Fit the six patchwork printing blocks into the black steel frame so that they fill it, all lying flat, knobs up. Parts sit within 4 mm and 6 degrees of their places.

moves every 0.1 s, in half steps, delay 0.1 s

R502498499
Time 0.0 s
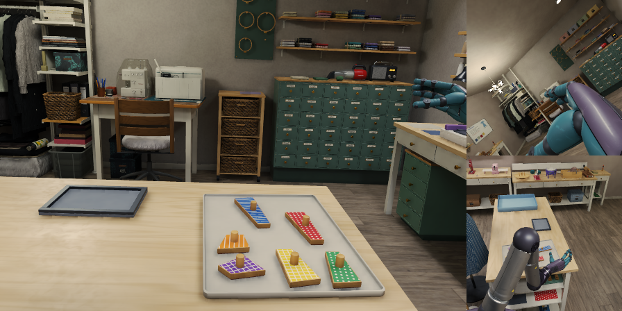C516 R613522493407500536534464587096t515488623i521606624m504606625r487607622l472604602e670450443

Rm500498500
Ri498500500m500481499r500489501l500498501
R502500499i496500500m500456485r500458494l502476507
Ri495500500m502445462r502437467l506446496
Rm502460457r503450448l507440468
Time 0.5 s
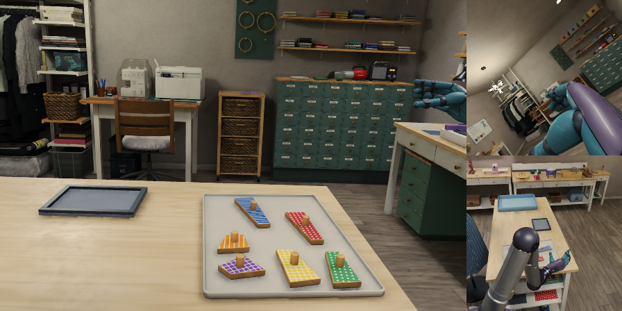C516 R613522493407500536534464587085t515488623i518605624m504571617r487576620l473588608e670450443

Ri498500500m502483470l505463455
Rl501489465
Rm500499494l500500486
Rm500500495r500501495l500501494
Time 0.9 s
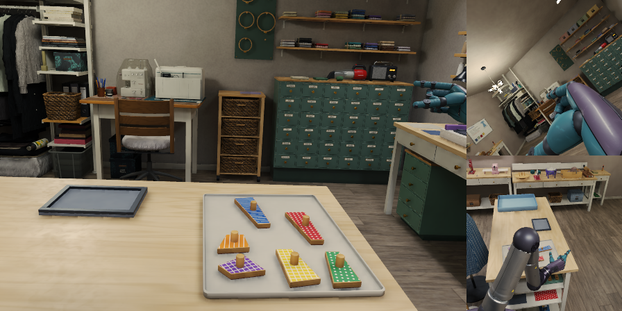C516 R613522493407500536534464587071t515488623i515605624m506543578r490539571l478538563e670450443

B500499501
Rr500500498 B500495503
Rr500500499 B500490505
B499484508
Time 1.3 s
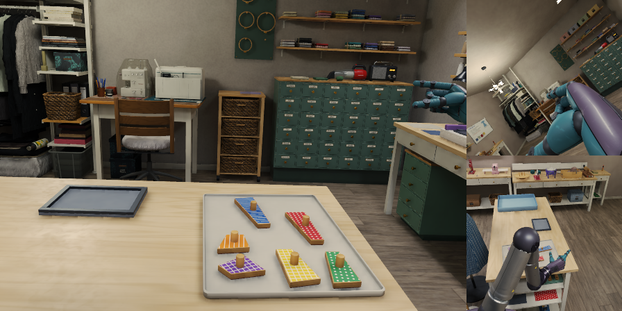C516 R612522494407500536533464587072t515488623i515606624m506543574r490540567l479539560e670450443

B499479511
B499474515
B499470517
B499465520
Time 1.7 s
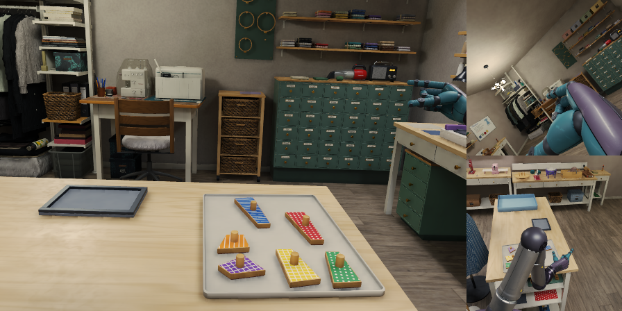C516 R611522499405500532530464588072t515488623i515606624m506543574r490540566l479539560e671450450

B499460522
B499455525
B499451527
B499447529
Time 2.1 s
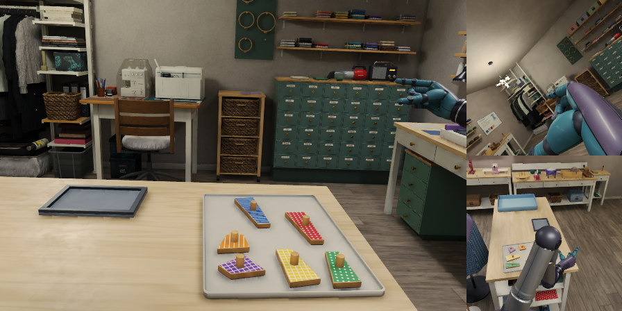C516 R608522510403500526524464590072t515488623i515606624m506543574r490540566l479539560e670450464

B498444531
B498440533
B499437535
B499434536
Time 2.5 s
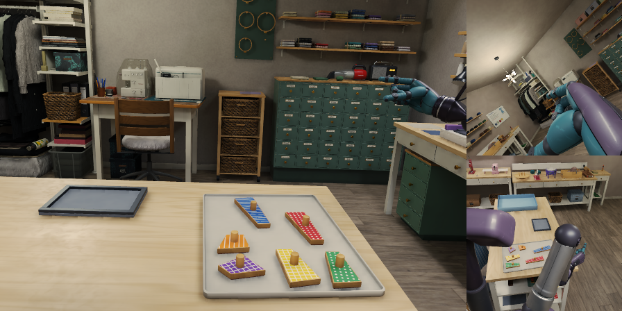C516 R602522523401500517516464592072t515488623i515606624m506543574r490540566l479539560e669450483

B499431538
B499429539
B499427540
B499425541
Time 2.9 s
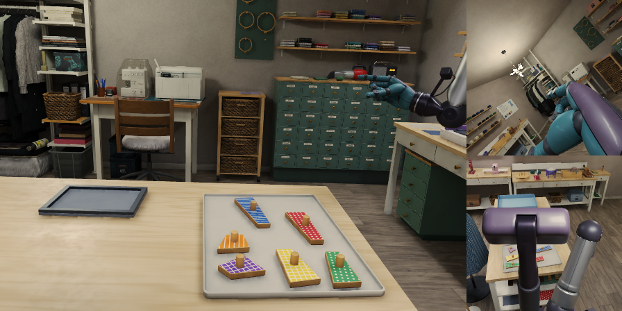C516 R593522540400500506506464593072t515488623i515606624m506543574r490540566l479539560e664450506

B499423543
B499422543
B499422543
B500422543
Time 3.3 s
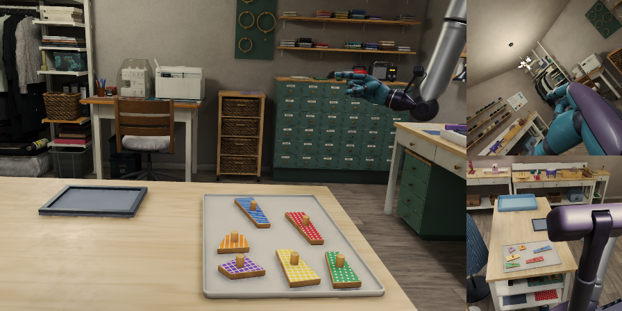C516 R582522557400500494494464593072t515488623i515606624m506543574r490540566l479539560e657450532

B500422544
B499422543
B499423543
B499424542
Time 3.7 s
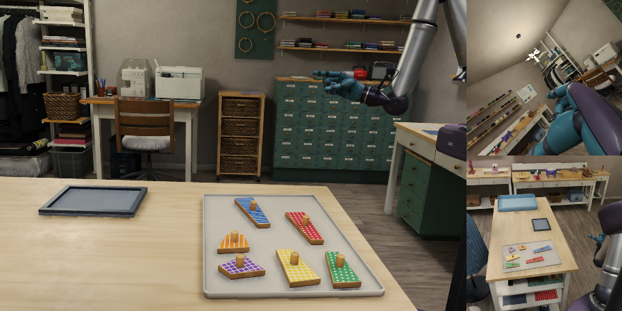C516 R568522572402500481482464592072t515488623i515606624m506543574r490540566l479539560e645450556

B499425541
B499427540
B499430539
B499432538
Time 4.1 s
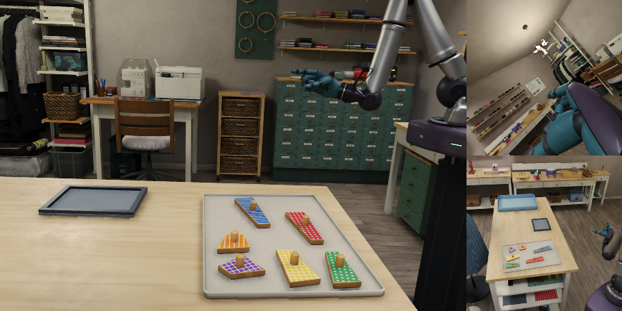C516 R551522586405500468470465589072t515488623i515606624m506543574r490540566l479539560e628450584

B499434536
B499437535
B499441533
B499445531
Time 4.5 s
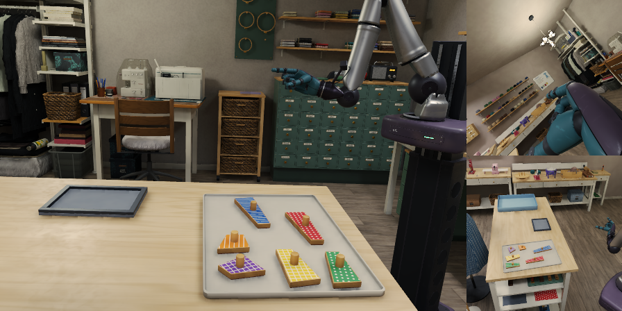C516 R537522595409500459461465585072t515488623i515606624m506543574r490540566l479539560e614450601

B499448528
B499452526
B499456524
B498461522
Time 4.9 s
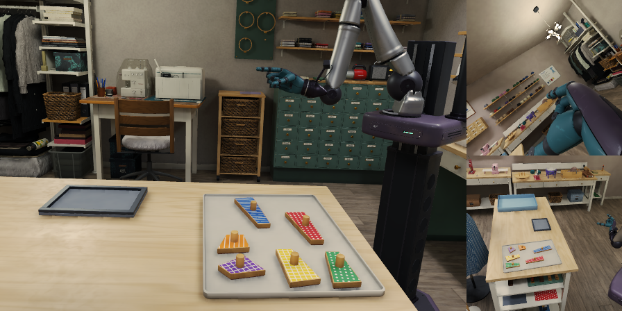C516 R526522601412500452455465582072t515488623i515606624m506543574r490540566l479539560e602450613

B498466519
B499471516
B500476514
B499480511
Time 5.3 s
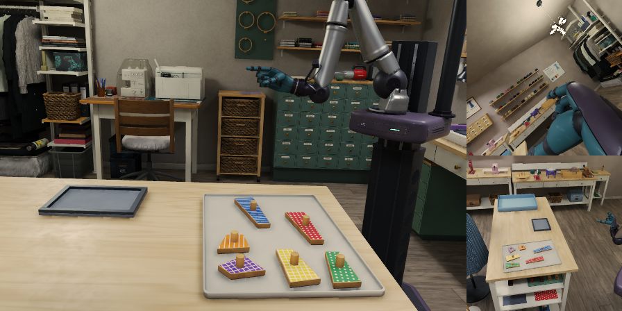C516 R520522604415500448451465580072t515488623i515606624m506543574r490540566l479539560e596450619

B499485508
B499491505
B500496502
B501497502
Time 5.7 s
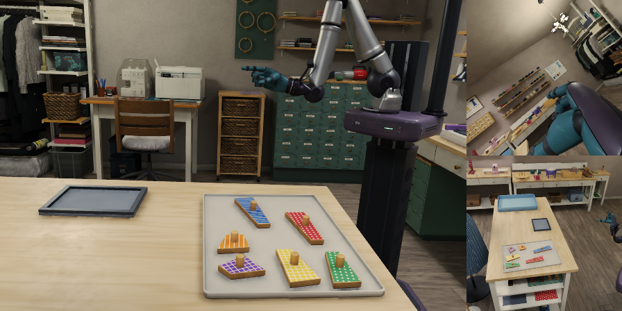C516 R516522606416500446449465579072t515488623i515606624m506543574r490540566l479539560e591450622

B503492505
B506486510
B508479515
B511473519
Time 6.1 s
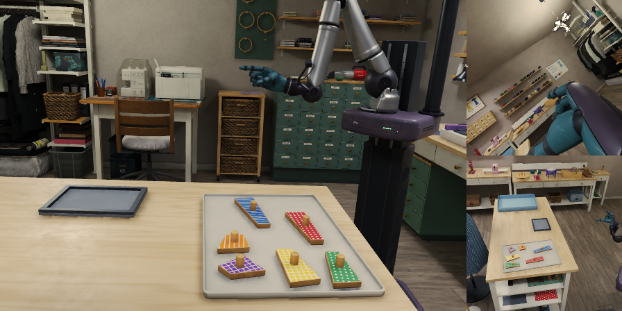C516 R514522604417500444448464578072t515488623i515606624m506543574r490540566l479539560e589450623

B513466523
B516461527
B518456531
B520452535
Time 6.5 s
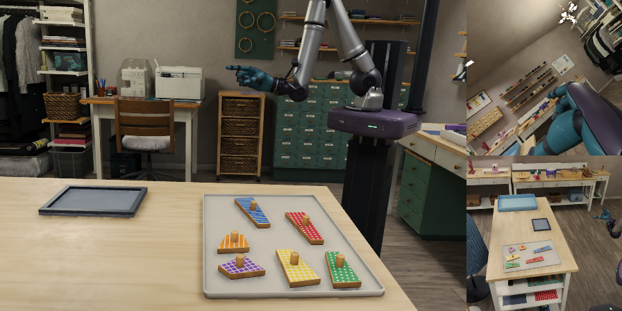C516 R501522601421500439443464574072t515488623i515606624m506543574r490540566l479539560e576450624

B522447538
B523443540
B525440542
B527437545
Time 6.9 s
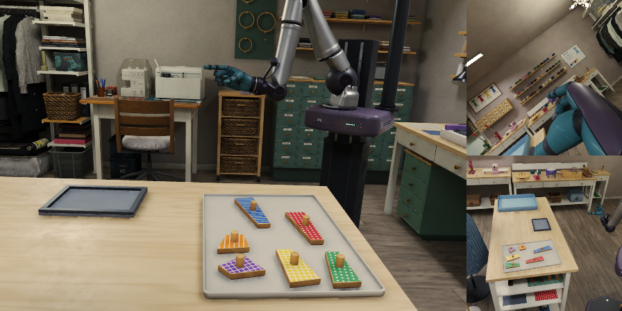C516 R482522594428500430435464567072t515488623i515606624m506543574r490540566l479539560e555450625

B528434547
B529432549
B529431549
B530430550
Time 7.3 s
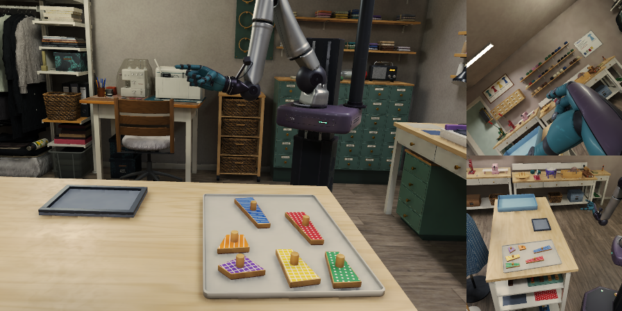C516 R457522581440500420425465556072t515488623i515606624m506543574r490540566l479539560e521450622

B530430550
B530430550
B529431549
B528433548
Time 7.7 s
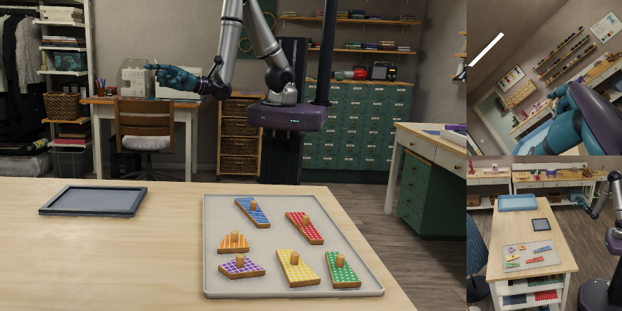C516 R439522567451500413419465546072t515488623i515606624m506543574r490540566l479539560e501450618

B528435546
B527437545
B525440543
B523444540
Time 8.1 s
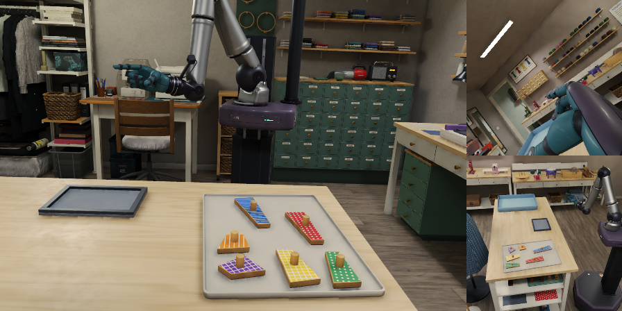C516 R421522550463500407413465535072t515488623i515606624m506543574r490540566l479539560e475450608

B521448536
B519453533
B517458530
B515463527
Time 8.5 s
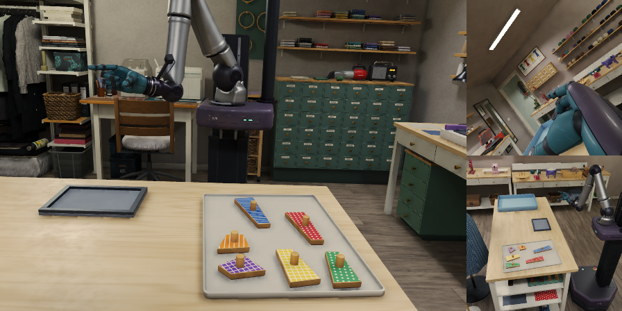C516 R409522535473500404410465526072t515488623i515606624m506543574r490540566l479539560e456450599

B513468523
B510474518
B508480513
B505487509
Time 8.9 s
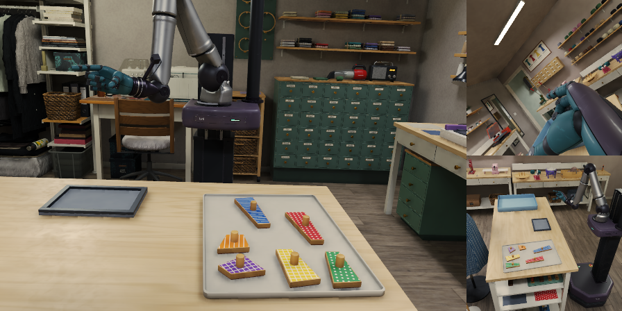C516 R403522526479500402409465520072t515488623i515606624m506543574r490540566l479539560e445450591

B503493505
hold
hold
hold
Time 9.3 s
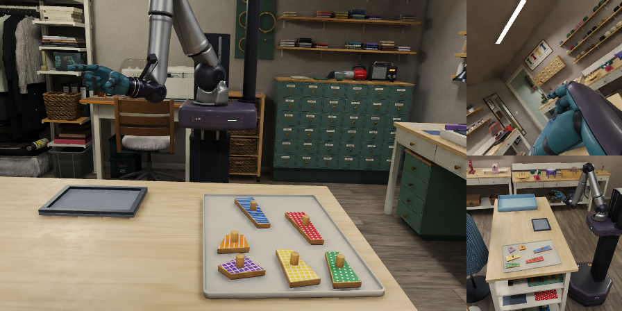C516 R402522524480500402408464519072t515488623i515606624m506543574r490540566l479539560e442450589

hold
Rt500501500i500499500
R506498499502498500500t500512501i500489501
R515498494503494497500t500512501i500487501
R531498484507488496500t500515501i500485501
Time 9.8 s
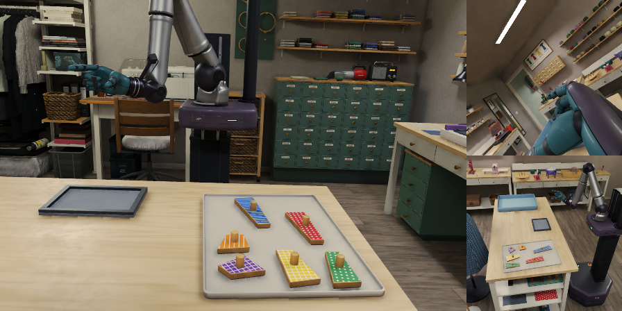C516 R402522524480500402408465519066t515491624i515601625m506543574r490540566l479539560e442450589

R546498476511482493500t500513500i500486500
R562496466516476492500t500513500i500487500
R572494457520472491500t500513500i500488500
R579492453523470492500t500512500i500488500
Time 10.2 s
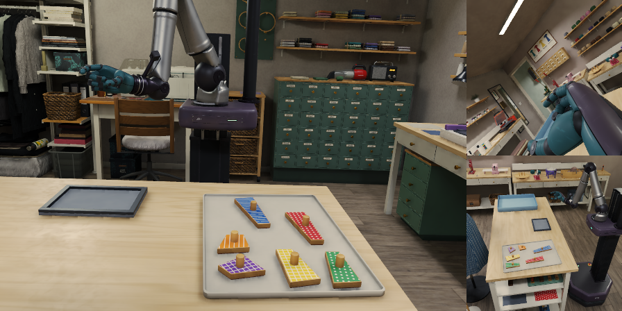C516 R410522519491507401406467506035t515511624i515580625m506543574r490540566l479539560e449446593

R582494450525468494500t500510500i500494500
R584494450525466494500t500507500i500496500
R584494450526466496500t500502500i500497500
R584494450526466496500t500499500i500499500
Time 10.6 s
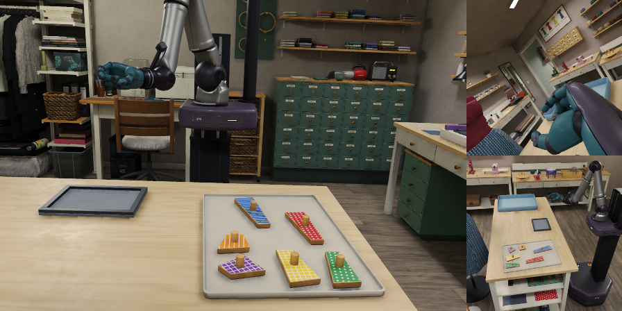C516 R422522512506519402405471488020t515522624i516572625m506543574r490540566l479539560e456442598

R586494449526466498500t500506499i500493499m500500499r500500499l500500499
R584494448526466498500t500501500i499500500m500501500r500501500l501500500
R584494448527466499500t500507499i500494499m500500499r500500499l500500499
R584494448527468501500t500499500i500501500m500500501r500500501l500500501
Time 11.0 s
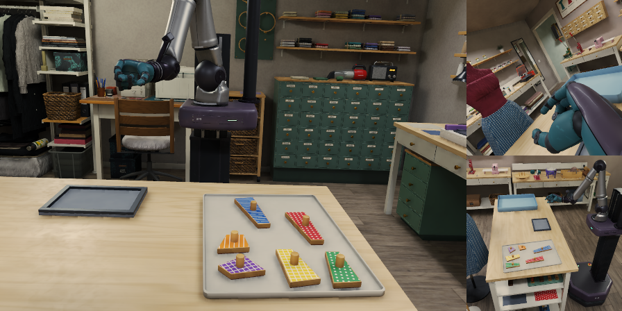C516 R437521504525532409409476466015t515526624i516568625m506543573r490540566l479539559e463439603

R584494448526468504500
R585494446526468504500
R585494446526466506500
R585494446524466506500r500500499
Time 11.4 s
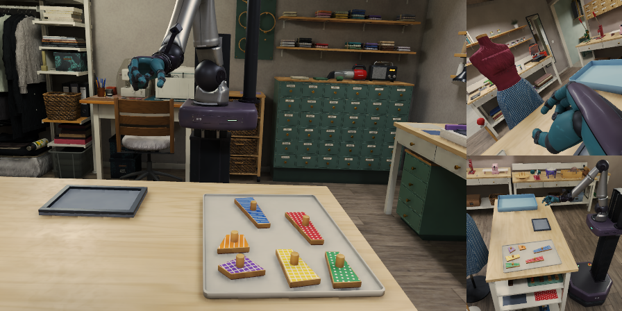C516 R453521494542547422418482445016t515525624i516569625m506543574r490540567l479539560e467438606

R585494446525466508500l500500499
R585500446523468511500
R585508446523468511500
R587528445524468513500
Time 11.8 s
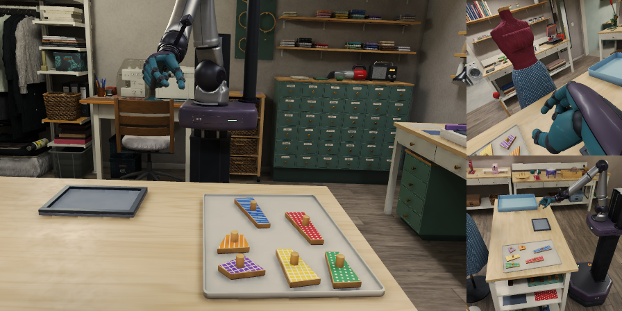C516 R466521487552557436429487430016t515525624i516569625m506543574r490540566l478539559e467439604

R587546445522466513500
R587566445522466513500
R589578445520466514500
R587586445518468516500
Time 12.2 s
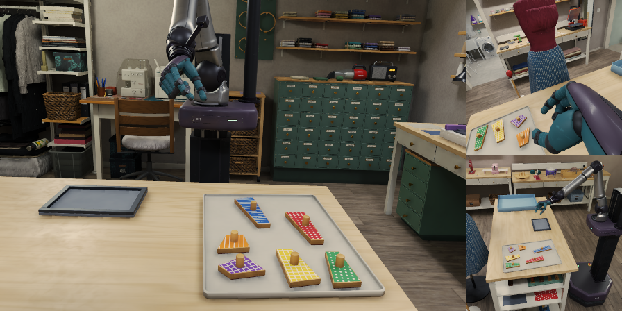C516 R481528478558568455444492417016t515525624i516569625m506543574r490540566l478539559e460442594

R586588447517468516500
R579586453515472517500
R568580460514476513500
R552568470509482512500
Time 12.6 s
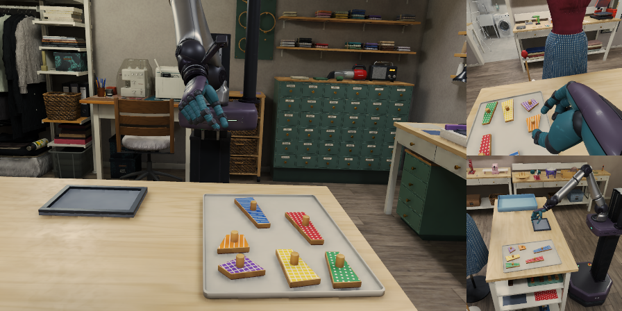C516 R496544469557578475462498407016t515525624i516569625m506543574r490540566l478539559e455453573

R538554478506486509500
R522538488503492505500
R511524495
hold
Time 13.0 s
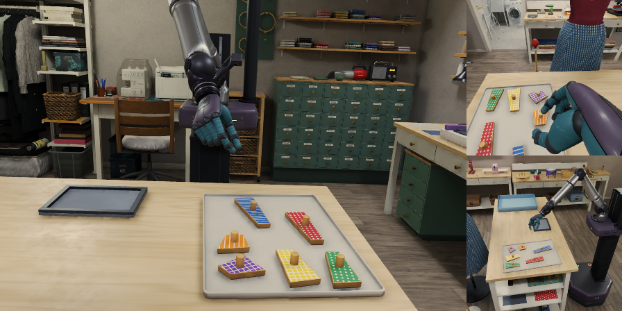C516 R502553466555581482469500405016t515525624i516569625m506543574r490540566l478539559e456457567

hold
R500500502500500500500
hold
hold
hold
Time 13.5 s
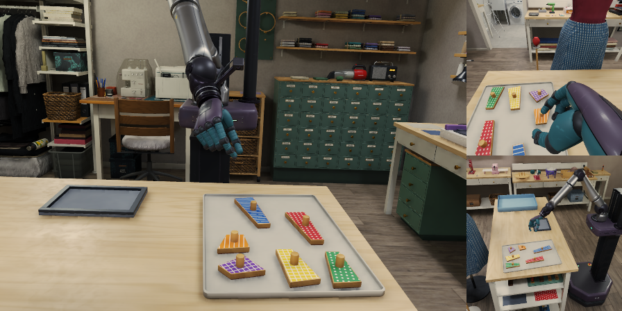C516 R503555465555582483470500405016t515525624i516569625m506543574r490540566l478539559e457458566

hold
R499498502
hold
R497496505
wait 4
R500508494500496500500
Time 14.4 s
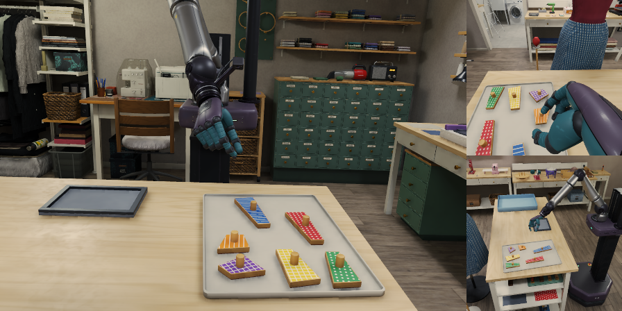C516 R503554466555582483470500405016t515525624i516569625m506543574r490540566l478539559e457458566

R500520484500492500500
R499542465500482500500
R499560449500474500500
R497576431500466500500
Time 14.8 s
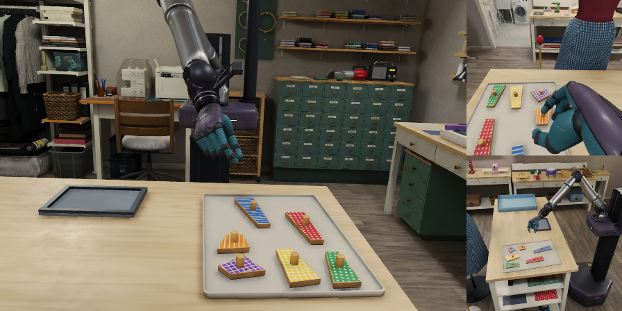C516 R503559462556582486476500403016t515525624i516569625m506543574r490540566l478539559e452462563

R496582419498460500500e381710427
R496588417498460500500
R496592420498462499500
R498594435500468498500
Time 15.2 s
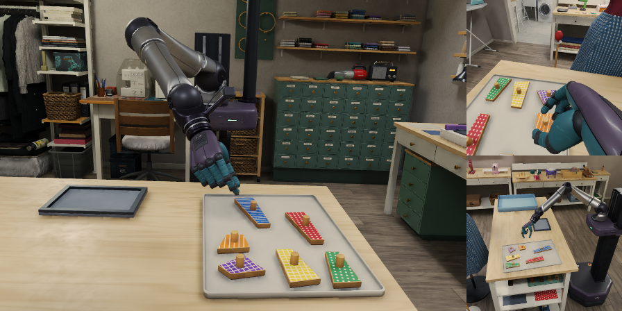C516 R503572450557582499497500400016t515525624i516569625m506543574r490540566l478539559e433493551

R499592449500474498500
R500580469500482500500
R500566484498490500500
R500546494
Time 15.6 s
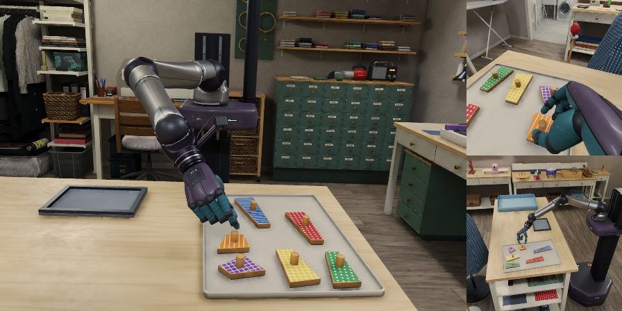C516 R503586442557582507512501401016t515525624i516569625m506543574r490540566l478539559e433520544

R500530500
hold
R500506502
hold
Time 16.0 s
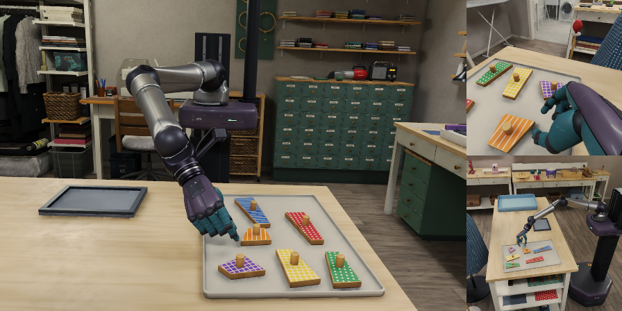C516 R503592441557582507513500401016t515525624i516569625m506543574r490540566l478539559e434526543

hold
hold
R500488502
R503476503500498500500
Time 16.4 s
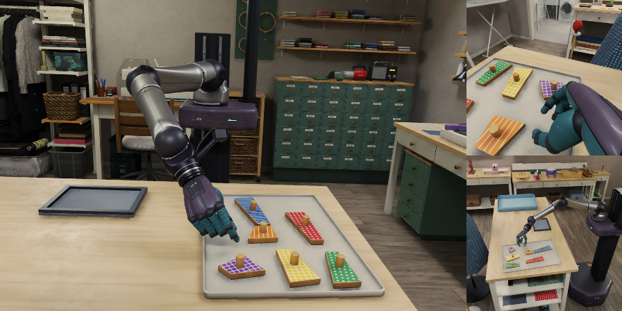C516 R503592441557582507513500401016t515525624i516569625m506543574r490540566l478539559e434526543

R511458512
R524450521500494500500
R544456534500492502500
R561472546500488502500e504470499
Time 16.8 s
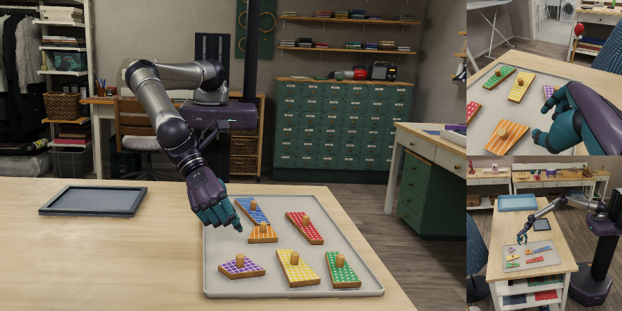C516 R505586443557582508514500401016t515525624i516569625m506543574r490540566l478539559e434522543

R568500551500488502500e507486496
R566522547500488500500
R551536537500490500500
R536540528
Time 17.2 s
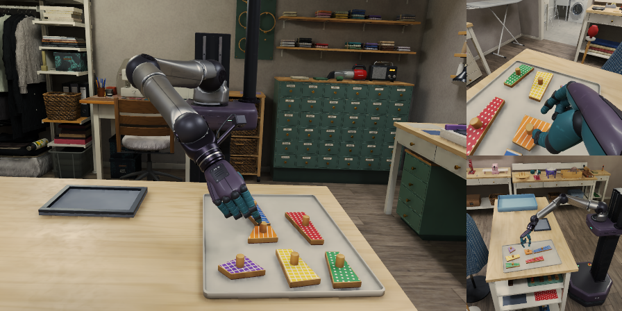C516 R516586450555583512521500402016t515525624i516569625m506543574r490540566l478539559e434518543

R518532516
R509524510
hold
hold
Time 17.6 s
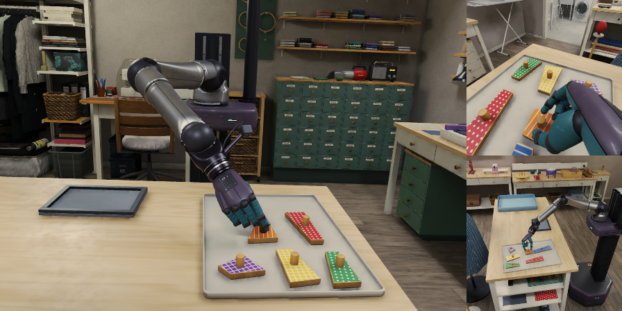C516 R519591453555583513523500403016t515525624i516569625m506543574r490540566l478539559e435521542

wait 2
R500500498t500504500i499497500
R499502496
R499502496t500504500i500497500
Rt500503500i500496500
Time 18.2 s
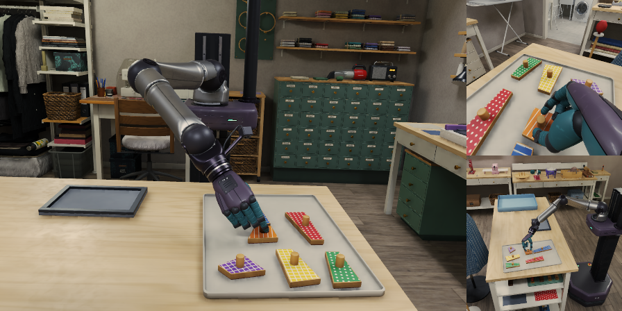C516 R519592452555583513523500403012t515528624i515567625m506543574r490540566l478539559e436522542

Rt500503500
Rt500503500i500496500
Rt500503500i501496500
Rt500503500i501496500
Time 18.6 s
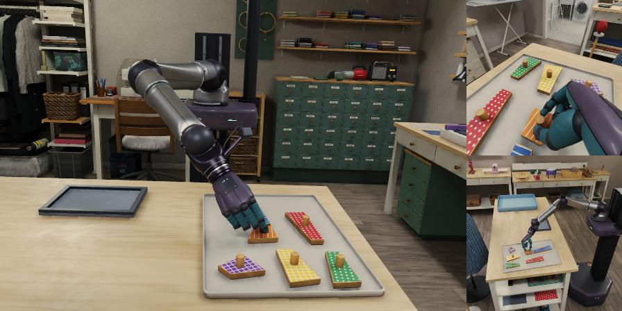C516 R519592452555583513523500403007t515531624i515563625m506543574r490540566l478539559e436522542

Rt499503500i500496500
Rt500502499i500498499
Rt501508497i501492497m500500498r500500498l501500499
Rt501513495i502487495m500500497r500500497l501500497
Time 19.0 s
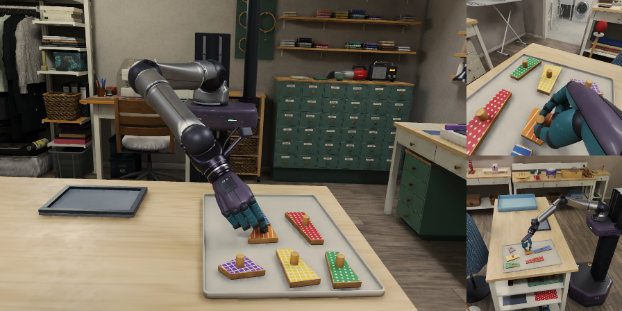C516 R519592452555583513523500403004t515533624i516561625m506543574r490540566l478539559e436522542

hold
hold
Rt501512497l501499498
hold
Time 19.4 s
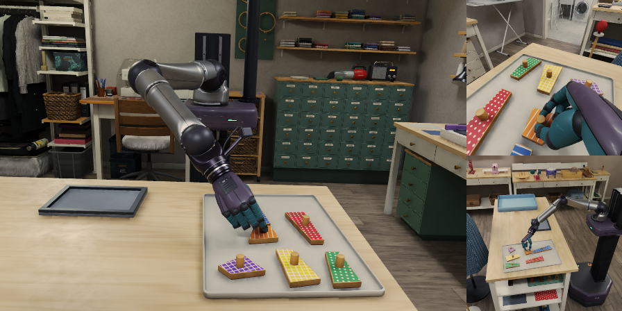C516 R519592452555583513523500403002t515534623i516560625m506544572r490540563l479539556e436522542

hold
hold
hold
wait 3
R500484502
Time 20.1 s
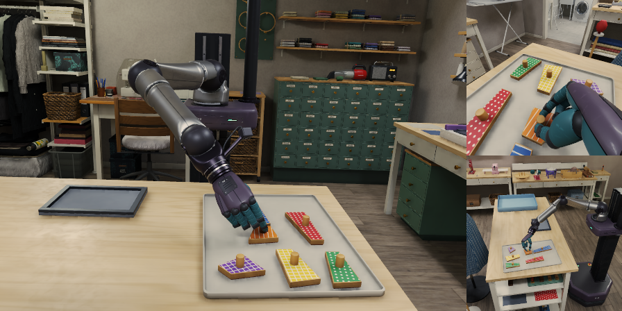C516 R519592452555583513523500403002t515534624i516560625m506544572r490540563l480538555e436522542

R499470502
R493446504498504500500
R484434508498512500500
R471434516500522500500
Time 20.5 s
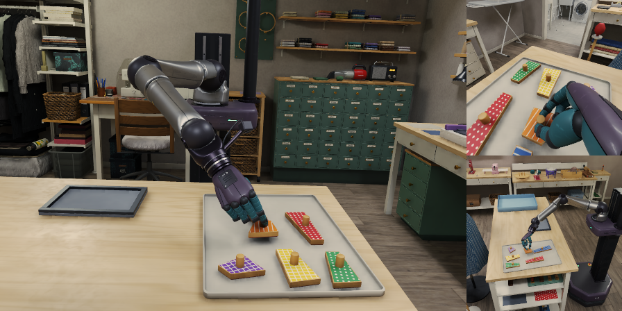C516 R519587452555583512522500402002t515534624i516560625m506544572r490540563l480538555e436519542

R460448520500532500500
R451468527500538500500
R446486530500544500500
R442496531502546500500
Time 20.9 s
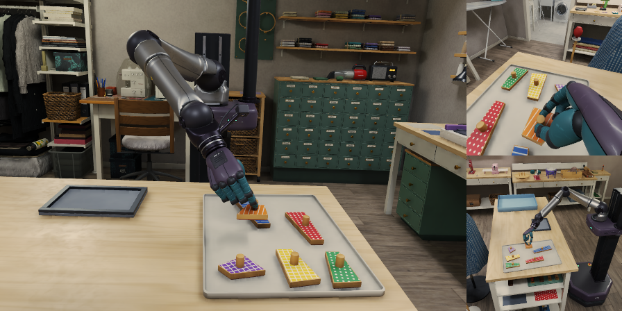C516 R511580455556583501501500400002t515534624i516560625m506544572r490540563l480538555e436495547

R440500532502548500500
R437498530500548500500
R435494529500550500500
R435492527499550502500e655418519
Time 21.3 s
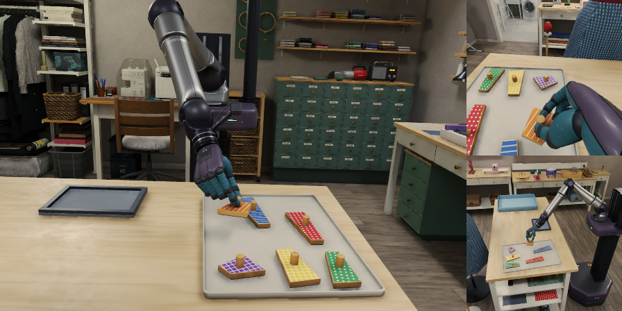C516 R503580459555582488478501402002t515534624i516560625m506544572r490540563l480538555e450479549

R436492526499550502500e647442519
R438494526499550502500e636460517
R441496527500550502500e622474517
R441498527500550502500e613486515
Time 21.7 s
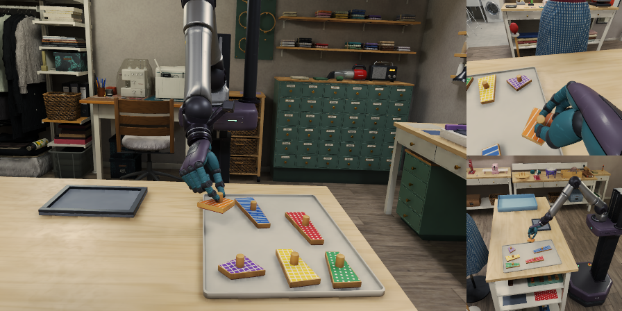C516 R493579463550583473452500412002t515534624i516560625m506544572r490540563l480538555e473467553

R441500529500550502500e607494514
R441500529500550500500e605502515
R444502531500548500500e602510513
R444502531500548502500e602516513
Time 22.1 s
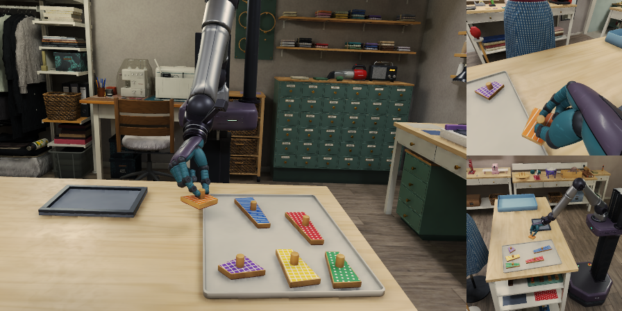C516 R482579466540582460429500429002t515534624i516560625m506544572r490540563l480538555e489465555

R446504530502548501500e604524513
R445502528502550501500e606534512
R445504528502550501500e608544512
R445504528500548502500e613556513
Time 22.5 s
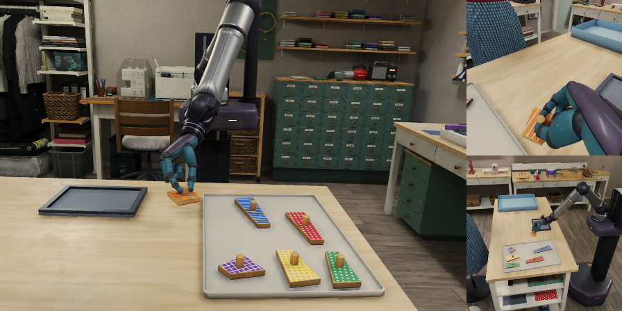C516 R472579470528582451413500451002t515534624i516560625m506544572r490540563l480538555e505467558

R447504528500548500500
R447504528500548500500
R447502526502550500500
R447502526502548501500
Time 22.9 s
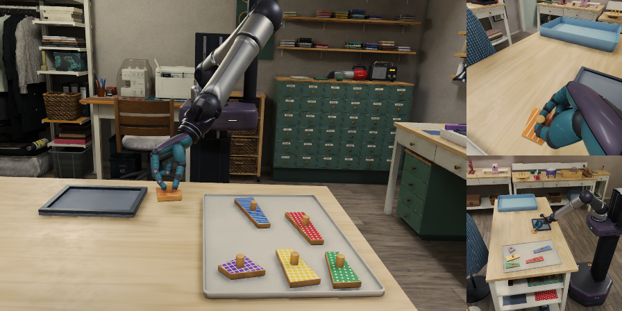C516 R462579475512582445402500480002t515534624i516560625m506544572r490540563l480538555e526480560

R446500524502548501500
R446500524500548500500
R444500524500550500500
R444500524500550500500
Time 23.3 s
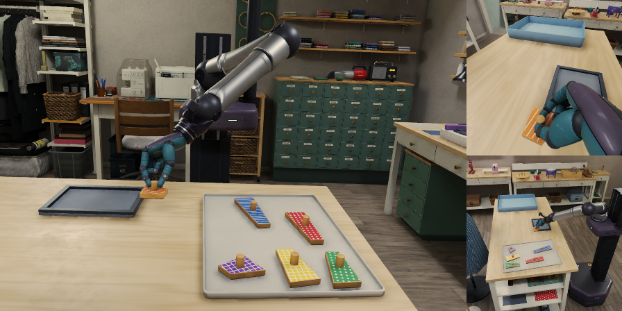C516 R454579478498583444400500504002t515534624i516560625m506544572r490540563l480538555e536493562

R444498524500550502500
R444498524500548502500
R442498525500548502500
R442498523500548500500
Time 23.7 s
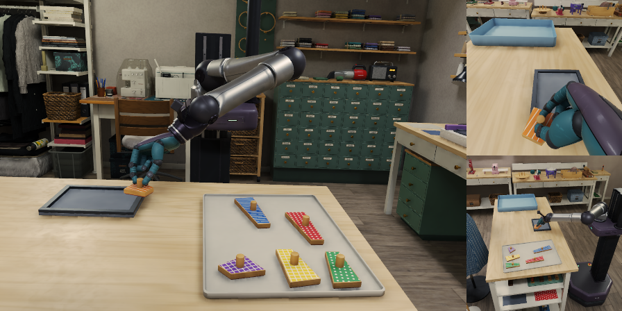C516 R444579481482583447405500531002t515534624i516560625m506544572r490540563l480538555e542509560

R442500523500548500500
R442500523500550500500
R442500523500550500500
R441498521500550500500
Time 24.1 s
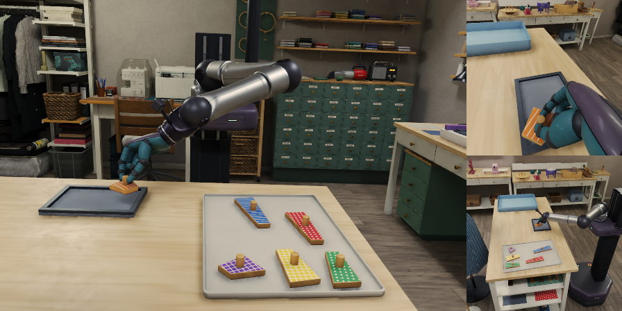C516 R435579485468583454417500556002t515534624i516560625m506544572r490540563l480538555e539518556

R441498521500548500500
R441500521500548500500e443532455
R441500521500548500500
R441500521500548500500
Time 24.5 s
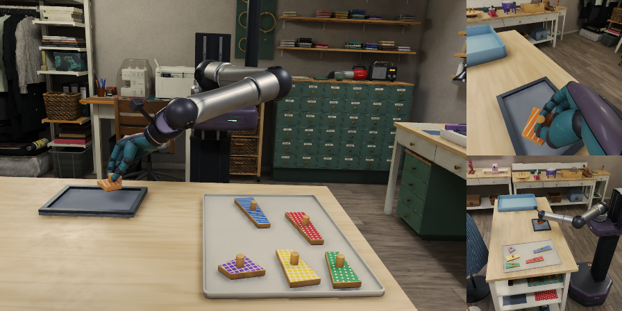C516 R424579489456583465438500579002t515534624i516560625m506544572r490540563l480538555e529525547

R441504519500548500500
R443516519500546500500
R447528518500544500500
R454538516500536500500
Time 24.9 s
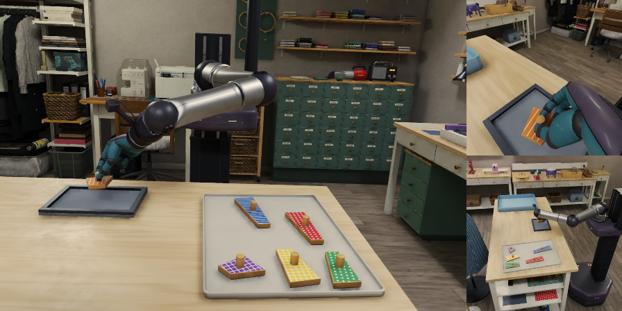C516 R415581492449583477458499591002t515534624i516560625m506544572r490540563l480538555e520527541

R464540513500528498500
R476534510500518498500
R485524506
R493512504498504500500
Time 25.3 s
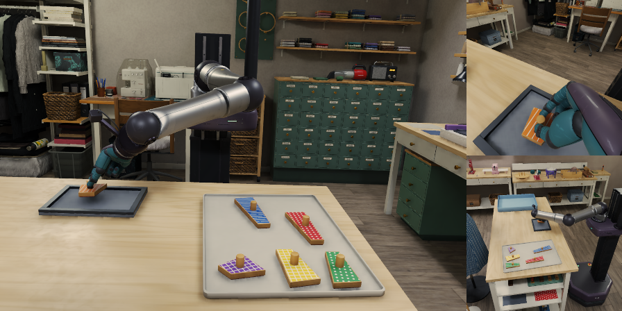C516 R410587494446583485473500596002t515534624i516560625m506544572r490540563l480538555e510531537

R497504503
hold
hold
R499500502498502499500
R499502504
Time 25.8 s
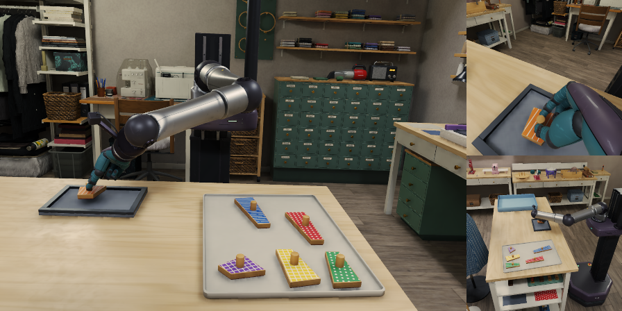C516 R409588494445583485474500597002t515534624i516560625m506544572r490540563l480538555e508531537

R499508504498504499500
R499516504
R499520502
R499518502
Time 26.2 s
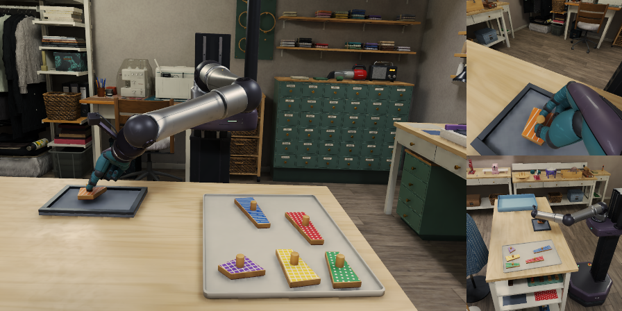C516 R409589494446583485475501597002t515534624i516560625m506544572r490540563l480538555e508531536

R500512502
hold
hold
hold
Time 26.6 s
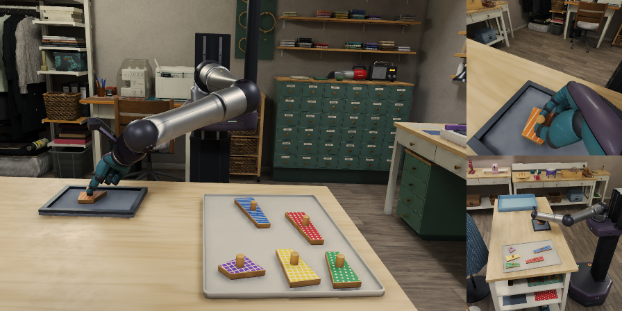C516 R409592494446583485476501597002t515534624i516560625m506544572r490540563l480538555e508533536

R498500500
hold
Rt501506498i501494498
Rt500499500i500499500
Rt500498500i500502500
Rt500496500i500504500
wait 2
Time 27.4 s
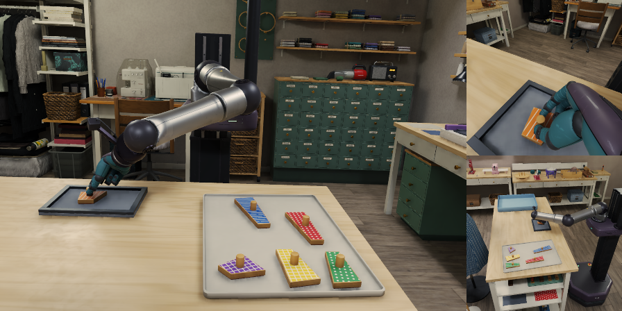C516 R409592494446583485476501597006t515531624i516562625m506544572r490540563l480538555e508533536

Rt500498500i499502500m500500501r500500501l500500501
Rm500500502r500500502l500500503
Rt500498500i499502500
Rr500500502l500501503
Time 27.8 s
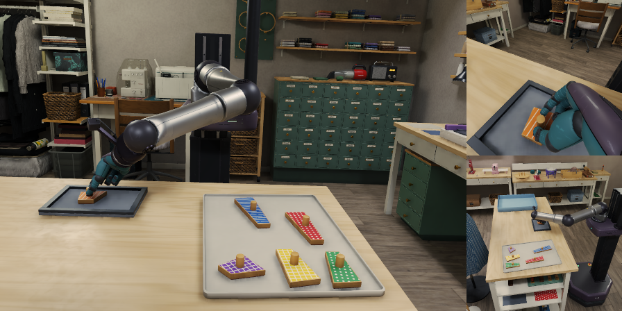C516 R409592494446583485476501597011t515528624i515566625m506543573r491540565l479538558e508533536

Rm500500501l500500501
Rl500501501
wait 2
R500484502t500497501i500503501
R502468501500498500500e509492504
R516444500500494500500
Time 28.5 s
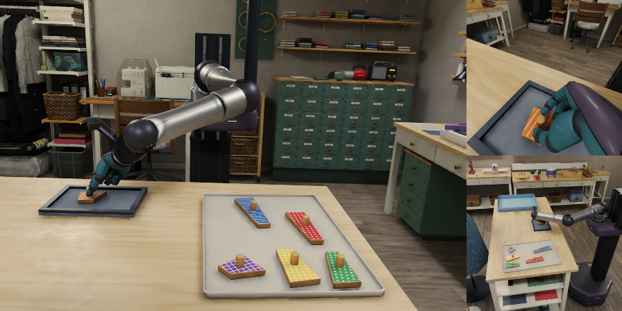C516 R409591494446583485476501597014t515526624i515568626m506543574r491540566l479539559e508533536

R534430498500486500500i500501500
R564434490500476500500
R591446485500466500500
R615468481500460500500
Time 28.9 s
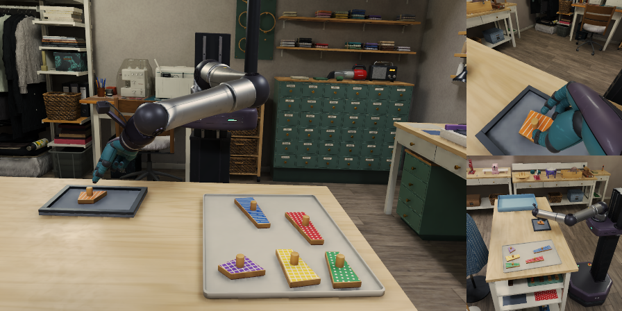C516 R416581493447583480467502594017t515524625i515569626m506544574r491540566l479539559e514528539

R627484478500454500500e611488571
R632496477500452500500
R634498477500450500500
R636498476500450500500
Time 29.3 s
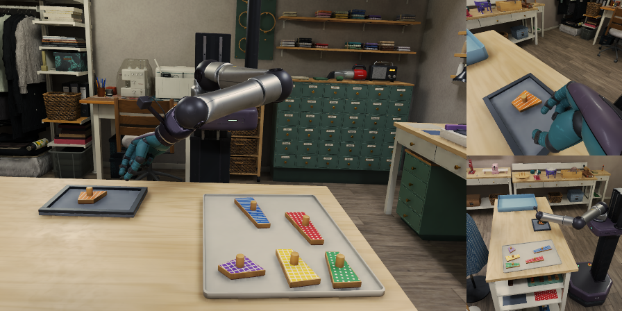C516 R440578488455583466441502581017t515524625i515569626m506544574r491540566l479539559e536524552

R634498475500450502500
R634500475500450502500e572498581
R634500475500450500500e563500579
R634500475500450500500e557498578
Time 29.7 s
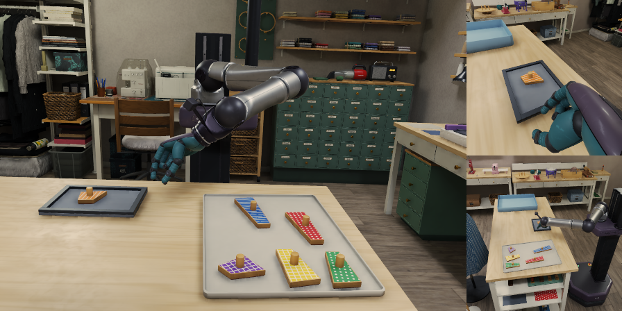C516 R459578484464582456423501564017t515524625i515569626m506544574r491540566l479539559e545523563

R634498475500450500500
R634498475500450500500
R632498475500450500500
R633500473500450500500
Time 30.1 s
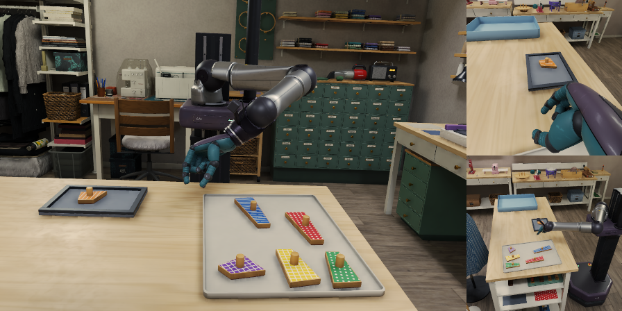C516 R482578479478583448409500540017t515524625i515569626m506544574r491540566l479539559e554522575

R633498473500450500500
R633498473500450500500
R633498473500450500500e517490543
R633498471500450500500e514492538
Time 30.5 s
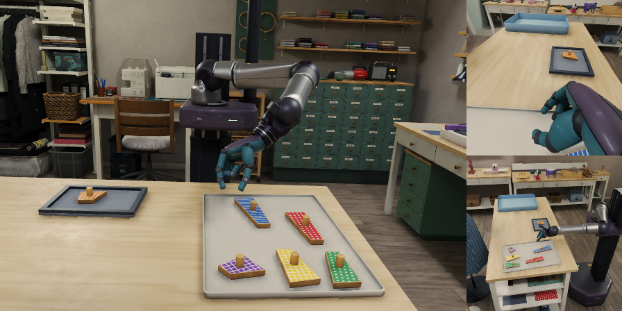C516 R504578474493583444401500513017t515524625i515569626m506544574r491540566l479539559e558519584

R633498471500450500500e511496528
R631504471500450500500
R627514472500452500500
R613534476500456498500
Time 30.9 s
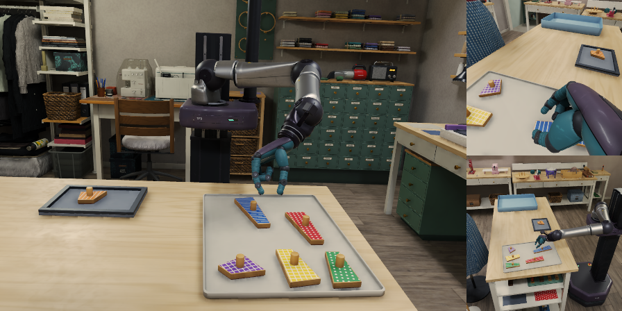C516 R527578469508583445401500485017t515524625i515569626m506544574r491540566l479539559e560518590

R596550478500464498500
R570558484500472500500
R547558490500482500500
R526544496
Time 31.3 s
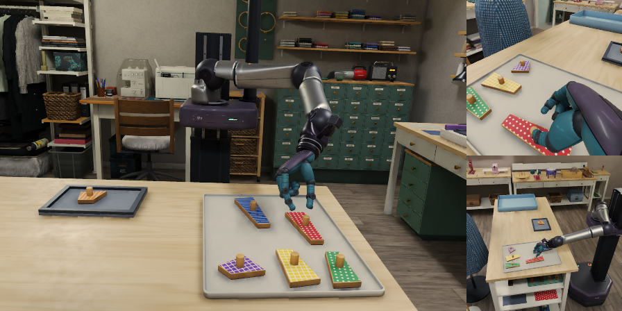C516 R543586465519583448406500466017t515524625i515569626m506544574r491540566l479539559e561520590

R510530499
R502516501
hold
hold
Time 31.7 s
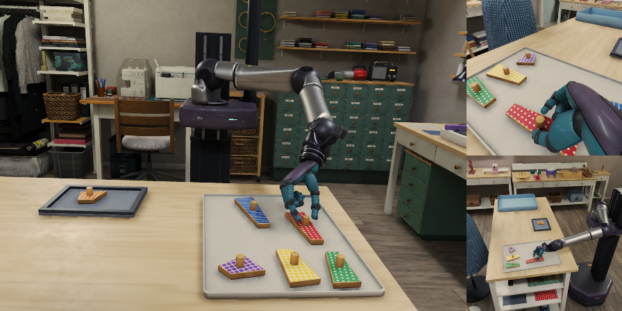C516 R545592465520583448407500464017t515524625i515569626m506544574r491540566l479539559e560524589

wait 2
R494500500t500507500i500494500
R493502498
R493502498t500507500i500493500
Rt500506500i500493500
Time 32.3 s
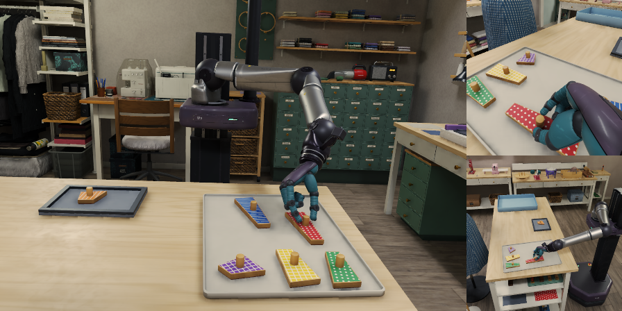C516 R545592465520583448407500464010t515529625i515565626m506543574r491540566l479539559e560524589

Rt501506500i501493500
Rt500502499i500496499
Rt501507497i501492497m500500499
Rt501513495i502487495m500500497r500500498l500500498
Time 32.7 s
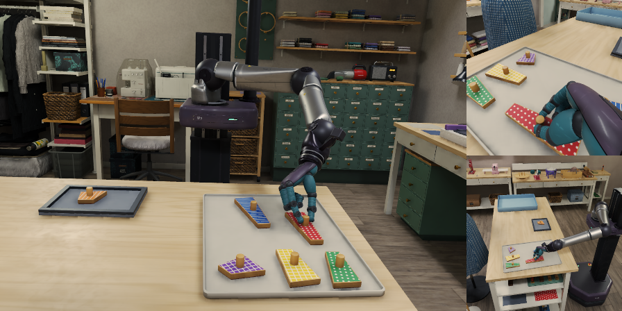C516 R545592464520583448407500464004t515533625i515560627m506543574r491540566l479539559e560525588

Rt502518494i503484494r500500497
Rm500500497l501500497
Rm500500497r500500497
Rm500500497r500500497l501501498
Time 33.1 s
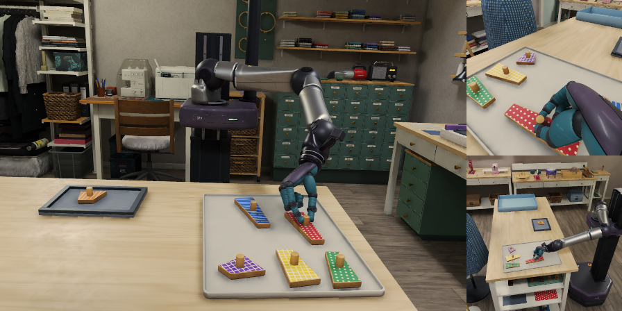C516 R545592464520583448407500464002t515534624i516559626m506544571r491540563l479539556e560525588

Rl501499498
hold
hold
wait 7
R497484503
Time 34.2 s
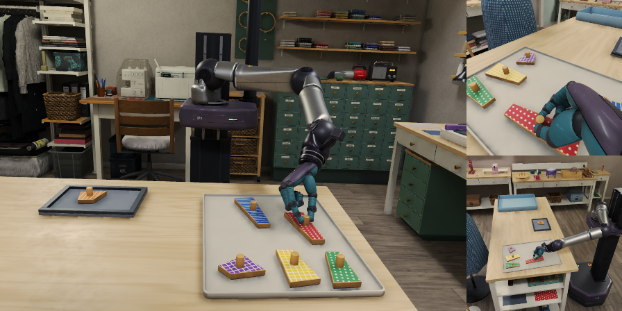C516 R545592464520583448407500464002t515534624i516559626m506544568r491539560l480538554e560525588

R495470503
R483446506
R466434511
R438434518
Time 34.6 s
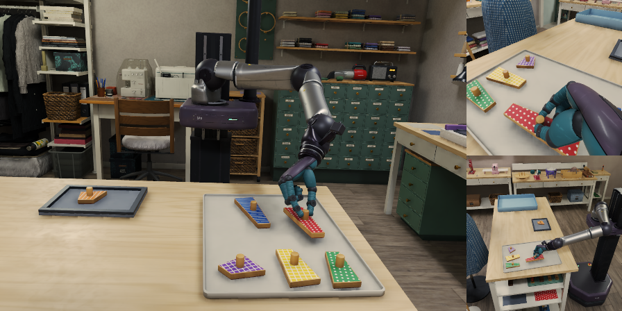C516 R543587465520583448407500464002t515534624i516559626m506544568r491539560l480538554e560522589

R416448525500502500500
R392468531e493442504
R379482535502504500500
R369492537502504500500
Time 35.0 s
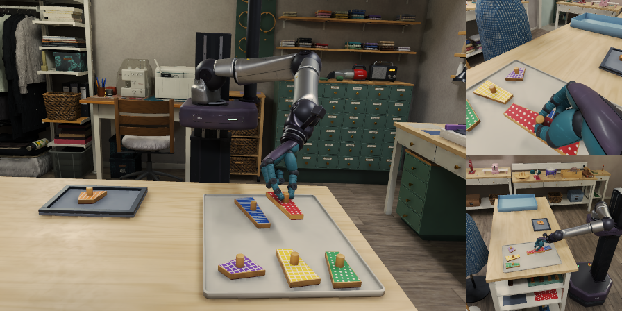C516 R527580469520583448407500464002t515534624i516559626m506544568r491539560l480538554e559509590

R368496540502506501500
R368498540
R368498540502506501500
R368498540
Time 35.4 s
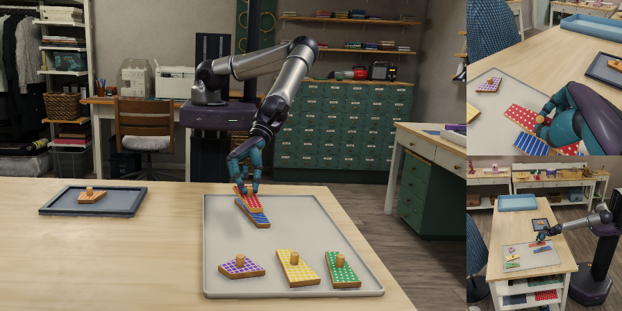C516 R509579474518584449406500466002t515534624i516559626m506544568r491539560l480538554e556500586

R366498540502504500500
R366498540502504500500
R368498540502506500500
R368498540
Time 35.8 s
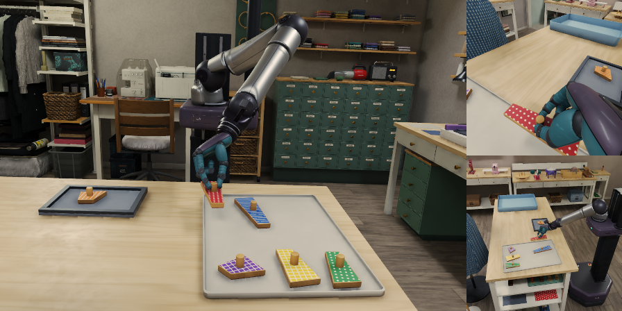C516 R487579480517584449405501469002t515534624i516559626m506544568r491539560l480538554e544484577

R370498539502504501500
R368496540502504501500
R368496540
R368498540502504500500
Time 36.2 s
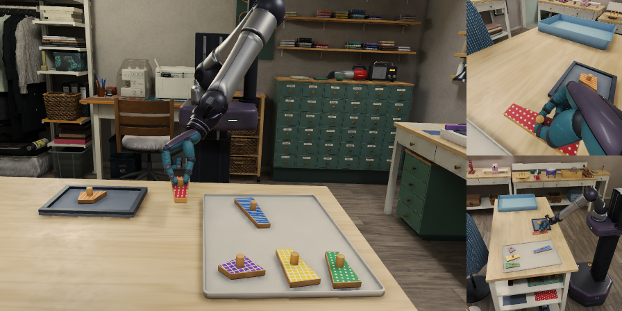C516 R466579486516585450404501471002t515534624i516559626m506544568r491539560l480538554e524471566

R370502539
R375510538500504500500
R385522535500504500500e382494466
R404532528e403508467
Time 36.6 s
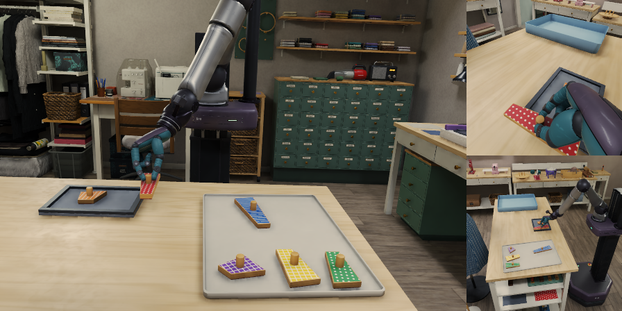C516 R445580492515585450404501473002t515534624i516559626m506544568r491539560l480538554e501463560

R423536523e422516468
R449530517502502500500
R470520512
R485510506
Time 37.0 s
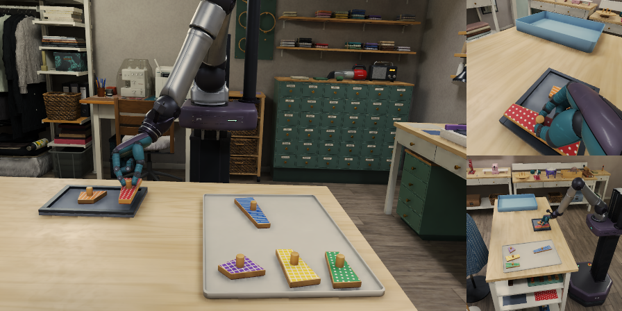C516 R433586495514586450403501474002t515534624i516559626m506544568r491539560l480538554e487465555

hold
hold
hold
hold
R503498503502502500500
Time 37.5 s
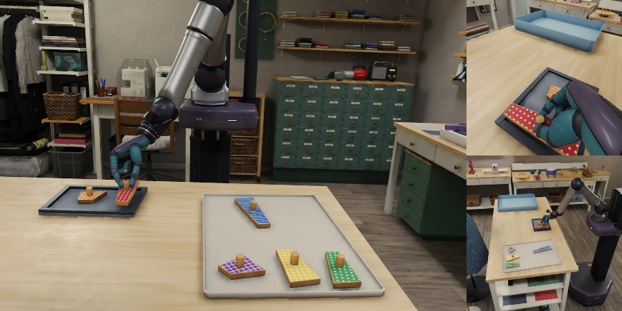C516 R432587495514586451403501475002t515534624i516559626m506544568r491539560l480538554e485466554

R505500503504502499500
hold
R500502502
R499508502
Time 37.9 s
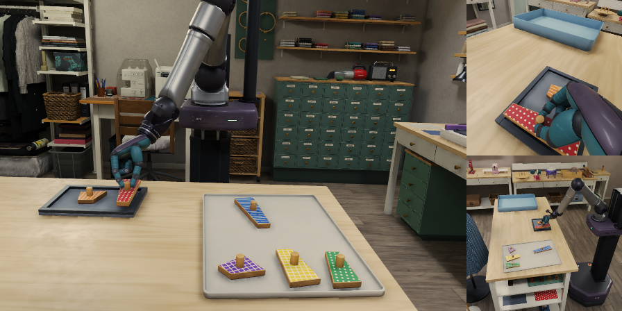C516 R433587496514587452403502476002t515534624i516559626m506544568r491539560l480538554e486466554

R499514502
R500514500
R500512500
R500510502498500500500
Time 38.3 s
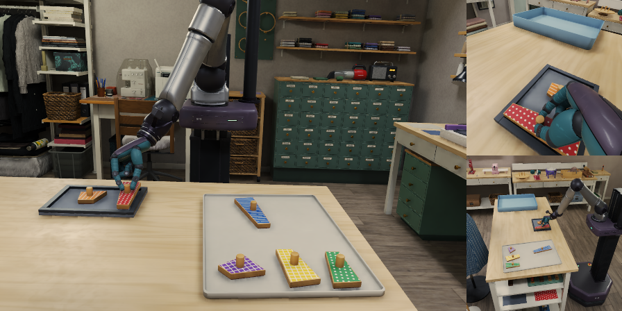C516 R433589495514587452403502475002t515534624i516559626m506544568r491539560l480538554e486467552

R499508504496500499500
R501508506492500500500
R502506508492500500500
R502506508494500500500
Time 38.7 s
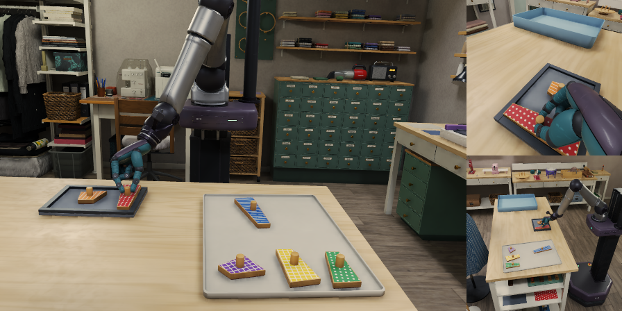C516 R433591496514585450403501475002t515534624i516559626m506544568r491539560l480538554e485469551

R501504506
hold
R500502502498500500500
hold
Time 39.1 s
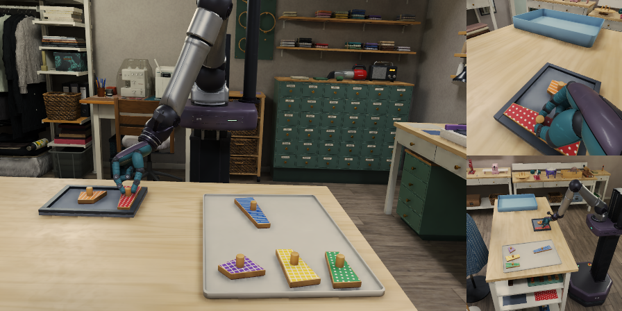C516 R433591496514584448403501475002t515534624i516559626m506544568r491539560l480538554e484470551

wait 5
R500500502
hold
hold
Rt501508498i501492498l500499500
Rt500499500i500499500l500500501
Rt500498500i500502500l500501500
Rt500496500i500504500l500501500
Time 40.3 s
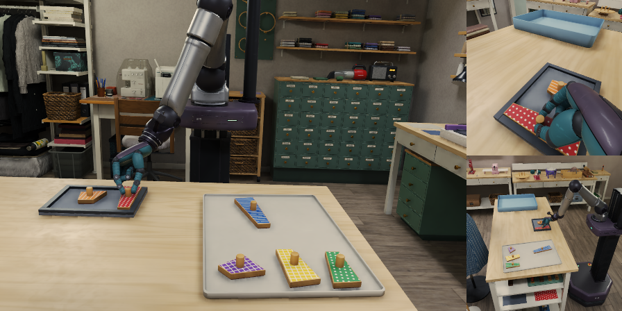C516 R433592496514584448403500476003t515533624i516560626m506544568r491539560l479538554e484470550

Rt500494500i499506499m500500502r500500501l500500501
Rt500495500i499506499r500500502l500500503
Ri499503500m500500502
Rm500500502r499500502l500500503
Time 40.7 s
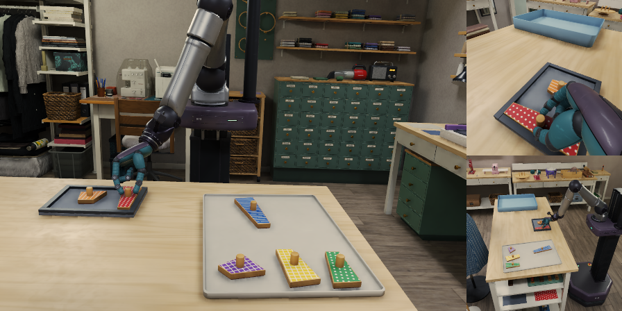C516 R433592496514584448403500475012t515528624i516566625m507544570r491540561l479539556e485470550

Ri500499500m500500502r499500502
Rm500500502r500500502
Rm500500502r500500502l500500501
Rm500500502
hold
Rr500501501
Rt500498500i499503500
R500486500
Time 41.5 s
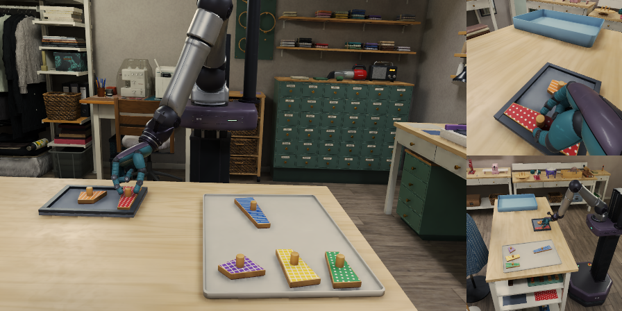C516 R433592496514584448403500475013t515527624i515566625m507543574r490540566l479539559e485470550

R502470500i500502500
R513446493500498500500
R527432485500496500500
R552432468498492499500
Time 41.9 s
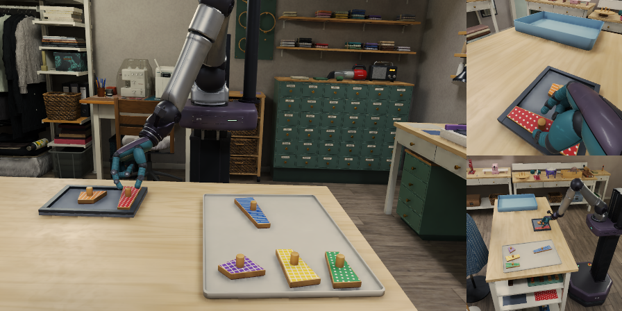C516 R434587495514584448403500475016t514525624i515569625m507544574r490540566l479539559e485467553

R575446454498488499500
R594468441498484499500
R607484434498482499500
R614494428498480499500
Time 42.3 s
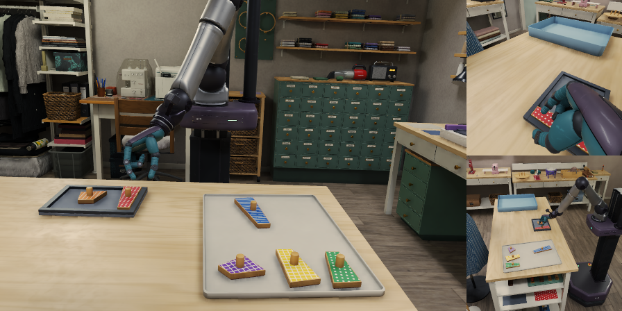C516 R447578488518583448405501468016t514525624i515569625m507544574r490540566l479539559e493462559

R616496428496480499500
R616498428496480499500
R616500428496480499500
R614500428496480499500
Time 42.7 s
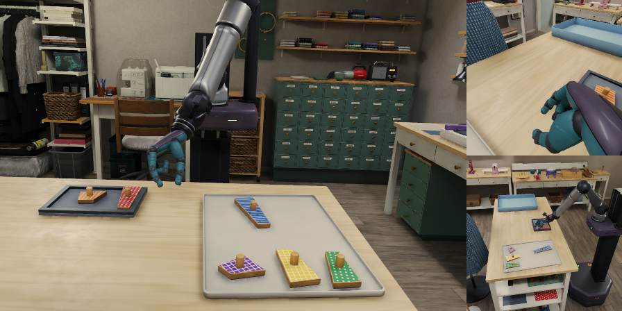C516 R466578476524582449409500458016t514525624i515569625m507544574r490540566l479539559e504465559

R614500428498480499500
R614498428498480499500
R616498428497480497500
R616498428495480497500
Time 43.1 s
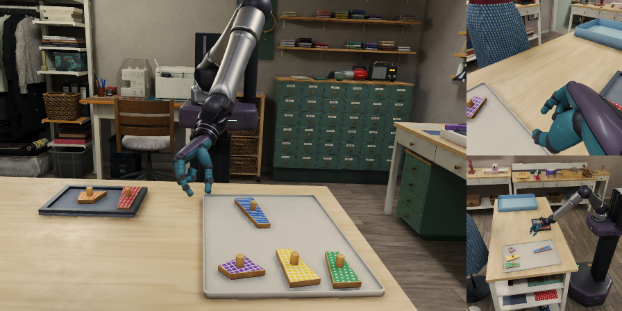C516 R485578464530582451414500448016t514525624i515569625m507544574r490540566l479539559e513470559

R614498428495480497500
R614498428496480499500
R614498428498480499500
R616498428498480499500
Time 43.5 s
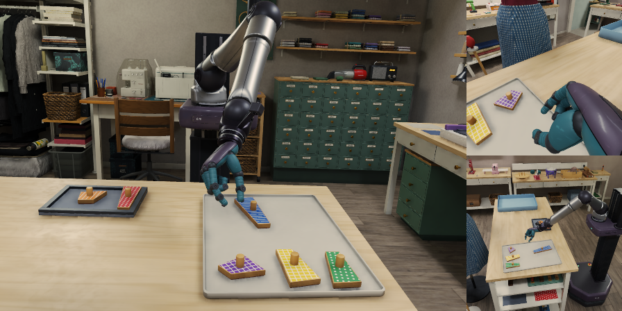C516 R504578452536580453421500439016t515525624i515569625m507544574r490540566l479539559e520477558

R616498428497480497500
R614498428497480497500
R614500428497480497500
R614506428495480497500
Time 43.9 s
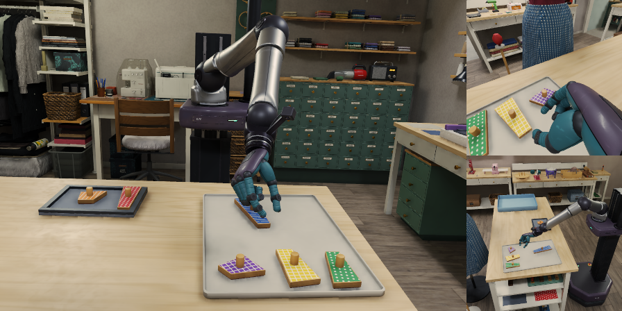C516 R523578440543579456428501431016t515525624i515569625m507544574r490540566l479539559e526487556

R614516428495480497500
R609534431497482497500e505610462
R600550438498484499500e496622460
R582558448498486499500e487620464
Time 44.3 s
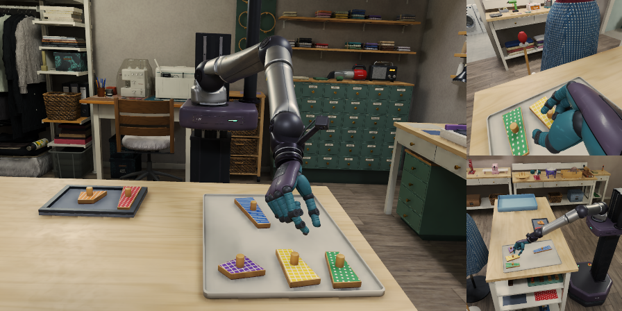C516 R544583426549578461437500422016t515525624i515569625m507544574r490540566l479539559e529506550

R563556462498488499500e482610469
R539544476
R522530488
hold
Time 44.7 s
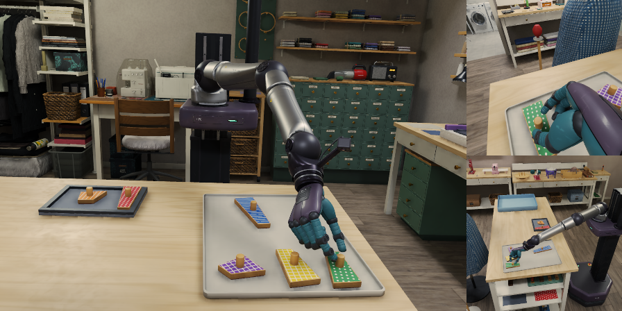C516 R553591421551578463441500419016t515525624i515569625m507544574r490540566l479539559e527519546

hold
R498500500
hold
hold
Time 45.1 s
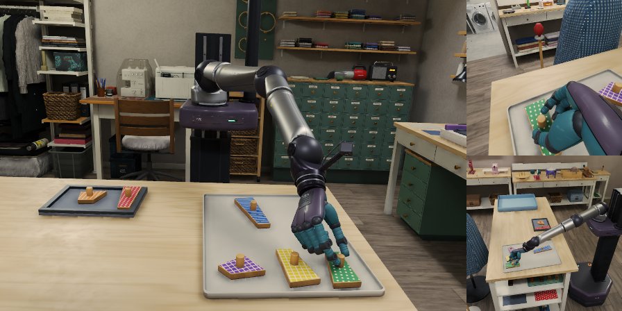C516 R554592421551577463441500419016t515525624i515569625m507544574r490540566l479539559e527522546

hold
R494498501t501505500i500495500
R491500498
Rt500505500i500495500
Rt500504500i500495500
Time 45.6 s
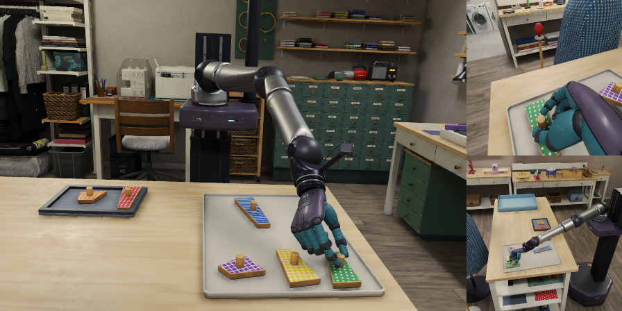C516 R553592420551577463441500419011t515528624i515565626m507544574r490540566l479539559e526523545

Rt500504500i500495500
R497498503t500504500i500494500
Rt500504500i501494500
Rt500505498i501494498
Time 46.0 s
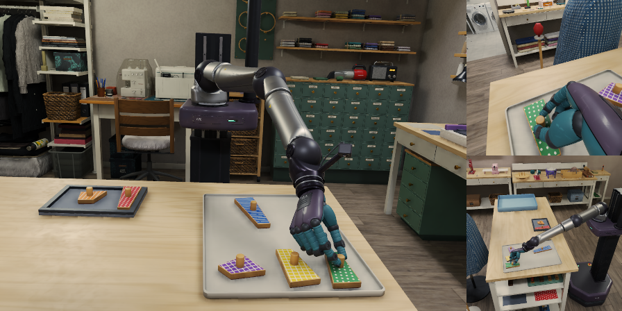C516 R553592420551577463441500419005t515532625i515560626m507544574r490540566l479539559e526523545

Rt501511496i502489495m500500497r500500497l501501498
Rt501516494i502485493
Ri502486495m500500497r500500497l501501497
Rm500500497r500500497
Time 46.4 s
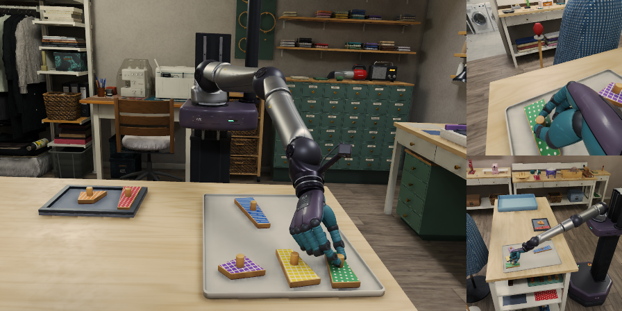C516 R553593420551577463441500419003t515533624i516559625m507544571r490540563l479540557e526523545

Rm500500497r500500497l500500498
R497496503i503485495m500500497r500500497l500500498
R495494503
Rm500500497r500501497l500501498
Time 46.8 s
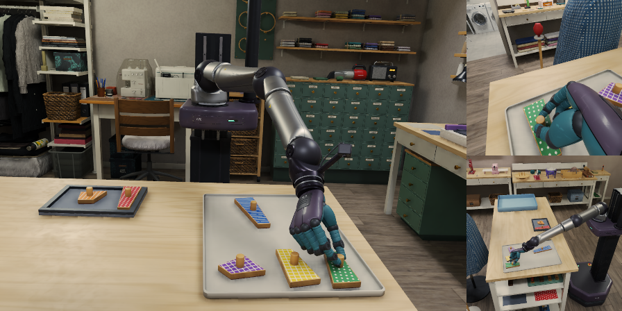C516 R553592420551577463441500419003t515534624i516559625m507544568r490540560l479540554e526523545

hold
Rt502514496m500500497r500501498l500501498
hold
Rm500501498r499501498l500501498
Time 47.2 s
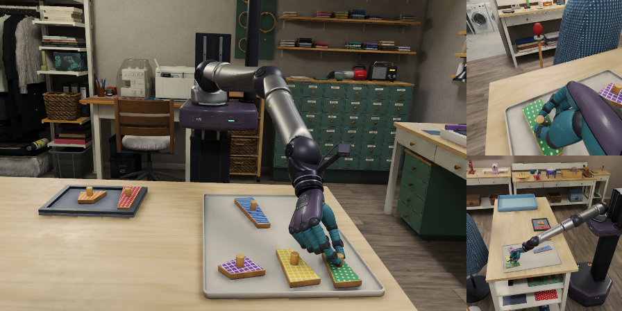C516 R552592420551577463441500419003t515534624i517559626m507544565r490541557l479541552e526522545

hold
Rt503514495m500501499l501499501
hold
hold
Rl501499501
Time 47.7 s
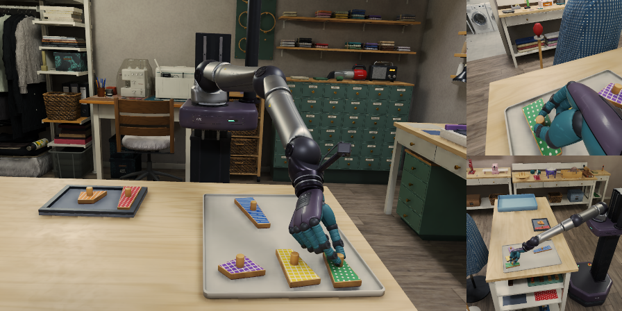C516 R552592420551577463441500419003t516534624i517559626m507545563r490542556l479541552e526522545

Rt501514495l501499501
hold
hold
hold
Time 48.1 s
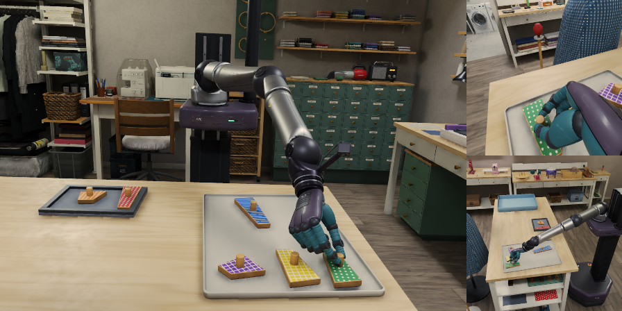C516 R552592420551577463441500419003t515534624i517559626m507545563r490542556l479540553e526522545

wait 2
R497484505
R495468505
R484444512500504500500
R469430522500508500500
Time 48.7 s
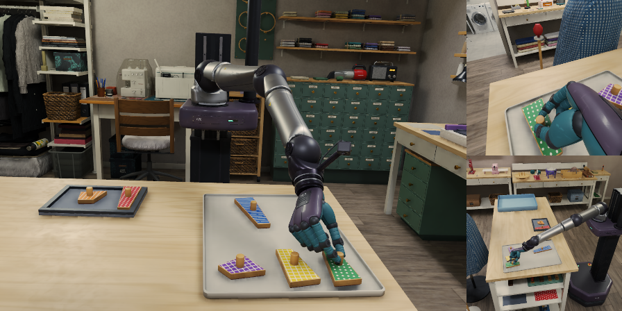C516 R552590420551577463441500419003t515534624i517559626m507545563r490542556l479540553e526519546

R444434539500516500500
R421448555500524500500
R400470569500530500500
R391484575500534500500
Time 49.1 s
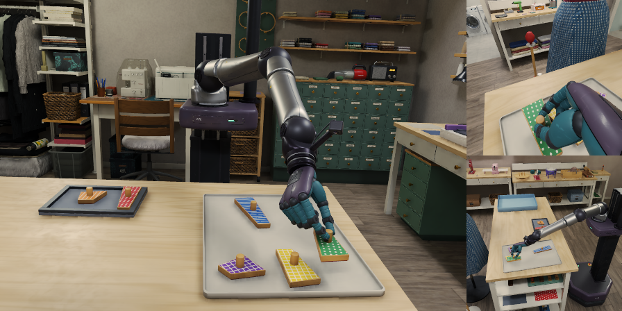C516 R545581425548577459435500424003t515534624i517559626m507545563r490542556l479540553e530507550

R384492579500536500500
R382496579500538500500
R380498580500538500500
R382498579500538500500
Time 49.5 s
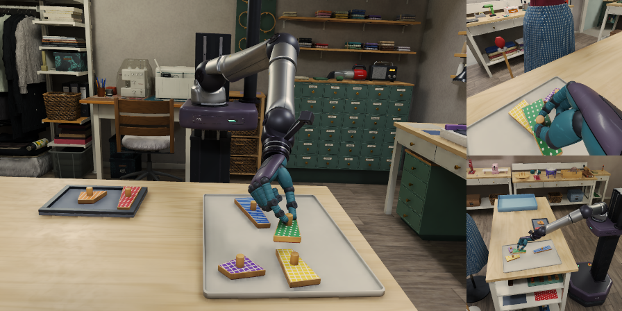C516 R527579437540577450422500438003t515534624i517559626m507545563r490542556l479540553e536498558

R381498577500538500500
R381498577500538500500
R381498577500538500500
R381498577500538500500
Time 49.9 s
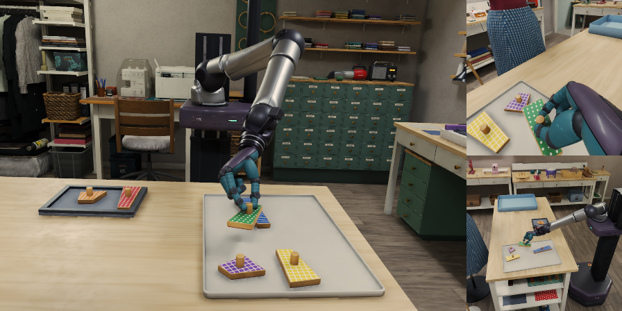C516 R508579449529577443411500455003t515534624i517559626m507545563r490542556l479540553e541496565

R381498577500538500500
R383498577500538500500
R383498577500538500500
R384498579500538502500
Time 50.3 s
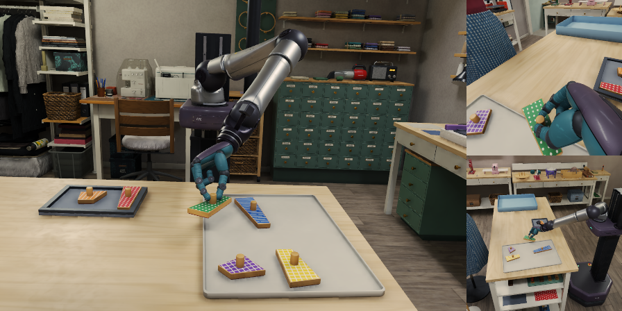C516 R488579461516577439403500475003t515534624i517559626m507545563r490542556l479540553e543496568

R384500579500536502500
R383500577500536500500
R383498577500536500500
R383498575500538500500
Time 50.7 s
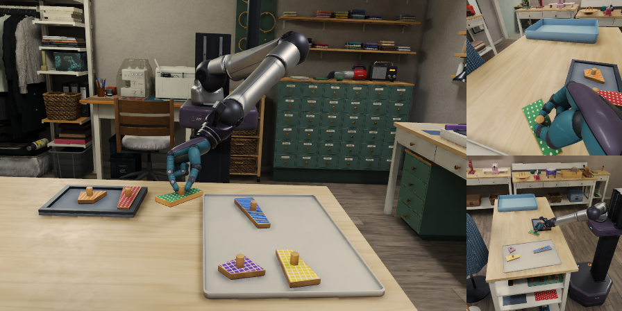C516 R469579473503577437400500495003t515534624i517559626m507545563r490542556l479540553e544497568

R383498577500538500500
R383498577500538500500
R383498577500538500500
R385500576500538500500
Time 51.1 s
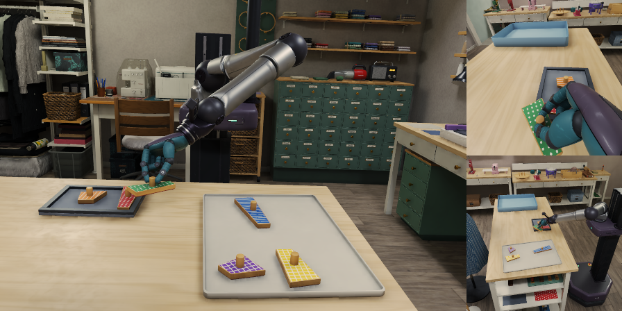C516 R450579485490577437401500516003t515534624i517559626m507545563r490542556l479540553e542499565

R385500574500538500500
R385500574500536500500
R388500571500534500500
R395502568500534500500
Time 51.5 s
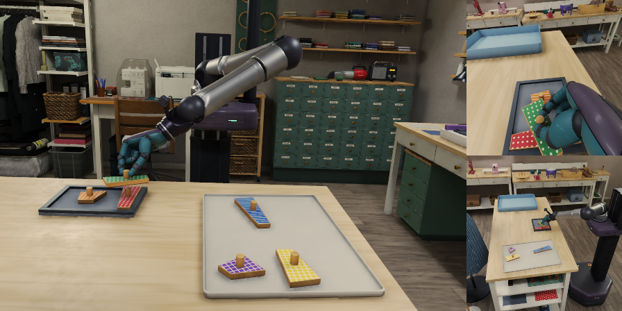C516 R429579498476577441408500538003t515534624i517559626m507545563r490542556l479540553e536501557

R411510557500528500500
R429520547500522502500
R452530531500516502500
R470536520
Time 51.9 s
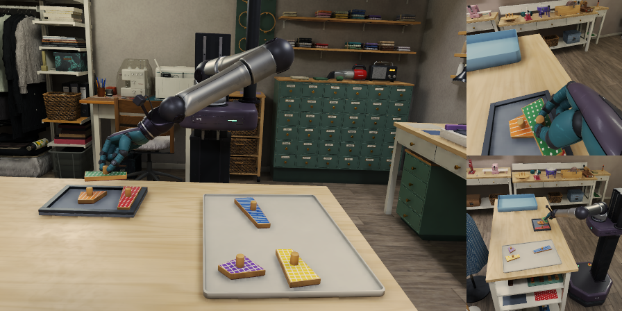C516 R415580507468577445414500551003t515534624i517559626m507545563r490542556l479540553e531504552

R486532510
R493524506
R497512503
hold
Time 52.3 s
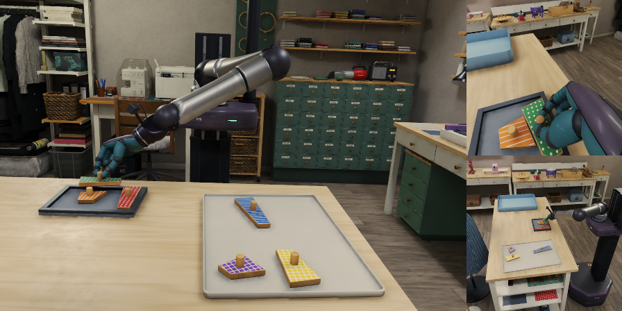C516 R412586509465577447416499555003t515534624i517559626m507545563r490542556l479540553e529509549

hold
hold
R499500502500500498500
hold
R499500502499502496500
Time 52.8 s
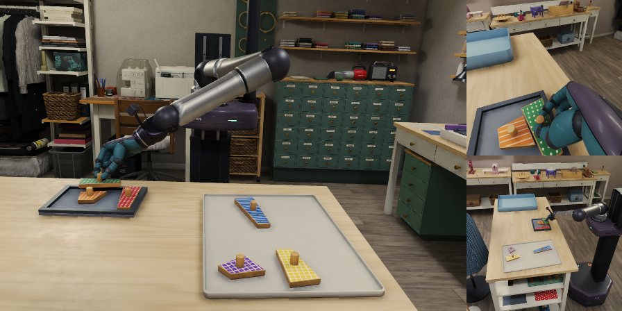C516 R412586509465577447416500555003t515534624i517559626m507545563r490542556l479540553e528509549

R499500504499502496500
R499508504
R499514504
R498516500
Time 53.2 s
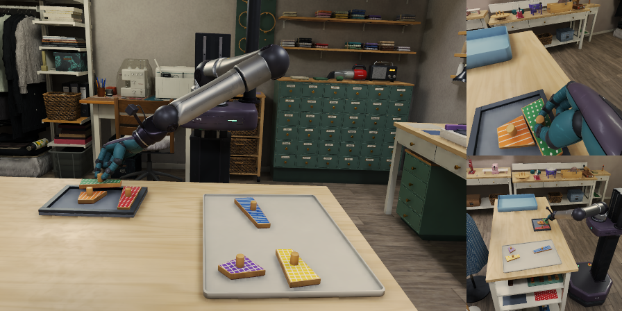C516 R412587509466578447417501555003t515534624i517559626m507545563r490542556l479540553e528508548

R500512498
R500510498
R500510500
R500510502
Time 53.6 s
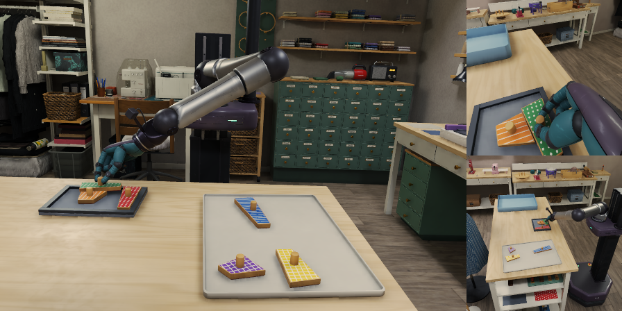C516 R412589509466578447417501555003t515534624i517559626m507545563r490542556l479540553e527509548

R503508503
R503508503
R503506503
hold
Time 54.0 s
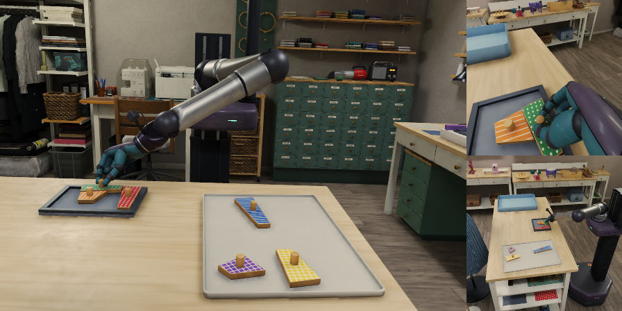C516 R412591509466578447417501555003t515534624i517559626m507545563r490542556l479540553e528511548

R499502502
hold
hold
hold
hold
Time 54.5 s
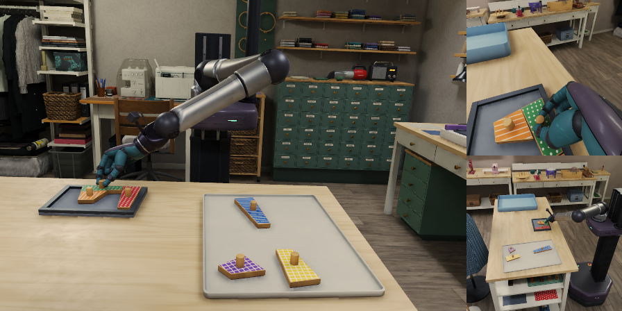C516 R412592509466578447417501555003t515534624i517559626m507545563r490542556l479540553e528511548

hold
R499502502
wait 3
Rt501507498i501492498l500499501
Rt499500500i500499500l500500501
Rt500498500i500502500l500501500
Rt500496500i500504500l500501500
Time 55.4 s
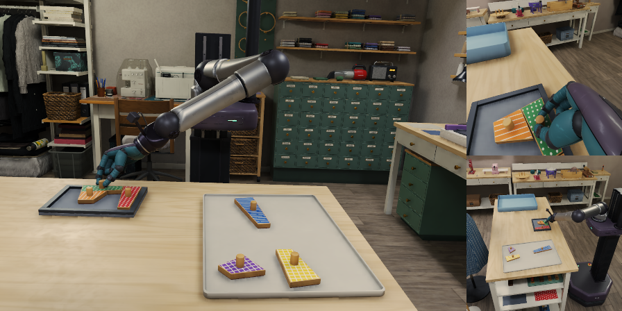C516 R413592509466577447417501555005t515532624i517560626m507545563r490542556l478539553e528511548

Rt500495500i499507499m500499503r500499502l501500501
R498500500t500495500i498506499m500499506r501497503l500500502
Rt500498501i498503500m500498507r500499506
Rm499499507r500499504l500500502
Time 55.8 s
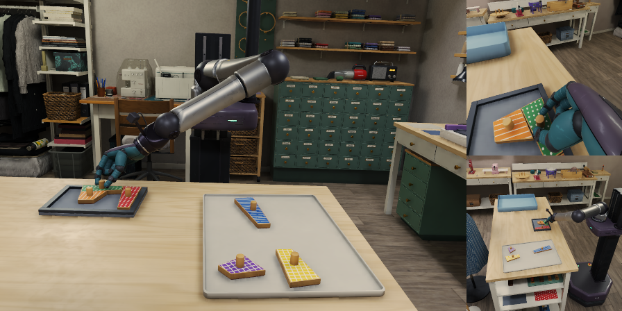C516 R413592509466578447417501555012t515528624i516566625m507544566r490541558l478540554e528511548

Rr500500503
Rr500500502l501500502
Rm500501502r500500502
Rr500500502l500500502
Rr500500502l500500502
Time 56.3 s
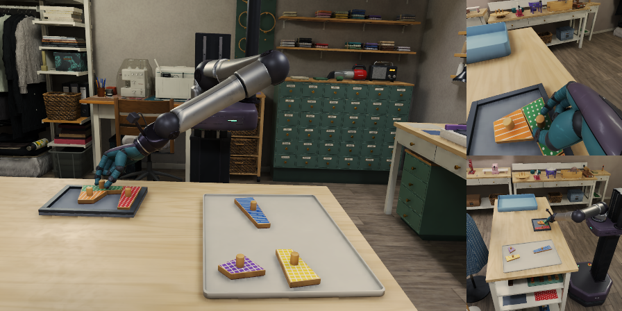C516 R413592509466578447417501555013t515527625i515567626m506543573r490540564l479540557e528512548

Rr500500502
R499496502t500497500i500502500
R499486502l501500501
R500470500
R508448492500496498500
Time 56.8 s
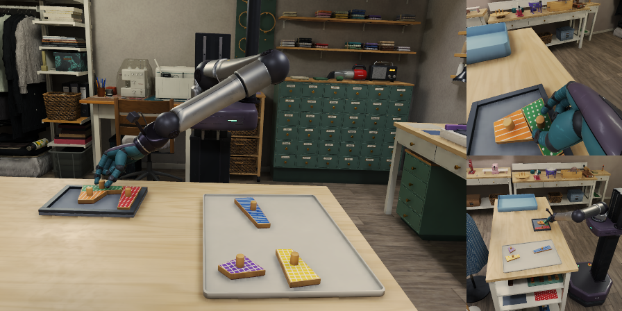C516 R413591509466578447417501555016t515525625i515568626m506544574r490540566l479540559e528511548

R520432481500490498500
R540434461500480500500
R556446445500470500500
R573466428500462502500
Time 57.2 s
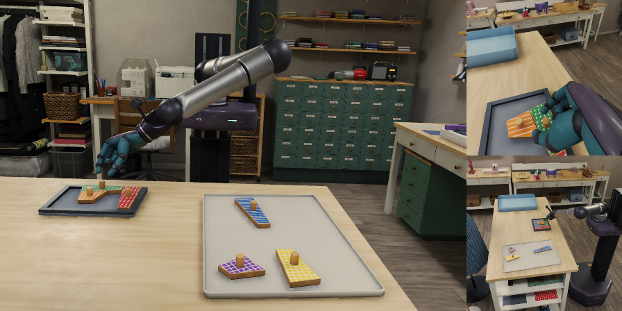C516 R417581505470578445413502550017t515524625i515569626m506544574r490540566l479540559e530503551

R582482415500458500500
R589494410500454500500
R590496407500454500500
R591498409500454500500
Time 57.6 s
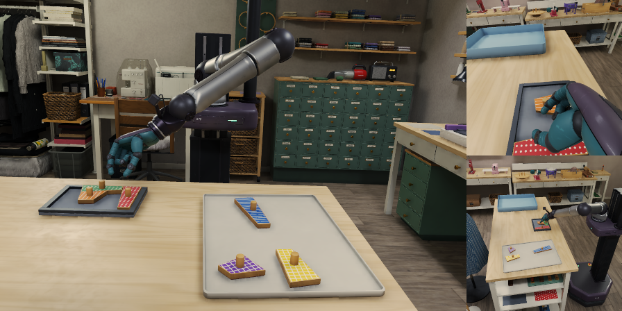C516 R431578491484578440404501528017t515524625i515569626m506544574r490540566l479540559e532496555

R591498409500454500500
R590498407500454500500
R590498407500452500500
R592498407500452500500
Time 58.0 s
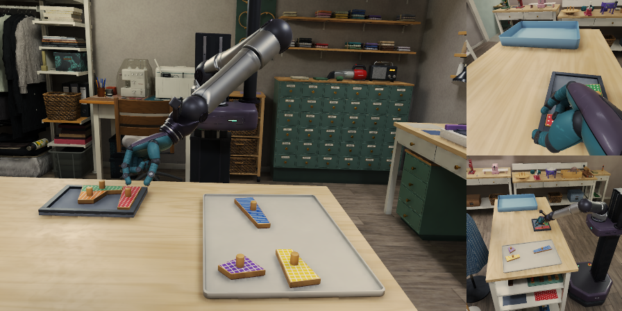C516 R446578476499578438400501503017t515524625i515569626m506544574r490540566l479540559e529489557

R592498407500452500500
R592496405500454500500
R590496405500454500500
R590496405500454500500
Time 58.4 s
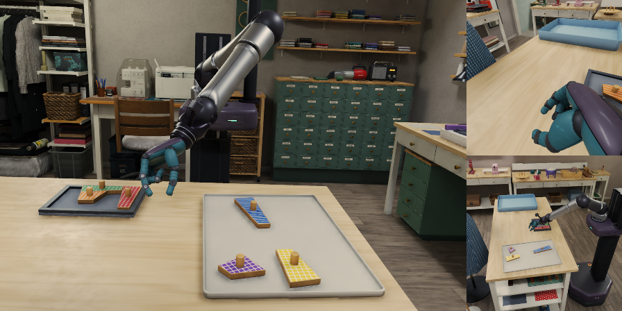C516 R462578460515579440403501476017t515524625i515569626m506544574r490540566l479540559e523484555

R590496405500454500500
R592496405500454500500
R592498405500452500500
R592498405500452500500
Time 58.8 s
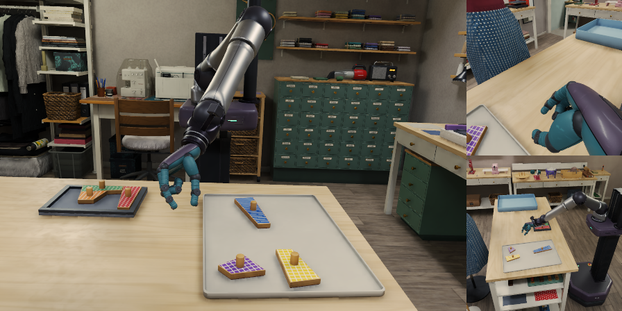C516 R478578445529579447412500452017t515524625i515569626m506544574r490540566l479540559e513482551

R590500405498454500500
R590504405498454499500
R587516410500456500500
R575534419500462500500
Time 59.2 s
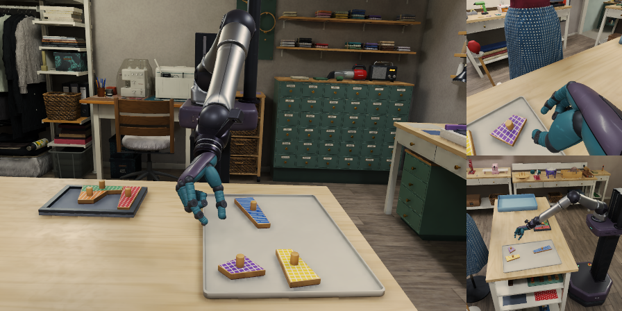C516 R496579427543579457430500429017t515524625i515569626m506544574r490540566l479540559e498487542

R560550435500468500500
R542560454500476498500
R526556471500484498500
R513544486
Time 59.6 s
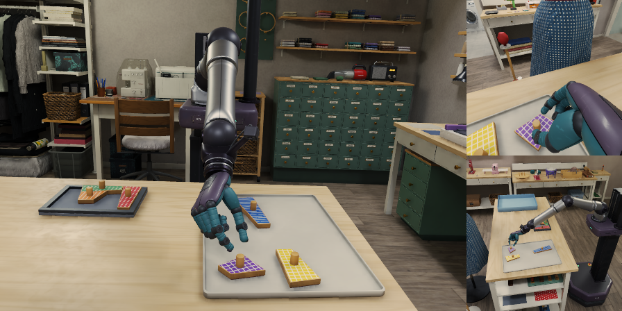C516 R504587419549580464441500419017t515524625i515569626m506544574r490540566l479540559e491498536

R505530497
hold
R499508502
hold
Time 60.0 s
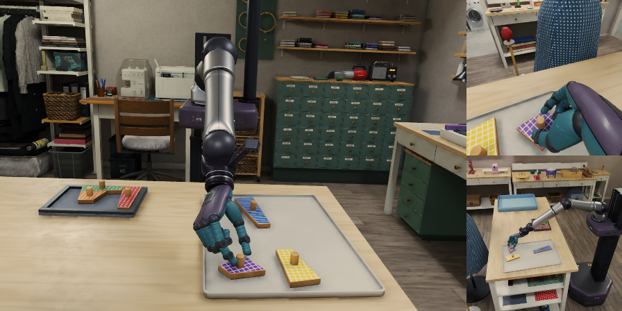C516 R506591417550579465443500418017t515524625i515569626m506544574r490540566l479540559e489504534

hold
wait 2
R498500500t500507500i500494500
R498502499
R495502497t500507500i500493500
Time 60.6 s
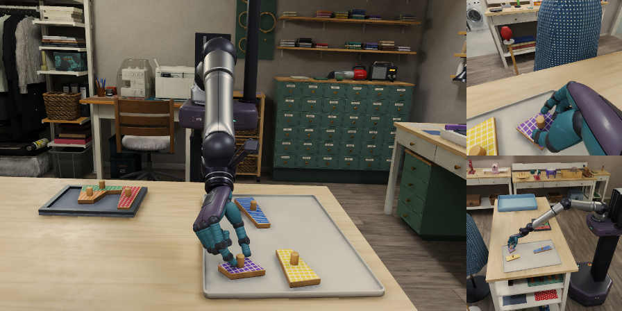C516 R506592417550579465443500418015t515526625i515568626m506544574r490540566l479540559e489505534

R496500499t500506500i500493500
Rt500506500i501493500
Rt500502499i501496499
Rt500508497i501492497m500500499
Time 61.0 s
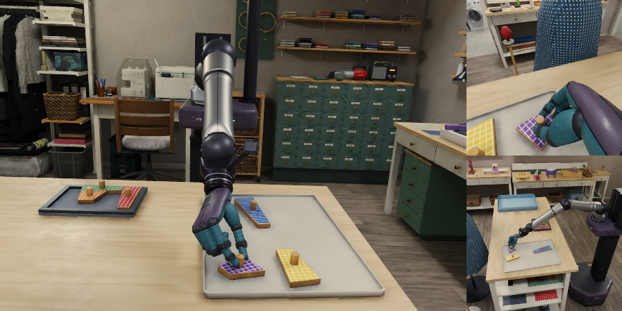C516 R505592417550579465443500418004t515533625i516560627m506544574r490540566l479540559e489506534

Rt501514495i502487495m500500497r500500497l500500497
Rt502518494i503484494
Rm500500497r500500497
Ri502484494m500500497r500500497l501500498
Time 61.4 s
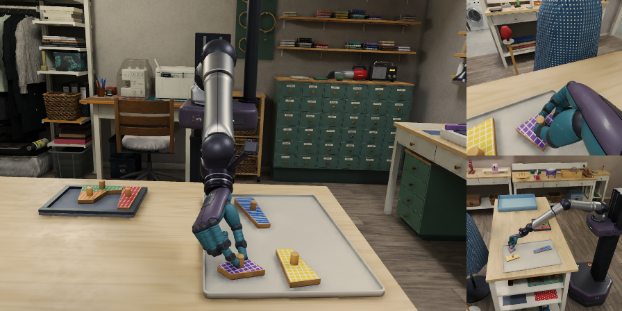C516 R505593417550579465443500418003t515534624i516559626m506544572r490540564l479540557e489506534

Rm500500497r500500497l501501498
Rm500500497r500500497l500501498
hold
R499496502i503484494m500500497r500501497l500500498
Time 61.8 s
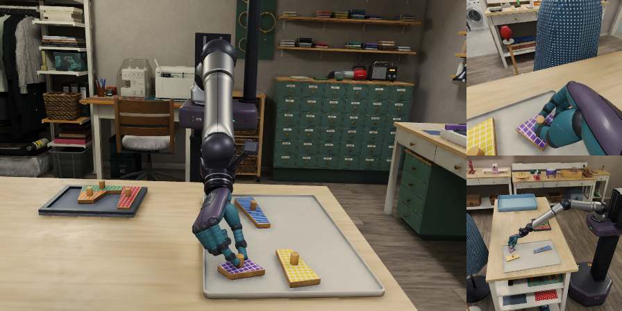C516 R505593417550579465443500418003t515534624i516559626m506544568r490540560l479541554e489506534

hold
Rm500500497l500501498
hold
Rm500501497r499501499l500501499
hold
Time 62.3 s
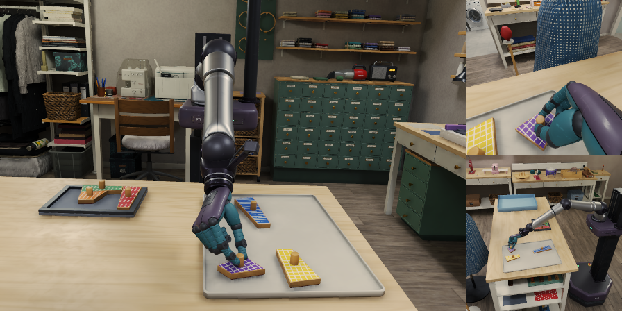C516 R505592417550579465443500418003t515534624i516559626m506545564r490541557l478542552e489506534

hold
Rr500501499l501499501
hold
Rl501499501
Rl501499501
hold
Rl501499501
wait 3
R499482502
R497466505
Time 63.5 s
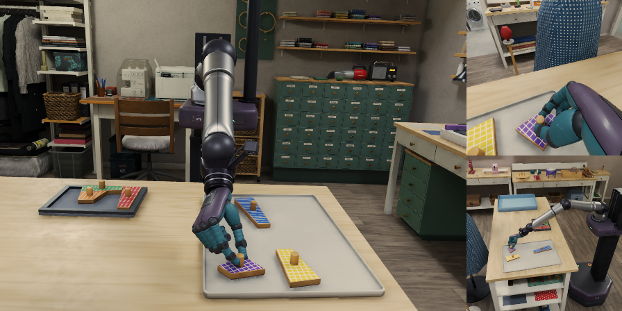C516 R505592417550579465443500418003t515534624i516559626m506545562r490542556l479540553e489506534

R490442511500506500500
R481432521500514500500
R468436537500524500500
R453452551500534500500
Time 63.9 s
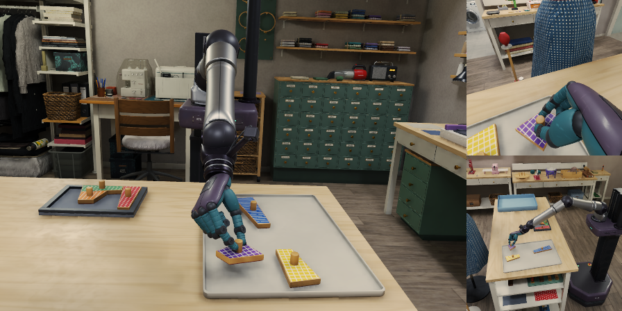C516 R504584418549579463439500420003t515534624i516559626m506545562r490542556l479540553e490499536

R443472560500542500500
R434484566500548500500
R431492569500550500500
R431494569498552500500
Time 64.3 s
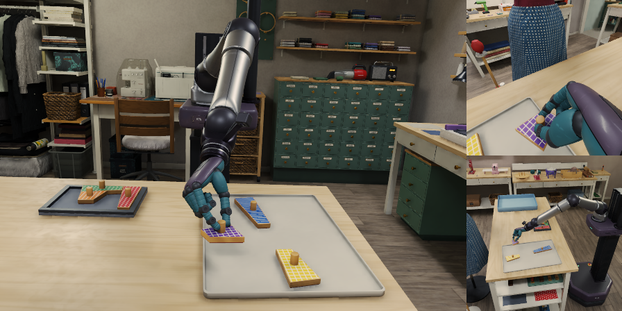C516 R495580427539579454423501436003t515534624i516559626m506545562r490542556l479540553e504490542

R431494569498552500500
R431496571500552502500
R431496571500552500500
R433498569500552500500
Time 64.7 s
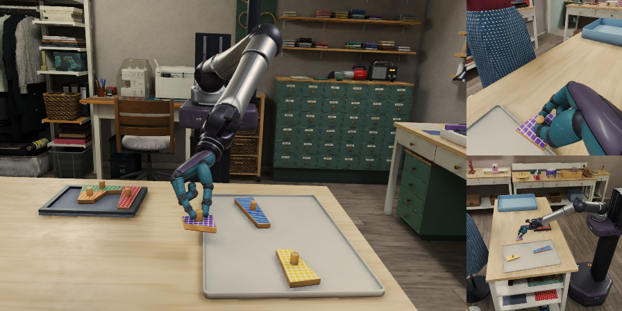C516 R483579438525579444408500460003t515534624i516559626m506545562r490542556l479540553e522493549

R433498569498552500500
R435498568499552502500e561560528
R435498568500552502500e549560523
R433498569500552502500e537556517
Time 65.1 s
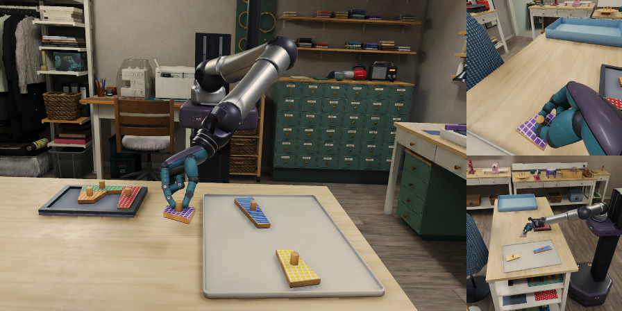C516 R472579449508579439401500488003t515534624i516559626m506545562r490542556l479540553e534502555

R433500569500552500500
R433500569500552500500
R434500566500552500500
R434498566500552500500
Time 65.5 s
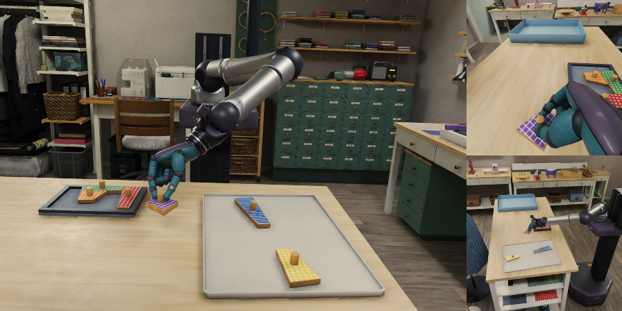C516 R461579459490579440401500517003t515534624i516559626m506545562r490542556l479540553e539509558

R434500564500552500500
R432500567500552500500
R432500565500550500500
R432498565500550500500
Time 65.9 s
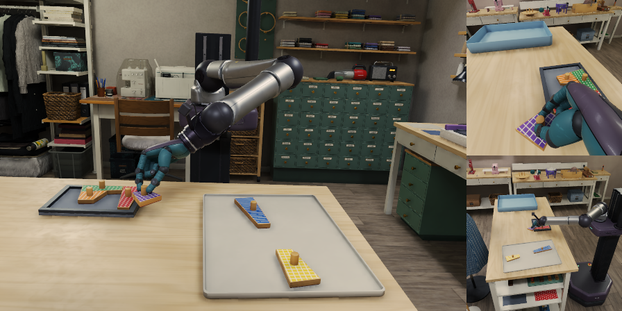C516 R449579470473579445410500544003t515534624i516559626m506545562r490542556l479540553e540515557

R434498564500550500500
R432498565502552500500
R433500562502552500500
R431500563500550500500
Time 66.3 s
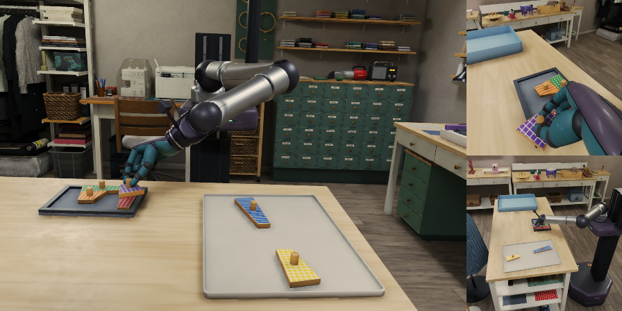C516 R438579481459579455427500568003t515534624i516559626m506545562r490542556l479540553e537518554

R435500560500548500500
R438500557500546500500
R446510549500540500500
R456520540500532500500
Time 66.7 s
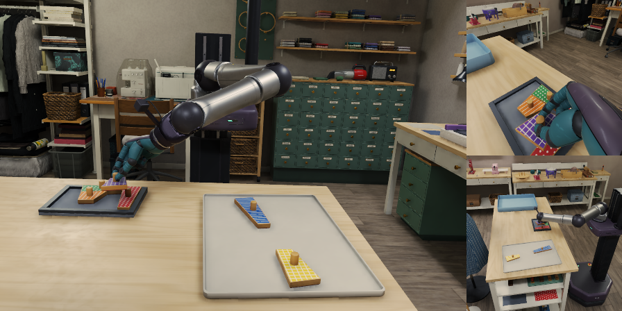C516 R428579490448579468447500585003t515534624i516559626m506545562r490542556l479540553e530521548

R470532528500522500500
R482536517500514500500
R490532509
R495522505
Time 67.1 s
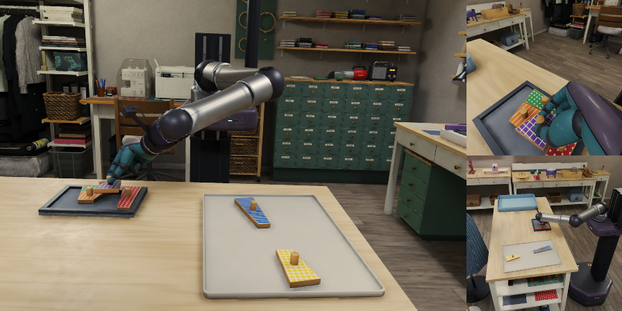C516 R423584495444579475459500591003t515534624i516559626m506545562r490542556l479540553e525524545

R499512502
hold
hold
hold
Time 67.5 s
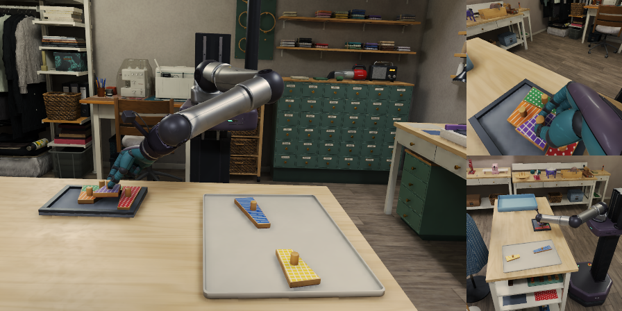C516 R422586495444579475459500591003t515534624i516559626m506545562r490542556l479540553e525525544

hold
hold
hold
R498500500
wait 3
R497500505500500498500
R498502507
R498508507
R498512507
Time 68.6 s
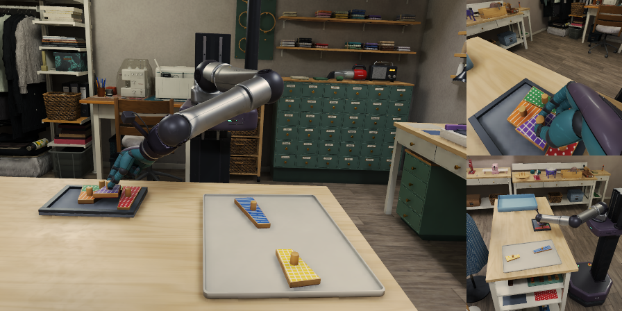C516 R422587495444579475459500591003t515534624i516559626m506545562r490542556l479540553e524525544

R499512504
R497510505
R499508504
R499510504
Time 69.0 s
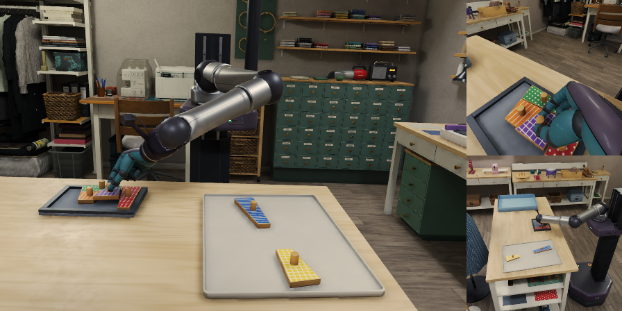C516 R422589496445579475459500591003t515534624i516559626m506545562r490542556l479540553e525526544

R498510509
R497510511
R497508511
R498506507
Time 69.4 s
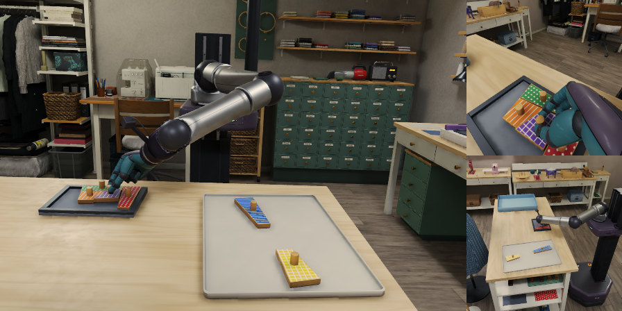C516 R422591496445579475459500591003t515534624i516559626m506545562r490542556l479540553e525527544

hold
R499502502
hold
hold
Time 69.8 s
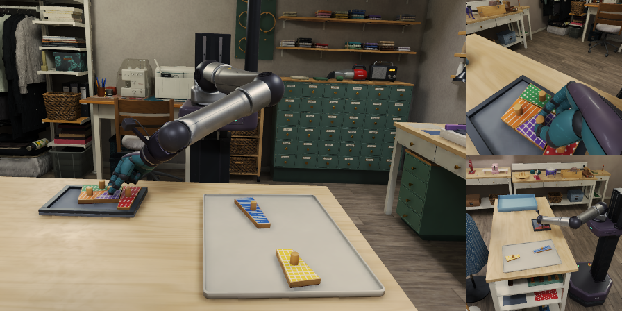C516 R422592497445579475459500591003t515534624i516559626m506545562r490542556l479540553e525527545

hold
Rt501508498i501492498l500499501
Rt499500500i500499500l500500501
Rt500498500i500502500l500501500
Rt500496500i500504500l500501500
Rt500494499i499507499m500500502r500499502l501500501
Rt500495500m500497504r500497503l500500503
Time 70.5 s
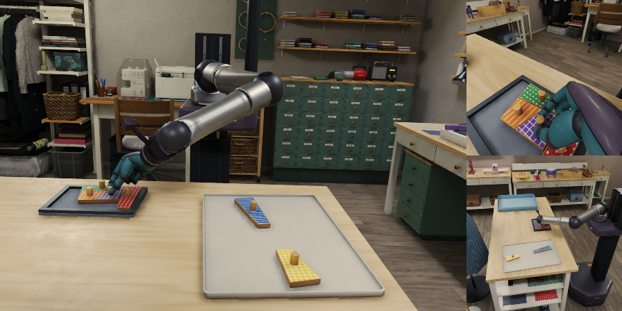C516 R422592497445579475459500591008t515530625i516562626m506545562r490542556l478540553e525527545

Rt500498500i499503500m500498508r500499506l500500503
Rm500499504r500499504l500500503
Rm500500503r500500503
Rm500500502r500500502l500500502
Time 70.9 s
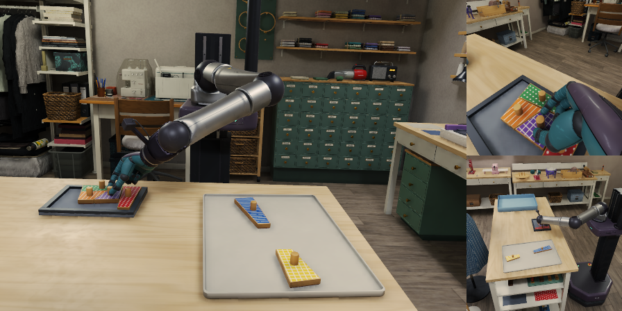C516 R422592497445579475459500591013t514527624i515567626m506543569r490540562l478540557e525527545

Rr500500502
Rm500500502r500500502l501500501
Rm500500502r500500502l501500501
Rm500500502r500500502
R499496502t501497500i500502500m500500502l500499501
R498484500
R500468500500498500500m500501502e509488502
R511446493498494500500t500499500e519478510
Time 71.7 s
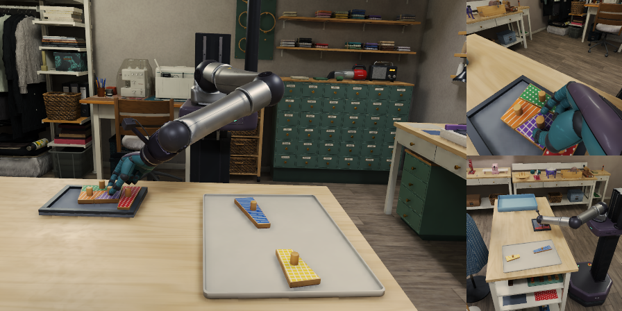C516 R422591497445579475459500591015t515525624i515568626m507543573r490540566l478539560e525527545

R525432485498486500500
R548434469500476500500
R566448459500466500500
R583470446500458500500
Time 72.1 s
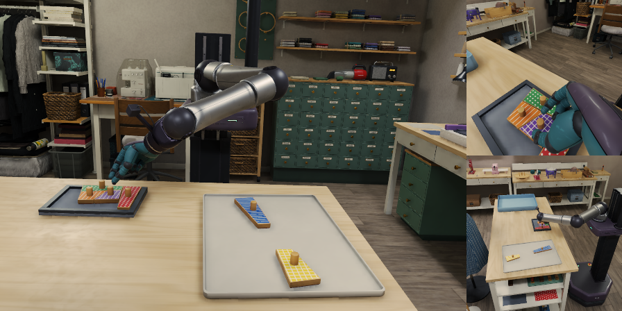C516 R426582495446579471453501588017t515524624i515569626m507544574r490540566l478539560e529522547

R592484440500454500500
R597494436500450500500
R597498434500450500500
R599500434500448500500
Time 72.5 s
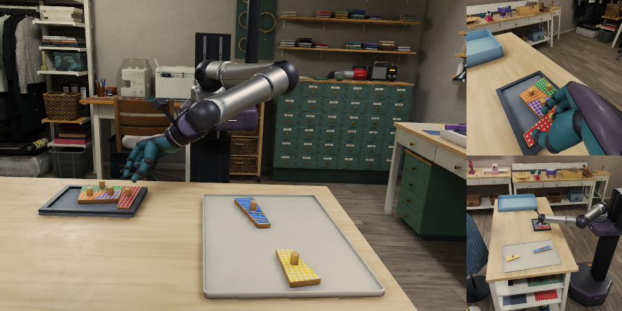C516 R443578483456579457431500572017t515524624i515569626m507544574r490540566l478539560e539518556

R599500434500450500500
R599500434500448500500
R597498434500450500500
R597498434498448500500
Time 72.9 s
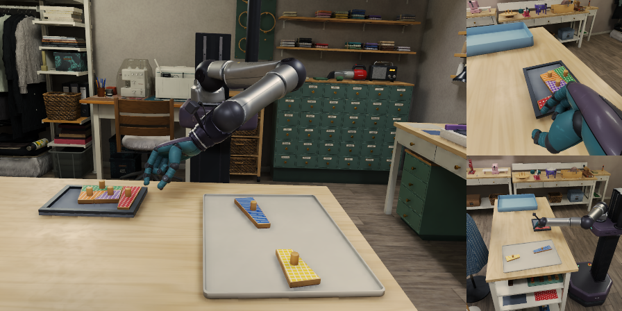C516 R457578473468579448415500552017t515524624i515569626m507544574r490540566l478539560e543517560

R598498432498448500500
R598498432498448500500e512492516
R598498432500450500500e506492509
R596498432500450500500e501488504
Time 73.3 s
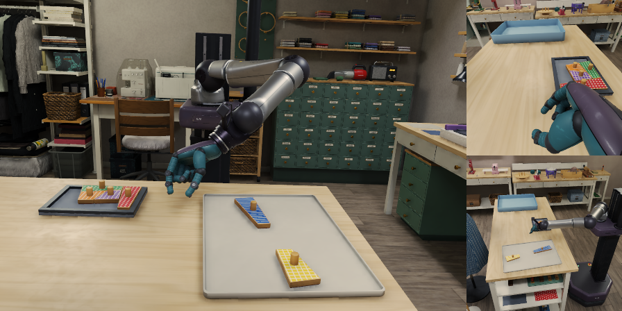C516 R474578462484579441403500526017t515524624i515569626m507544574r490540566l478539560e546515564

R596498430500450498500e495484497
R596498430498448499500
R596496430498448499500
R596498430498448500500
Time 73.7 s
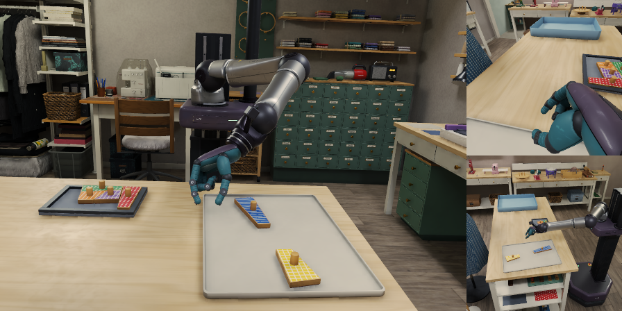C516 R491578450501579439400500498017t515524624i515569626m507544574r490540566l478539560e546513564

R595498429500450500500
R597498428500450500500
R597498428500450498500
R596502430498448499500
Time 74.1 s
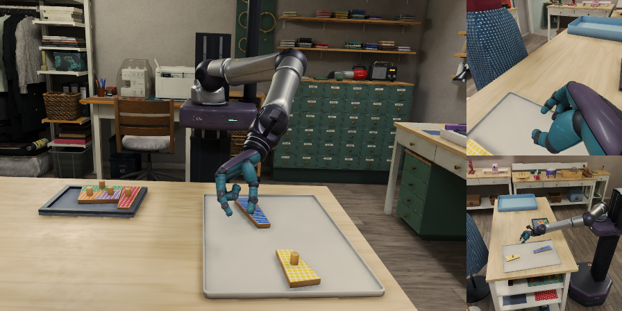C516 R508578438518579442405500470017t515524624i515569626m507544574r490540566l478539560e542510560

R592512431498450499500
R581530438498456500500
R569548447500462500500
R552560462500472500500
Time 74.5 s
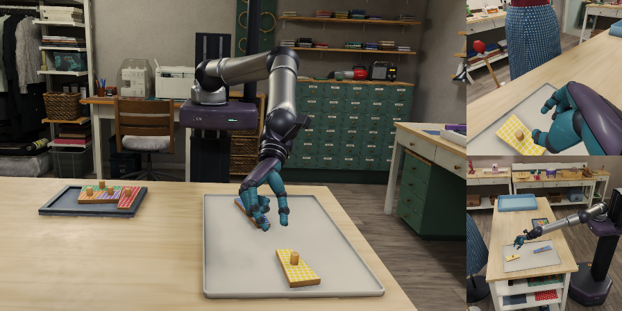C516 R524580427534579449417500445017t515524624i515569626m507544574r490540566l478539560e535509553

R535558475500480498500
R517546487
R505532497
hold
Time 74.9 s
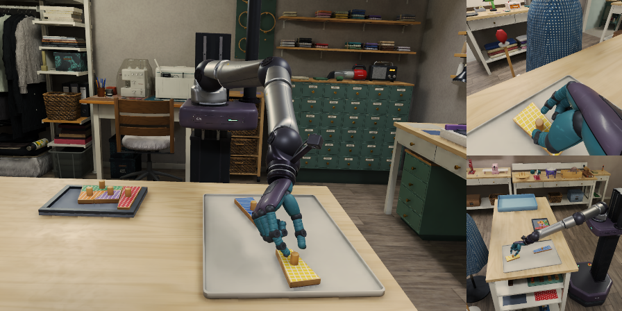C516 R531590422540579454425500434017t515524624i515569626m507544574r490540566l478539560e529517548

hold
hold
hold
hold
hold
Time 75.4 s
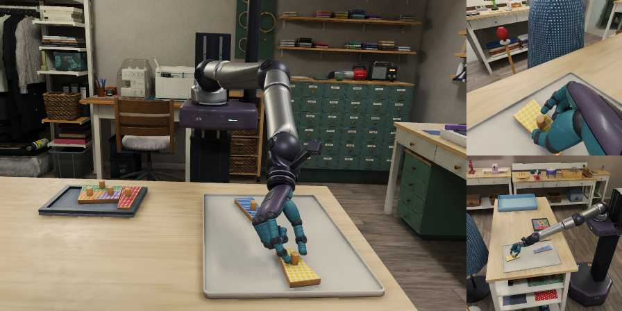C516 R532592422541579454425500434017t515524624i515569626m507544574r490540566l478539560e529518547

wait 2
R494500500t500505500i500493500
R493502498
Rt500505500i501493499
Rt500504500i501492499
Rt500504500
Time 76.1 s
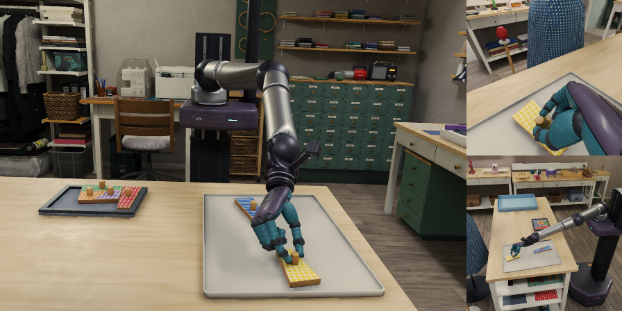C516 R531592421541579454425500434008t515530624i516562625m507544574r490540566l478539560e528519547

Rt500504500i500496500
Rt500503499i500497499
Rt500509497i501492497m500500497r500501498l501501498
Rt501515495i502486494r500500497
Rt501515495m500500497r500500497l501500497
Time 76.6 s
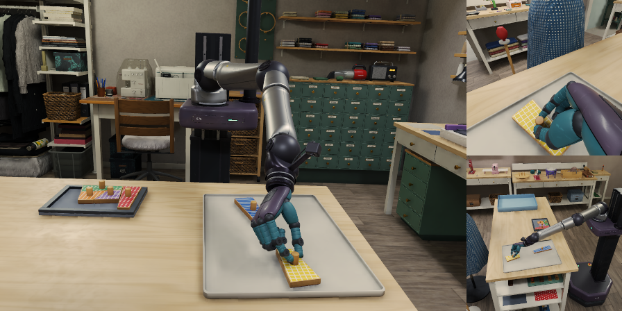C516 R531592421541579454425500434004t515532624i516558625m507544572r490540564l479540558e528519547

Rt502516495i503485494m500500497r500500497l501500497
Rm500500497r500500497
Rl501499498
hold
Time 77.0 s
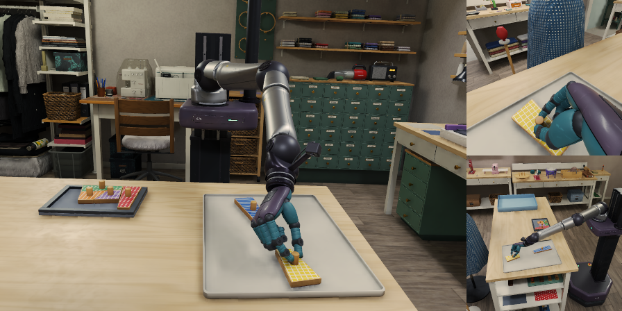C516 R531592421541579454425500434003t515532624i517558625m507544569r490540561l479540555e528519547

Ri502485495
hold
hold
hold
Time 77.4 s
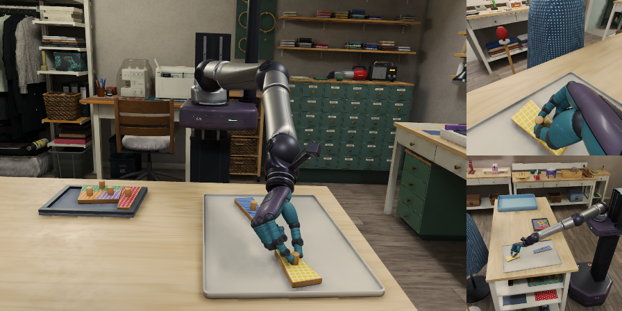C516 R531592421541579454425500434003t515532624i517558625m507544569r490540561l480539555e528519547

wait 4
R497484503
R493468504
R482444511
R464430521
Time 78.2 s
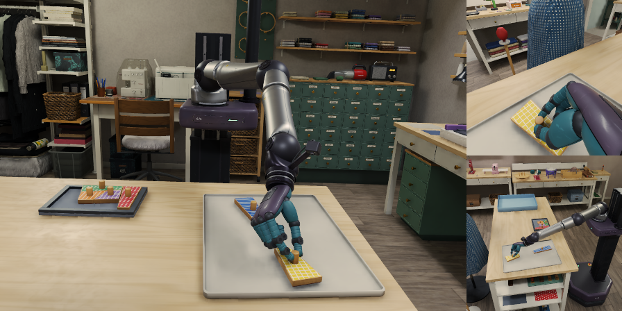C516 R531591421541579454425500434003t515532624i517558626m507544569r490540561l480538555e528518547

R437434536500502500500
R413448549
R394470562500504500500
R383486567500504500500
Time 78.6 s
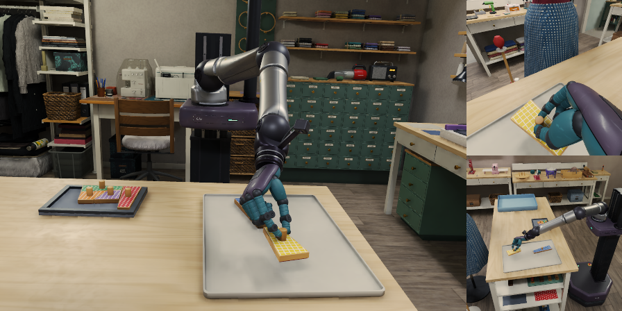C516 R523581425540579453424500434003t515532624i517558626m507544569r490540561l480538555e527503549

R378496572500504500500
R376498573500504500500
R376498574500504500500
R378498574502504500500
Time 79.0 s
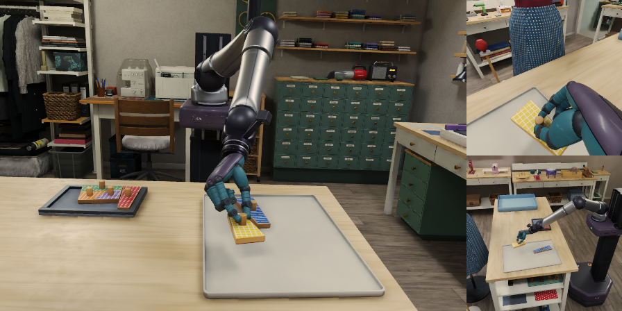C516 R504579436539579452423500436003t515532624i517558626m507544569r490540561l480538555e516487549

R378498574502504500500
R376498572
R376498572500504500500
R376498572
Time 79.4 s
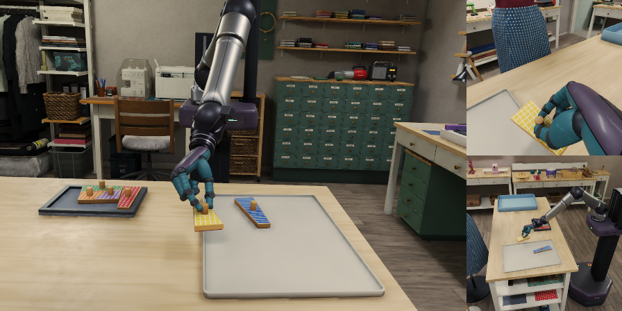C516 R484579447538579452421500438003t515532624i517558626m507544569r490540561l480538555e499475549

R376498572500504500500
R376498572500504500500e389470520
R374498573500504500500e393474525
R376498572500504500500
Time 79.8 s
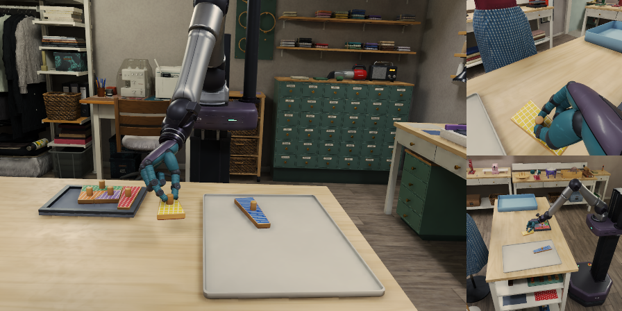C516 R461579460536579451420500440003t515532624i517558626m507544569r490540561l480538555e476467552

R376498572500504500500
R376498572500504498500
R376498572
R376498572500504498500
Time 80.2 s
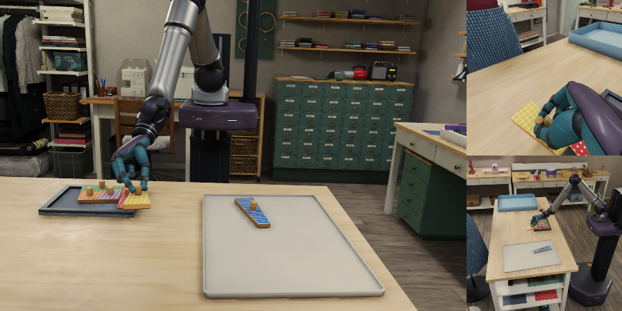C516 R441579471535579450418500442003t515532624i517558626m507544569r490540561l480538555e458465558

R376498572500504500500
R376498572500504500500
R376498572500504500500e409502558
R376498572500504500500
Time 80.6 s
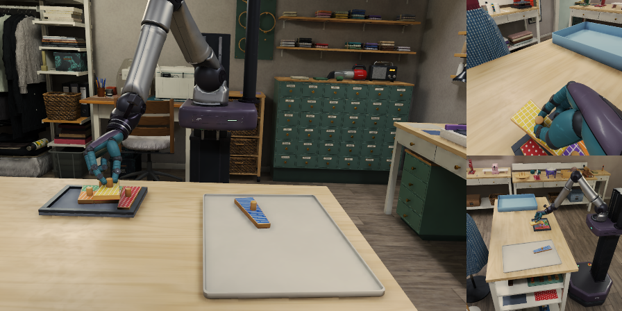C516 R423579481535579449417500444003t515532624i517558626m507544569r490540561l480538555e445464564

R382500571500504500500
R389502567500504500500
R405508557
R425518546
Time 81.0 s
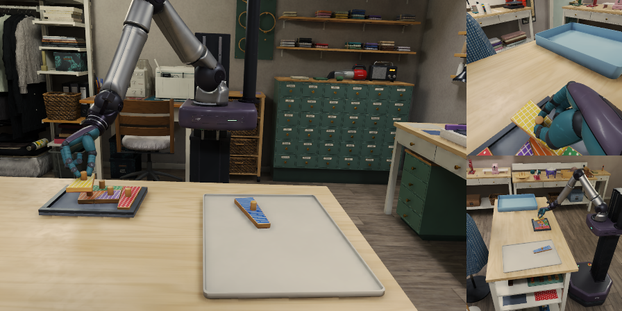C516 R404580492533579449416500446003t515532624i517558626m507544569r490540561l480538555e431465574

R450530531500502500500
R470534520
R486532510
R495522505
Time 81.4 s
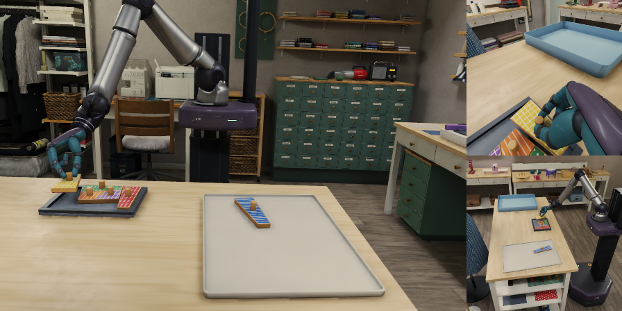C516 R393584498533579448416500446003t515532624i517558626m507544569r490540561l480538555e423469579

R499512504
hold
hold
R502498501
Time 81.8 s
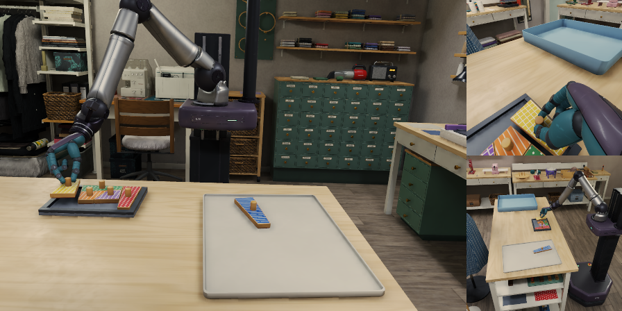C516 R392587499533579448415500447003t515532624i517558626m507544569r490540561l480538555e422471578

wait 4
R504498501
hold
R504498501
hold
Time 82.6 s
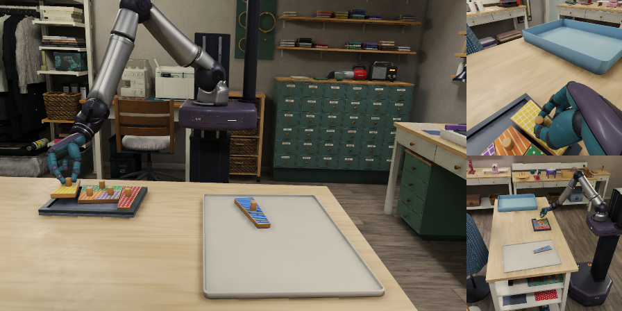C516 R393587498533579448415500447003t515532624i517558626m507544569r490540561l480538555e422471578

hold
R505498503
R505500503500502498500
R505506503
R503512503
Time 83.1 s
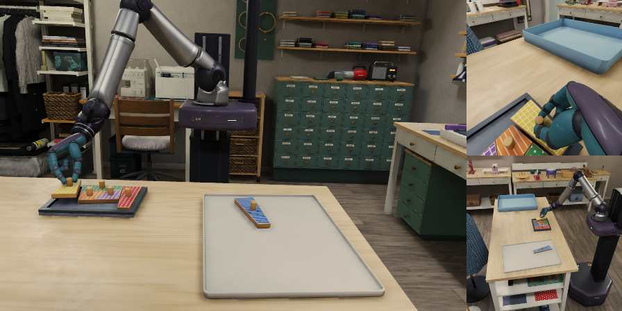C516 R393587498533579448415500447003t515532624i517558626m507544569r490540561l480538555e422471577

R505512503
R505508503
R504508501
R503508503
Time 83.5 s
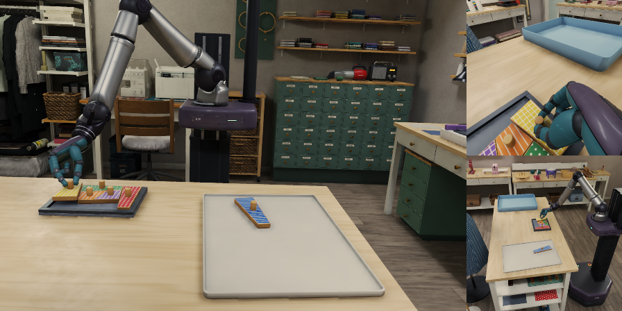C516 R394589498533578448415501447003t515532624i517558626m507544569r490540561l480538555e422472576

R501510504
R500508506
R500508506
R499506504
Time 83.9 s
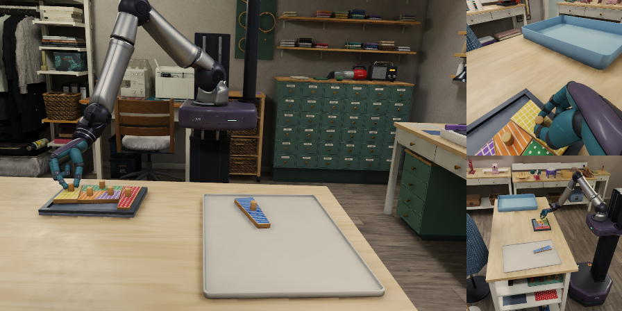C516 R394591499533579448415501447003t515532624i517558626m507544569r490540561l480538555e421473576

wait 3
Rt501512496i501489496l500499500
Rt500504499i500496499l500499500
Rt500499500i500501500l500501500
Rt500497500i500503500l500501500
Rt500495500i500505500
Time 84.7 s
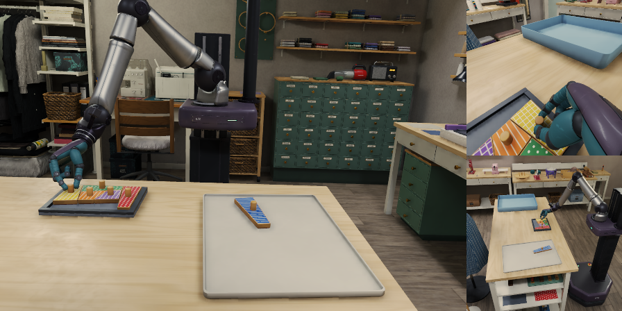C516 R393591499533578448415501448005t515531624i517559626m507544569r490540560l479538555e421474575

Rt500494500i499508500m500500502r500500502l500500502
Rt500498500i499506500r500501503
Ri499503500m500500502r500501503
Rm500500502r500500502l500500502
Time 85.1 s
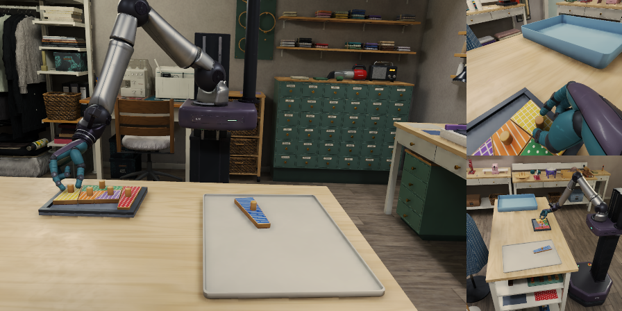C516 R393591499533578448415501448014t515526624i516567626m507544571r490541563l479539556e421474575

Rm499500502r500500502
Rm499500502l500500502
Rm500500502r500500502
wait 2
R502486501t500497500i499502499l500500501
R504470501
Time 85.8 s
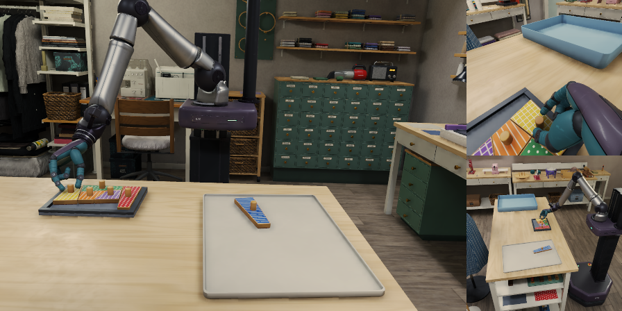C516 R393591499533578448415501448013t515527624i516567626m507544574r491540566l479539559e421474575

R516446500
R535430499500498502500i500501500
R565432494
R590446490502496501500
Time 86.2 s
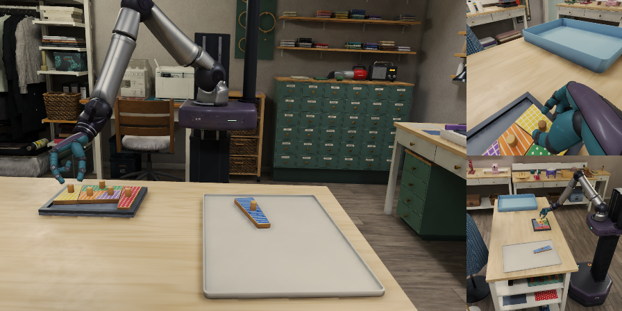C516 R395585499533579448415501447017t515524624i515569625m507544574r490540566l478539560e424469578

R614466486502494501500
R626482485502494501500
R636492484502494501500
R638498484502494501500
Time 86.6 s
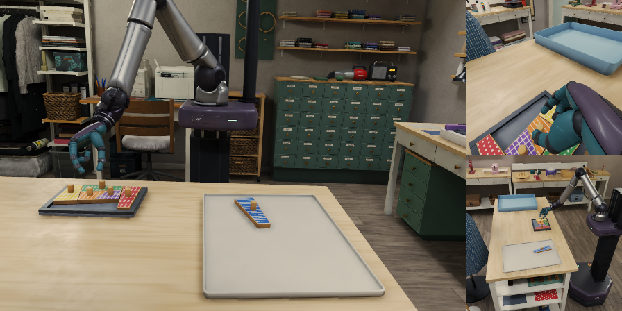C516 R411578497534580449416501445017t515524624i515569625m507544574r490540566l478539560e436461575

R639498486503494503500
R636498484503494503500e606484461
R636498484503494503500
R638500484502494501500
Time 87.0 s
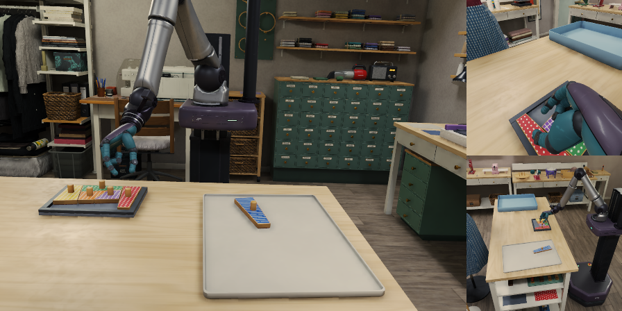C516 R434578494534581452418500443017t515524624i515569625m507544574r490540566l478539560e452457569

R638498484502494501500
R638498484502494501500
R636498484502494501500
R638498484502494501500
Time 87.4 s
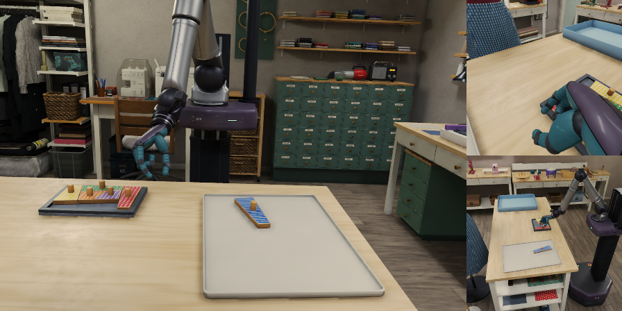C516 R456578491535582454420500440017t515524624i515569625m507544574r490540566l478539560e469456565

R636498484502494501500
R638498484503494503500
R636500484503494503500
R636500484
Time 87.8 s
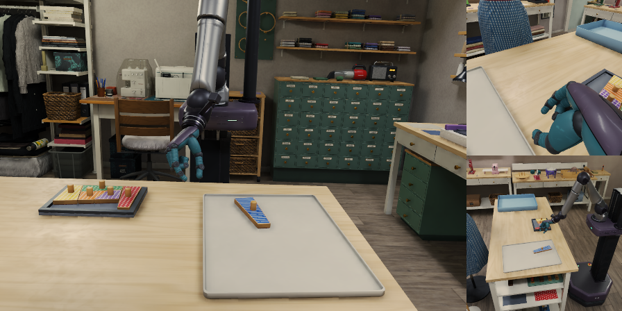C516 R478578489535583457422500437017t515524624i515569625m507544574r490540566l478539560e486456564

R634508485502494501500e620522517
R630516484502494501500e617532514
R614536488
R597550490500496502500
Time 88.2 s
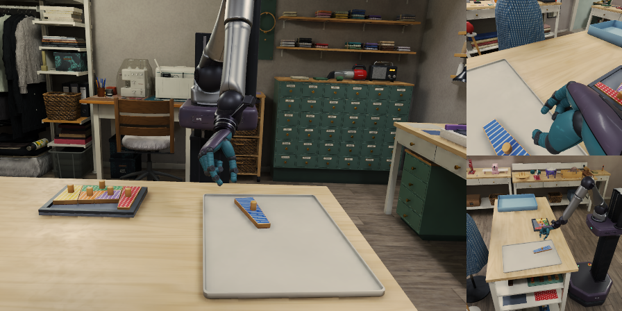C516 R500579486535584459424500435017t515524624i515569625m507544574r490540566l478539560e505459567

R568558493
R544554495
R524542498
R509528502
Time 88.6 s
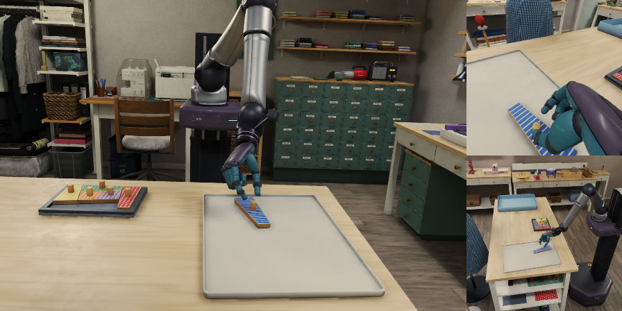C516 R514588484535585460425500434017t515524624i515569625m507544574r490540566l478539560e517467565

R502516501
hold
hold
hold
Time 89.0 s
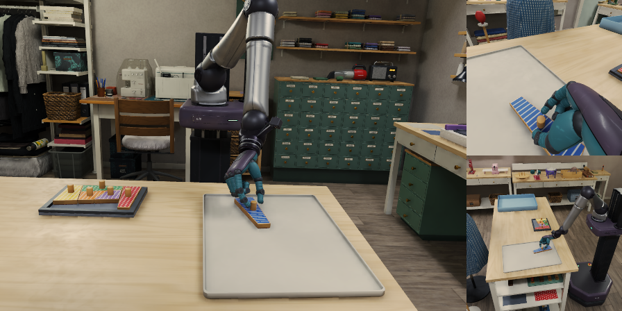C516 R515592484535584460425500434017t515524624i515569625m507544574r490540566l478539560e518470562

hold
hold
R497498503
R495498503
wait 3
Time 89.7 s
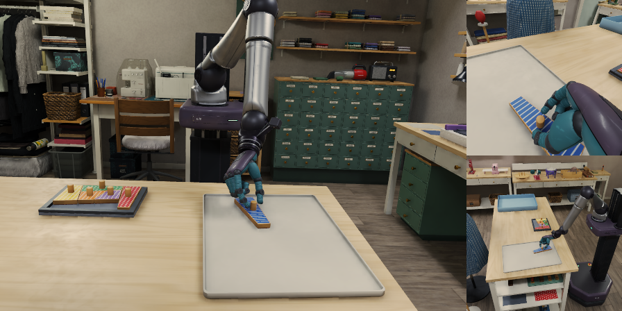C516 R515592484535584460425500434017t515524624i515569625m507544574r490540566l478539560e518470562

R496502499t500505500i500497500
R493504498
Ri500497500
Rt500504500i500497500
Ri500497500
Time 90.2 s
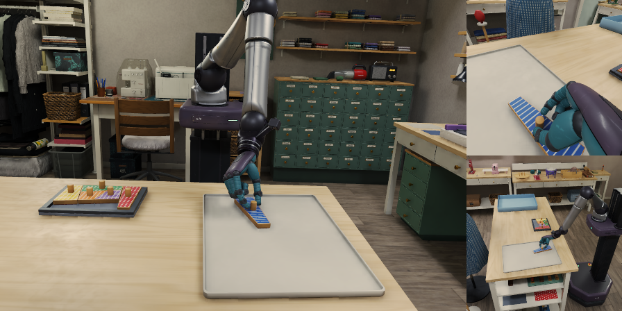C516 R514592484535585460425500434011t515529624i515566625m507544574r490540566l478539560e517471561

Rt500503500i500497500
Rt500504500i500496500
Rt500504500
Rt500504500i500496500
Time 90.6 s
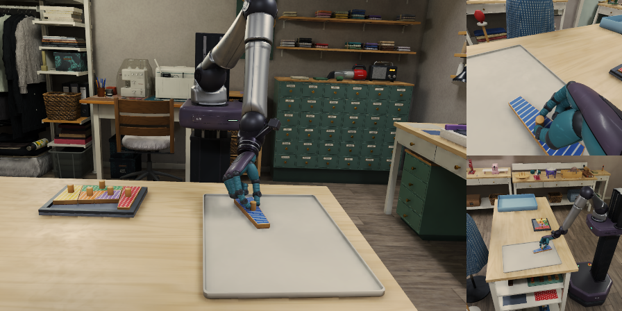C516 R514592484535585460425500434006t515532624i515562625m507544574r490540566l478539560e517471561

Rt500501500i500499500
Rt501506498i501494498m500500499r500500499l501501499
Rt501512496i502488496m500500497r500500497l501500497
Ri502489496
Rl500500498
Rl500499498
hold
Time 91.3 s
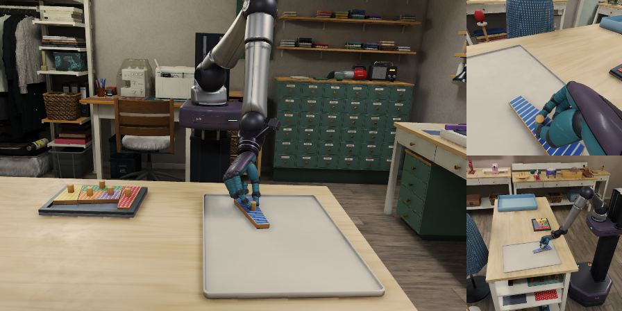C516 R514592483535585460425500434002t515534624i516560625m507544571r491540563l479539557e517471561

Rl501499498
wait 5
R498484500
R494468501
R484444502500506500500
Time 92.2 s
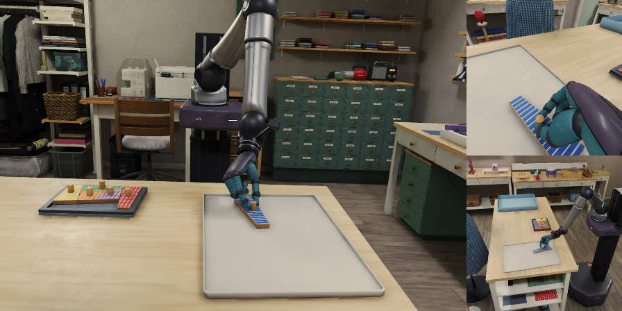C516 R514592483535585460425500434002t515534624i516560625m507544571r491540563l480538555e517470562

R470432503502512500500
R449436503500524500500
R431450503500534500500
R414472503500542500500
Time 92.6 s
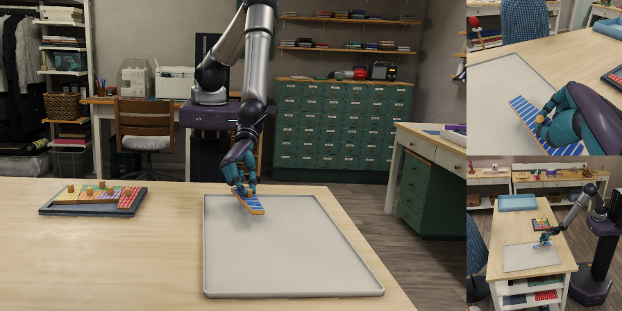C516 R511583483533585458422500438002t515534624i516560625m507544571r491540563l480538555e518465568

R405484501500548500500
R400494503500550500500
R397498501500550500500
R396498504500550500500
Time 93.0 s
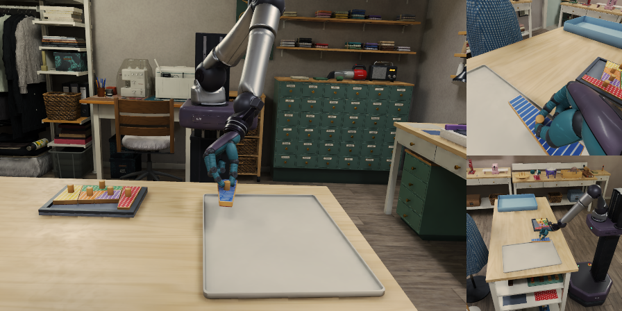C516 R496579483522585451409500459002t515534624i516560625m507544571r491540563l480538555e524466572

R396500504500552500500
R396498504500552500500
R398500503500552500500e449504459
R397498501500552500500e450508459
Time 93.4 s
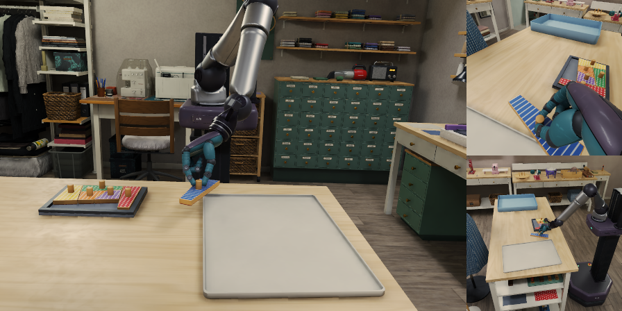C516 R479579483507585447401500486002t515534624i516560625m507544571r491540563l480538555e517466566

R397500501500550500500e450512459
R397498501500550500500e449514459
R397498501500550500500e447518460
R399498499500550500500e446522458
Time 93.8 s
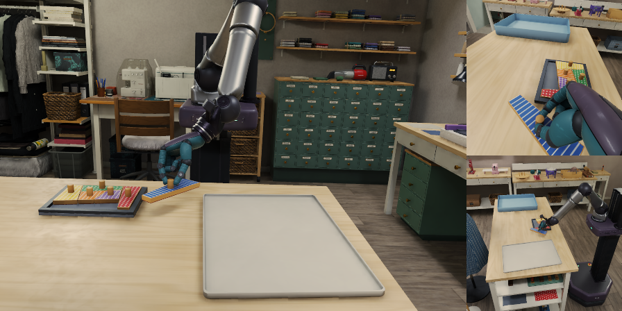C516 R460579482490584447402500518002t515534624i516560625m507544571r491540563l480538555e507468558

R399498499500552500500e446526458
R396498497500552500500e446528456
R397500499500550500500e444532456
R396498497500550500500e442536457
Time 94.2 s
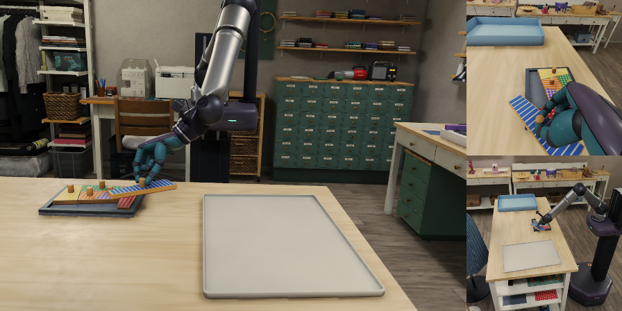C516 R445579482477585452410500543002t515534624i516560625m507544571r491540563l480538555e500471553

R396500497500550500500e440542457
R398498497500550498500e432544459
R400502496500548498500e418546461
R409510498500544500500e413548464
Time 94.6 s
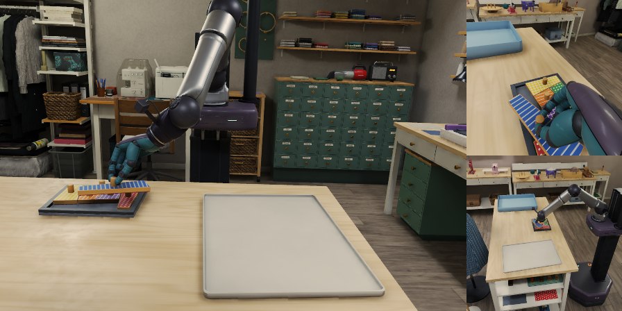C516 R428579481464585460425500566002t515534624i516560625m507544571r491540563l480538555e490477546

R419520498500540500500e411552467
R438530499500530500500e431554470
R454534499498522500500
R473530501
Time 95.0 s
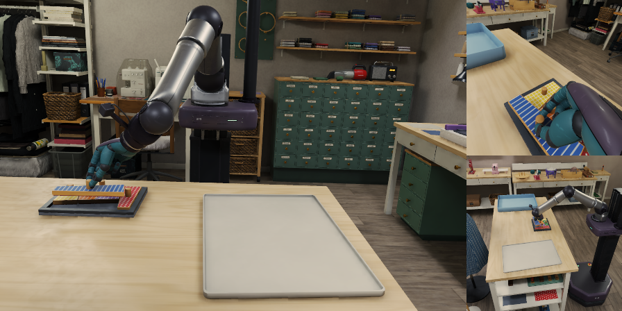C516 R414582481456585470443500582002t515534624i516560625m507544571r491540563l480538555e477485540

R488522501
hold
hold
R500500502500500500500
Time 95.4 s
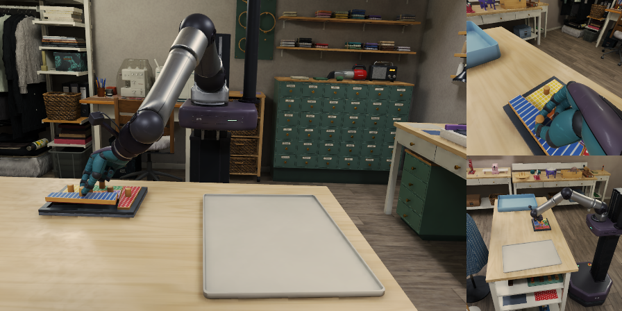C516 R410586481455585472447500585002t515534624i516560625m507544571r491540563l480538555e474489538

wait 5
R500498502
hold
hold
R502498501501502498500
R503498503503502495500e482502501
R501500504e478502501
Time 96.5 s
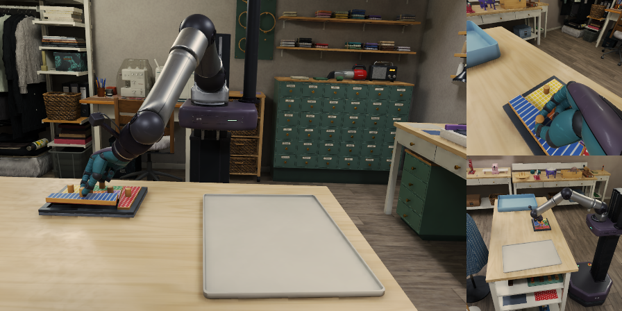C516 R411587481455585472447500585002t515534624i516560625m507544571r491540563l480538555e474490538

R499502504e478502501
R499506502
R500510502
R501512504
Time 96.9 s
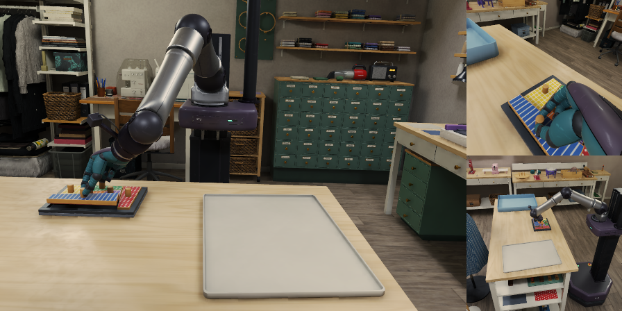C516 R411587481456586473448500585002t515534624i516560625m507544571r491540563l480538555e470490539

hold
R501508504
R501510504
R500510502
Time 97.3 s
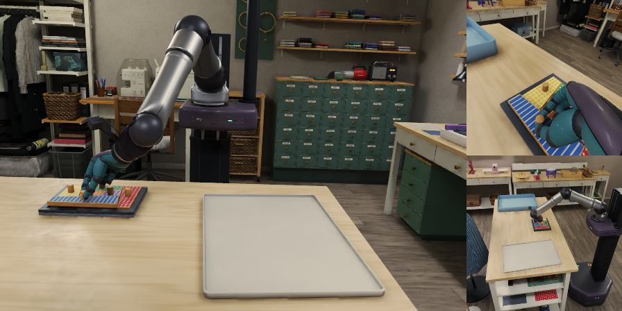C516 R411589481456586473448500585002t515534624i516560625m507544571r491540563l480538555e470491538

R498510500
R496508501
R497506503
R499502502
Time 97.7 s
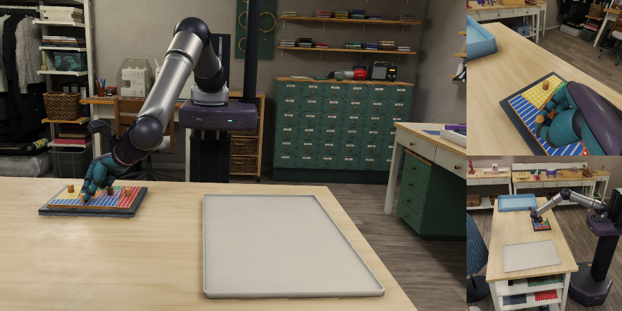C516 R411591481456586473448500585002t515534624i516560625m507544571r491540563l480538555e470492538

hold
R500500502
hold
hold
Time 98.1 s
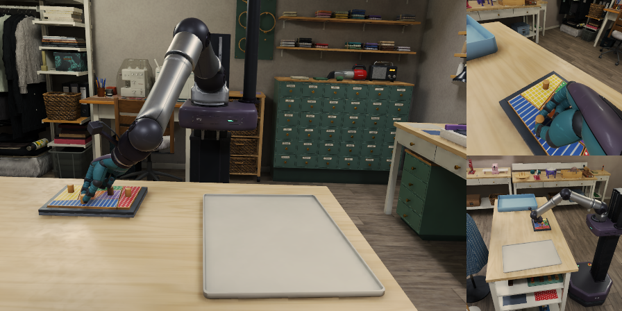C516 R411591481456586473448500585002t515534624i516560625m507544571r491540563l480538555e470492537

hold
Rt500508498i501492498
Rt500503499i500497499
Rt500499500i500501500
Rt500497500i500503500
Rt500496500i500504500
hold
Rt500496500m500500501r500500501l500500501
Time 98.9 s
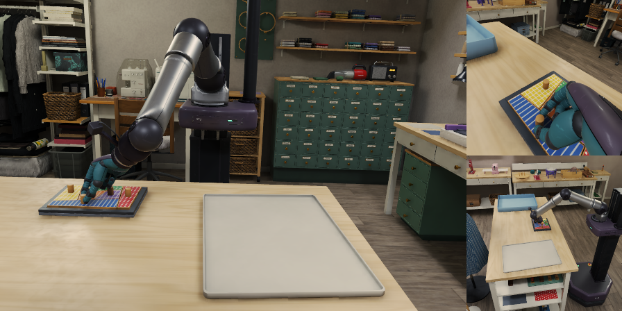C516 R411592481456586473448500585008t515531624i516564625m507544571r491540563l480538555e470492537

Rm500500502r500500502l500501503
Ri499501500
Rm500500502l500501503
Rr499500501
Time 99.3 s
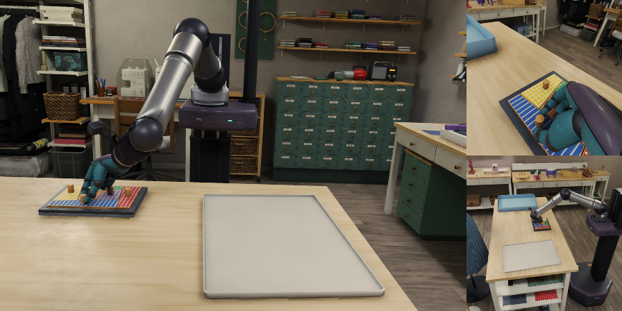C516 R411592481456586473448500585012t515528624i515566625m507544573r491540565l479539558e470492537

hold
Rl500500501
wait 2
R499490502t500496500i500503500
R500478502
R500454502
R503436503
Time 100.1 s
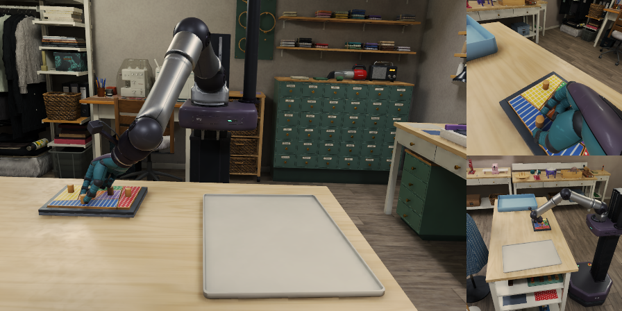C516 R411590481456586473448500585016t515525624i515568625m507544574r490540566l479539559e470492538

R514420507
R528412512
R548406517
R566408523e538432538
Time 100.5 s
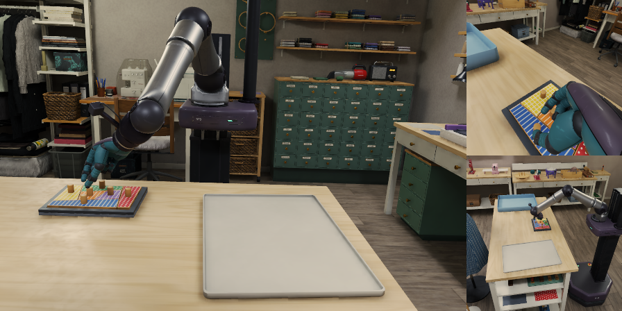C516 R413579482456586473447500585017t514524624i515569625m507544574r490540566l479539559e471484541

R581414527e547434540
R595424532
R601440534
R603454534
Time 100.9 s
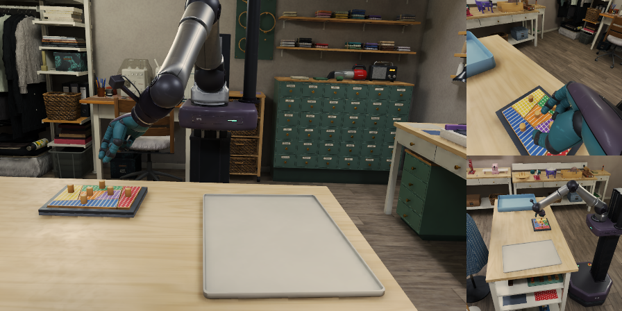C516 R425565486456586473447500585017t514524624i515569625m507544574r490540566l479539559e477472548

R597472533
R588484529
R575494527
R561498522
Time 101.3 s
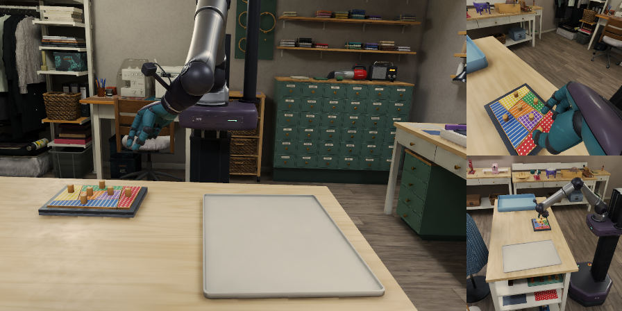C516 R441559491456586473447500585017t514524624i515569625m507544574r490540566l479539559e484466554

R543500516
R528500512
R514498507
hold
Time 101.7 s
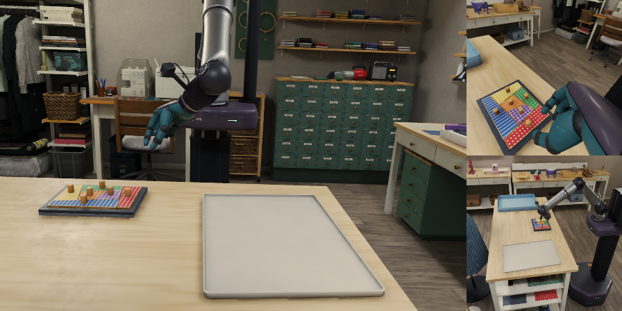C516 R449559494456586473447500585017t514524624i515569625m507544574r490540566l479539559e487464556

R500498502
hold
hold
hold
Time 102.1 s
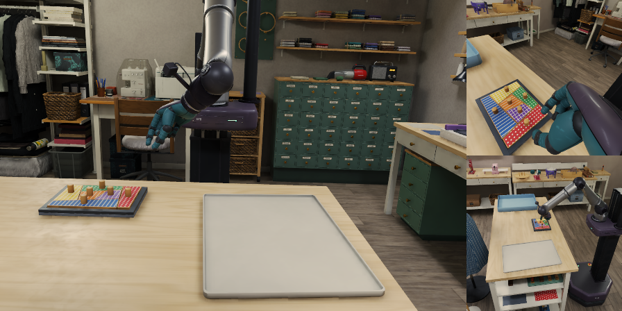C516 R450559494456586473448500585017t514524624i515569625m507544574r490540566l479539559e487464556

hold
R497500503
hold
hold
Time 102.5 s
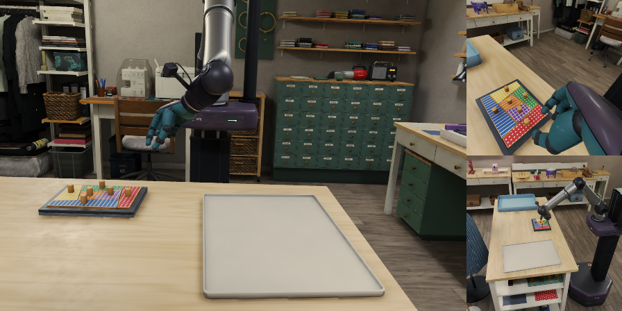C516 R450559494456586473448500585017t514524624i515569625m507544574r490540566l479539559e487464556

hold
hold
hold
hold
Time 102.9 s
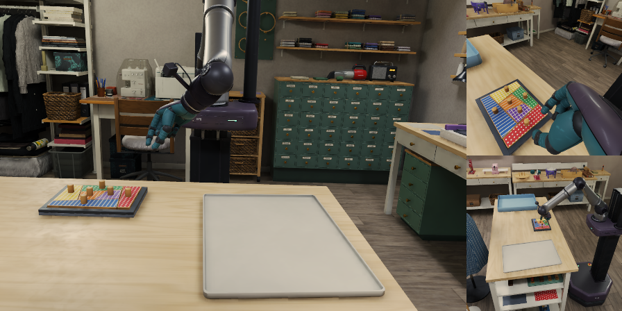C516 R450559494456586473448500585017t514524624i515569625m507544574r490540566l479539559e487464556

done
